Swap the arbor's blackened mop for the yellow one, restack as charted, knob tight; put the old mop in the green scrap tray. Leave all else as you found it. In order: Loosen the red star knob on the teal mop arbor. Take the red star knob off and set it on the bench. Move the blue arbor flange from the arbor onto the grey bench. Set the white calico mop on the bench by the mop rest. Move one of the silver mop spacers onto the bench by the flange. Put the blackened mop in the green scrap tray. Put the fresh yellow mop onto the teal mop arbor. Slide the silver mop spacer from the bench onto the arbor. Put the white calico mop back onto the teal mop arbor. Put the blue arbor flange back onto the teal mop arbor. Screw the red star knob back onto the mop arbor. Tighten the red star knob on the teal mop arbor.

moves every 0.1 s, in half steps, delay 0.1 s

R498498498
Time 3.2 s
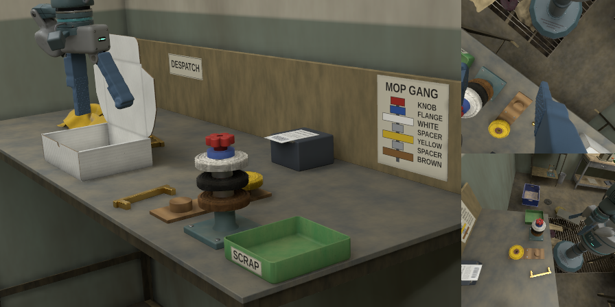C515 R430566582499600499417500556090e380448523

B505501500
B518504500
B533508500
B543510501
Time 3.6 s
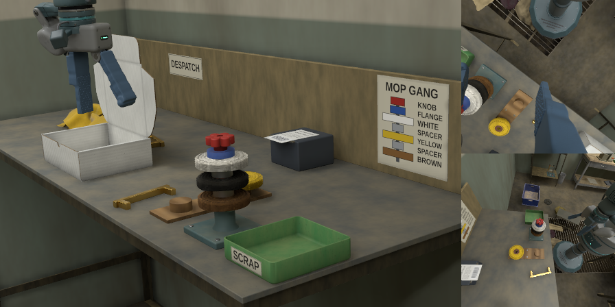C515 R431566586499600500417500556090e381448526

B546511501
B540509501
B528506500
hold
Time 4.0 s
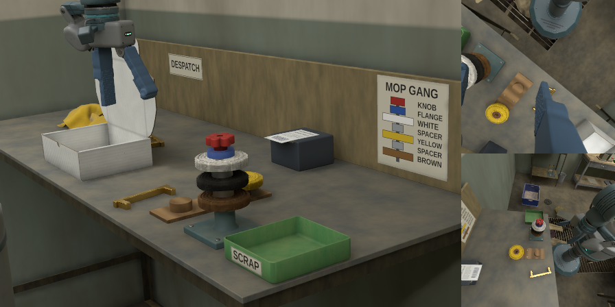C515 R438566606499600499417500556090e388448544

hold
R499496492500504500500 B500500500
R516500497500522500500
R534502495500546500493
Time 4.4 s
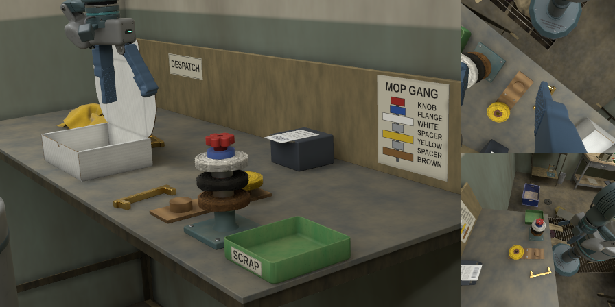C515 R439565605499600499419500559090e389448546

R546500482500570500500
R556496473500590500489
R564498472500598498500
R566498474500600498495
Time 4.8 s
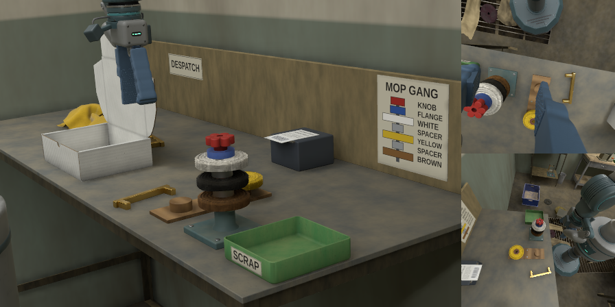C515 R450566602498600499464500593079e393449547

R566500472500600498500
R566498472502600498496
R564500472502602498500
R564500472500602498497
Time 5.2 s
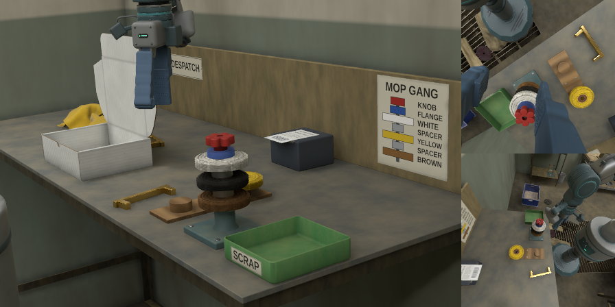C515 R465566596499600501538500593070e400451547

R566504472500600498500
R566508472500600498500
R564512472500600498500
R564514472500600498496
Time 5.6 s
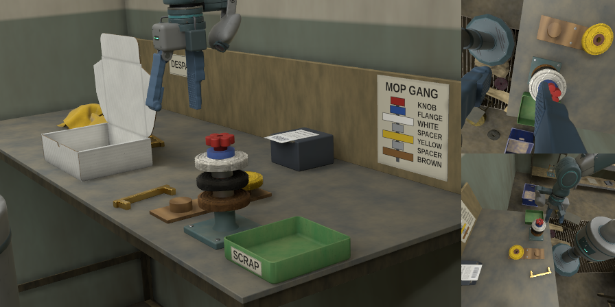C515 R480568590499600500591500540067e409454548

R564516472500600500500
R560514474500594500500
R546512480500576498500
R531508485500554498500
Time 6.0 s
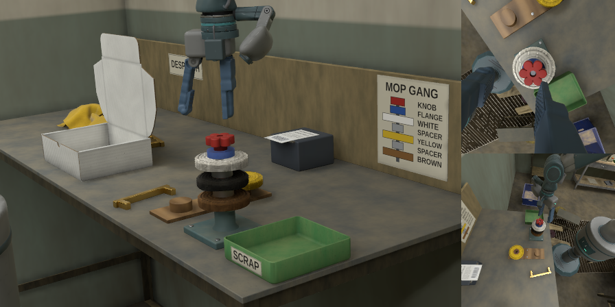C515 R494572585499600500595501470063e419459548

R513502493500528498500
R502498496
hold
hold
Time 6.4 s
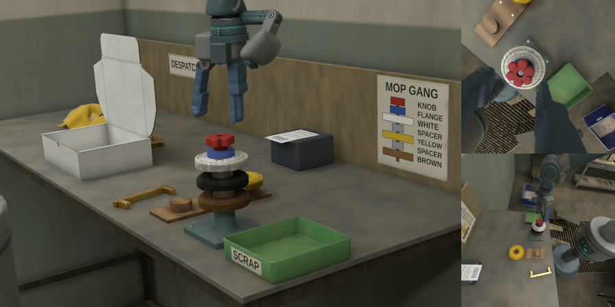C515 R497573583500600500588500453063e422461548

hold
hold
R496496500
R494494499
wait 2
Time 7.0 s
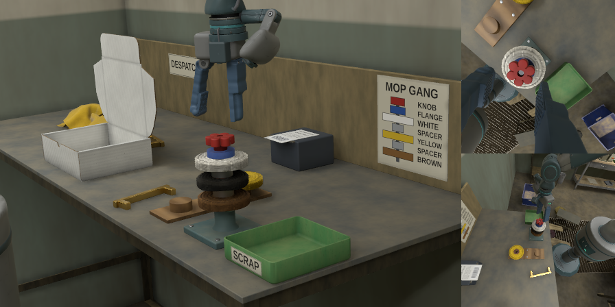C515 R497572583500600500589500454063e422461548

hold
R493514509
R489530515
R491540513500498500500
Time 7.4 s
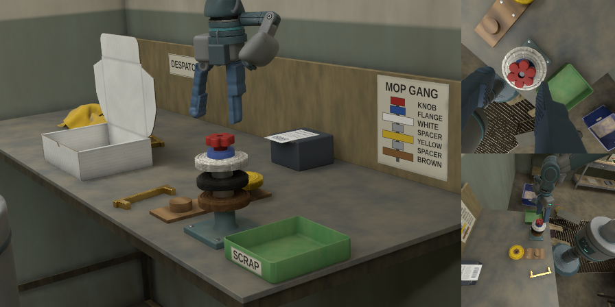C515 R496575584500600500589500454063e422461548

R495538507
R496536500
R496530500
R492522501
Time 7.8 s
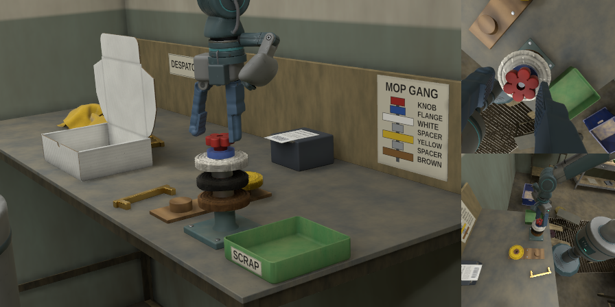C515 R495583586500600500589500454063e425464551

R490512503
hold
hold
R494498501500500500476
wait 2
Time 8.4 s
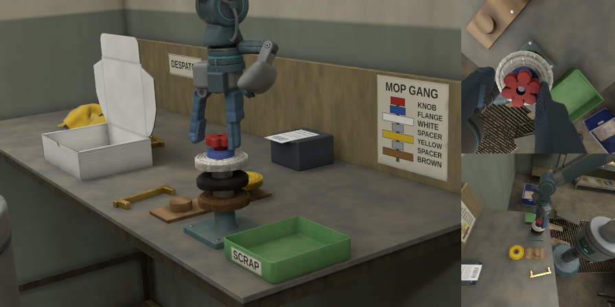C515 R495586586500600500589500454063e426465552

hold
hold
hold
hold
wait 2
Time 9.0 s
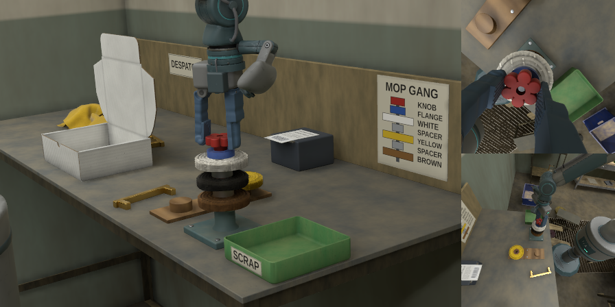C515 R495586586500600500589500454048e426465552

hold
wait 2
R497498506500478500500
R497498512500450500500
R498498518500422500500
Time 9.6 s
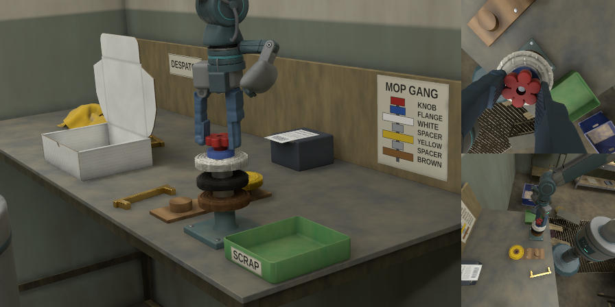C515 R495586586500600500594500465048e426465552

R496498522500402500500
R490498525498392500500
R486498525498390500500
R480498524500390500500
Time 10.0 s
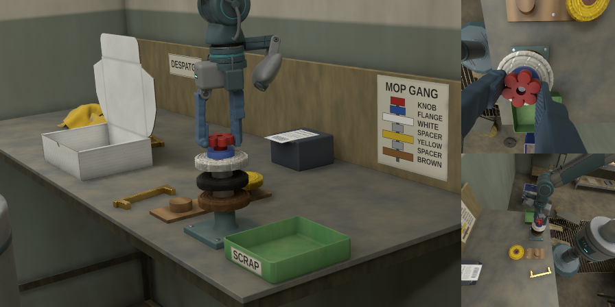C515 R495586591500600500593500537048e427466554

R478498520500390500500
R473498517500390500500
R469498513500390500500
R469498507500390500500
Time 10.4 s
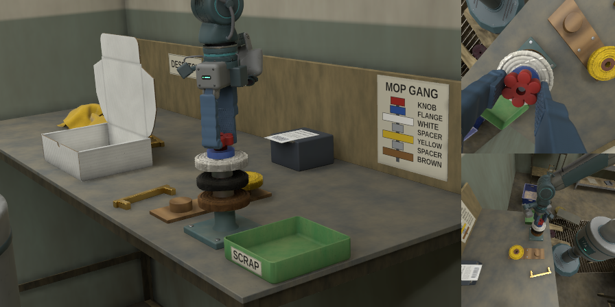C515 R492586594500600500535500594048e425465556

R466498503498390500500
R468498497498392500500
R469498493498392502500
R471498487496390502500
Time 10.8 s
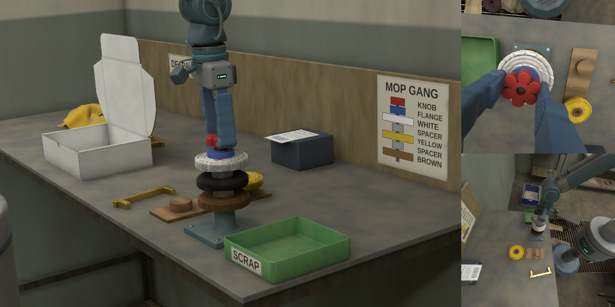C515 R487586594501600501455500589048e422463555

R472498483496390500500
R478498480496390500500
R482498478496390498500
R488498475496390498500
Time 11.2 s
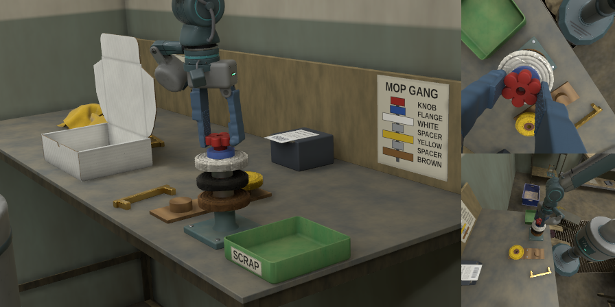C515 R484586591500600502404499528048e420461553

R492498475496390498500
R498498474496390498500
R502498476496388496500
R508498479498388496500
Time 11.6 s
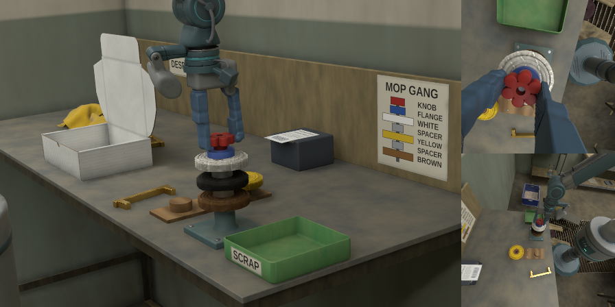C515 R484586586499600501414500449048e420460551

R510498483498388498500
R515498487498388498500
R515498491498392496500
R514498495498412496500
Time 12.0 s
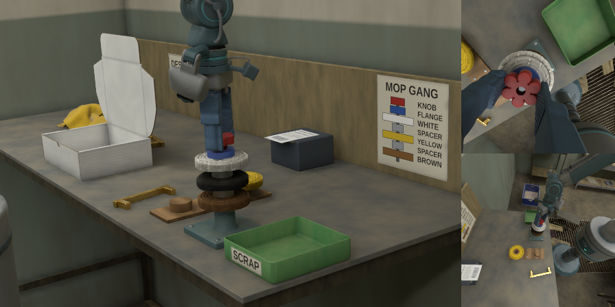C515 R488586583499600501480501402048e422461550

R508498499498436498500
R502498500498464498500
hold
hold
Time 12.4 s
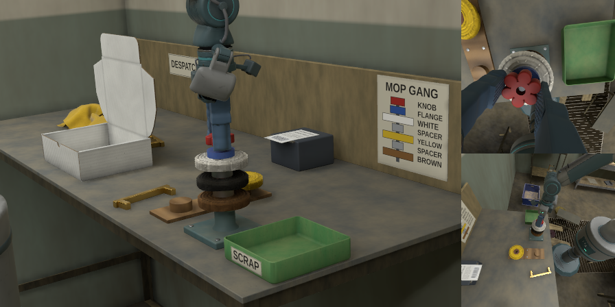C515 R490586583500600501519501402048e423462550

R498498500500500500500
hold
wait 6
R498498500500500500515
hold
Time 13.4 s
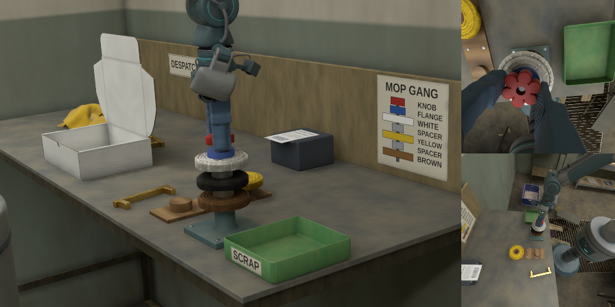C515 R490586583500600501519501402048e423462550

hold
hold
hold
R494496497500514498500
R489496489500536498500
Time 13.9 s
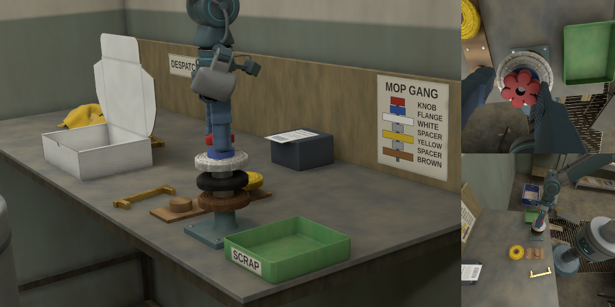C515 R491586583499600500519501402063e424462550

R481496490500566500500
R472498497502594502500
R469496509502610500500
R469496517500616500500
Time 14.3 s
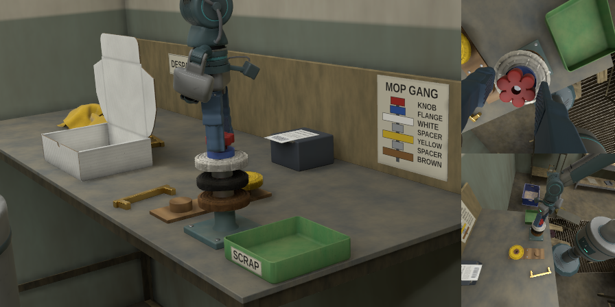C515 R487586582500600500472500404063e421461549

R476498522500616502500
R480498524502616502500
R486498527502616500500
R493496529502616500500
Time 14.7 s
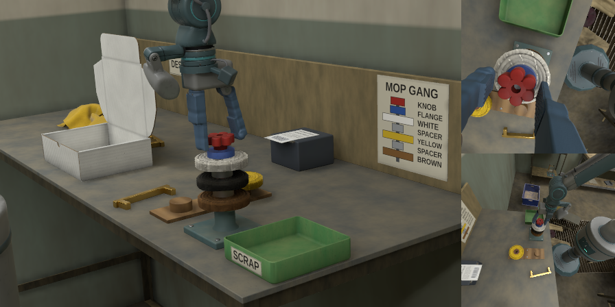C515 R482586586500600500409500459063e419460551

R499496530502616502500
R505498530502618502500
R513498527502618500500
R516496523502616500500
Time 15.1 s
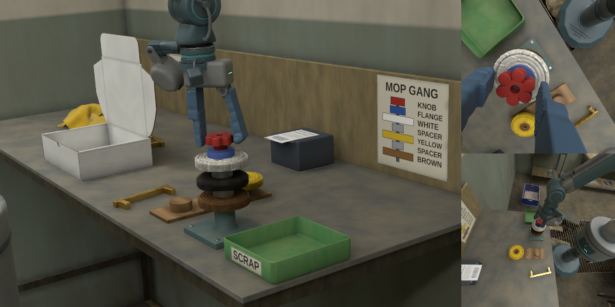C515 R483586593500600500410500545063e419461554

R522496516502616500500
R525498512502616500500
R529498505502616500500
R528496497502616500500
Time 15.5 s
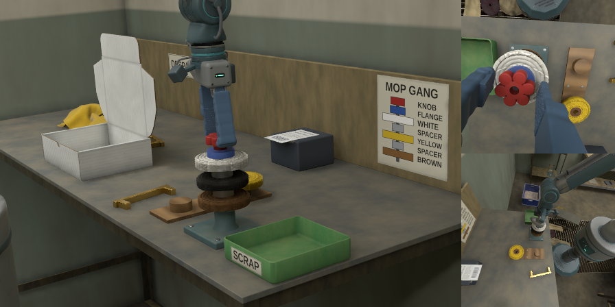C515 R488585597500600500477500597063e423464556

R527496491500616500500
R525496486500616500500
R520498480502616500500
R516496474502616498500
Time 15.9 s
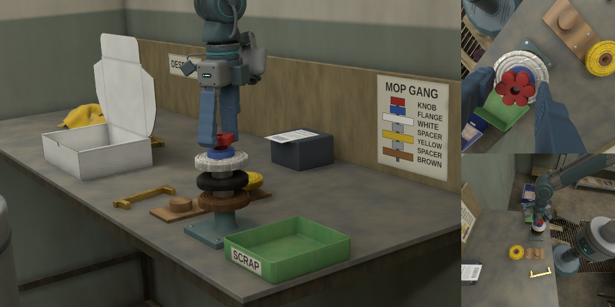C515 R494585595499600500560501580063e427467556

R509496471500616500500
R505496469500614500500
R496498474500600500500
R486498483500576500479
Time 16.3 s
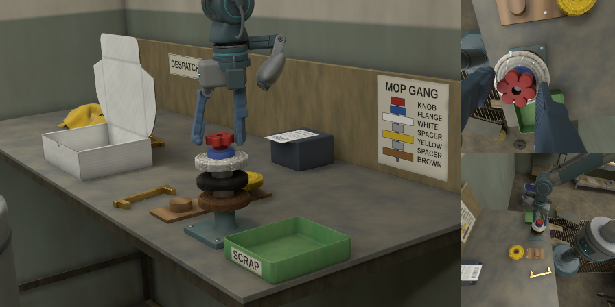C515 R497585589500600500600500505063e428466553

R483498492500544500500
R490496497500518498500
hold
hold
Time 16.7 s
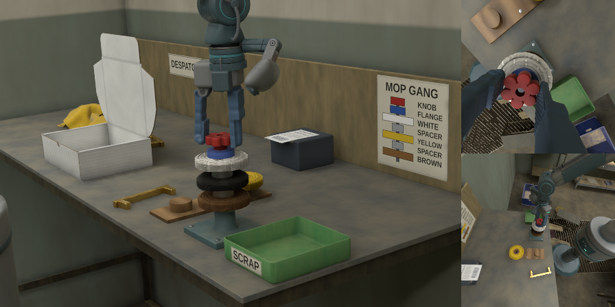C515 R495585587500600500595500467048e426465552

R496496502500484500500
R499496506498460500500
R497496512498430500490
R496496518498404500500
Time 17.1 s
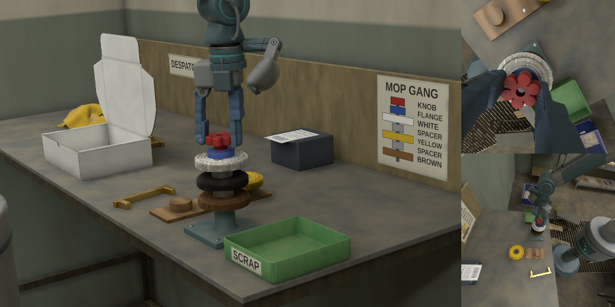C515 R496585588500600500598500480048e426465553

R492496521500388500500
R488496521500384500500
R484496520498384500500
R479496516498384498500
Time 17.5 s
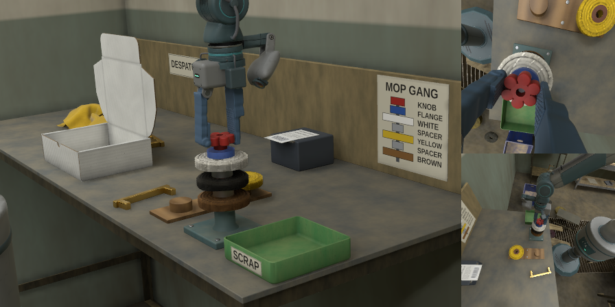C515 R494585592500600500583500555048e426466555

R477496512498384498500
R475496508498384500500
R474496502498384500500
R474496498498384500500
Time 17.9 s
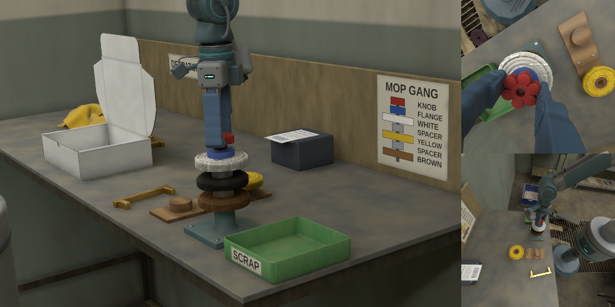C515 R490585595500600501511499599048e424464556

R475496492498384498500
R477496488498384498500
R481496486498384498500
R484496481498382498500
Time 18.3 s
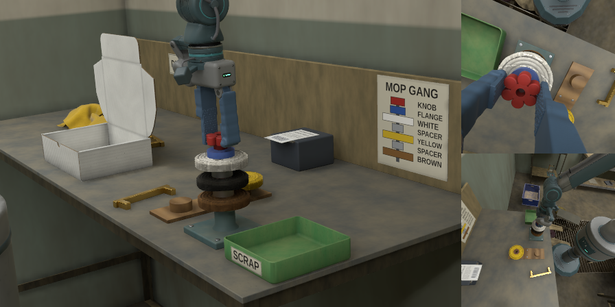C515 R485585593499600501431499572048e421462554

R488496479498382496500
R494496478498384496500
R498496478498384496500
R504496480497382494500
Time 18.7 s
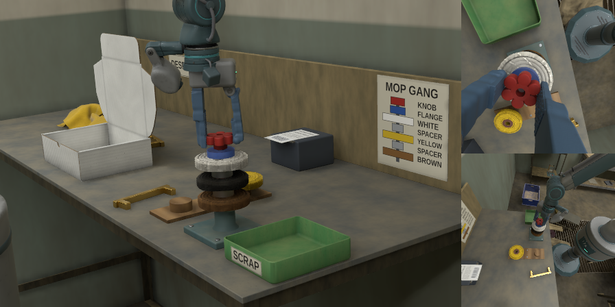C515 R484585588498600501400498493048e420461552

R508496481497382494500
R513496485500382496500
R515496489500384496500
R517496492500384496500
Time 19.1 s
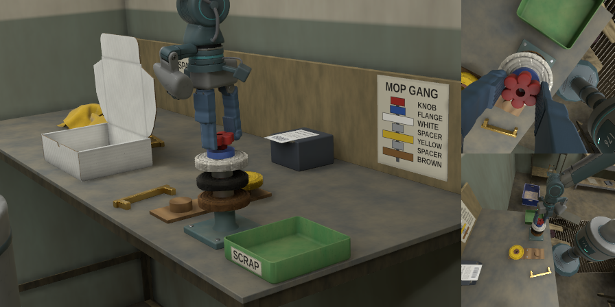C515 R486585584499600500442499419048e421461550

R516496497500398498500
R510496499500424498500
R504496502502454498500
R498496500502480498500
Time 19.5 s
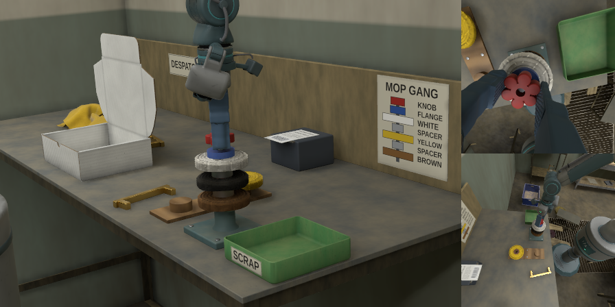C515 R491585583499600500511500401048e423462550

hold
hold
R496496498500500500500
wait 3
R498498498
hold
hold
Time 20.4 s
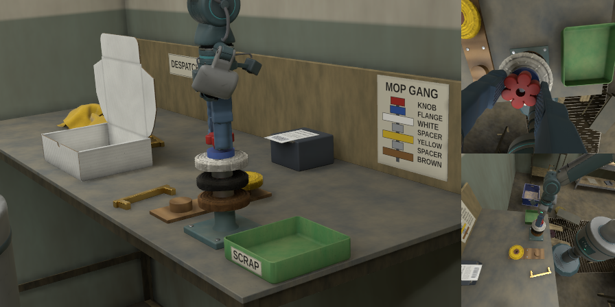C515 R491585583500600500520500402048e423462550

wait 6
R498498498500500500515
hold
hold
hold
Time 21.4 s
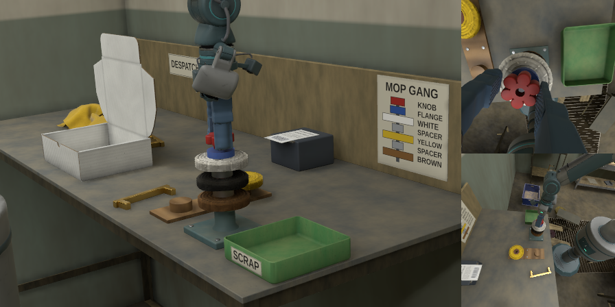C515 R491585583500600500520500402062e424462550

R492496497500514500500
R487496489500536498500
R479496490502564498500
R472496499502592500500
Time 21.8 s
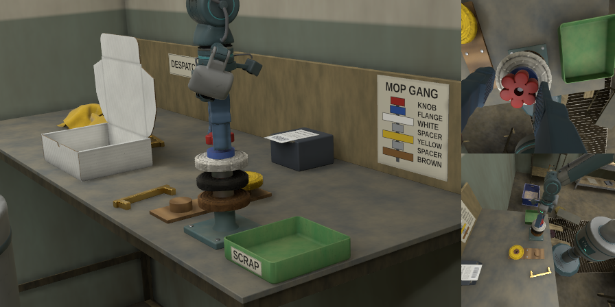C515 R490585582500600500508500400063e423462549

R469496509500610502500
R469498515500616502500
R476498520502616500500
R480496524502616500500
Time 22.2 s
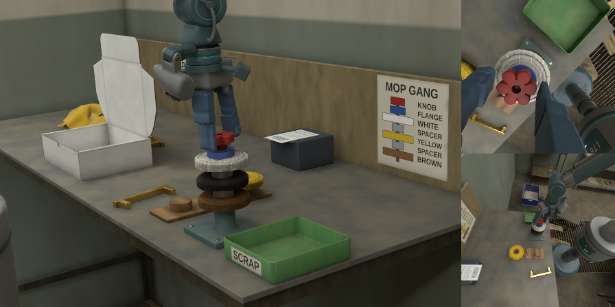C515 R484585583500600500436500423063e419460550

R485496528502616500500
R491498531502616502500
R499498530502616502500
R507498529502616500500
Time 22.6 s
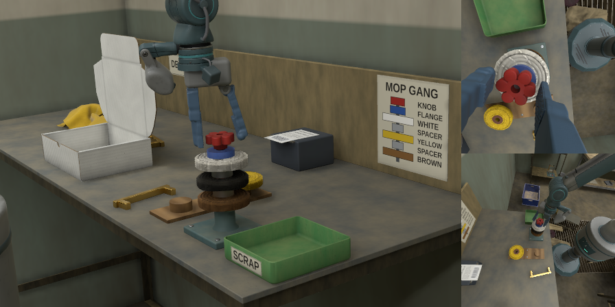C515 R482585589500600500400500500063e418460552

R511498527502616500500
R514498523502616500500
R522496516502616500500
R525496512502616500500
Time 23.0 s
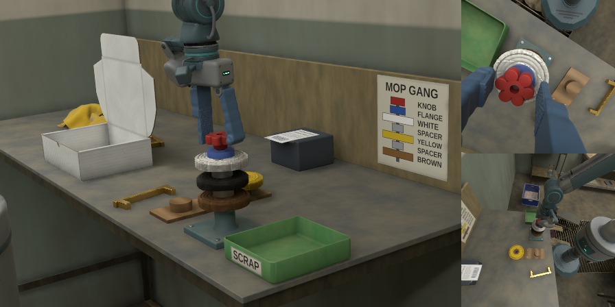C515 R484585595500600500436500577063e420462555

R529496505502616500500
R528498499502616500500
R527498491502616500500
R525496486502616500500
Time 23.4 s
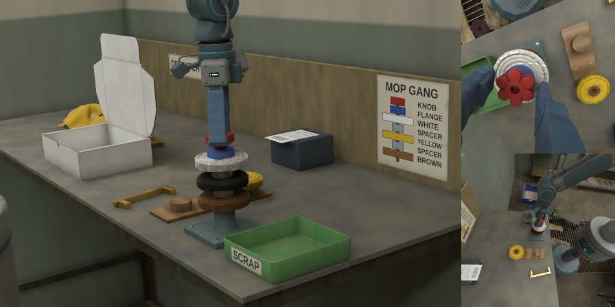C515 R491585597500600500518500598063e425465556

R520498480500616500500
R516498476500616500500
R512496473502616500500
R505496469502616498500
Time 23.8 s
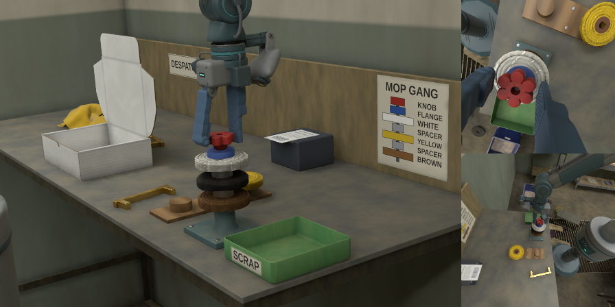C515 R496585593499600500587501549063e427467555

R495496472500602500500
R486498481500578500500
R485498489500548500479
R490496497500520500500
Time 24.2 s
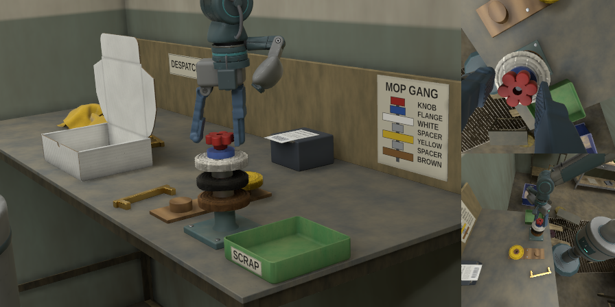C515 R496585587500600501597500477063e427465552

hold
R496498500498500500500
hold
R496498500500500500500
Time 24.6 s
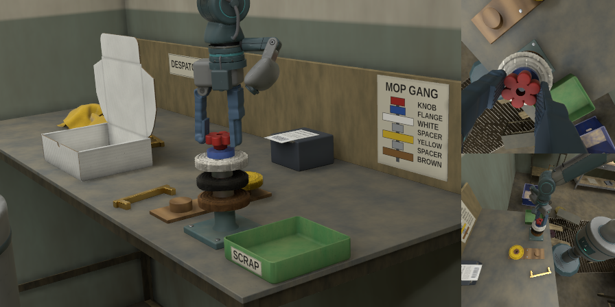C515 R495585587500600500595500468048e426465552

R498498502500488500500
R499498506500466500490
R499498512500436500500
R498498520500406498500
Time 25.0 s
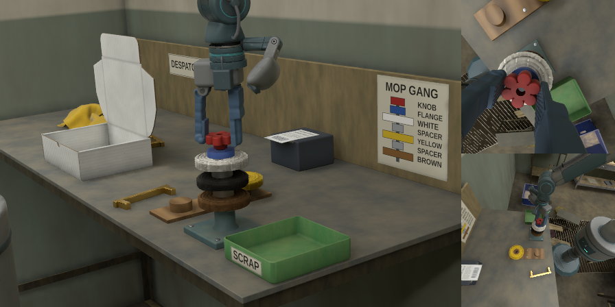C515 R496585588500600500598500479048e426465552

R492498523500390498500
R488498523500386498500
R484498520498384498500
R480498518500384498500
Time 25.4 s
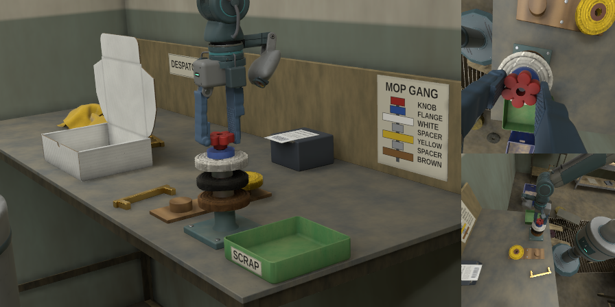C515 R495585592500600500584500554048e426466555

R477498514500384498500
R475498508500384500500
R472498505500384500500
R474498498500384500500
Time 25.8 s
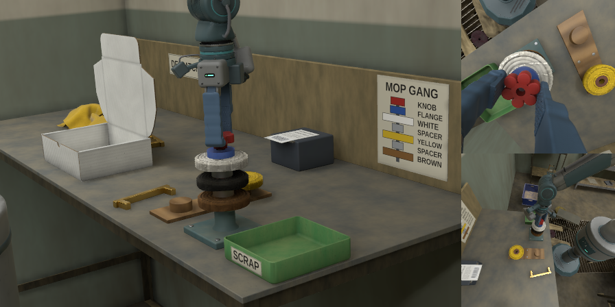C515 R490585595500600500513500599048e424465556

R473498492498384498500
R477498488498384498500
R480498484498384498500
R484498481498384498500
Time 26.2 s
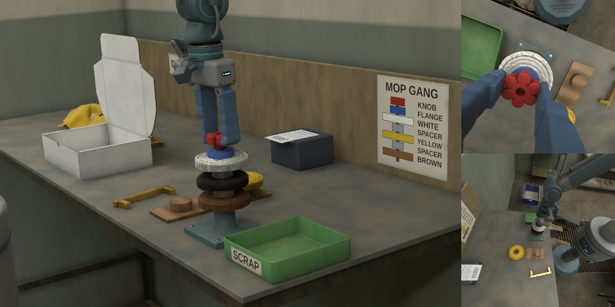C515 R485585593500600501432499573048e421462554

R488498479496384498500
R494498476496384498500
R498498476498382496500
R504498478498382496500
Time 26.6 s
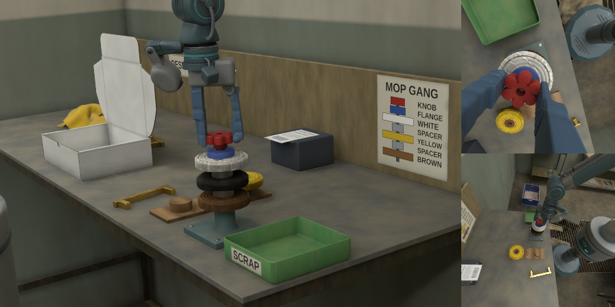C515 R484585588499600501400499495048e420461552

R508498479498384496500
R512498483498384496500
R517498486500382496500
R519498490500382496500
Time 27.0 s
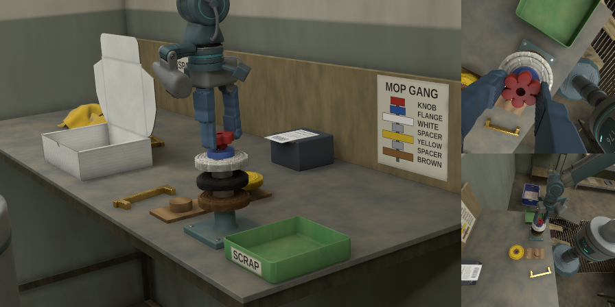C515 R486585584498600500440499420048e421461550

R518498494500398496500
R512498499500422496500
R506498501502450496500
hold
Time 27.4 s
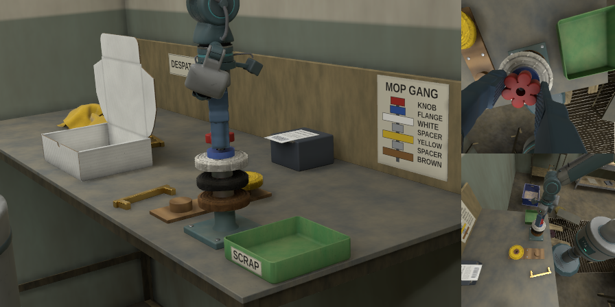C515 R490585583499600500510500401048e423462550

hold
R496498500500500498500
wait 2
R496498498500500498515
hold
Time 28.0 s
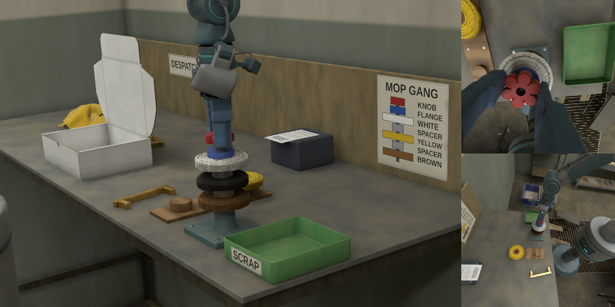C515 R491585583500600500520500402048e423462550

hold
hold
hold
hold
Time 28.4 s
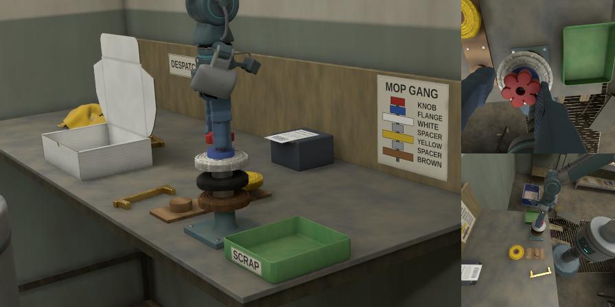C515 R491585583500600500520500402063e423462550

R496496496500514500500
R491496491502536500500
R483498490502562500500
R474498496500590500500
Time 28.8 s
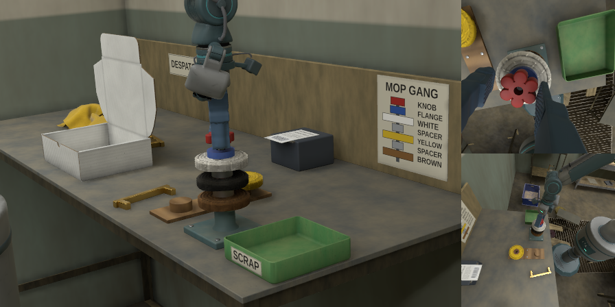C515 R490585582500600500501500400063e422461549

R471496507500606500500
R469496515502610500500
R474498519502610502500
R480498522502612502500
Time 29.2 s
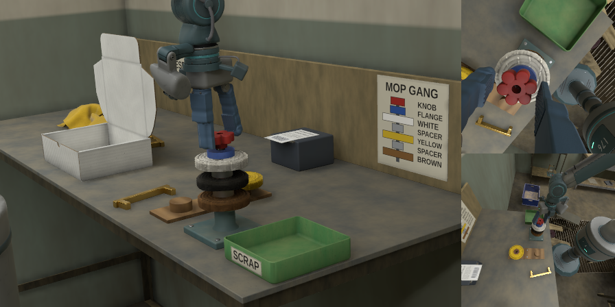C515 R484585584501600500430500428063e419460549

R486498525502612500500
R490496527502610500500
R495496529502610502500
R503498528502612502500
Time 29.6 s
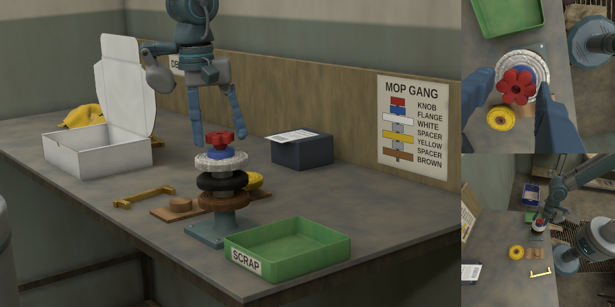C515 R482585589500600500400500503063e418460552

R509498527502612500500
R512498525502610500500
R518496520502610500500
R521498514502612500500
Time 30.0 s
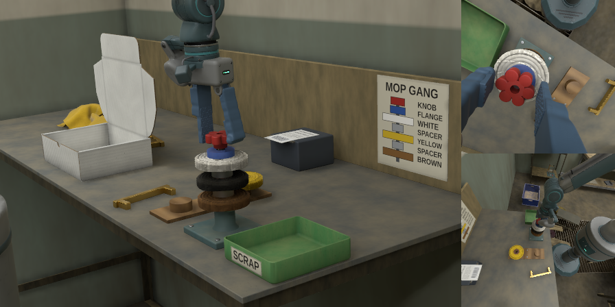C515 R485585595500600500436500577063e420462555

R525498508502612500500
R526496502502610500500
R526496496502610500500
R525498492502612500500
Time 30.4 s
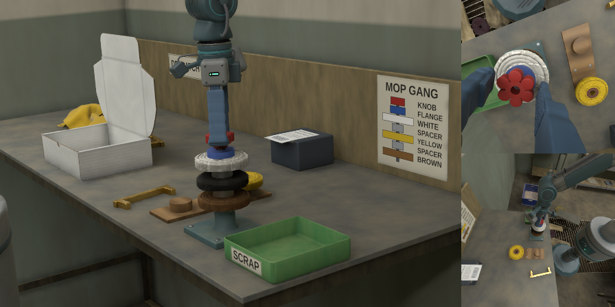C515 R491585597500600500514500599063e424465556

R519498486500598500500
R506498481500576500500
R499496484500548500479
R495496492500520500500
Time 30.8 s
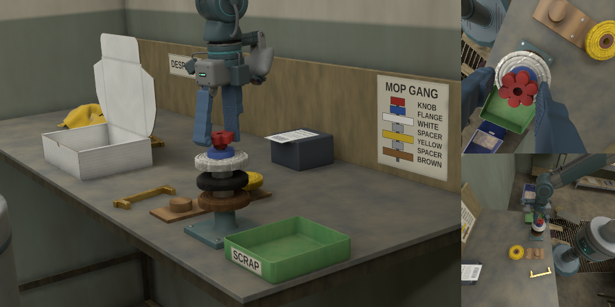C515 R494585594500600500572500569063e426466555

R496498498500504498500
hold
hold
hold
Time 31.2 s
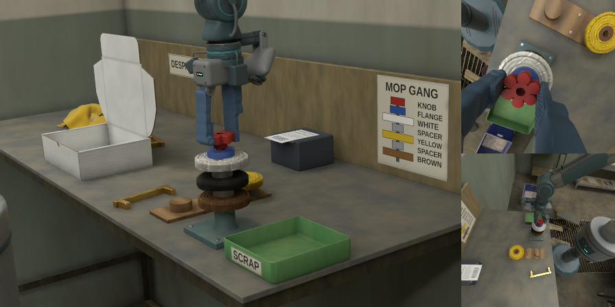C515 R494585593500600500575500566048e426466555

R496498502500488500490
R492498505500466500500
R487498509500436500500
R481498510500406500500
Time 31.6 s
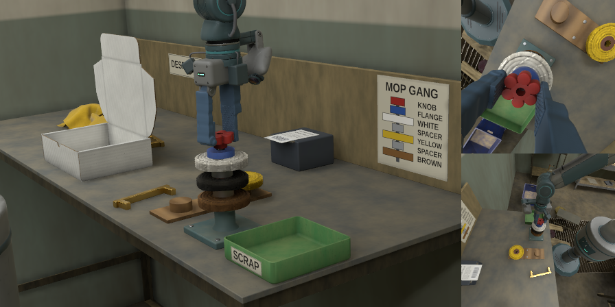C515 R493585594500600500562500578048e426466555

R475498508500388498500
R472498505500382498500
R474498500498382500500
R473498494498384500500
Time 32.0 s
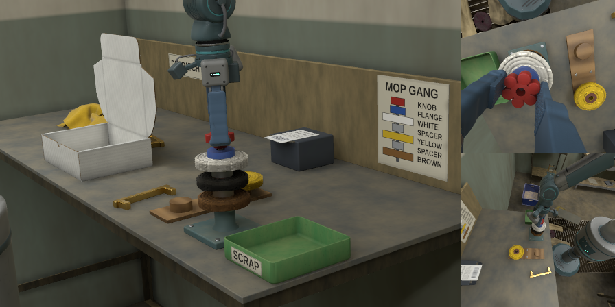C515 R489584595500600500484500599048e423464555

R477498490498384500500
R479496486498382498500
R482496482498382498500
R488496479498382498500
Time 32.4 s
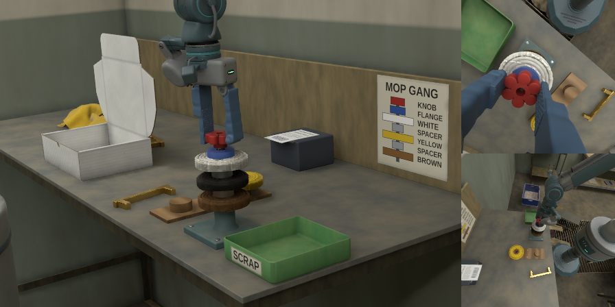C515 R484584592500600501414499551048e420462554

R492496477498382498500
R498494476498382496500
R504494478498382496500
R508494479498382496500
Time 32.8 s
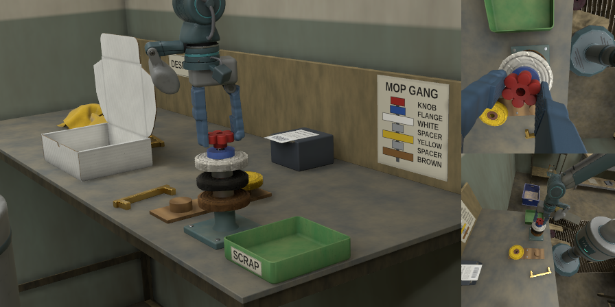C515 R484584587498600501406499466048e419460551

R512492483498382496500
R517492486499382494500
R515492491500396496500
R514494495500420500500
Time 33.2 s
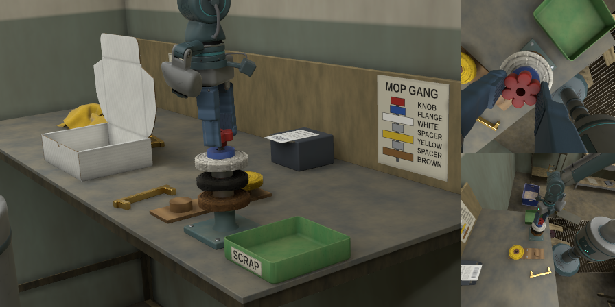C515 R488584583500600500466500406048e420460550

R508496497500450500500
R502496498500480498500
R498496498500496498500
hold
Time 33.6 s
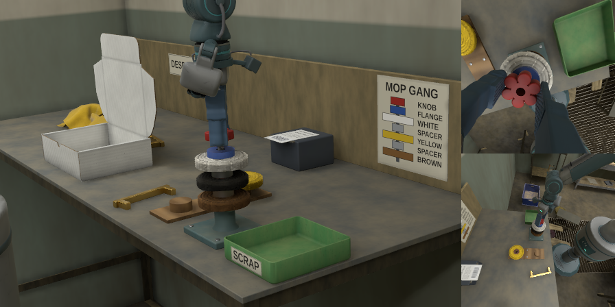C515 R489583583500600500496500400048e422461549

hold
R496478500
R496456500
R496438500
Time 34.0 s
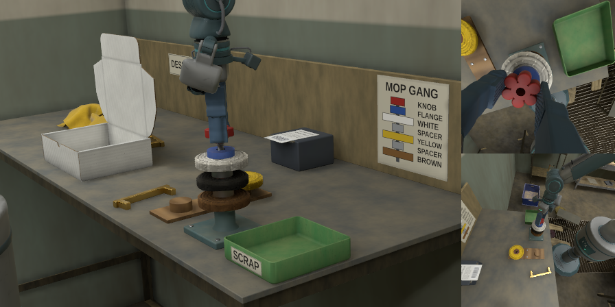C515 R489581583500600500496500400048e421460549

R495440509500502500500
R490478545498506502500
R484522582496512504500
R480550604496516504500
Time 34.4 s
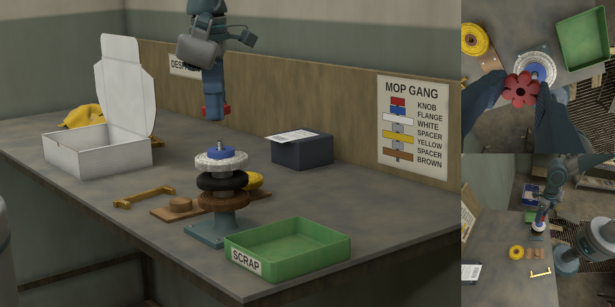C515 R488573589499600499493499400048e417458549

R478556609498518504500
R476558607500520502500
R478558607500520500500
R478560607500522500500
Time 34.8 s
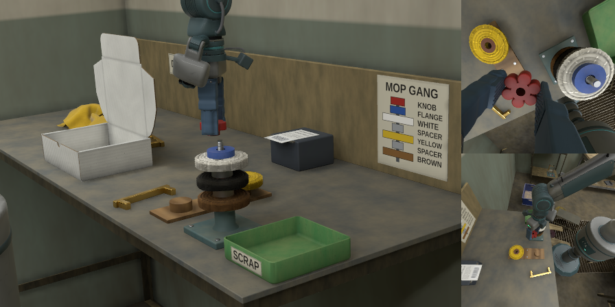C515 R484586613496600496479496402048e423468564

R478560609500522500500
R478560609502522498500
R480558608504524496500
R480558608506524495500
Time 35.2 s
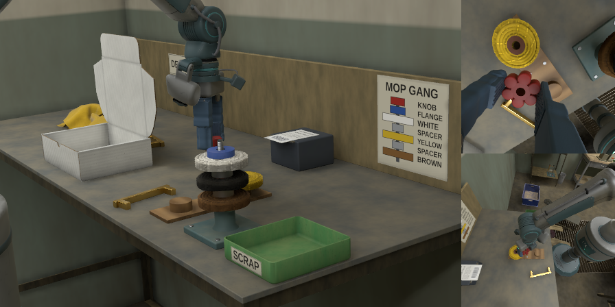C515 R480600636496600496463495407048e427481580

R480560606506524495500
R479564602506526495500
R483568594506526495500
R488568563506520495500
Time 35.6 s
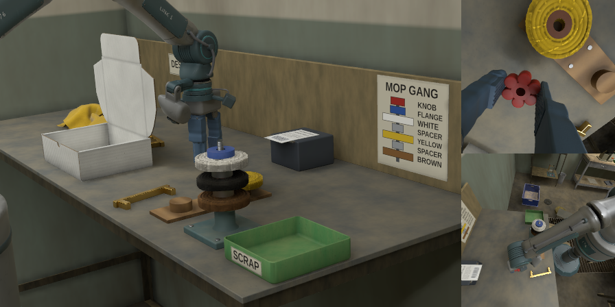C515 R476614659499600498446498416048e427497594

R493566531504512498500
R499548510
R500532500502502500514
R500512498
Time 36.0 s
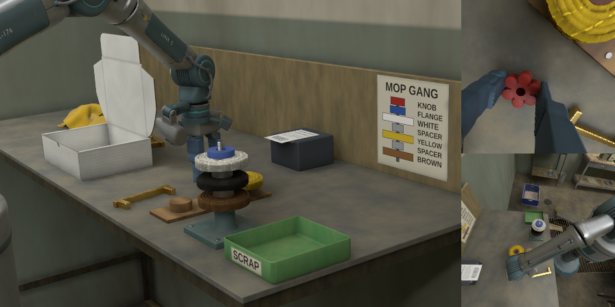C515 R475627666500600499440499420048e427510601

hold
hold
R500498498
hold
hold
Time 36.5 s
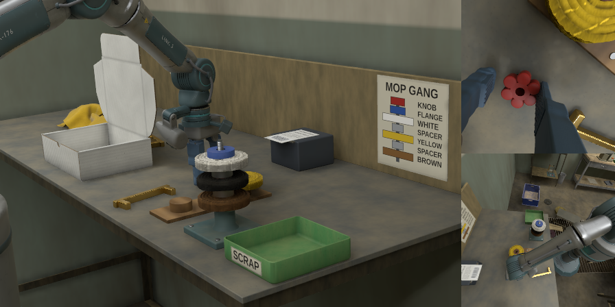C515 R475628666500600500439500421062e428511601

hold
hold
hold
R500496498
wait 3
R495474494
R495450488502502500500
R498424478504514498500
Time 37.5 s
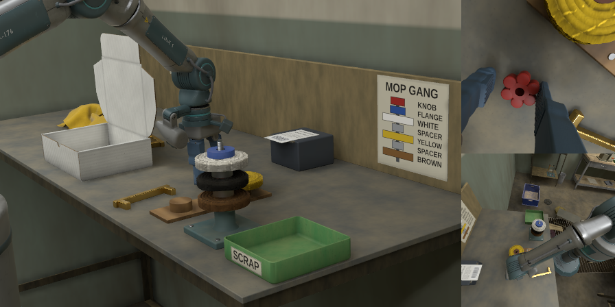C515 R475626666500600500439500421062e427509601

R501414466508530497500
R507418441518554494500
R510430417526574494500
R513434406531582493500
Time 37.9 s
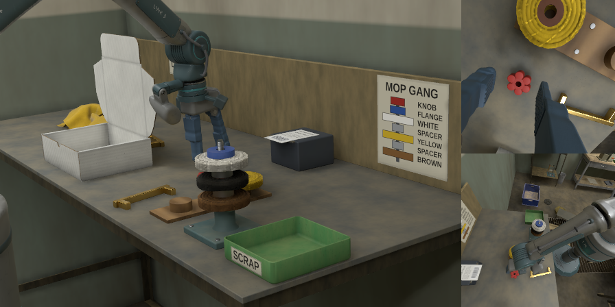C515 R475610658504600507423507437062e424491592

R513436406535582493500
R514436408537582492500
R514436408537582492500
R513436406542580494500
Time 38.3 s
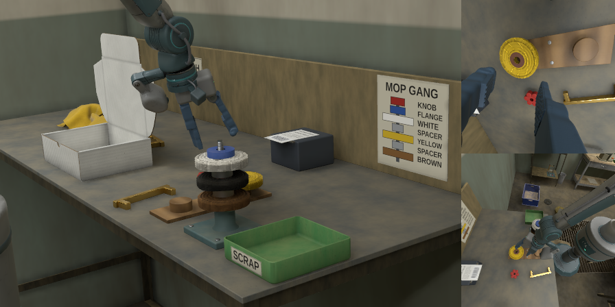C515 R479596638520594526402521498062e418469572

R513436406546578494503
R515434404547576492500
R515436404551574491500
R517442400553570491500
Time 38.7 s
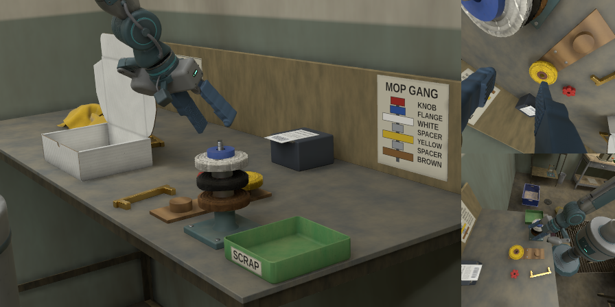C515 R482582618544582536422516560063e407456555

R517452402551564489500
R513484424535546489500
R509514451517526490500
R506520477506512495500
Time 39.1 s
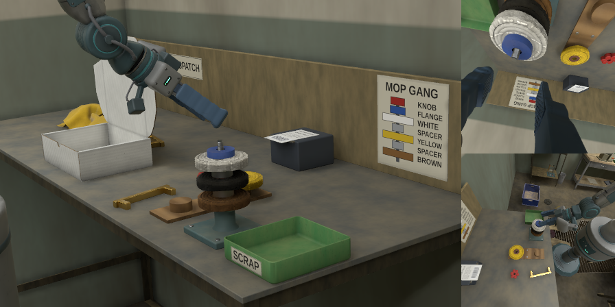C515 R485573598567564537457492590065e402451546

R499508492500504498500
hold
hold
hold
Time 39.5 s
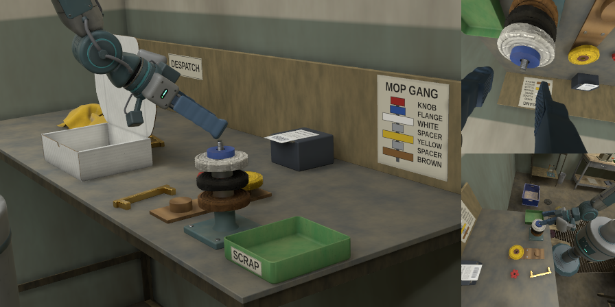C515 R486576595570562535462491592065e404452547

hold
R498498502
R498500502
hold
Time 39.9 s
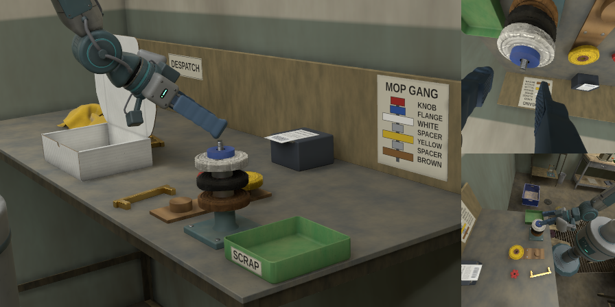C515 R486576595570562535462491592065e404452548

hold
hold
R506516501
R512534503
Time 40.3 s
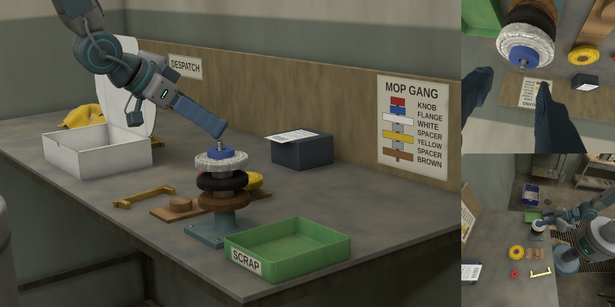C515 R486576596570562535462491592065e404452548

R516542504
R514538501
R510528497
R505516493
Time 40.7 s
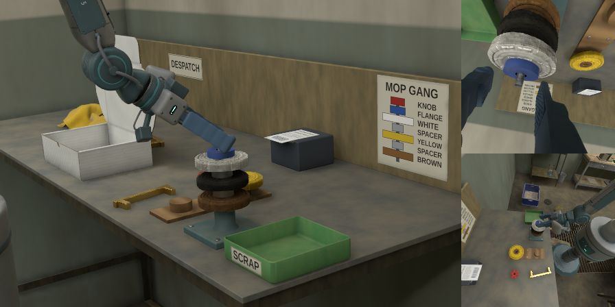C515 R490585597570562535462491592065e413457553

R502506496
R498500498
R496498500500500500497
R498498500502500500490
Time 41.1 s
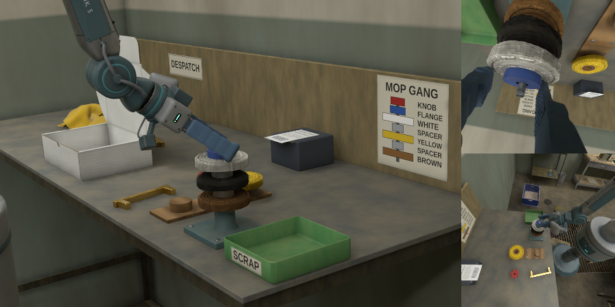C515 R491587596570562535462492592065e416459554

hold
R496500500500500502483
R496500500
hold
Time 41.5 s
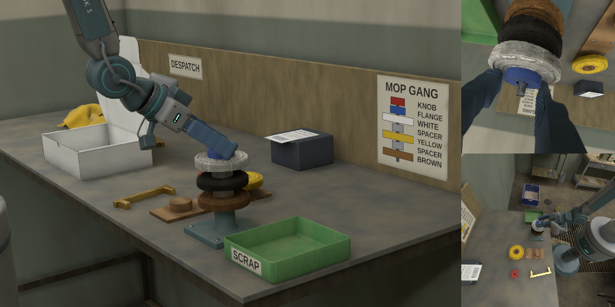C515 R491587596570562534462492592050e416459554

hold
hold
R498500500502500500490
hold
hold
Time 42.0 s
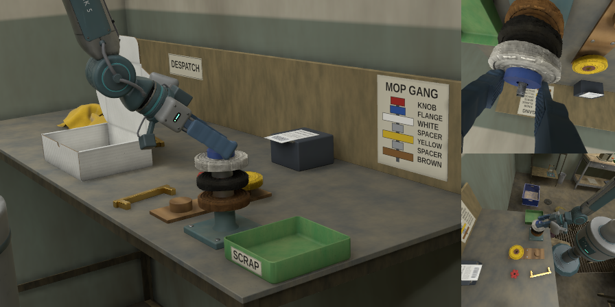C515 R491587596570562534462492592050e416459554

R496482500
R496460500
R498438498
R500428496
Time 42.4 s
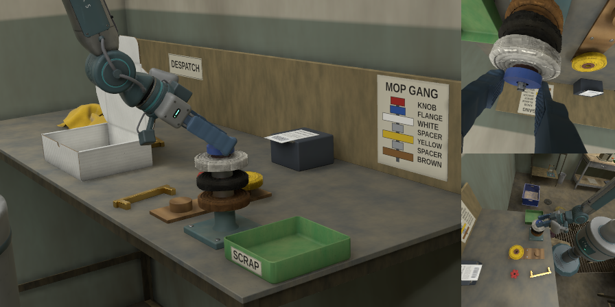C515 R491584596570562535462491592050e413457552

R513438491500498500500
R531460487500496500500
R560496496500494500500
R583522510500494498500
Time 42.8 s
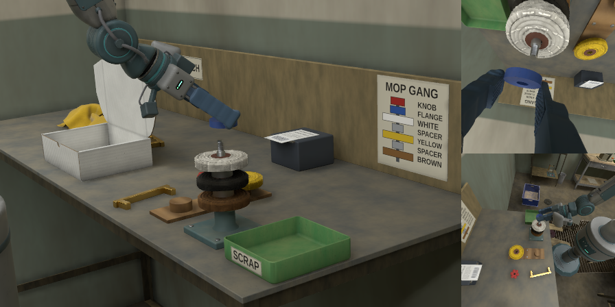C515 R494572594569562536461491591050e405452545

R594534517500492498500
R592534519500492498500
R590532518500492498500
R588534520500492500500
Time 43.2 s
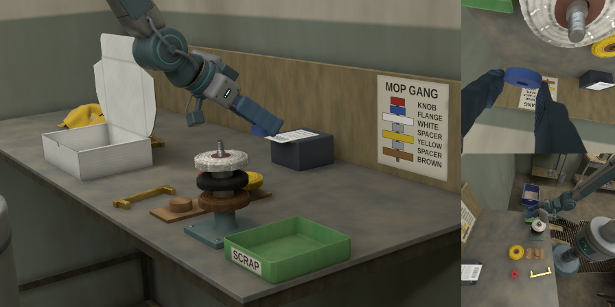C515 R514579598567562540455491589050e421461548

R588538520502492500500
R586542522502492498500
R582548522500492498500
R579554525500492498500
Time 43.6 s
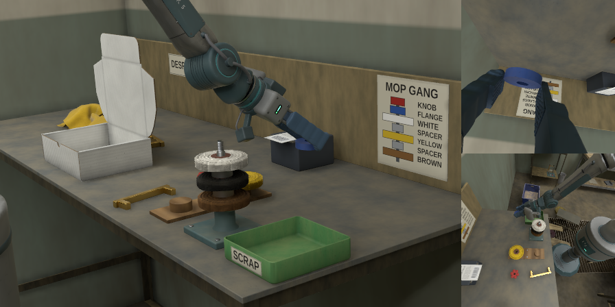C515 R534588602565562544450491586050e437473551

R573560525500492498500
R569566524500494498500
R567568524502494498500
R563570524502492500500
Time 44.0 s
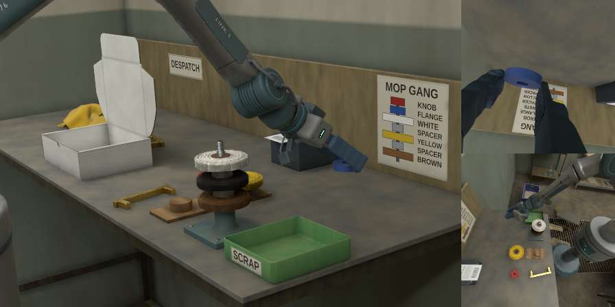C515 R551602608562563547445491583050e451491554

R558570523500492500500
R550568519500494498500
R529558513502496498500
R509548507
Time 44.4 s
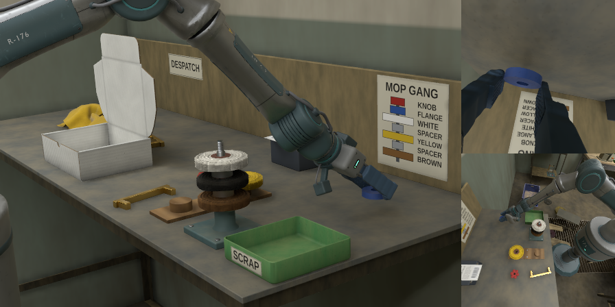C515 R565618612559563551441491580050e461512556

R498530502
R496518500500500500514
R496508500
hold
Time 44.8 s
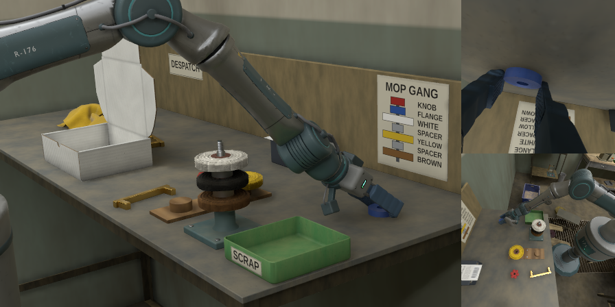C515 R567626613559562552440491579050e463520556

hold
R498502498500500500500
hold
R496502498
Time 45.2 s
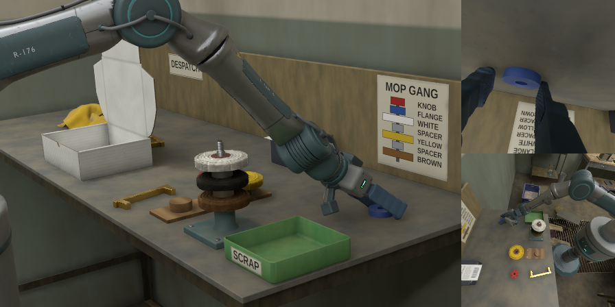C515 R567626614559562551440492580063e463520557

hold
hold
R490484497
R480466496502500502503
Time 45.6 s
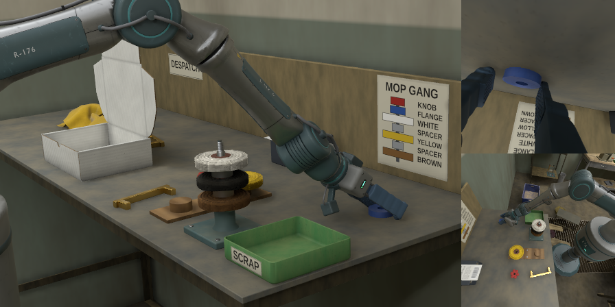C515 R567626613559562551440492580064e463520557

R467436491
R457418486500502500505
R446408485498504500500
R439412490496506500504
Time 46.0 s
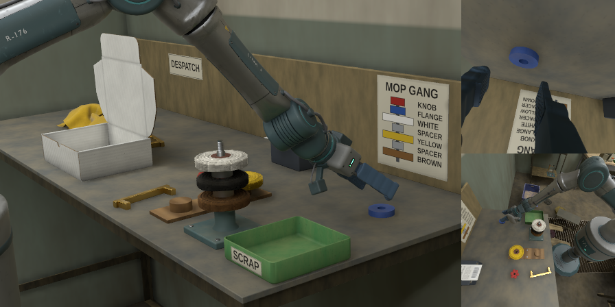C515 R560612611560562551441491580069e459507555

R435414492496508500500
R431416492496508500504
R427422491496506500500
R421430489496506502504
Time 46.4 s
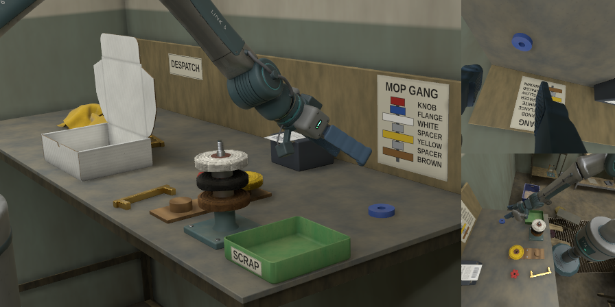C515 R546594609563563545446494584077e447486555

R413440488496508502500
R406448487496508500503
R400458487496506500500
R398466487496506500504
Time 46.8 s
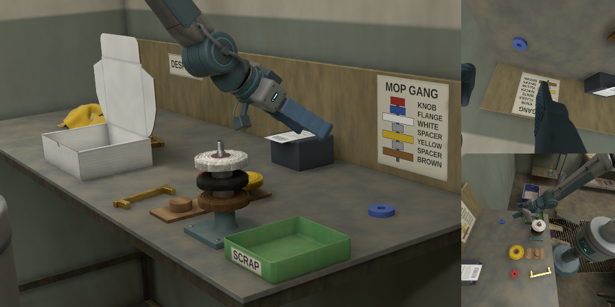C515 R528582606565564540451496587084e432470553

R396474488498508500500
R396480486498508502500
R394488486496508502500
R394494486496508500500
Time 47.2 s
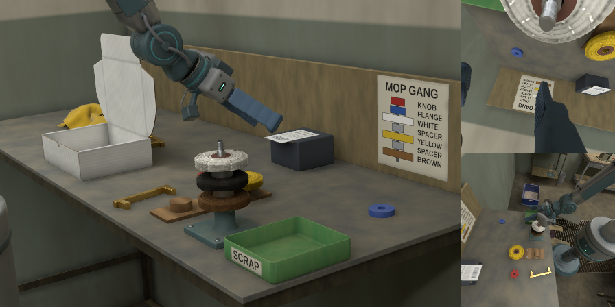C515 R506577603567565535456497590088e417459551

R394504486496506500500
R398512485496506502500
R418514488496506502500
R441514491498504500500
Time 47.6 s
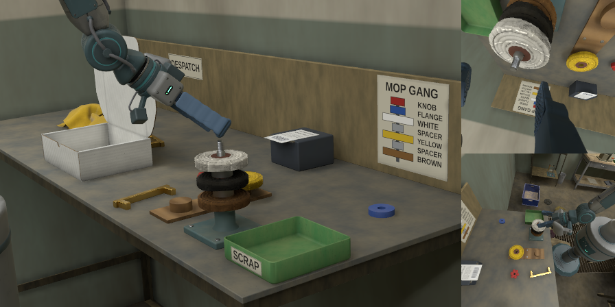C515 R484579599568567530461499592088e405453551

R468508497
R488502499
hold
hold
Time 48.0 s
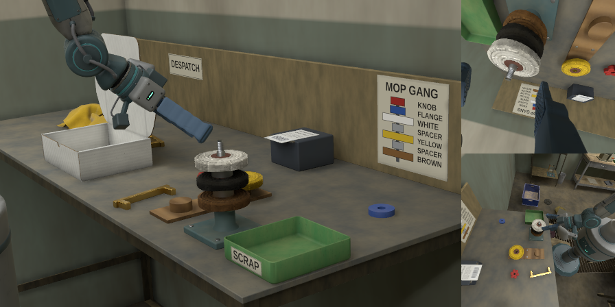C515 R479581599569567529462500592088e402453552

hold
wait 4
R502512500
R506530499
R510540501
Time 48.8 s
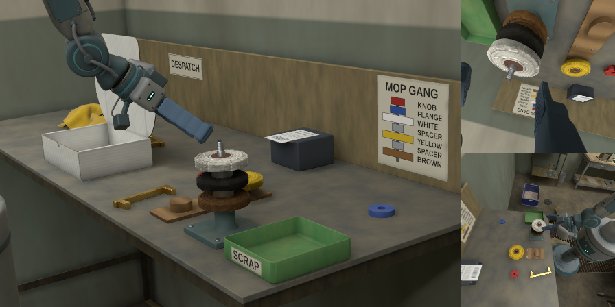C515 R479582599569567529462500592088e403453553

R510540501
R510532501
R510524501500500500500
R510512501
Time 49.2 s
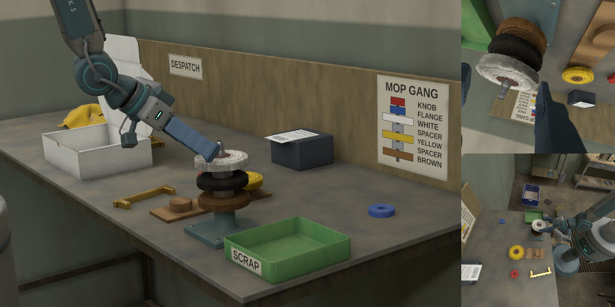C515 R482590599569567529462500592088e411459558

R508502499
R504498500
hold
hold
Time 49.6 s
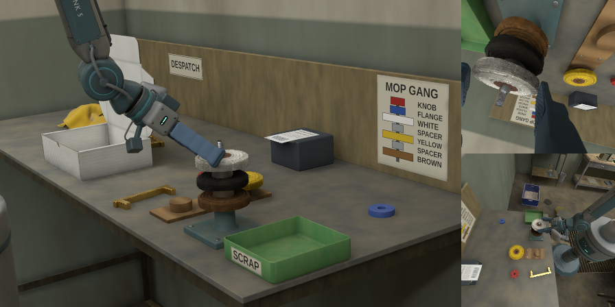C515 R484592599569567529462500592088e414460560

R502498500500500500490
R500498500500500500490
R500498500500498500490
hold
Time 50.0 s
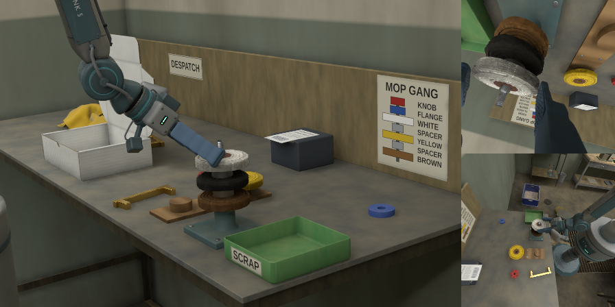C515 R484592599569567528462500593088e414460560

hold
hold
R500478500
R500456500
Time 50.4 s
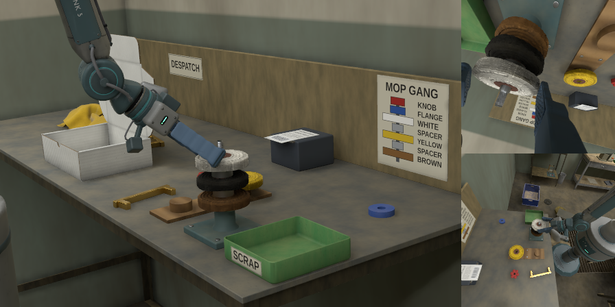C515 R484592599568567528462500592088e414460560

R500432500
R500422500
R498418502
R489426509500498500500
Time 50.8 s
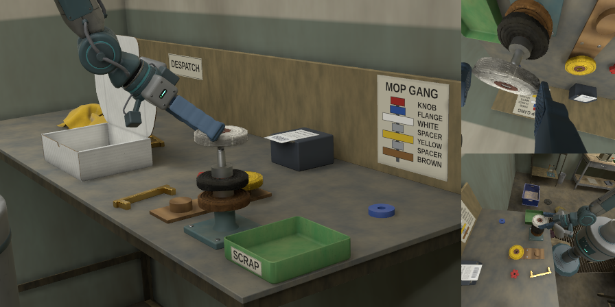C515 R484578600568567529461500592088e405454552

R465466535500492500500
R445512561500484498500
R438550570500480498500
R440568566502478500500
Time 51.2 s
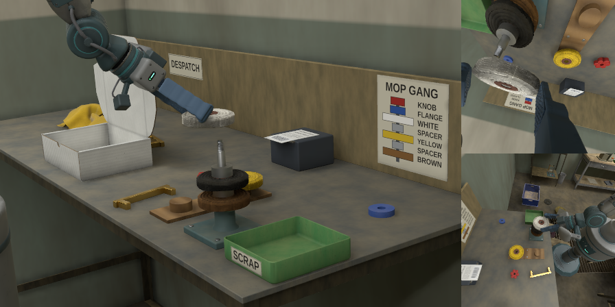C515 R476575609566567534454501589088e397451550

R441576560502478502500
R445578557502478502500
R449584553502478500500
R454590546500478500500
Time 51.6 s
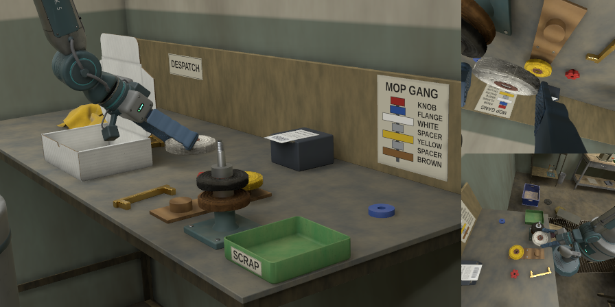C515 R465592622560567544441500581088e404458565

R460592542500478500500
R465590535502480502500
R476576520502488502500
R488560505500494500500
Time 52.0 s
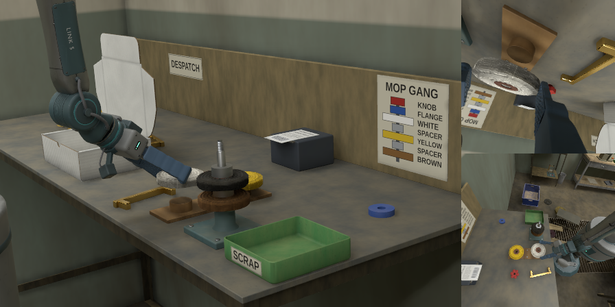C515 R457612630553567552430500572088e413473582

R496538500
R498522498500500500510
R498508498
hold
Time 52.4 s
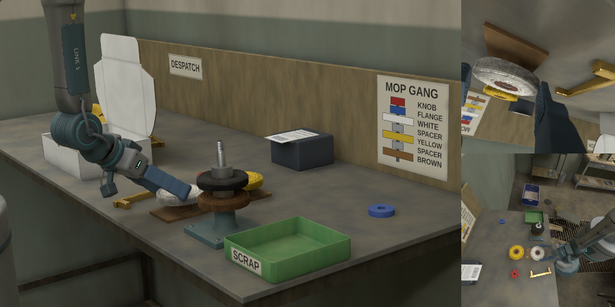C515 R456619631553567553429500571088e417482589

R500500498
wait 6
R500498498
hold
hold
hold
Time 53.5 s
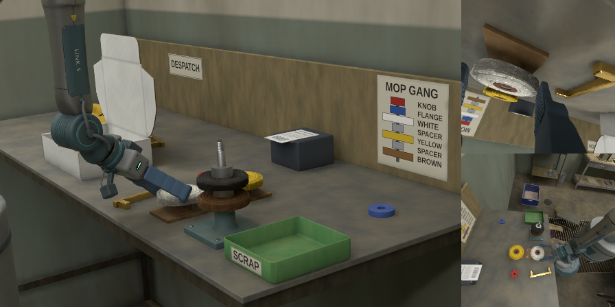C515 R456620631552567553429500571090e417482589

hold
R491488493
R483474488
R480444482
R490418477502504500490
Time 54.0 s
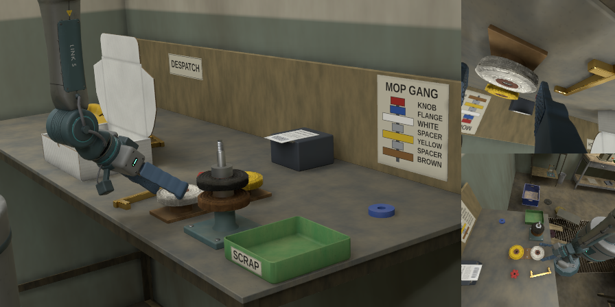C515 R454616629552567553429500571090e416480588

R513410463502510500500
R536414450502514500482
R551420445502518500500
R557422444502518498491
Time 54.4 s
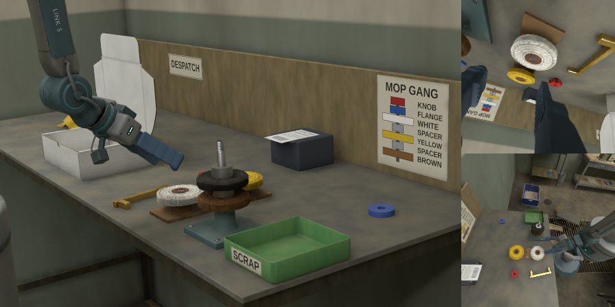C515 R459597621556566549435499576072e409464573

R559424442502518498500
R559426440502520498490
R560434438502520498500
R562450436502522498500
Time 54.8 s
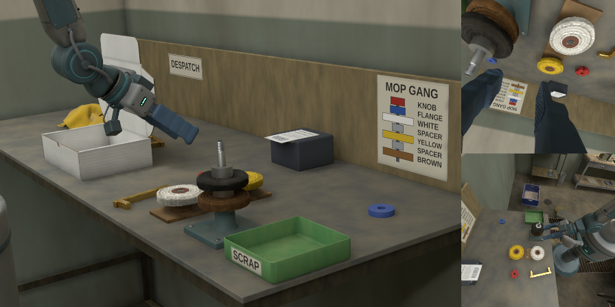C515 R472582608563565542446498584053e403454556

R562494436502522500500
R559538442502520498500
R548558459502516498500
R534556479502510498500
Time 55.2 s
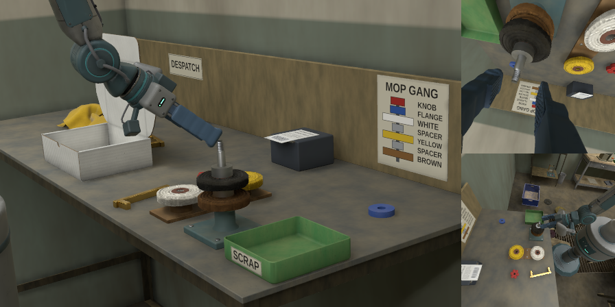C515 R485584596569564534459497591053e407454551

R522550494
R516544502
R510532501
R506520497
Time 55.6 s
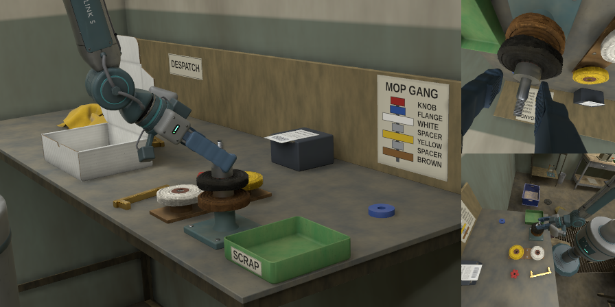C515 R490594595570564532462496592053e419462557

R502508496
hold
hold
R498498498500500500481
hold
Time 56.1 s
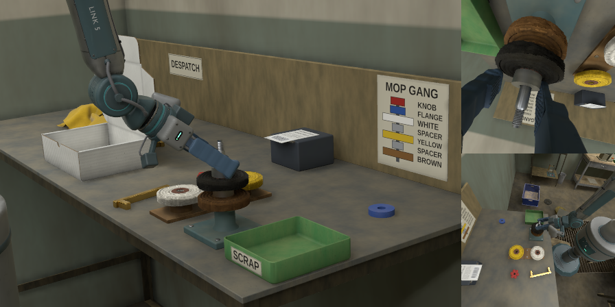C515 R491596594570563532462496592053e422465558

hold
hold
hold
hold
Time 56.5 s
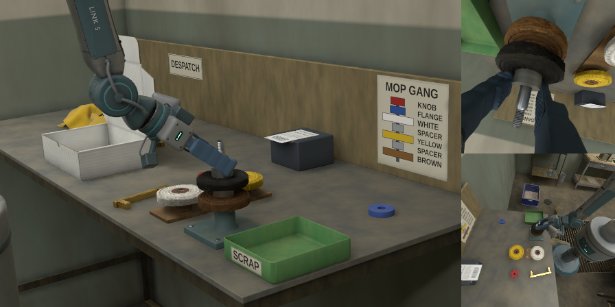C515 R491596594570563532462496592038e422465558

R498478498500500500493
R498456498500500500504
R498434498
R498424498
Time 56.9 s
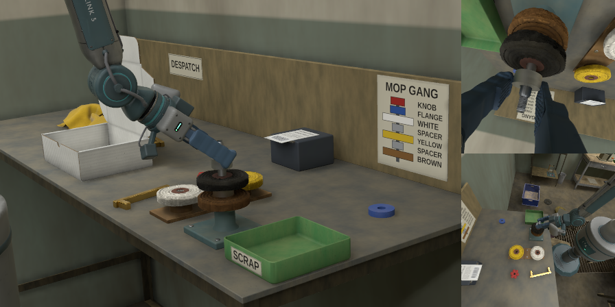C515 R491591594570564532462496592038e419462556

R498420498
R502420500
R514426505500502500500
R533436511500506500500
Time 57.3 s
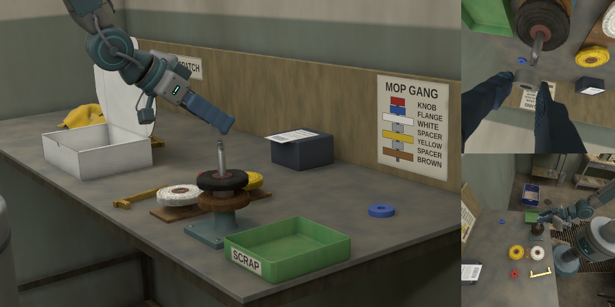C515 R492574594570564532462496592038e406453547

R562462522500512498500
R587490532500516498500
R594520533500516500500
R589540530500516500500
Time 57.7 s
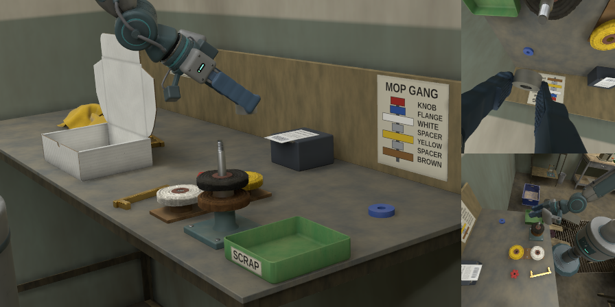C515 R507569600573564525470496595038e407454549

R583552526500518498500
R579558527500518498500
R575564525500516498500
R572568523500516498500
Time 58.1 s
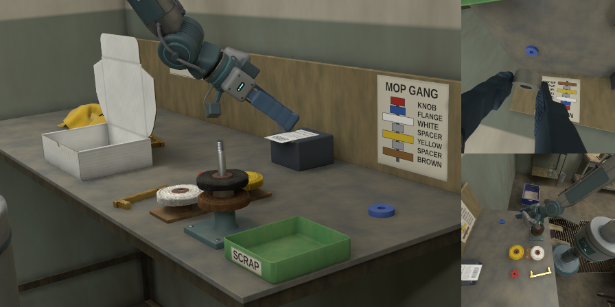C515 R526581607575564516483496598038e423466560

R566574522500518498500
R560580520500518498500
R554588517500516498500
R547590514500516498500
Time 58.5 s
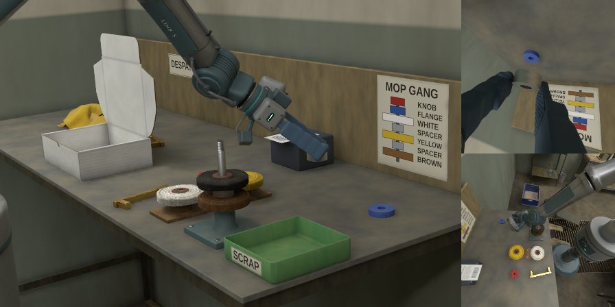C515 R541598612576564506496496600038e437484570

R541590512500516498500
R535586511500514498500
R523574506500510498500
R508558501
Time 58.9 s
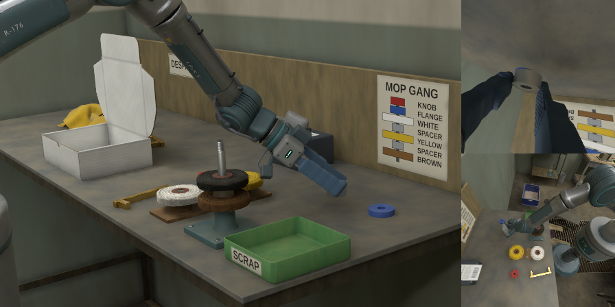C515 R550618615577564497507497600038e447504578

R498536498
R496520498500500500514
R498506498
hold
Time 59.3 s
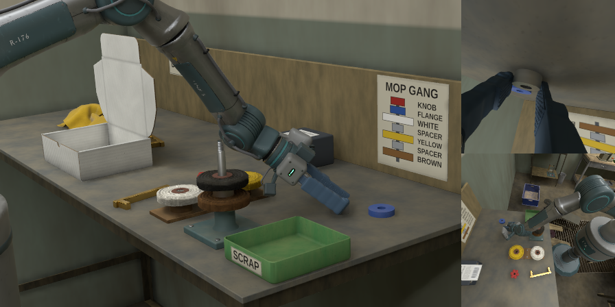C515 R551625615577564496508497600039e449513580

hold
hold
R496498498
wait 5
R496496498
hold
hold
hold
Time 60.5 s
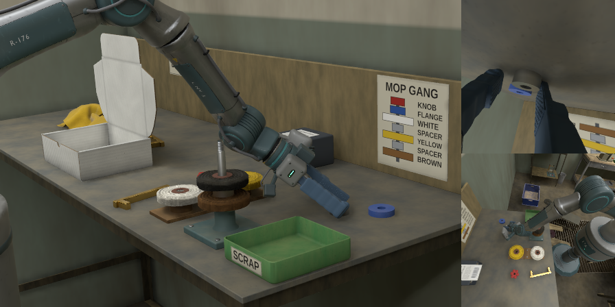C515 R550626615577564496508497600052e449513580

R490480503
R482460506500500498503
R468434505500498498500
R454420498500494500509
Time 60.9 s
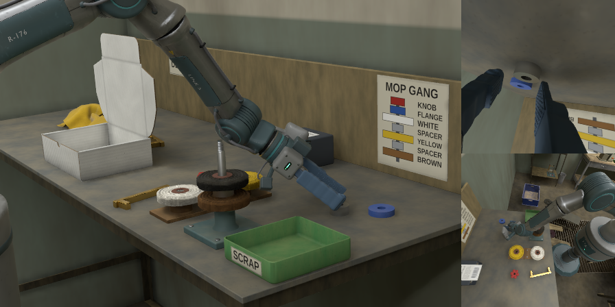C515 R548621616577563496507497600054e448510580

R441414489500488502500
R434418484498486502507
R432420482498484502500
R430420482498484502507
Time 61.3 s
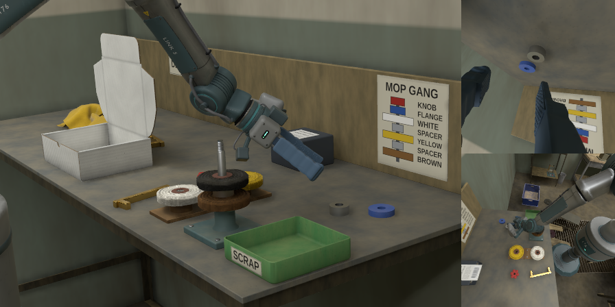C515 R536603614577564503498497600068e439491576

R428422481498484500500
R424428479498482500507
R416444478498482502500
R407462475498484502504
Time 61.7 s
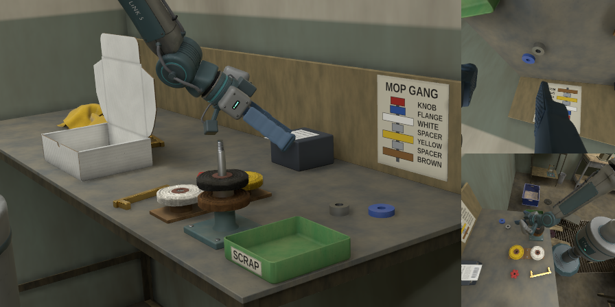C515 R520587610576564512485498599082e427472567

R401484473498484502500
R397500473498482502500
R397512473498482502500
R399520473498484502504
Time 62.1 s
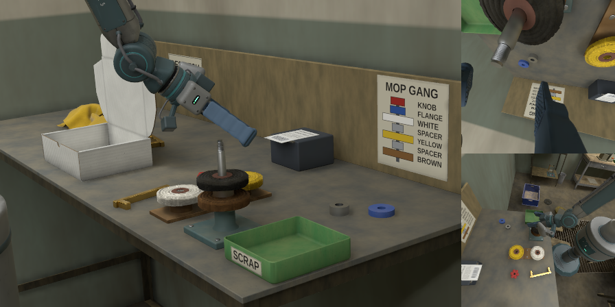C515 R499585604573565521473499596086e415461560

R407530477498484502500
R422534479500486502500
R455544488500490502500
R487550495
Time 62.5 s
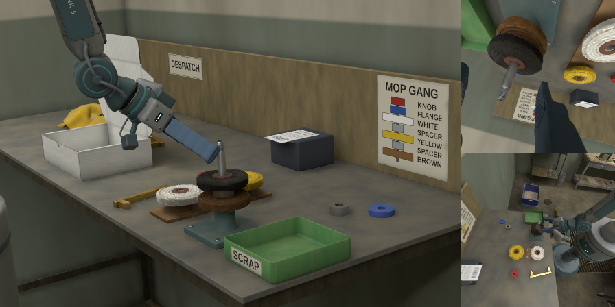C515 R481591599570566528463499593090e412459559

R508548501
R512538501
R512522499
R510506499
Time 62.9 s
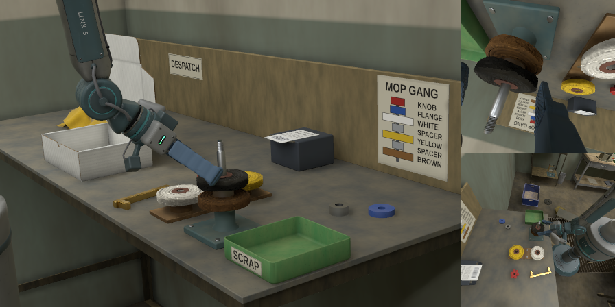C515 R483601599569566529462500592090e419466565

R506498499
hold
hold
R498498500500500500491
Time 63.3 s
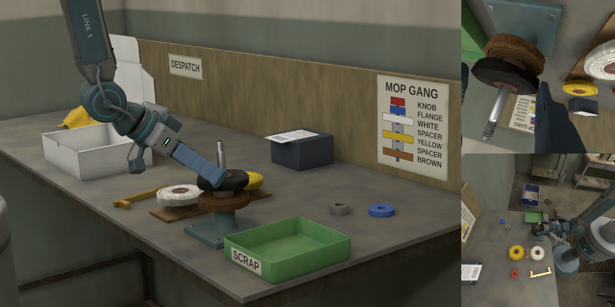C515 R484602599569566529462500592090e421467565

hold
hold
hold
hold
hold
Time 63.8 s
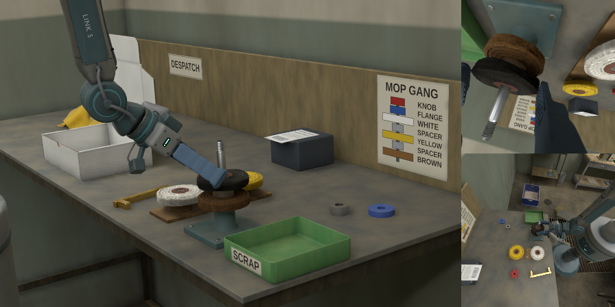C515 R484602599569566529462500592088e421467565

hold
R498496498500500500490
hold
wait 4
R498476500
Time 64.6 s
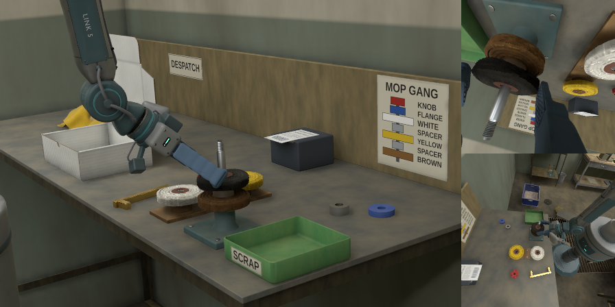C515 R484602599569567529462499592088e421467565

R498454500
R496434498500500498500
R496424498
R498416500
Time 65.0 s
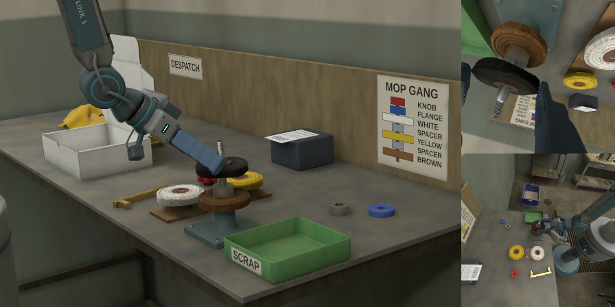C515 R484594599569566529462500592088e415461560

R500416498
R502418498
R510426495500498500500
R541460484500492500500
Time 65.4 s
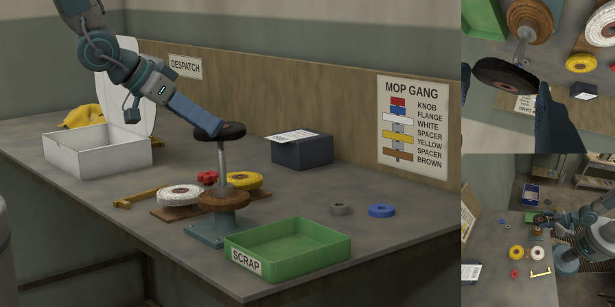C515 R484576599569566529462500592088e402452550

R571502467500488498500
R578540453500486498500
R565560444500486500500
R552570437500486500500
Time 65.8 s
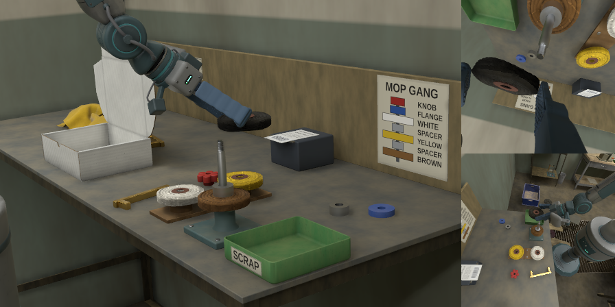C515 R497575593567566534454500589088e408453545

R546574437500486498500
R542576438500484498500
R540576438500484500500
R526580435500486500500
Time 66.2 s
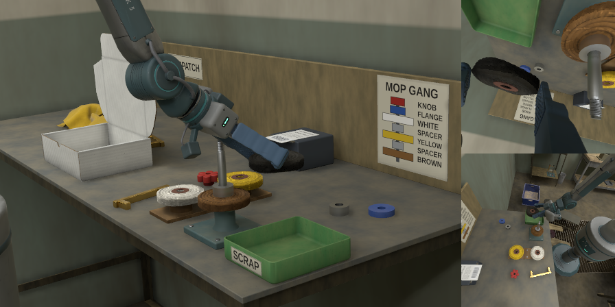C515 R509592580562566542444500583088e429464541

R510580437500488500500
R500568452500490498500
R497550470498494498500
R497526488
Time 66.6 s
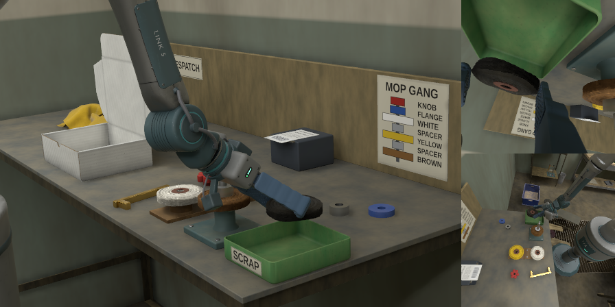C515 R513609567558566548436499577088e445476532

hold
R496496500500500500500
hold
hold
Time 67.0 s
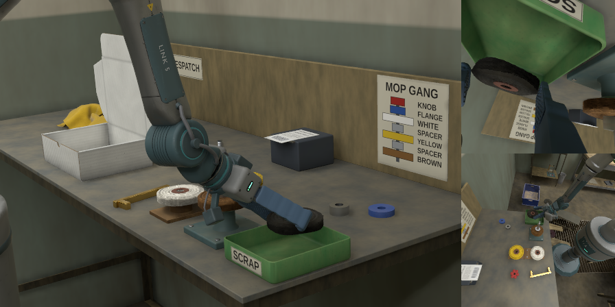C515 R513612566557566548436500577088e447479531

R498498498
hold
hold
R498498500
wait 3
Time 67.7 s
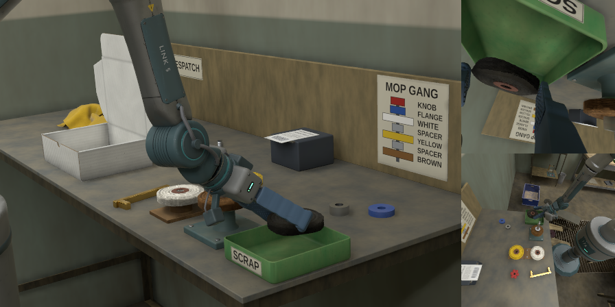C515 R513613566557566548436500577088e448479531

R503504488
R508514479
R506528483
R501538494
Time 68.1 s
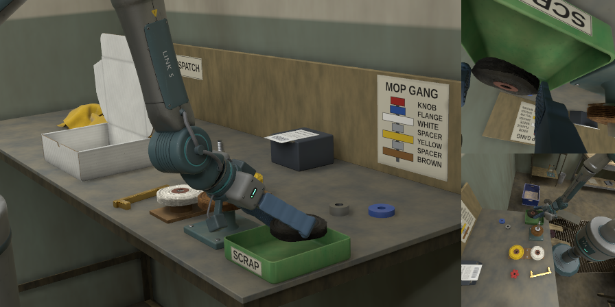C515 R514615563557566549436500576088e449481530

R498540500
R498534500
R496524500
R494524503505498506510
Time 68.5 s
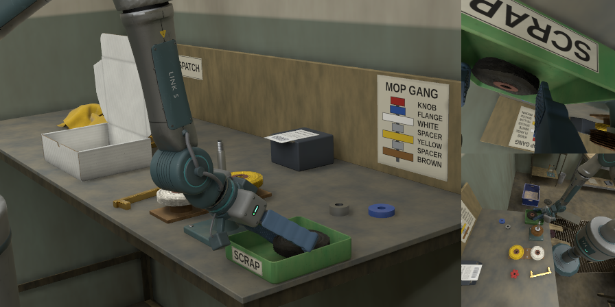C515 R515623563559566547436504576088e454488530

hold
hold
hold
hold
hold
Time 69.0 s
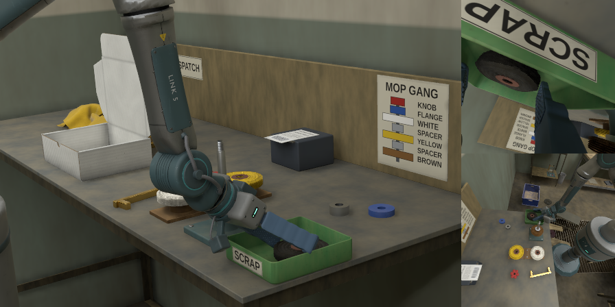C515 R515624563559567545435506576090e455489531

R494492505
R493470507
R493444509511502505500
R491426511
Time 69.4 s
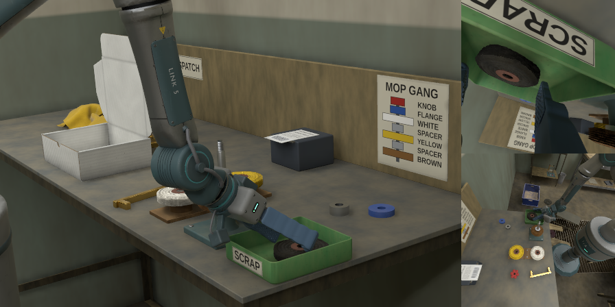C515 R515620564558567547435502576090e453487531

R487416531504506502500
R485412552502512502500
R480412566500514500500
R478414568502514500500
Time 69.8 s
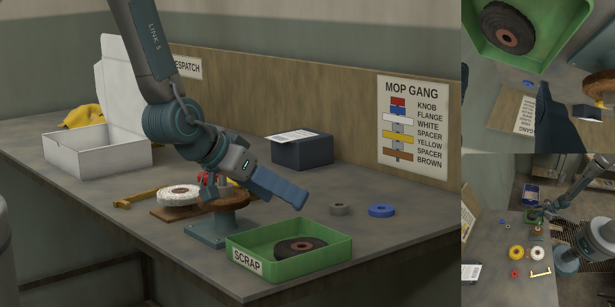C515 R512602572560566544441500581090e441473535

R479424574502516500500
R477434580500516498500
R474450591500516498500
R471466597502516498500
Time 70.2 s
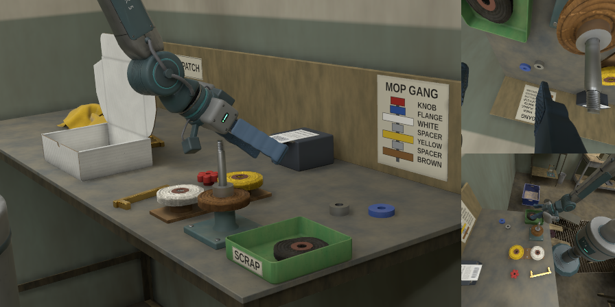C515 R508587589566566537451500587090e425462545

R471486601502516500500
R469500601500516500500
R469508601500516500500
R469514599502516500500
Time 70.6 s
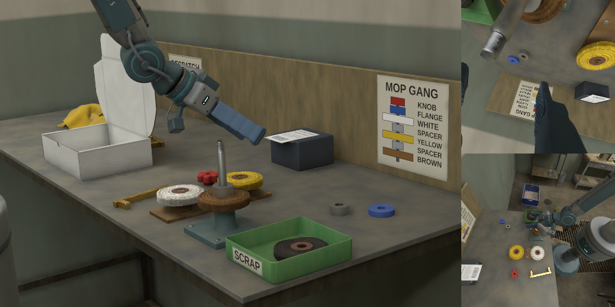C515 R502586611570566529462500592090e418462559

R469522597502516500500
R471530595500516498500
R470538591500516500500
R472546589502516500500
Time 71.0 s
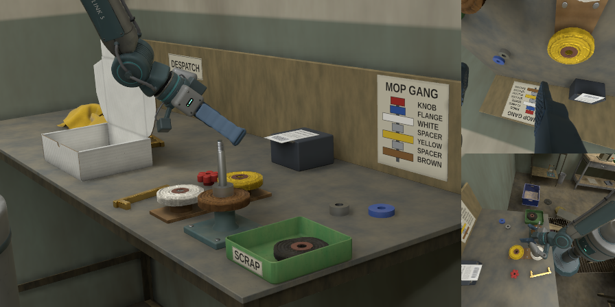C515 R495592633573565520473501596090e415469576

R474552585502514500500
R475556579502514500500
R480548562502512498500
R484536544500508498500
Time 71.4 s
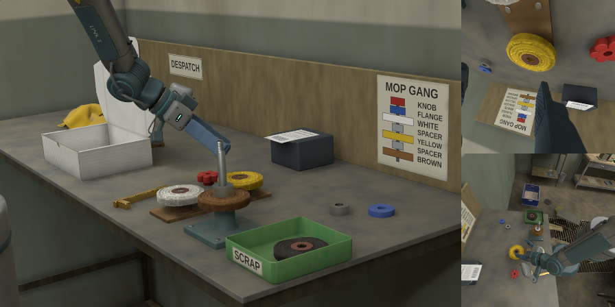C515 R490604651575565512485500599090e413483593

R492518521
hold
hold
R500498496
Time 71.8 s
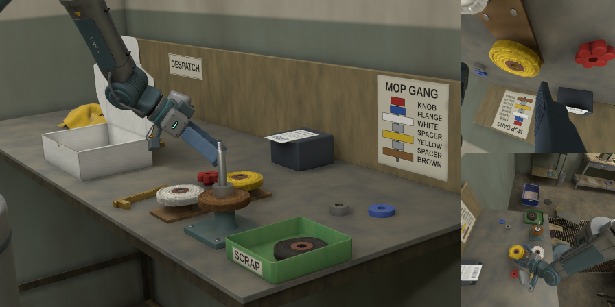C515 R489607655576565510487501599090e412489599

hold
hold
R502498498
R502496498
hold
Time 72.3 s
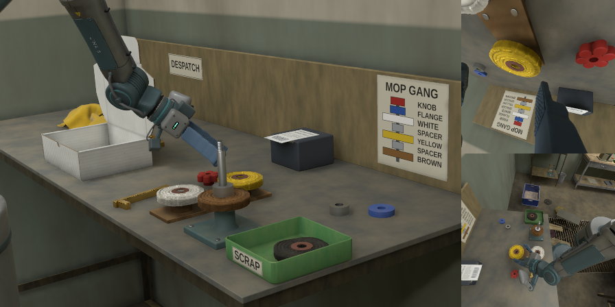C515 R489608655575565510487500599090e412489599

hold
hold
R506514497
R510530497
R514540499
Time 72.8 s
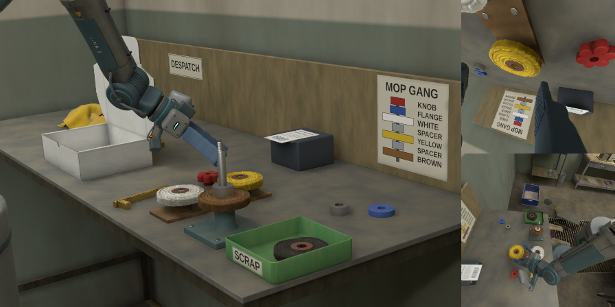C515 R490608655575565510487500599090e413490599

R514538501502500500500
R514532499
R512522497
R512510497
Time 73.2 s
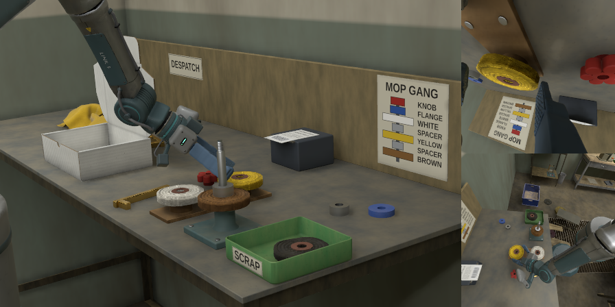C515 R493617655575565510487500599090e416497602

R510502495
hold
hold
R500498498500500500491
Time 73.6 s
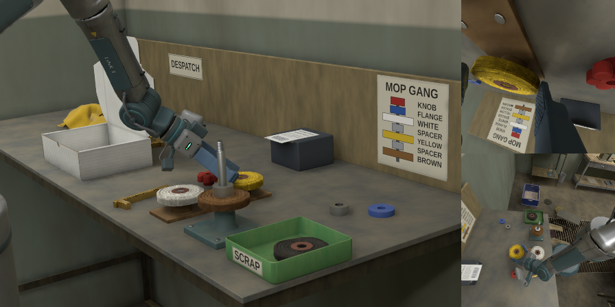C515 R495619655575565510487500599090e418499602

hold
hold
R498496498
hold
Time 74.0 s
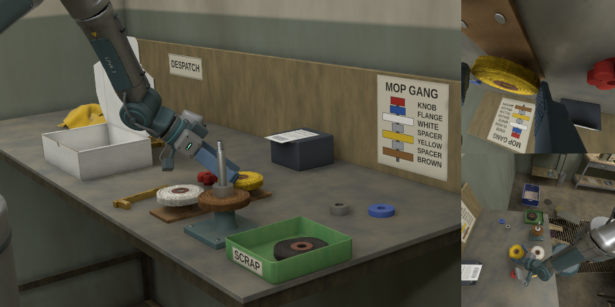C515 R495619655575565510487500599089e418499602

R498496498500500500490
hold
hold
hold
R500478498
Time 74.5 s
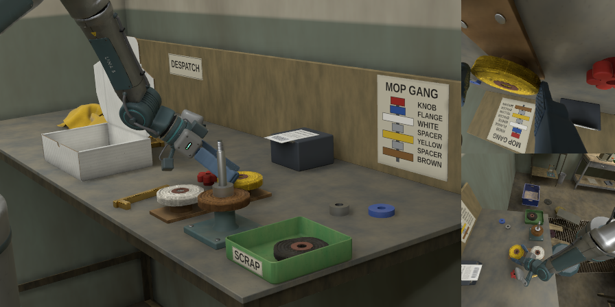C515 R495619655575565510487500599088e418499602

R497456494
R494432474500496500500
R492416455500492500500
R488410441500490500500
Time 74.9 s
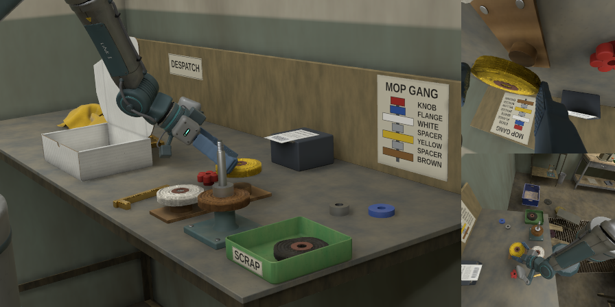C515 R494609652575565512485500599088e416492598

R488410437500490500500
R488412437498490500500
R488414433498490500500
R485422423500490500500
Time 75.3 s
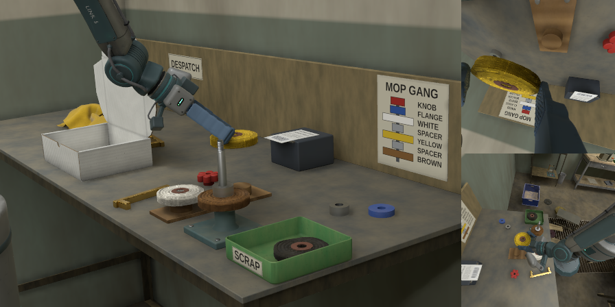C515 R492590638574565518476500597088e412473583

R484434413500490500500
R481452405500490500500
R481468401498490500500
R480478397498490500500
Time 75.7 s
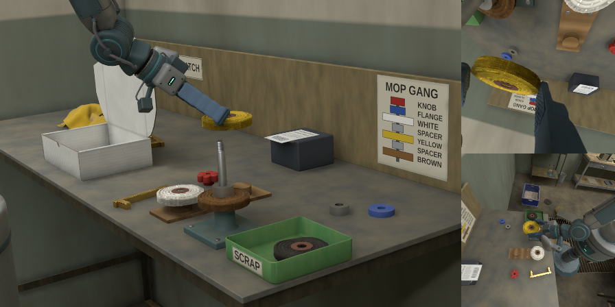C515 R488577619572565524468499595088e406459565

R481488401500490500500
R485500425500492500500
R490508453
R494508478
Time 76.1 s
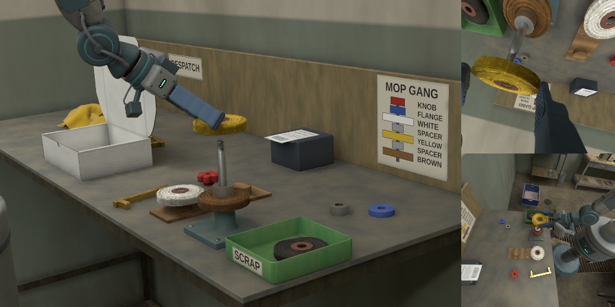C515 R485576601570565529462499592088e402452551

hold
hold
hold
R498496500500498498500
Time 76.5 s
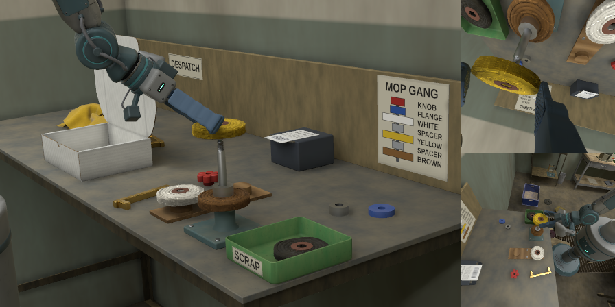C515 R484577599570565529462500593088e402452551

R498498500
R498508498
R496518498
R496524498
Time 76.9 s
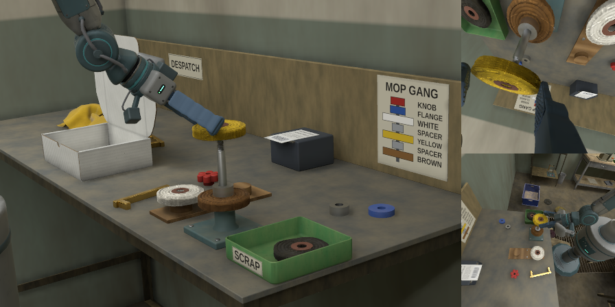C515 R484578599570565529461500592088e403453551

R498526498
R498536498
R498546498
R498550500
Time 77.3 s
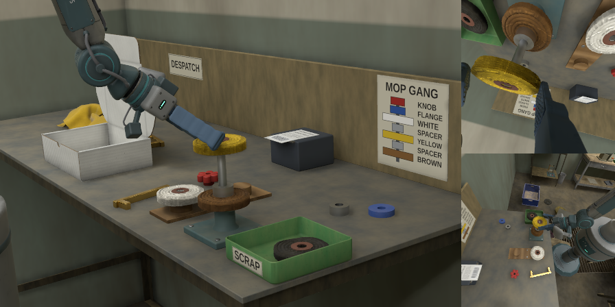C515 R484586599570565529461500592089e408456555

R498550498
R496550498
R496548498
R496536498
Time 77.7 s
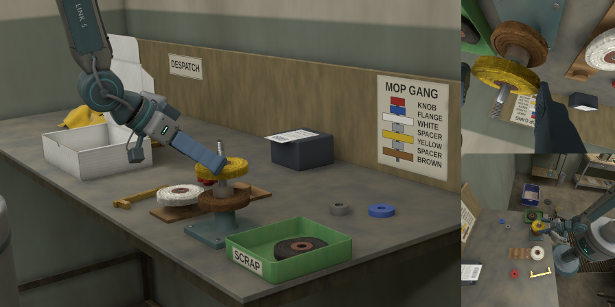C515 R484597599570565529461500592088e417463562

R498522498500500500510
R496510498
hold
hold
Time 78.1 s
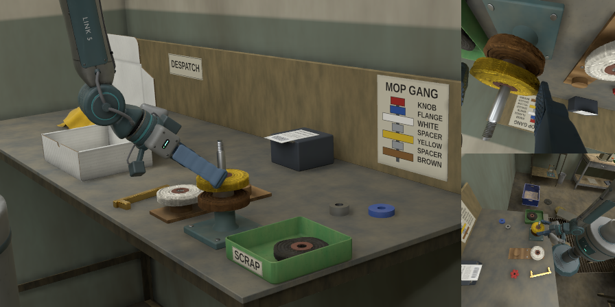C515 R484602599570565529461500592090e422468566

hold
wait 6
R486486499
R478472498
R486442499500502500500
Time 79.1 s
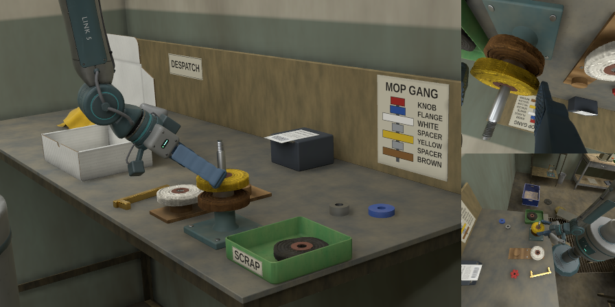C515 R483601599570565529461500592090e421467566

R504422502500506500491
R545432512502512500500
R584458522502516500483
R605476528502518500500
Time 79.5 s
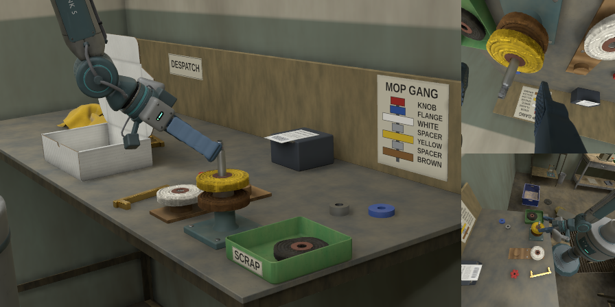C515 R485588600572565526466500594090e412459559

R607480528502518500492
R605488526502518498500
R603500525502518498495
R595526523500518498500
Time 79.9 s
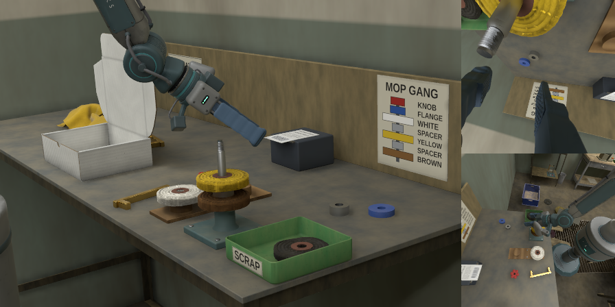C515 R509585607574565518478498598067e419464562

R588550522500520498496
R578570519502520498500
R572578517502518498496
R568580516502518498500
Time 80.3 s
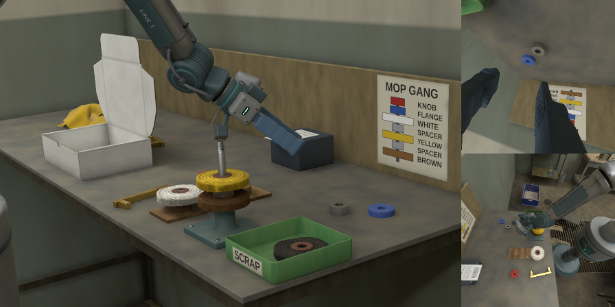C515 R529595612576564507493498600057e432479571

R564578514502518498500
R551566511502514498500
R537548507500510498500
R518524502
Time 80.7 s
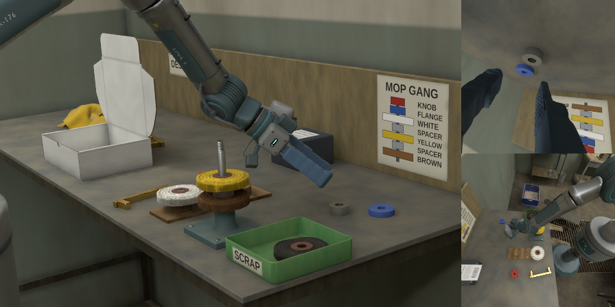C515 R543611616577564498505496600053e443499579

R504506500500502498500
hold
R496498498
R496500498
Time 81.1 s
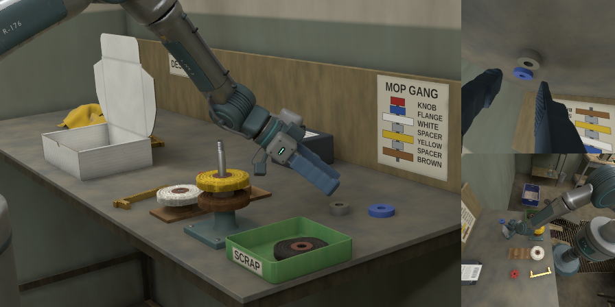C515 R546614617577564496508496600053e445503580

hold
R502506498
R510524495
R514536495
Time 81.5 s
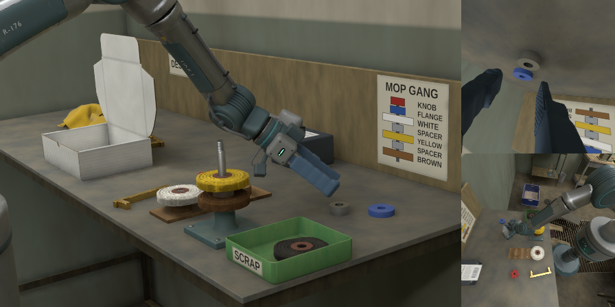C515 R547615617577564496508497600053e445504580

R516538495
R512530495
R505520491
R499508494
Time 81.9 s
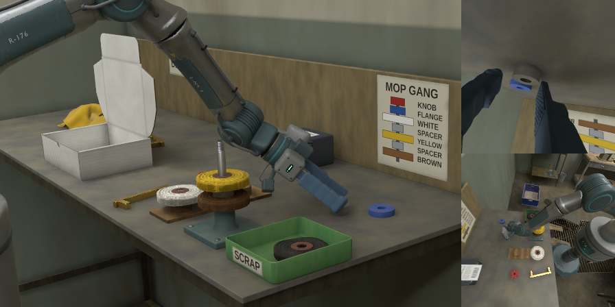C515 R550624616577564496508497600053e449512580

hold
R498498498
hold
R498496498500500500480
hold
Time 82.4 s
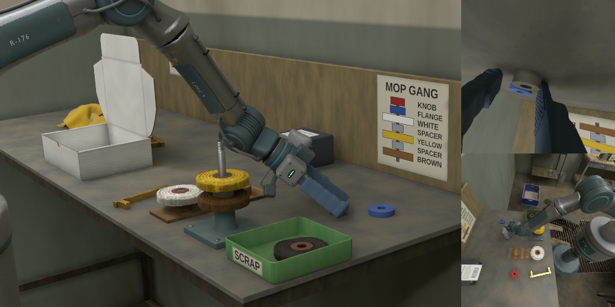C515 R551626615577564496508497600053e449513580

hold
hold
R496498498500500500493
R496498498500500500493
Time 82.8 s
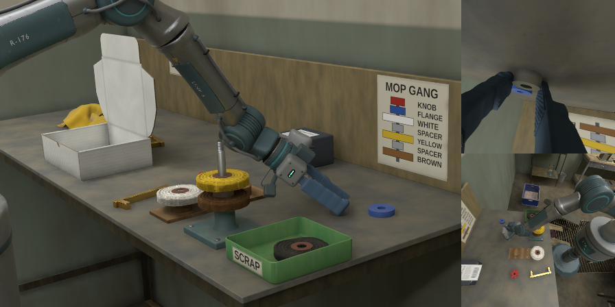C515 R551626615577564496508497600038e449513580

R496498498500500500504
hold
hold
hold
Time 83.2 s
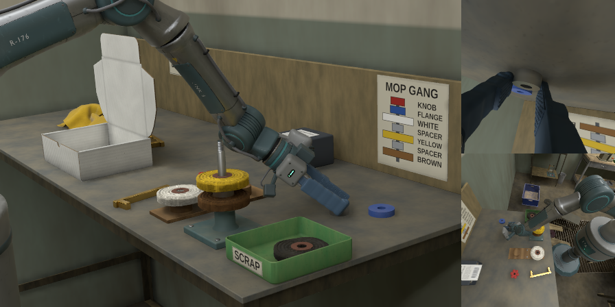C515 R550626615577564496508497600038e449513580

hold
R496478498
R494454499500498500500
R479424494500494500500
R460408486500488500500
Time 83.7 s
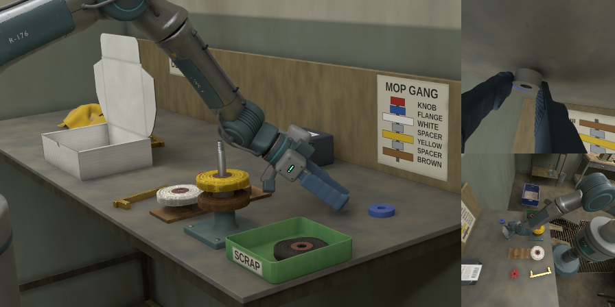C515 R550621615577564497507497600038e448509579

R450400483500484500500
R448400481500484500500
R446400483500484500500
R446400483500484500500
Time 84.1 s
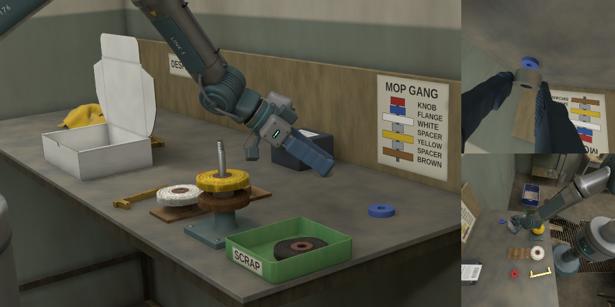C515 R541601612577563505496496600038e440488572

R442402481500482500500
R438408480500482500500
R423430473500482500500
R409454468498482500500
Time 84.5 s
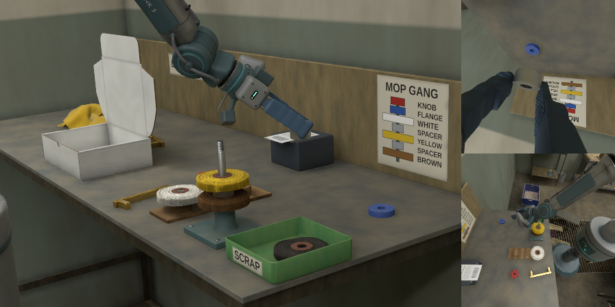C515 R529581608576563515483496599038e427469562

R398474465500482500500
R394486464500484502500
R394492464500484502500
R401496467500484500500
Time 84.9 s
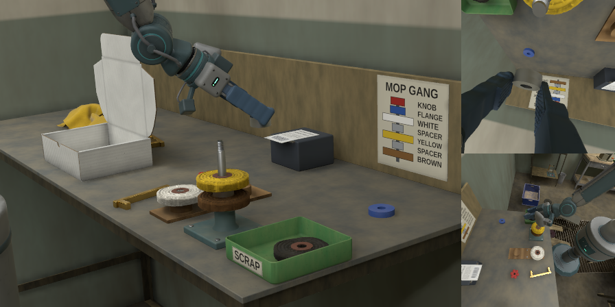C515 R508575600573563525471496596038e413457553

R423504475500488500500
R450510485500492500500
R477508492
R492502497
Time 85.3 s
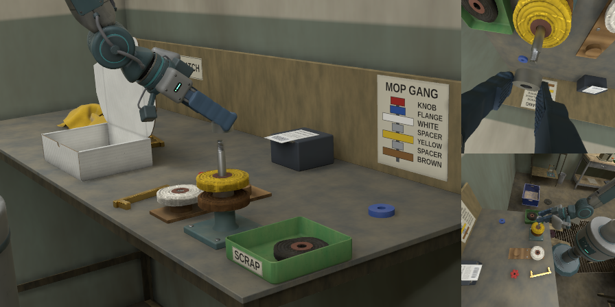C515 R492575595571563531462496592038e406453548

hold
hold
R496508498
R494520499
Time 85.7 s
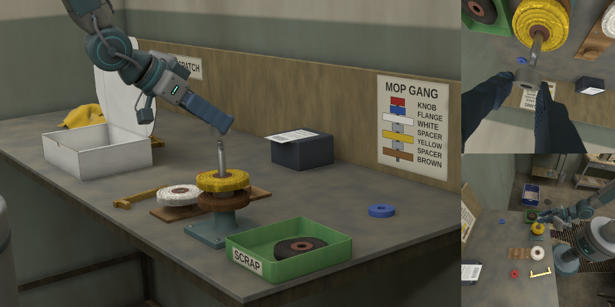C515 R491576594571563532462496592038e406453548

R496526498
R496528498
R496538498
R498546500
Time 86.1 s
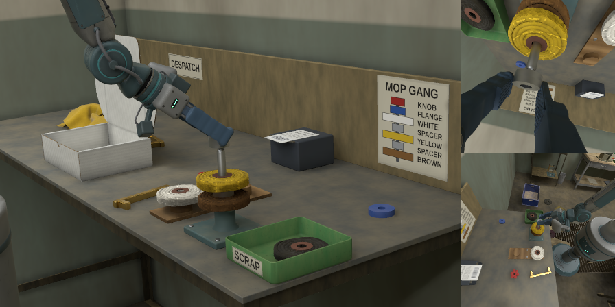C515 R490583594571563532462496592038e410455551

R498550500
R496550498
R494540499
R496526498500500502514
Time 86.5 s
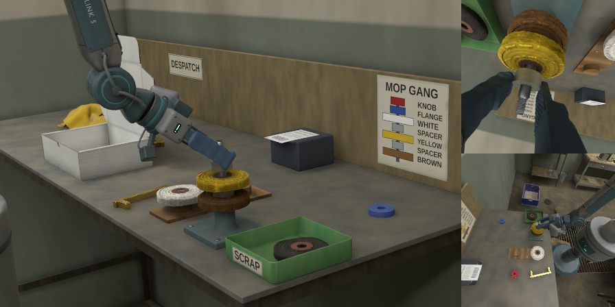C515 R491594594571563532462497592038e420462557

R496510498
hold
R496498498500500500500
hold
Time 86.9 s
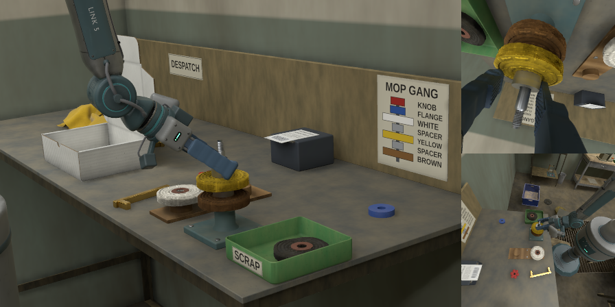C515 R490597594570563532462496592052e422465558

hold
hold
R490480501
R480460502500500500505
R463438510498496500500
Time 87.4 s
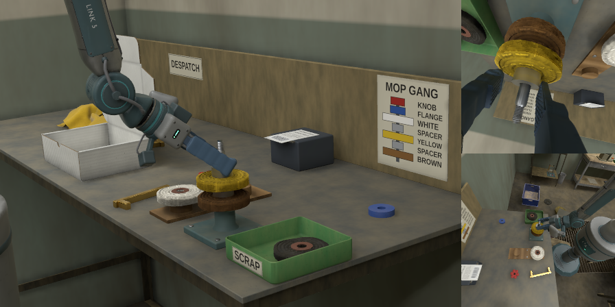C515 R489594594570563532461496592052e421464558

R446430523498490500515
R432444547498486500500
R426472567498482500525
R425502577498478502500
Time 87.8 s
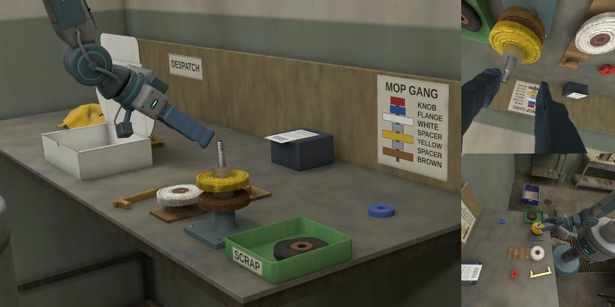C515 R477582601568564536454498589064e406454553

R425526577498478502509
R426544571498478500500
R432560565498478500504
R441574554498478502500
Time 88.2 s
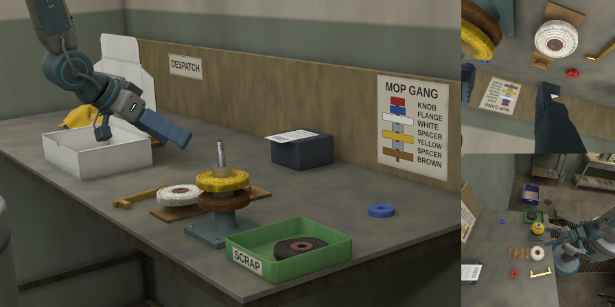C515 R462589618561565545441499581087e402456562

R452582545498478502500
R463572534498482502500
R474552523498486502500
R485526509
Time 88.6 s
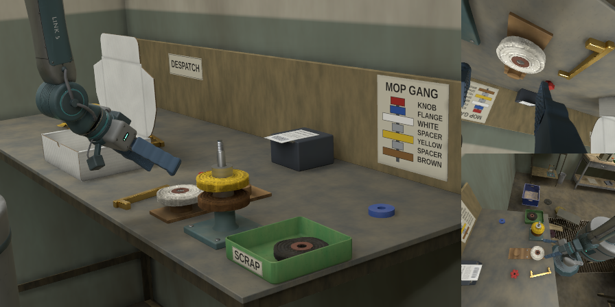C515 R453605627554567551431500572088e408467578

hold
hold
R500498498
hold
hold
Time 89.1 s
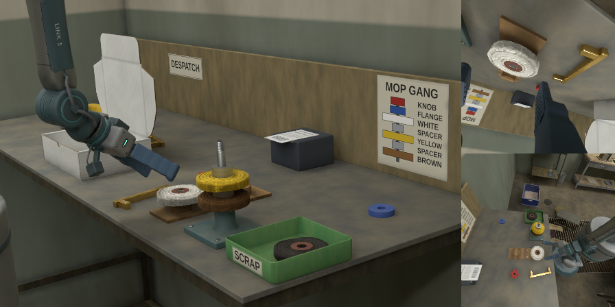C515 R451607628552567553429500570088e409470581

R500498498
hold
R500498498
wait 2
R504514502
R511530505
R515538509
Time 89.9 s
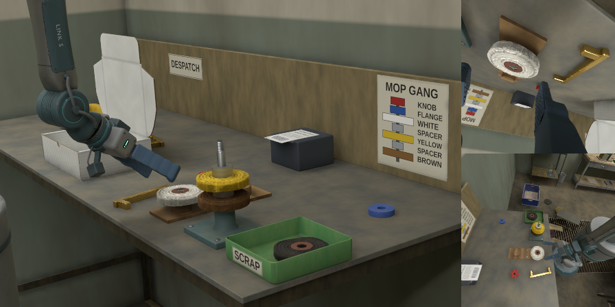C515 R452609628552567552429500570088e410472582

R513538507
R511532505
R511524505
R511512505
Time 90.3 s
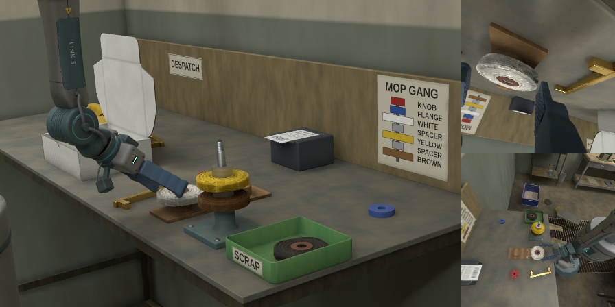C515 R455617630552567552429500570088e416479587

R508504503
R504500502
hold
R500498500
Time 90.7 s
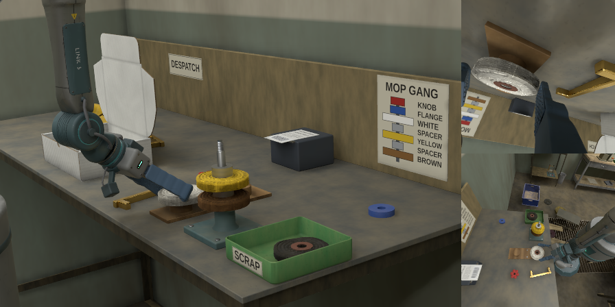C515 R457619631552567552429500571089e417482588

R500498500502500500492
hold
hold
R498498498500498500490
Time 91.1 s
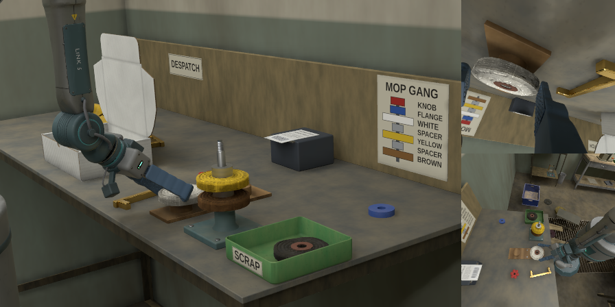C515 R457619631553567553429500571088e418482588

hold
hold
R500482498
R502462496500502500500
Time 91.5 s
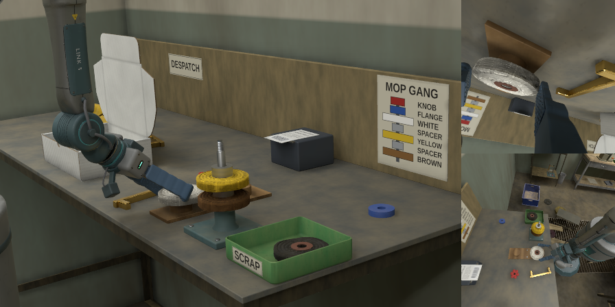C515 R457619631552567553429500570088e418482588

R512442483500506500500
R523428470500510500500
R534420459500514500500
R538418454500518500500
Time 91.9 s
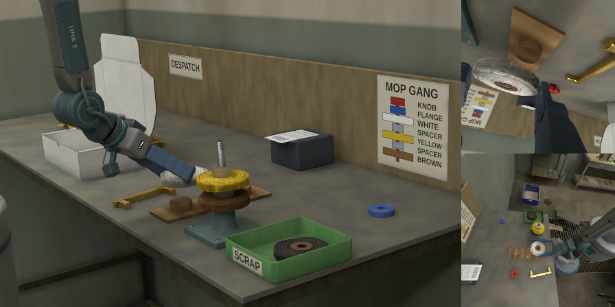C515 R461606627555567550433500574088e414472580

R538416454500518500500
R536414456500518498500
R534414457500518498500
R534416457500518498500
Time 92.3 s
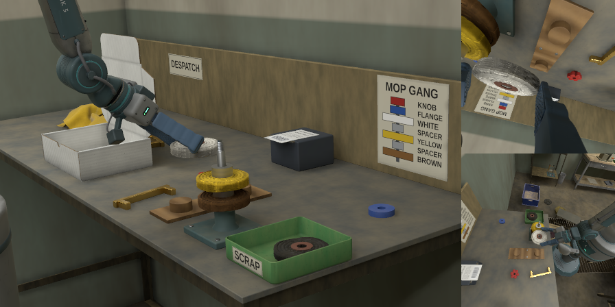C515 R469588617561567543443500582088e406459564

R536416456500518500500
R538424454498518500500
R543460446498518498500
R547500441500518498500
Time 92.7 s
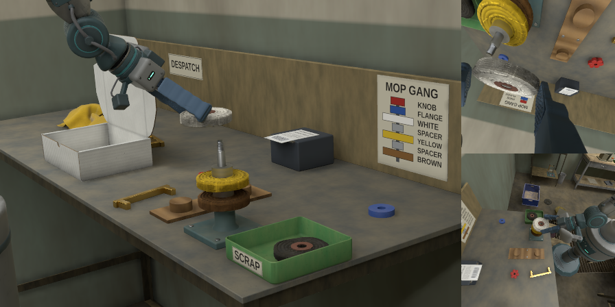C515 R477572607566567534454500589088e397450550

R538524456500514498500
R520526476
R505514489500502500500
hold
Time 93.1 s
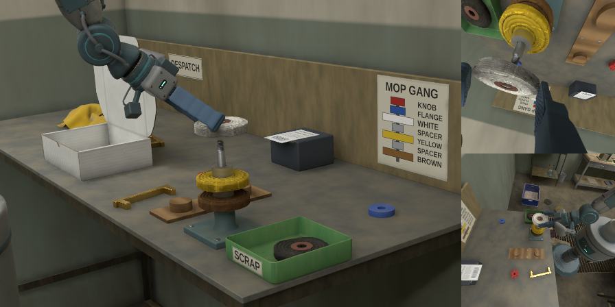C515 R484577600568567529461500592088e402452550

hold
hold
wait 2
R496498498
hold
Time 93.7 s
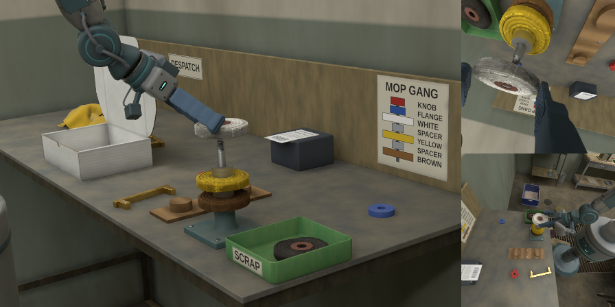C515 R484577600568567529461500592088e402452550

R496496500
hold
hold
R498498498
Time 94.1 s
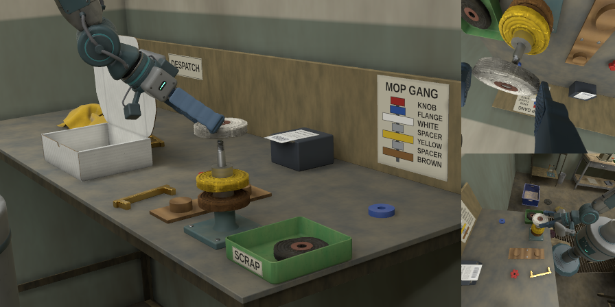C515 R484577600568567529461500592088e402452550

R496500498
R494504497
R491506495
R491506495
R496508498
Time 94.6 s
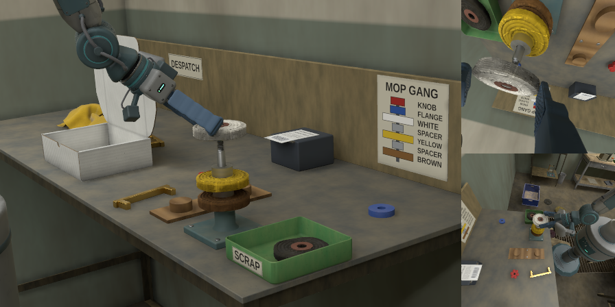C515 R483578599568567529461500592088e402452550

R498508500
R498508500
R498508498
R498508498
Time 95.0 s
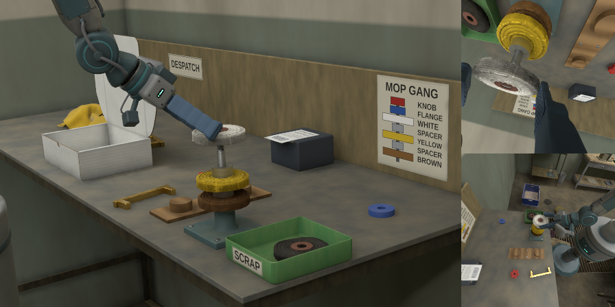C515 R483580599568567529461500592088e404453552

R498508498
hold
hold
hold
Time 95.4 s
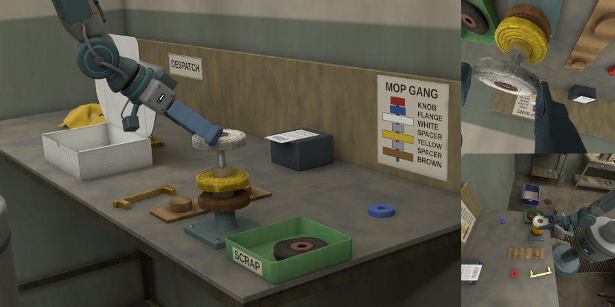C515 R483582599568567529461500592088e406454553

R498514498
R498532498
R498540500
R498538500
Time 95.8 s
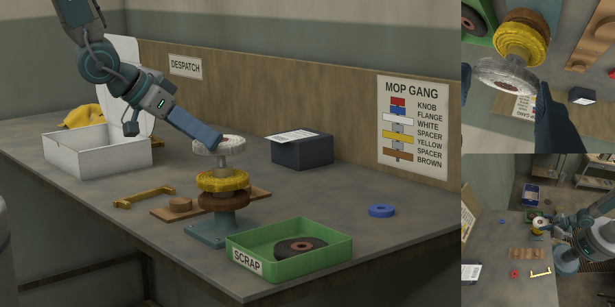C515 R483586599568567529461500592088e408456555

R496528498
R498516500500500500504
R498506500
hold
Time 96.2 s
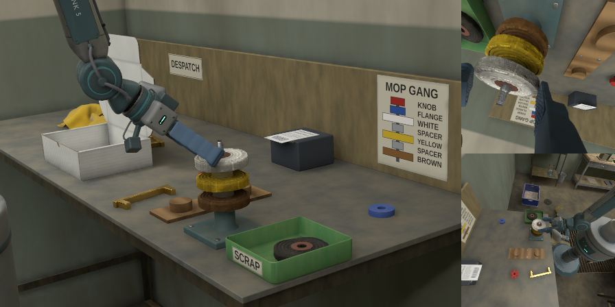C515 R483592599569567529461500592085e413460559

hold
R498498498502500500500
hold
hold
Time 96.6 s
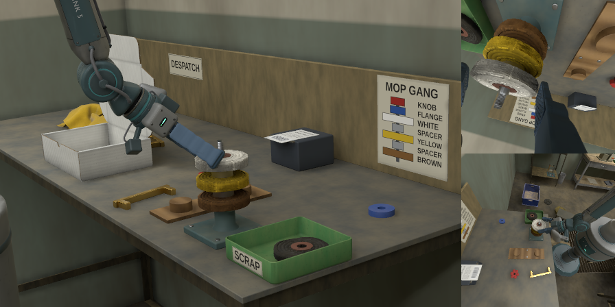C515 R483593599568567529461500592090e414460560

hold
R488490499
R480476498
R482446496
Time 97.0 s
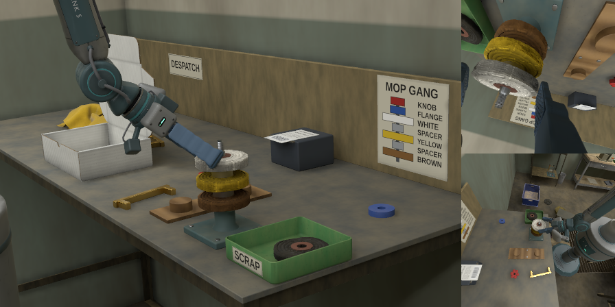C515 R482592599568567529461500592090e413460560

R496422498500498500496
R537430505502496500500
R579454511504494500493
R602476515504492500500
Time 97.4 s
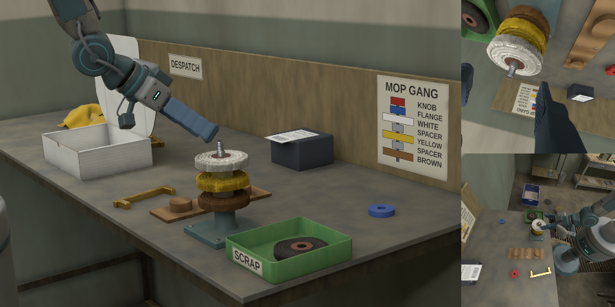C515 R483579599568567530460499592086e404453551

R604488514502492500497
R602500513502492500500
R600512513504492498496
R598520513504492498500
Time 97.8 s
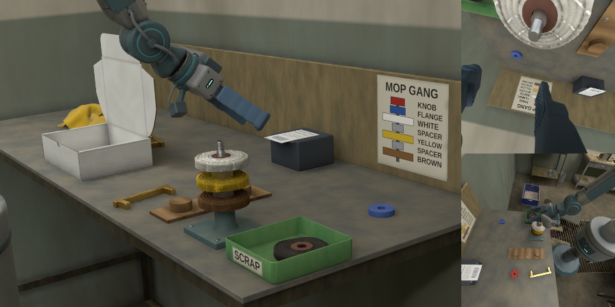C515 R506577603566566535455498589078e415458551

R596526515504494500496
R594532515506494499500
R592540516506492497497
R588548514504492498500
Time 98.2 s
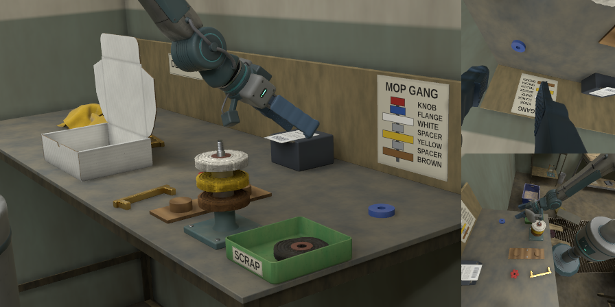C515 R528583606564565540450495587070e431468553

R582556512504492500500
R574566513504492500500
R567574512504492498500
R561580512504492498500
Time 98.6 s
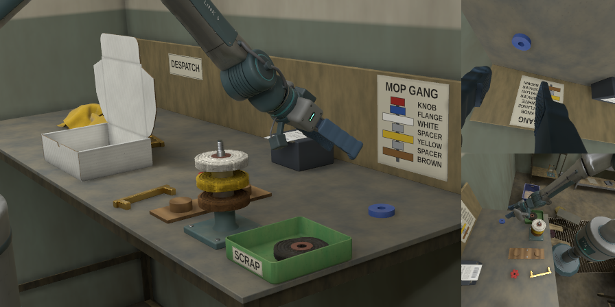C515 R547595609562564546445493583067e446485554

R555580511504492500497
R543566508504494500500
R529548507504496500500
R511524505
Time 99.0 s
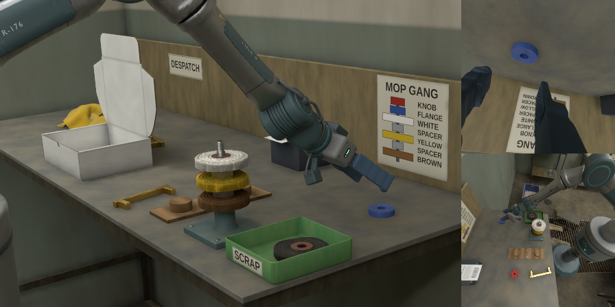C515 R560612611559563550441492580065e458504555

hold
hold
hold
hold
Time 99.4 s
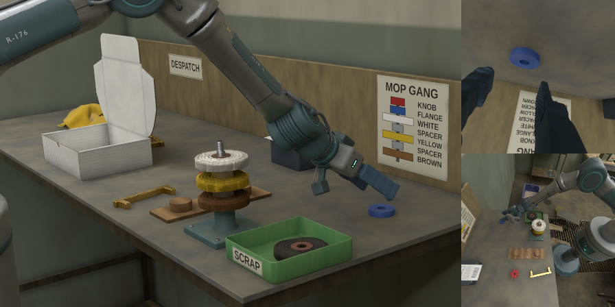C515 R562615611559562551440491580064e460508555

R504516504
R511532509
R515540511
R513534509
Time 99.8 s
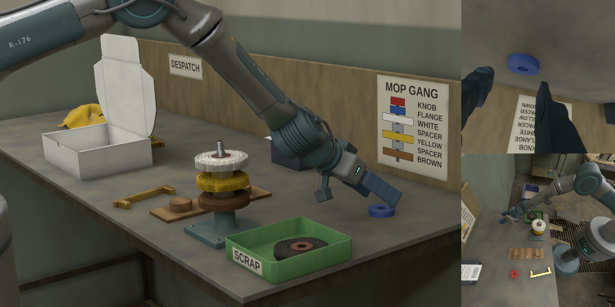C515 R564620613559563551440491579064e461512556

R508526501
R504516498
hold
R498498498
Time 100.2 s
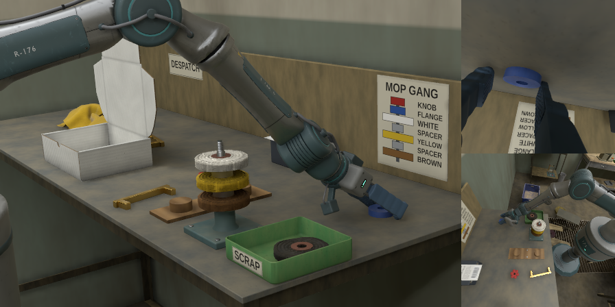C515 R567626613559562551440491579064e463519557

hold
R498498498500500498480
hold
R496496500
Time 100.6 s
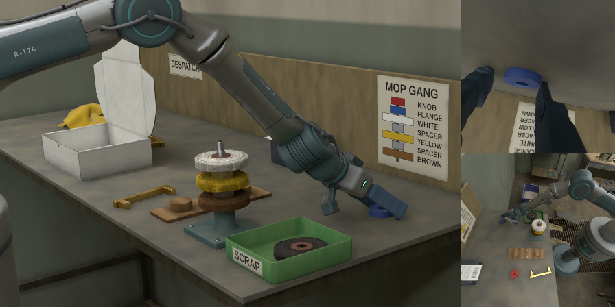C515 R567626613559562551440492580063e463520557

hold
hold
hold
hold
R496498500502500500490
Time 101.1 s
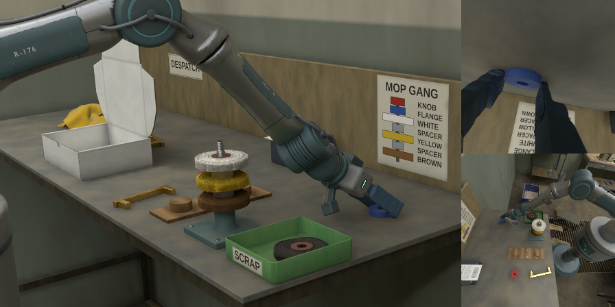C515 R567626613559562551440492580050e463520557

hold
R496498498
hold
hold
hold
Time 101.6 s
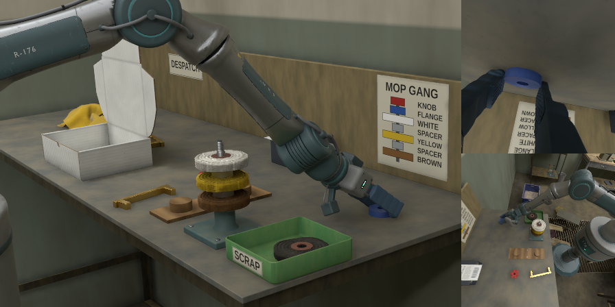C515 R567626613559562551440492579050e463520557

R496478498
R492456499
R472428499500502500500
R445414497500506500500
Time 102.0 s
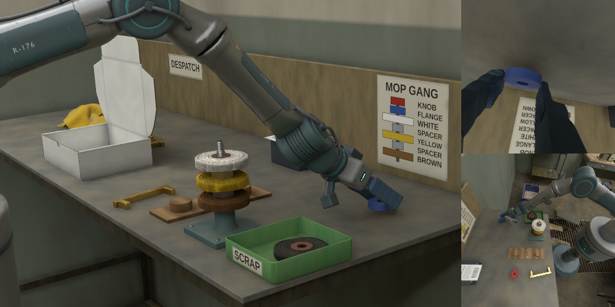C515 R566621613559562552440491580050e463516556

R429410495500508500500
R423416491498508500500
R418422486498506500500
R416424482500506500500
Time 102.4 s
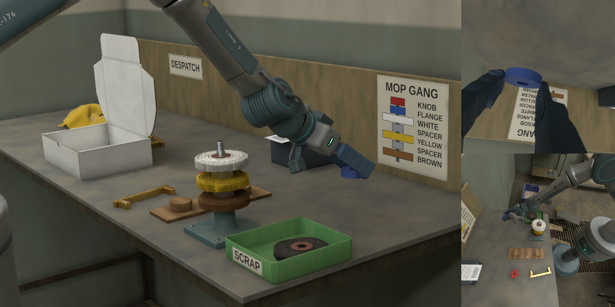C515 R551603611562562547445492583050e453495556

R414426482500508500500
R414426484500508500500
R414426484500508500500
R414426482500508500500
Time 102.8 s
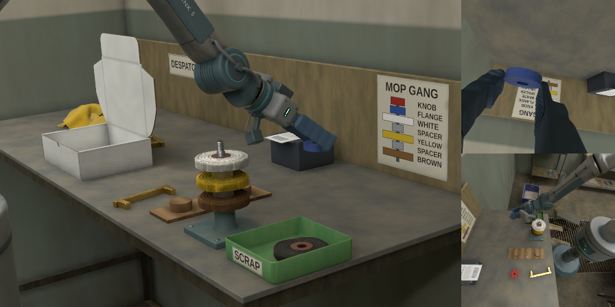C515 R533587607565562544450491586050e438476554

R414426482500508500500
R412432480500508500500
R403450477500508502500
R399472473500508500500
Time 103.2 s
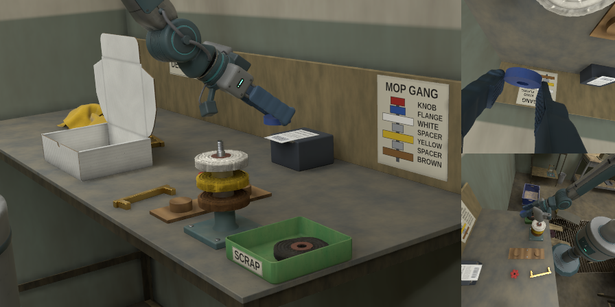C515 R515573603568562540456491589050e420460550

R397496473500508500500
R403516473498506500500
R428524479498504500500
R457524488500504500500
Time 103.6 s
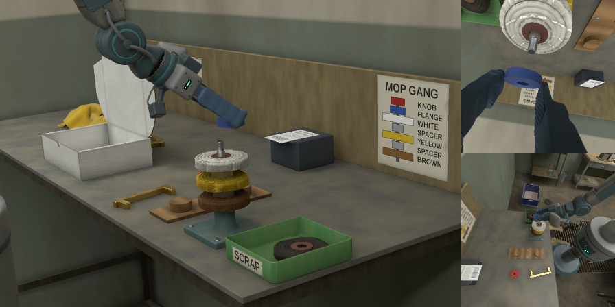C515 R494574597570562536460492591050e407453547

R479514494
hold
hold
hold
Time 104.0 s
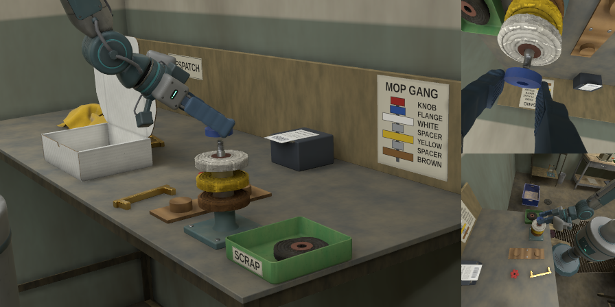C515 R490577596570562535462491592050e407453548

R498506500
R496516500
R496520500
R496520498
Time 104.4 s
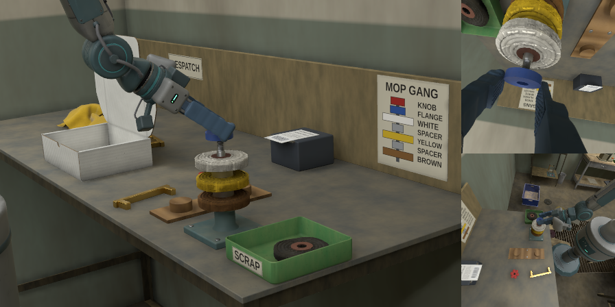C515 R490579596570562535462491592050e408454549

R498526498
R498532498
R498526498
R496516498500500500514
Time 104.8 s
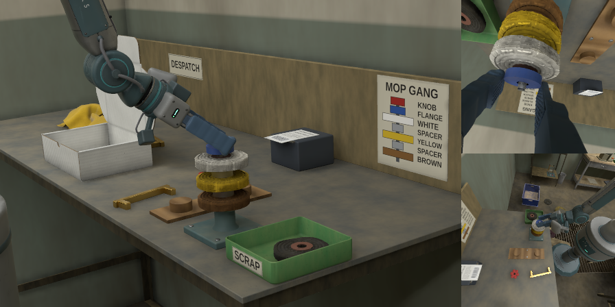C515 R490586596570562535462491592050e414458552

R496506498
hold
hold
R498500498
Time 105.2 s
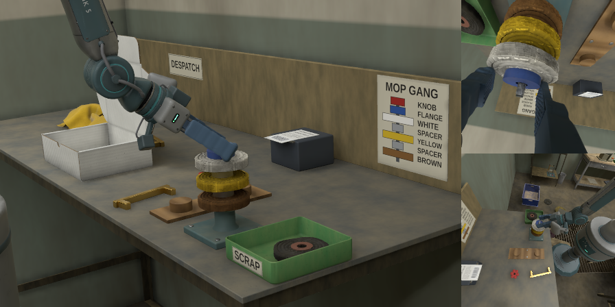C515 R490587596570562535462492592063e416459554

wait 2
R490480499
R476460500500498502500
R447456509495492511500
R424470525488484519500
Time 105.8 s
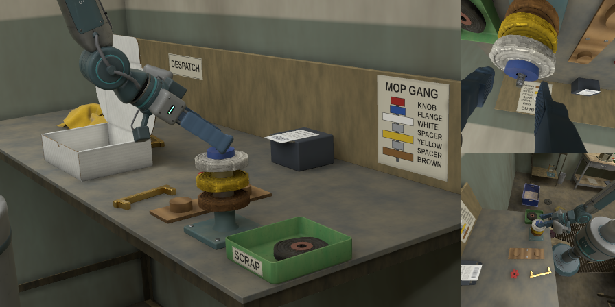C515 R487582596569563536461491591064e411456552

R427502557472464521500
R444534584458444520500
R465550600451430517500
R477550599451424511500
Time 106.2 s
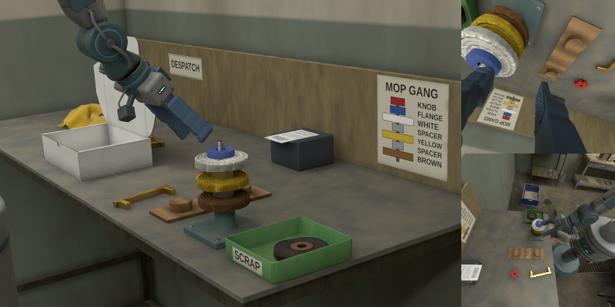C515 R473585610547580536435504576064e403453551

R482542584458430506500
R483534572468440505500
R482530568472444505500
R489536575470436505500
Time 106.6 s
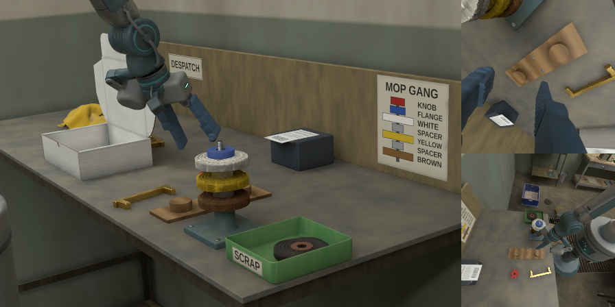C515 R470594627526592529407517532064e410460564

R496546589466424505500
R503550594466416505500
R507550592469412507500
R510546587472414507500
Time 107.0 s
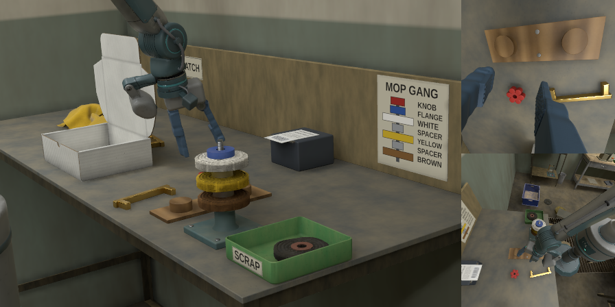C515 R470604646509598515405513471064e418474580

R516544583476418504500
R514534565484434503500
R512524543490454501500
R506508522496476500500
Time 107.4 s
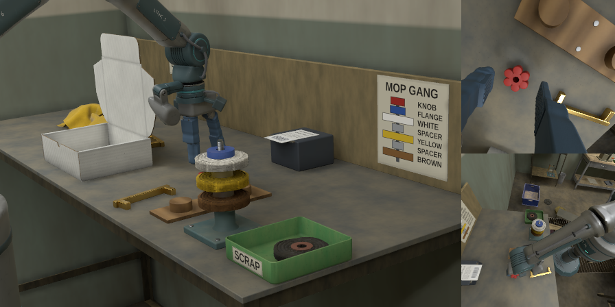C515 R473614662500600501435500424064e425497596

R501500506
hold
hold
hold
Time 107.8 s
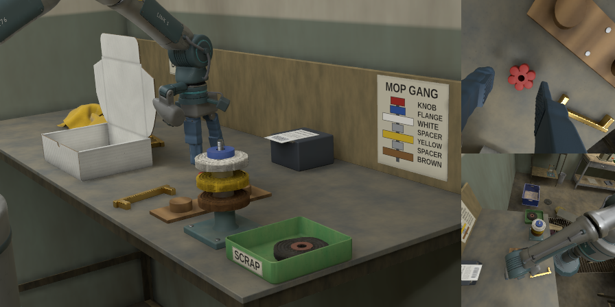C515 R474615664500600500440499420064e425501598

hold
R500520502
R498542504
R498552504500502500500
R498546504502504498500
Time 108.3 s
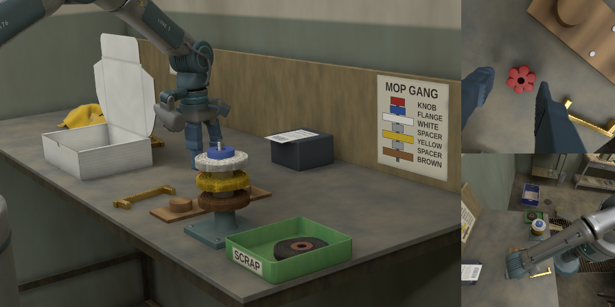C515 R474619665499600499440499420064e426505599

R500534504
R502518504
R502506502
hold
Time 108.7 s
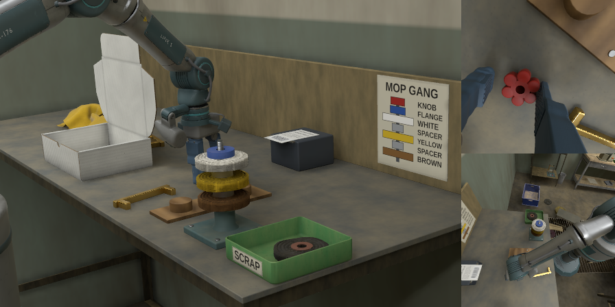C515 R474627666500600500438500421064e427510601

hold
R498496498500500500479
hold
hold
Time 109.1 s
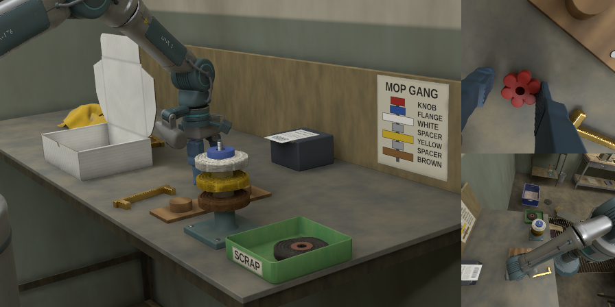C515 R474628666500600500438500421064e427511601

hold
hold
hold
hold
R498496498500500500492
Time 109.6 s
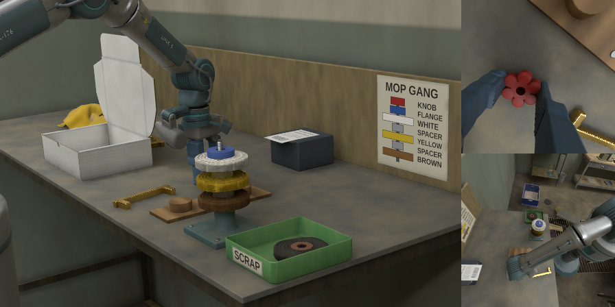C515 R474628666500600500438500421048e427511601

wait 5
R500496498
hold
hold
hold
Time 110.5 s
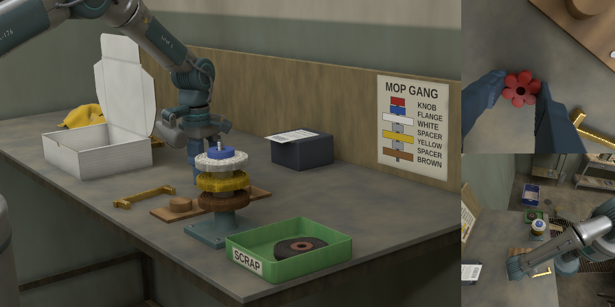C515 R475628666500600500438500421048e427511601

R498476496
R499454490500496500500
R506438455498486502500
R514434418496474504500
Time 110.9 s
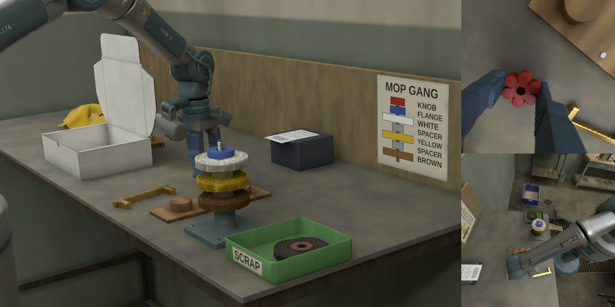C515 R475622665500600500440500420048e427507600

R519430398496466504500
R518430392494464505500
R518430392496464504500
R518428394498466502500
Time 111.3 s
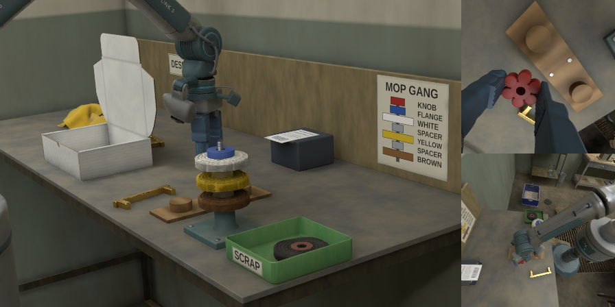C515 R479607643497600498462497408048e428490588

R518426394500466502500
R518424394500466500500
R518426394500466498500
R518426394502468498500
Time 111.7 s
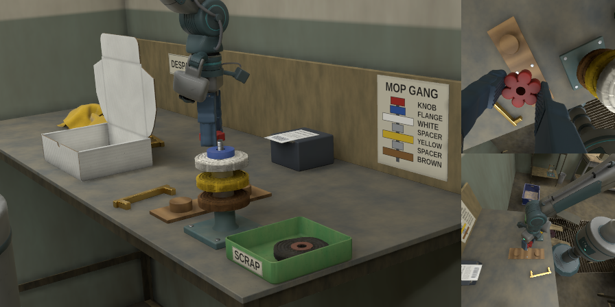C515 R483592620497600499487498401048e426475572

R520434392502468498500
R522442387500470498500
R519454386500472498500
R518468394500476498500
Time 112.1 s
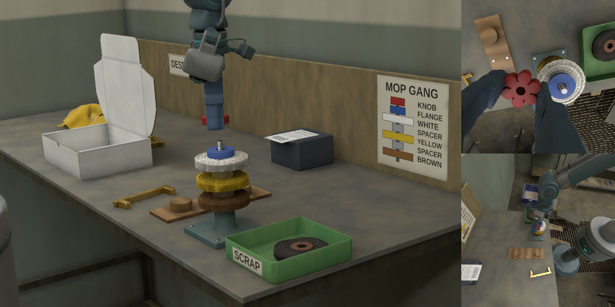C515 R488579597499600500510501400048e421463557

R513494424498484498500
R506516459
R501516486498496498500
hold
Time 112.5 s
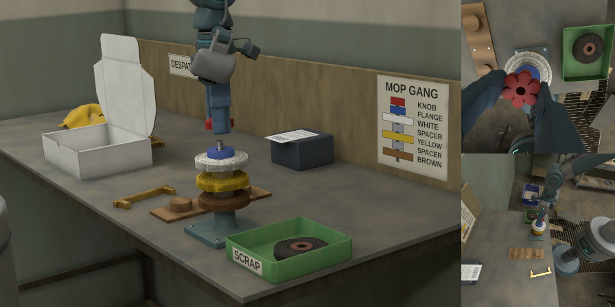C515 R491579583500600500519500402048e420460549

R496496498500500500500
hold
hold
hold
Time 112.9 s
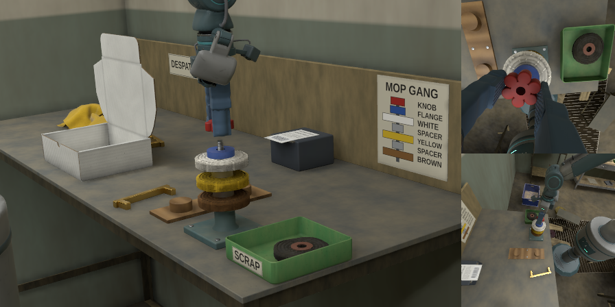C515 R491579583500600500520500402048e421460549

hold
R496498500
hold
R496498500
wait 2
R496498498
R496504498
R496508498
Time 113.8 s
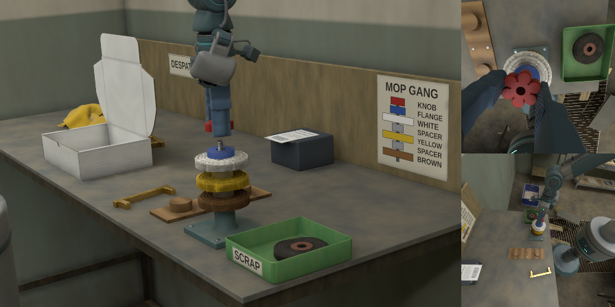C515 R491579583500600500520500402048e421460549

R496508498
R496508500
R498508500
R498508500
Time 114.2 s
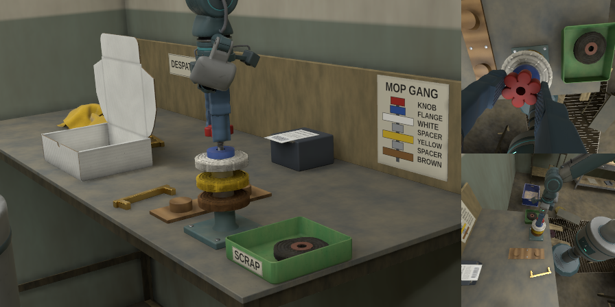C515 R490582583500600500520500402048e422461549

R498508500
R496508498
R496504498
hold
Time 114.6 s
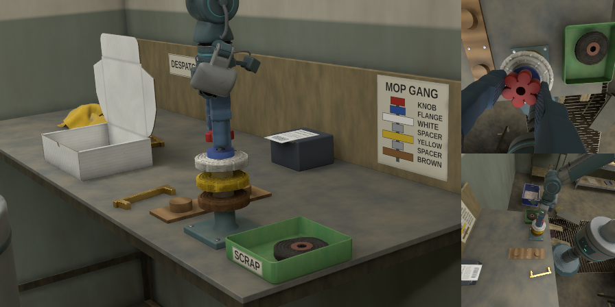C515 R490584583500600500520500402048e423462550

R496498500
hold
R496498500500500500490
R494498501500514500500
R488498499500538500500
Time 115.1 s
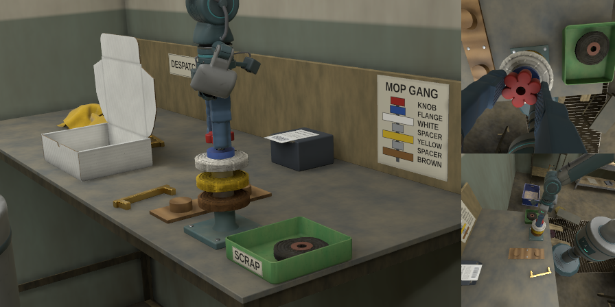C515 R490585583500600500519500402048e423462550

R482498502500566500500
R478498504500590500500
R475498508502606500500
R475498512502610500500
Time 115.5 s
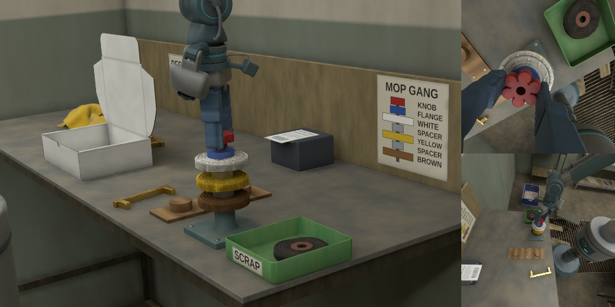C515 R487585583500600500464500407048e421461550

R479498516502610500500
R482498518502610500500
R486498521502610500500
R490498523504610500500
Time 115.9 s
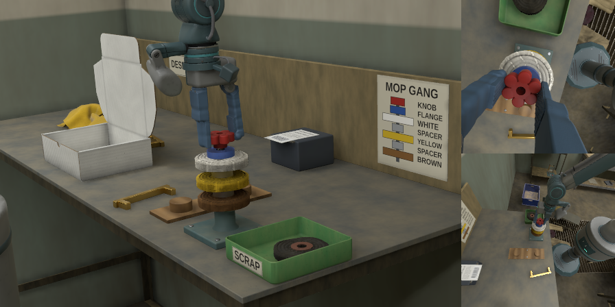C515 R484585587500600499407500464048e419460551

R494498523504610500500
R498498522504610500500
R502498522504610498500
R506498520504610498500
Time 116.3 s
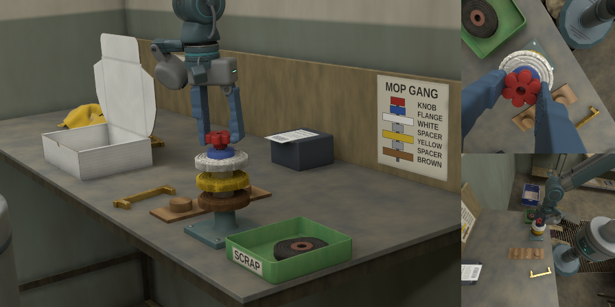C515 R484585592500600499410500544048e420461553

R510498517502610500500
R513498513502612500500
R515498509504612500500
R516498504504612500500
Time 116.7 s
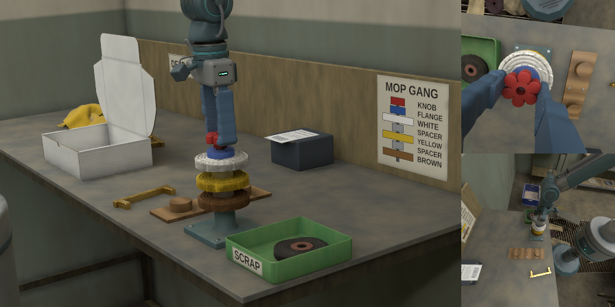C515 R488585595500600499472501596048e422463555

R516498500504612500500
R516498495504612498500
R513496491504612498500
R511496487504612498500
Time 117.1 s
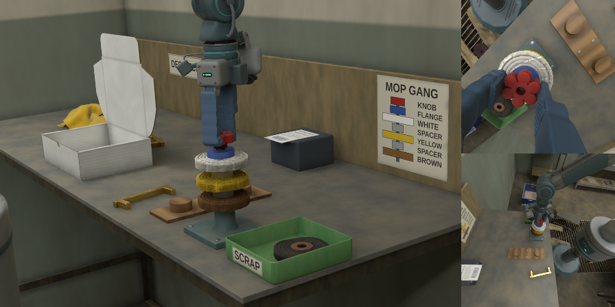C515 R493585594499600499551501586048e425465556

R508496483504612498500
R504496482502612498500
R500496480502612498500
R496496478502612498500
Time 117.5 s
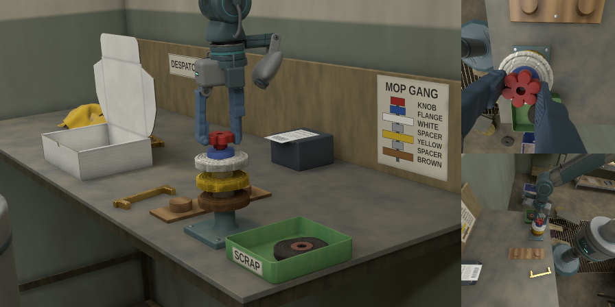C515 R496585590499600500598501520048e427466554

R492496479502612498500
R486498481502612498500
R485498485500598498500
R485498489500576500500
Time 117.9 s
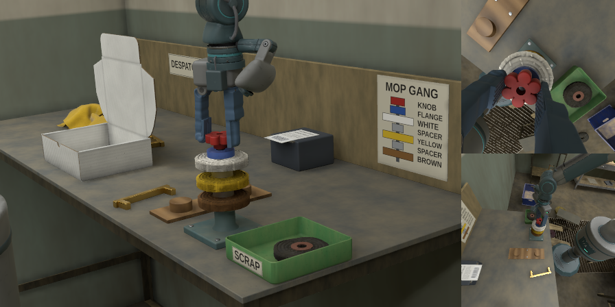C515 R494585585500600500581500442048e426464551

R489498495500546500500
R492496499500518500500
R496496500500504500500
hold
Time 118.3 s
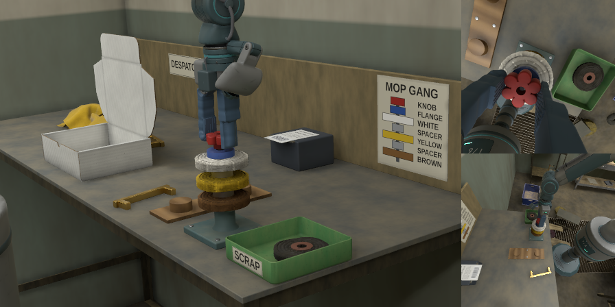C515 R493585584500600500562500421048e425463551

R496496502500500500515
hold
hold
hold
R496498502
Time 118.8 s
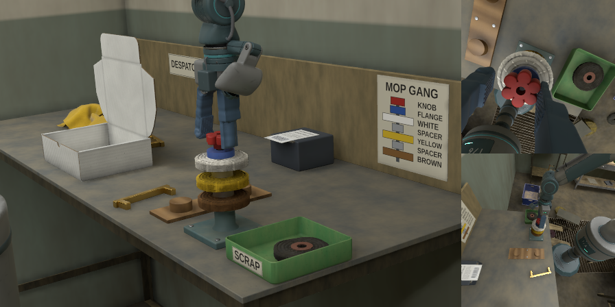C515 R493585584500600500562500421063e425463551

R502498502500486500500
R510498499500462500500
R515496507500432500500
R516496517500404500500
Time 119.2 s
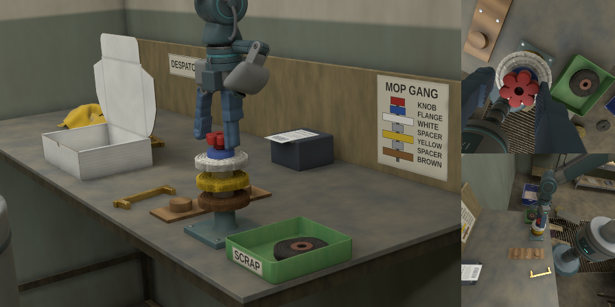C515 R495585584500600500576500435063e425464551

R510496525500390498500
R503498530500384498500
R495496531500384498500
R489496529500384498500
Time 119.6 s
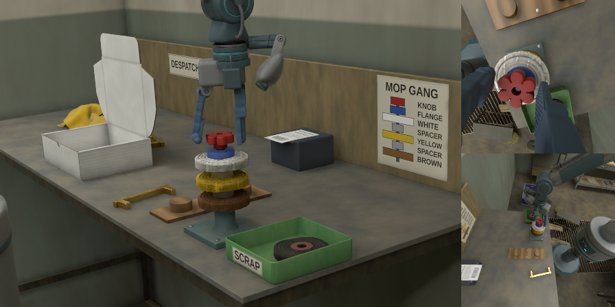C515 R497585590500600500599500512063e427466553

R482496526500384500500
R478498522498384500500
R474498519500384498500
R469496513500384500500
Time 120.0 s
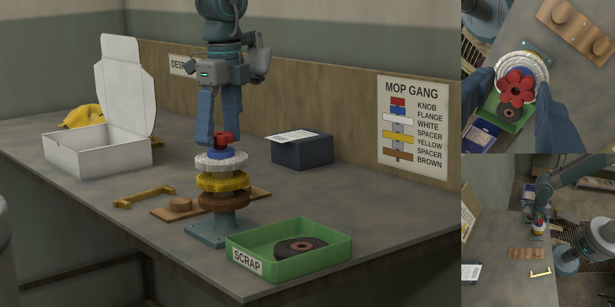C515 R494585596500600500554500584063e426466556

R466496505500384500500
R466496499500384500500
R467496493498384500500
R469498487498384500500
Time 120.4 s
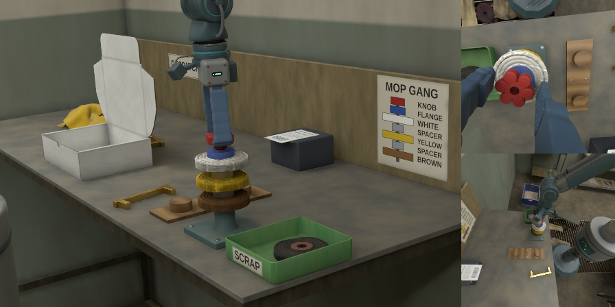C515 R487585596500600500470500596063e422464556

R474498480500384500500
R477496474500384500500
R483496471498384500500
R489496469498384500500
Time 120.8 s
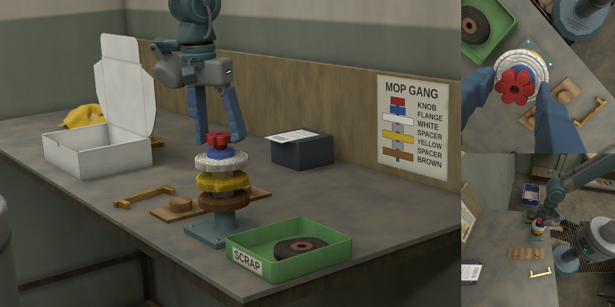C515 R482585592500600500408500538063e419461554

R497498468498384500500
R503498470498384498500
R509498471498384498500
R514496475498384500500
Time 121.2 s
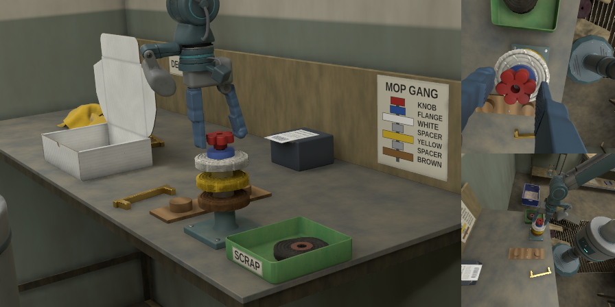C515 R482585585500600500411500454063e418459551

R519496484498400500500
R518498496500426500479
R510498503500454500500
hold
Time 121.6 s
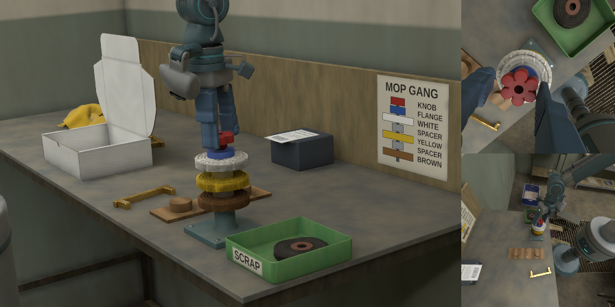C515 R487585583500600501459500409063e420460549

hold
hold
hold
hold
R496496500500514498490
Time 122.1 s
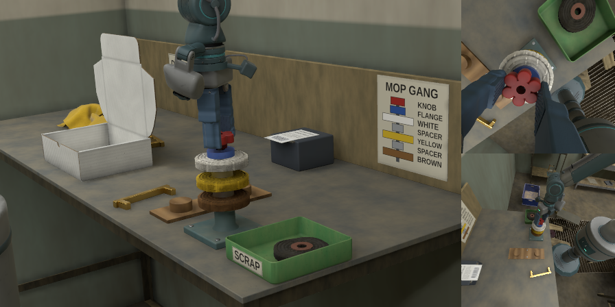C515 R487585583500600500463500407048e421461550

R490498503500538498500
R487498507500568500500
R483498512502594500500
R484498518502610500500
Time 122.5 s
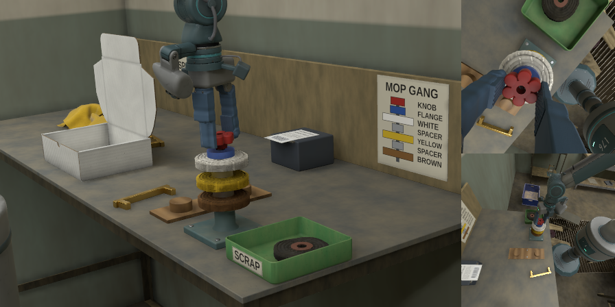C515 R485585585500600499431500427048e420460550

R486498519504616500500
R490498521504616500500
R494498523504616500500
R500498522502618500500
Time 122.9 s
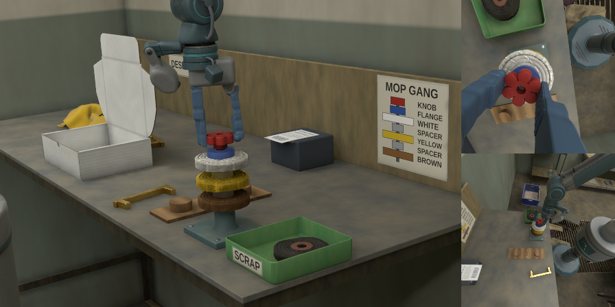C515 R484585590500600499400500505048e419460552

R504496520502618500500
R508496517502616500500
R511496513502616500500
R513496511504618500500
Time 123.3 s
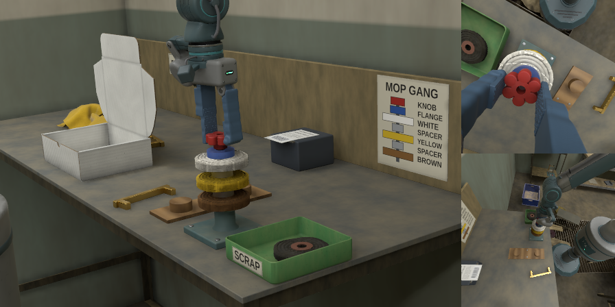C515 R486585594500600499440501580048e421462555

R515496507504618498500
R516498500502618500500
R516498497502618500500
R513498491502618500500
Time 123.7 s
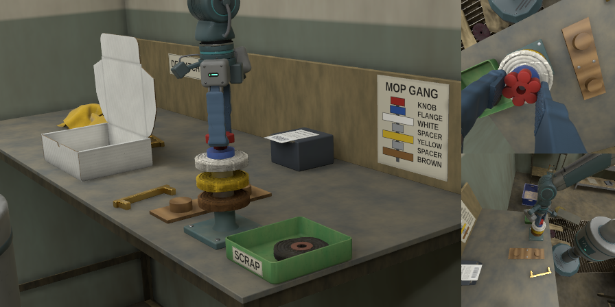C515 R491585595500600499523501597048e424465556

R511498487502618500500
R508498483502618498500
R504498482502618498500
R500498480502618498500
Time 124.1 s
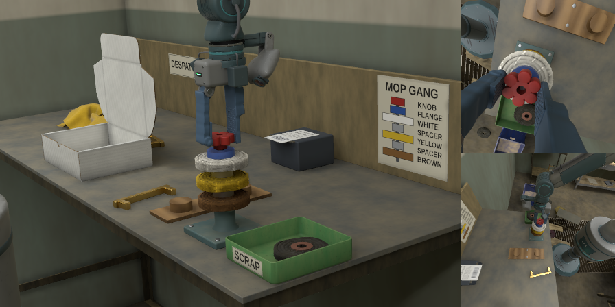C515 R495585591499600499589501545048e426466555

R496498478502618498500
R490498479502618498500
R486498479502616498500
R485498485500600500500
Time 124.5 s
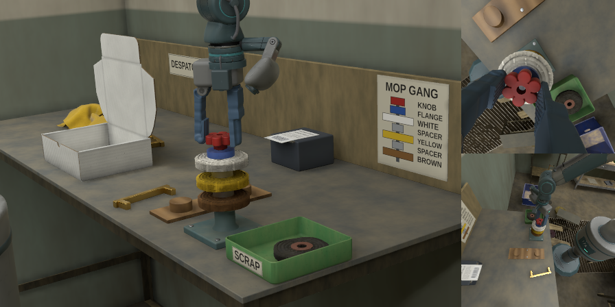C515 R495585586500600500591500460048e426465552

R485498489500576502500
R489498495500546502500
R494498499500520502500
hold
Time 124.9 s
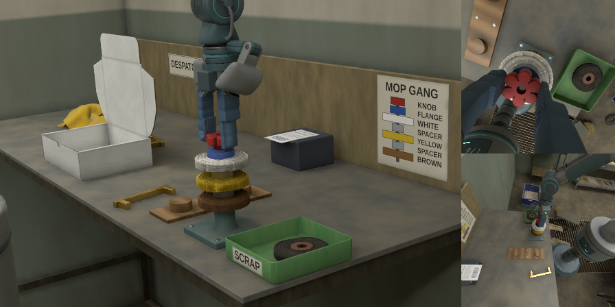C515 R493585584500600500562500422048e424463551

R496498502
R496498502500500500515
hold
hold
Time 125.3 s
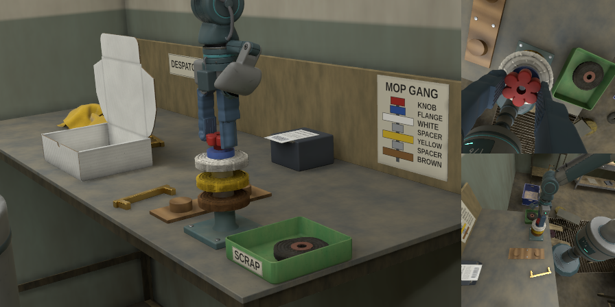C515 R493585584500600500561500421052e424463551

hold
hold
R502498502502484500500
R510498501500460500500
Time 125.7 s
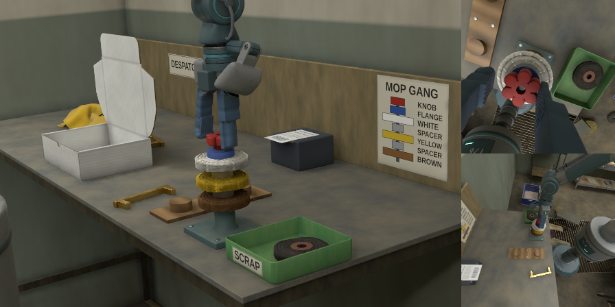C515 R493585584500600500562500422063e425463551

R517496506500432500500
R516496517500404500500
R508498525500388498500
R501498530500384498500
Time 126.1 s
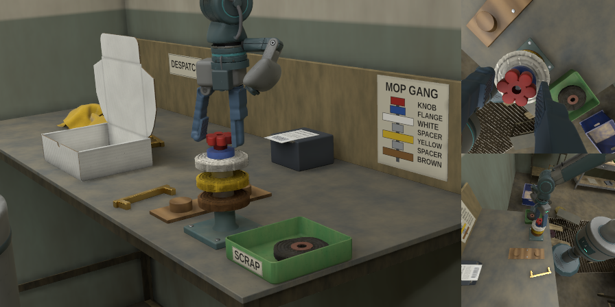C515 R497585587500600500595500469063e427465552

R495496531500384500500
R489496529500384500500
R483498528500384498500
R478498522500384498500
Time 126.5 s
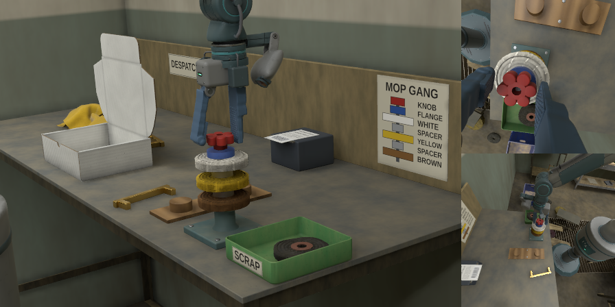C515 R496585593500600500585500553063e427467555

R473496517500384500500
R469496513500384500500
R466498505500384500500
R466496499498384498500
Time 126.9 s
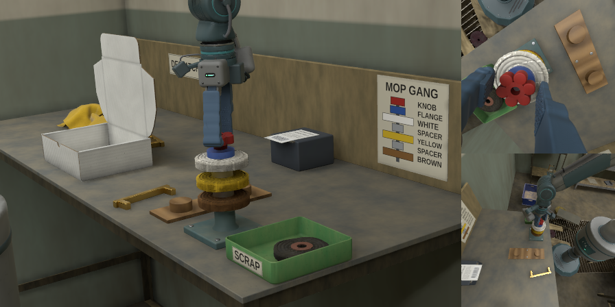C515 R490585597500600500513500599063e424465556

R467496493498386498500
R469498487498386500500
R474498480500384500500
R479498474500384500500
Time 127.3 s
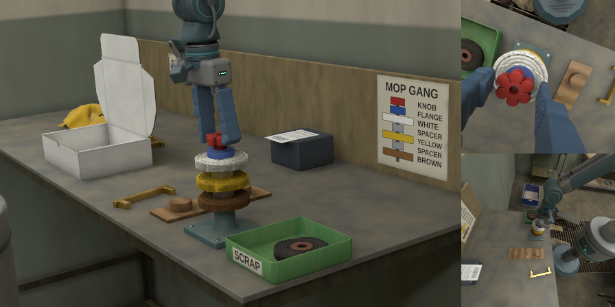C515 R484585595501600500433500574063e420462555

R483496471498384500500
R489496471498384500500
R497498470498384500500
R503498468498384500500
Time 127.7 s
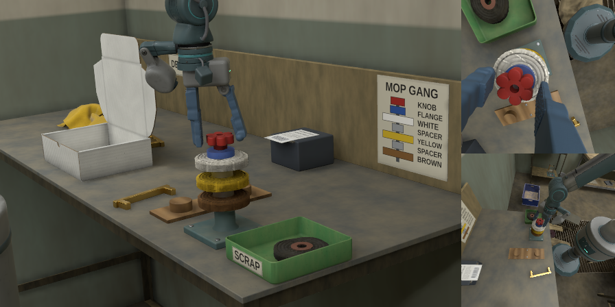C515 R481585589500600501400500496063e418460552

R509498469498384498500
R514496475498384498500
R517496484498400500500
R518498498498424500479
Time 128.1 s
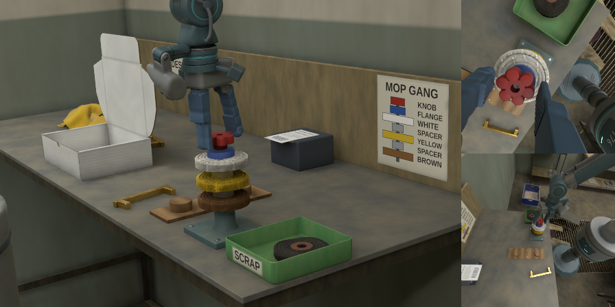C515 R484585583500600500438500422063e419459549

R512498503498454498500
R504498502500482498500
hold
R496496498500500500500
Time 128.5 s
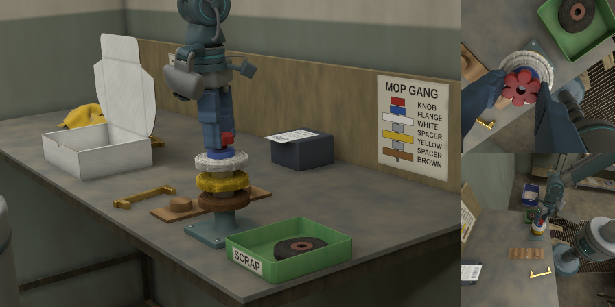C515 R487585583500600500463500407048e421461550

R494496501500514500500
R488496503500538500500
R485498507502568500490
R481498512502596500500
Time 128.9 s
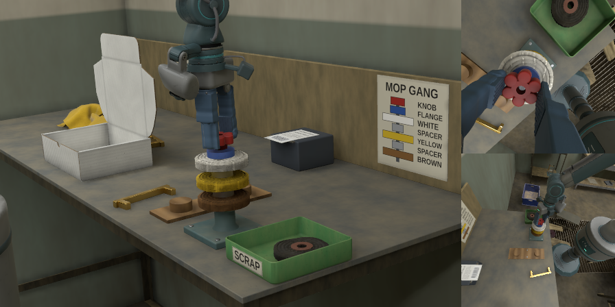C515 R486585584500600500445500416048e420460550

R482498518502612500500
R484498520502616500500
R490498521504616500500
R494498523504616500500
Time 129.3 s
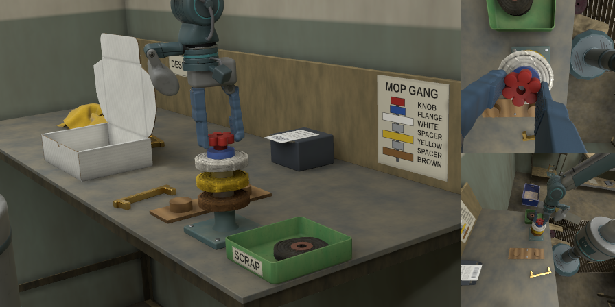C515 R484585588500600499401500484048e419460552

R498496522502616500500
R502496520502618500500
R508496517502618500500
R511496515502618500500
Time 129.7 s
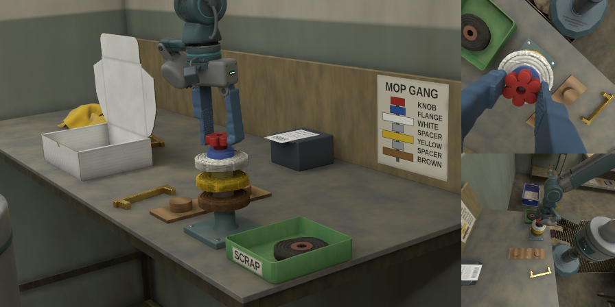C515 R485585593500600499424500565048e420462554

R513496511502618500500
R515496507502618500500
R516496500502618500500
R516498497502618500500
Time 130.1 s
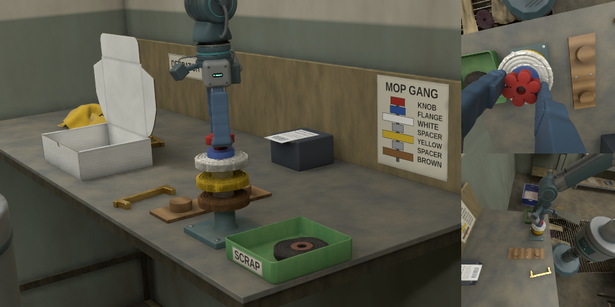C515 R490585595500600499501501600048e423464556

R513498491502618498500
R513498487502618498500
R508498483504618498500
R504498480504618498500
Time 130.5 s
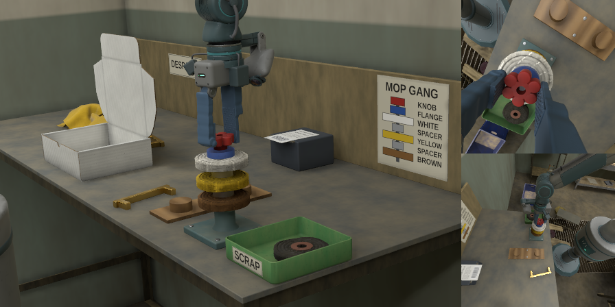C515 R494585592499600499577501563048e426466555

R500498478502618498500
R496498476502618498500
R490498477502618500500
R486498479500618500500
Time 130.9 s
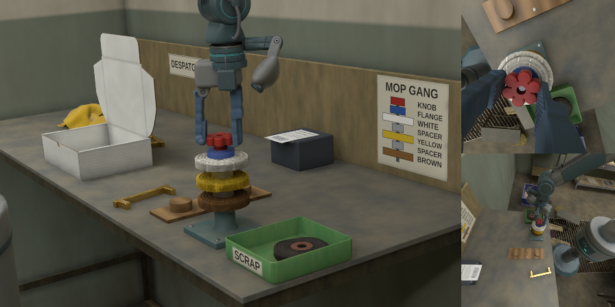C515 R495585587500600500598500481048e426465553

R484498483500602500500
R485498489500576500500
R487498495500546500500
R492498499
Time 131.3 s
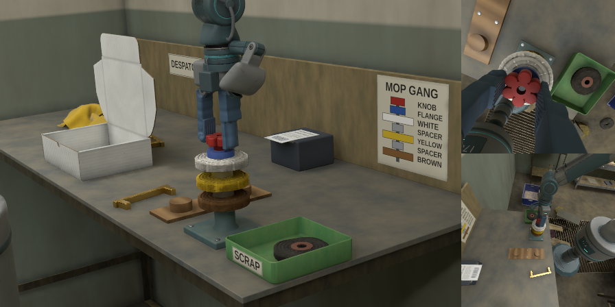C515 R493585584500600500565500424048e425464551

R494498501500504500500
hold
R496498500
hold
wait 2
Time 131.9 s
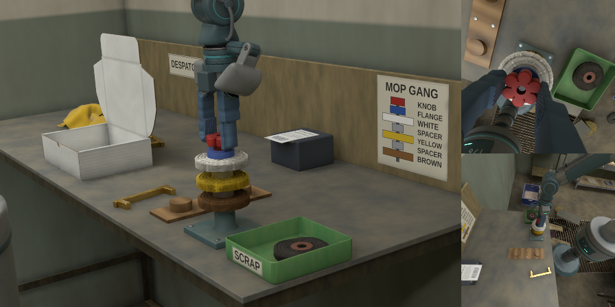C515 R493585584500600500562500421048e425463551

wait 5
R498498498500500500515
hold
hold
R496496500
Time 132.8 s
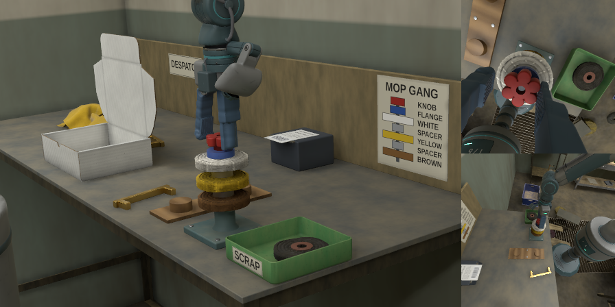C515 R493585584500600500561500421063e425463551

R500496500500494500500
R506496499500472500500
R512498503500446500500
R515498511500418500500
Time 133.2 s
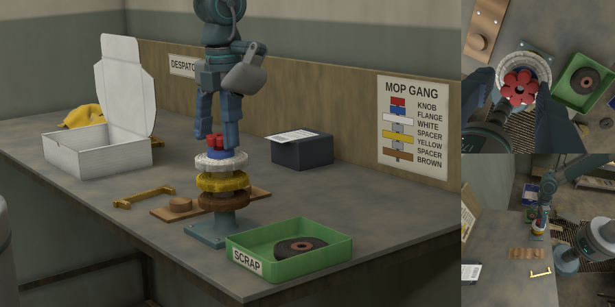C515 R494585584500600500572500431063e425464551

R512498521500398500500
R505496528500390498500
R499496530500388498500
R493498529498388498500
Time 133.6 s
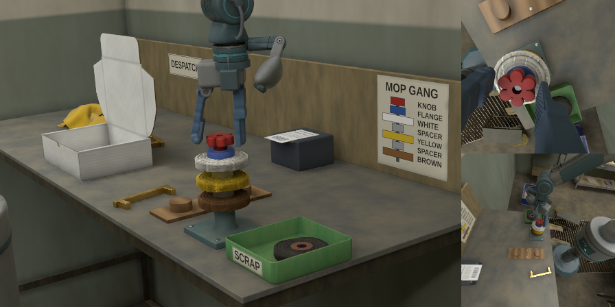C515 R497585589500600500600500500063e427466553

R486498527498390500500
R482496524500390500500
R478496520500390500500
R473496517500390500500
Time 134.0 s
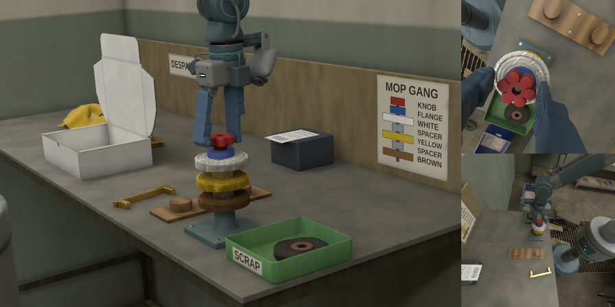C515 R494585594500600500567500574063e427467556

R469498511500388500500
R468498503500388500500
R468496499500390500500
R469496493500390500500
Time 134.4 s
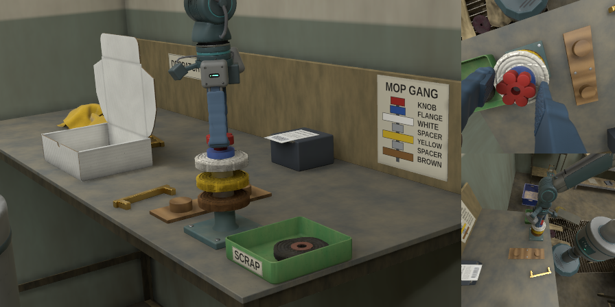C515 R488585596500600500489500599063e424465556

R471498487500390500500
R474498480498390500500
R478498476498388500500
R483498473500388500500
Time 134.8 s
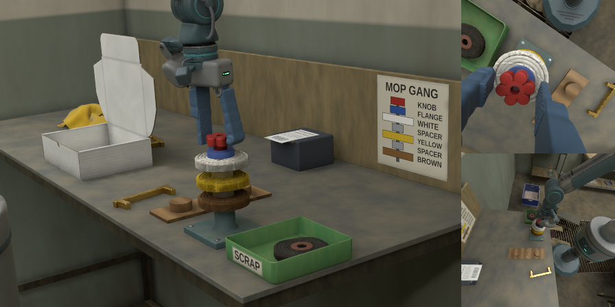C515 R483585593500600500419500559063e420462555

R491496473500396500500
R500496478498418500500
R509498487498442498476
R505498493500472500500
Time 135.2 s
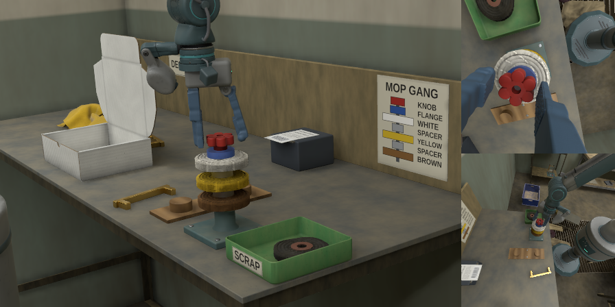C515 R482585588500600500400500494063e419460552

R500498498500492500500
hold
hold
hold
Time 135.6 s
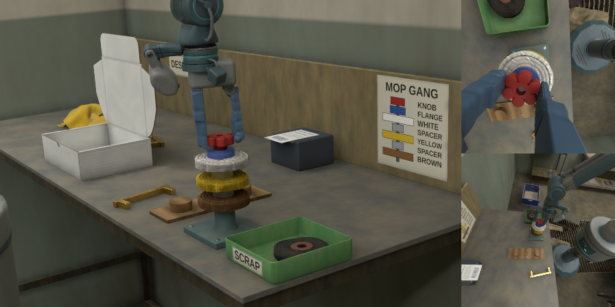C515 R484585588500600500401500486048e419460552

R494496501500508500500
R495498507500528500500
R495498511500554500500
R498498516500584500500
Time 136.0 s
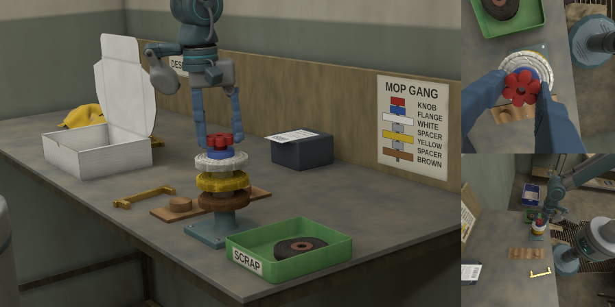C515 R484585589500600500400500500048e419460552

R500498520500604500500
R504498522502612500500
R510498519502614500500
R513498515502614500500
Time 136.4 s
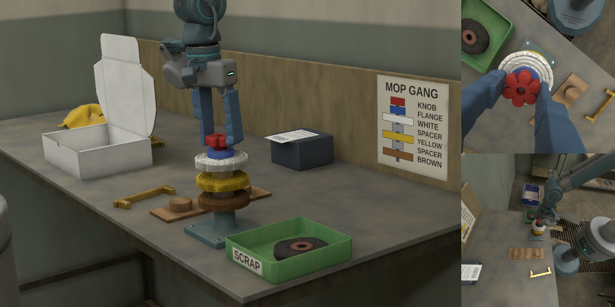C515 R485585593500600499428501569048e420462554

R515498511504612500500
R517498506504612500500
R518498500504614500500
R518498496504614500500
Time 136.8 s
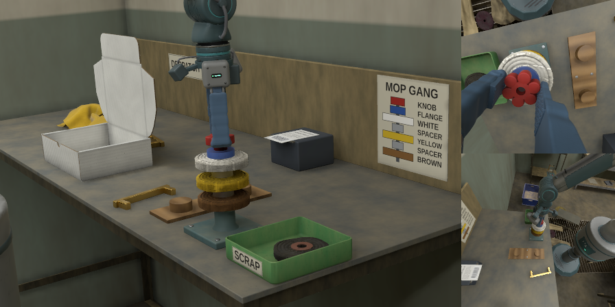C515 R490585595500600499502501600048e423464556

R517498490504614498500
R515498487504614498500
R510498483502612498500
R506498481502604498500
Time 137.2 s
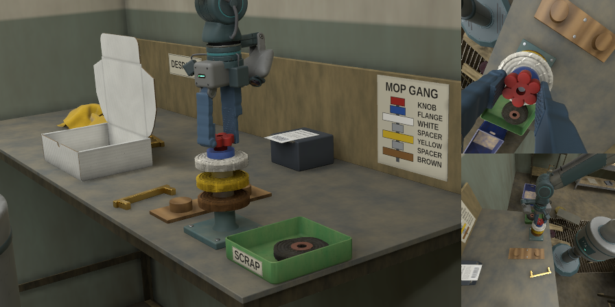C515 R494585593499600500576501565048e426466555

R502498482502592498500
R498498482502580498500
R497498484500568498500
R495498486500556498500
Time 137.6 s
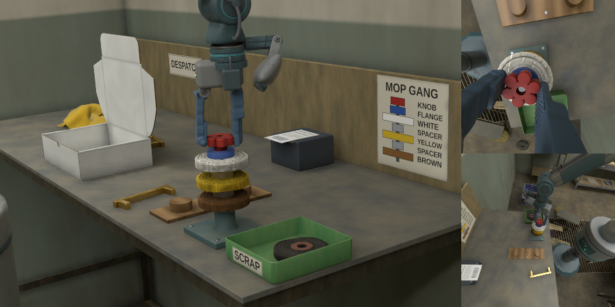C515 R496585589500600501600500507048e427466553

R493498489500544500500
R493498493500528500500
hold
hold
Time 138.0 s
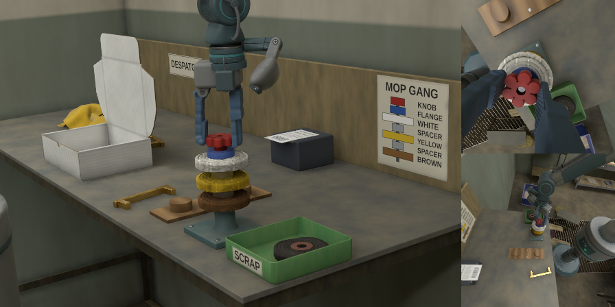C515 R496585588500600501599500484048e426465552

R496496498500500500500
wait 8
R498498498500500500515
hold
hold
hold
R496496500
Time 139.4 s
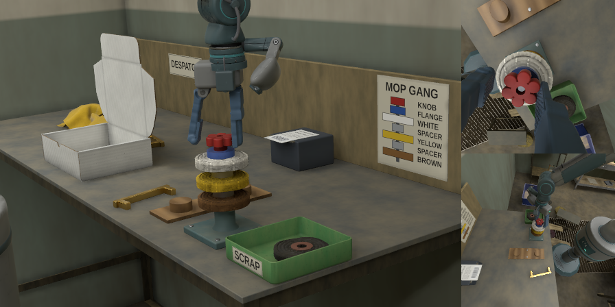C515 R496586588500600501599500484063e427465552

hold
R498490500500502500500
R500474498498506500500
R498452496500504498500
R493426495505502491500
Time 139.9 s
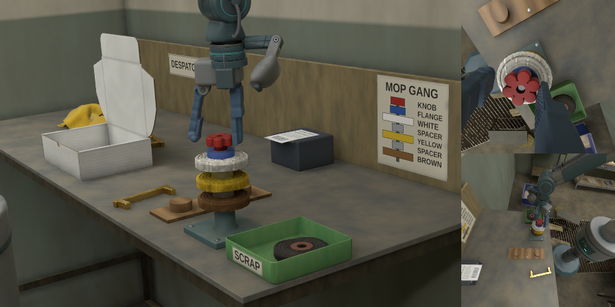C515 R496583588500600500598500482063e426465552

R485414491509500485504
R475424488512500475500
R471440489515500468506
R469446489517500468500
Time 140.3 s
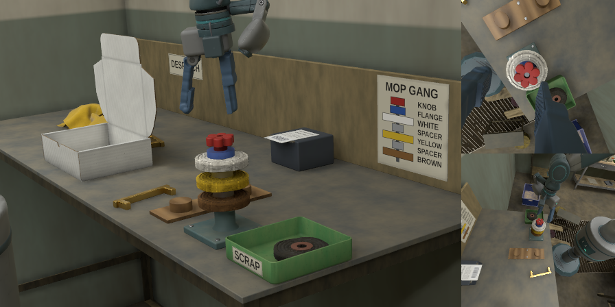C515 R494568586512599506598490481067e413455545

R473448488517500470500
R477458490514500477500
R483472492508500483500
R492486497
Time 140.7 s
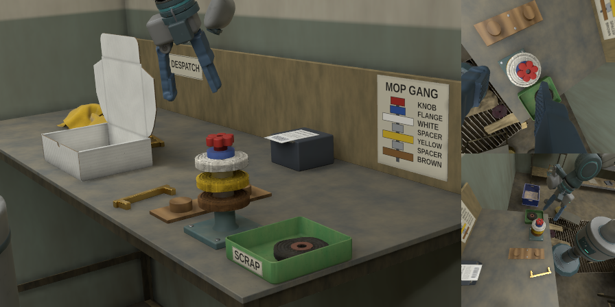C515 R488558584533593518593471479069e395447537

hold
hold
hold
hold
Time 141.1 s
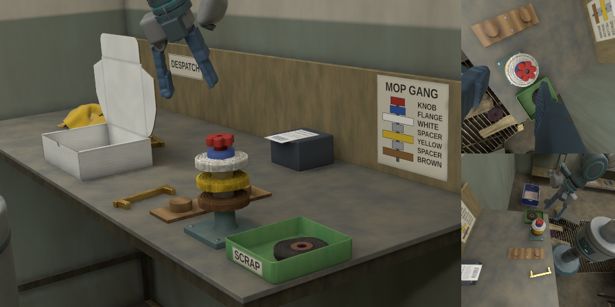C515 R487556584536591519592468478069e392447535

hold
hold
R498498498
hold
hold
R496496498
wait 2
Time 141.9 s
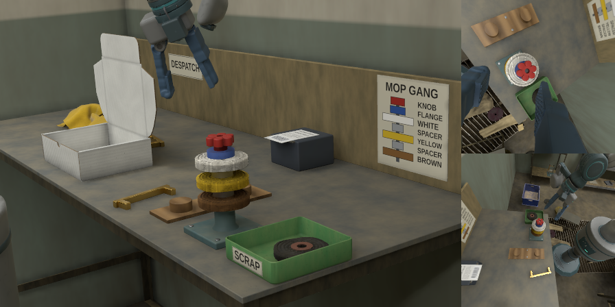C515 R487556583536592519592469478069e392446535

hold
hold
hold
hold
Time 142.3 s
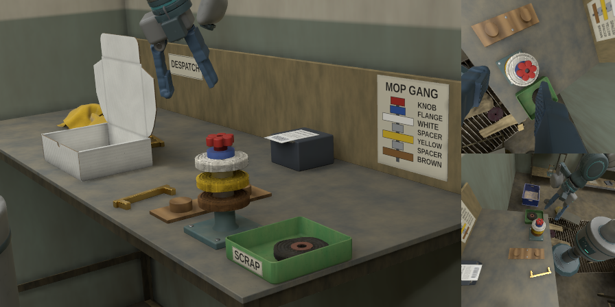C515 R487556583536592519592469478069e392446535

hold
hold
hold
hold
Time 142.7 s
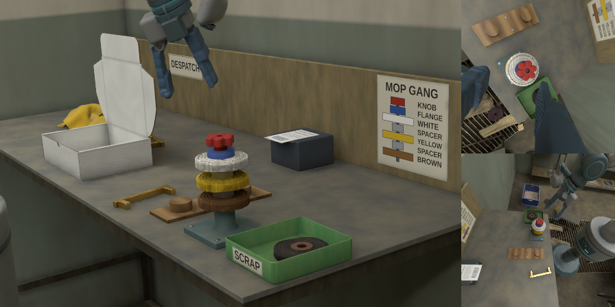C515 R487556583536592519592469478069e392446535

done
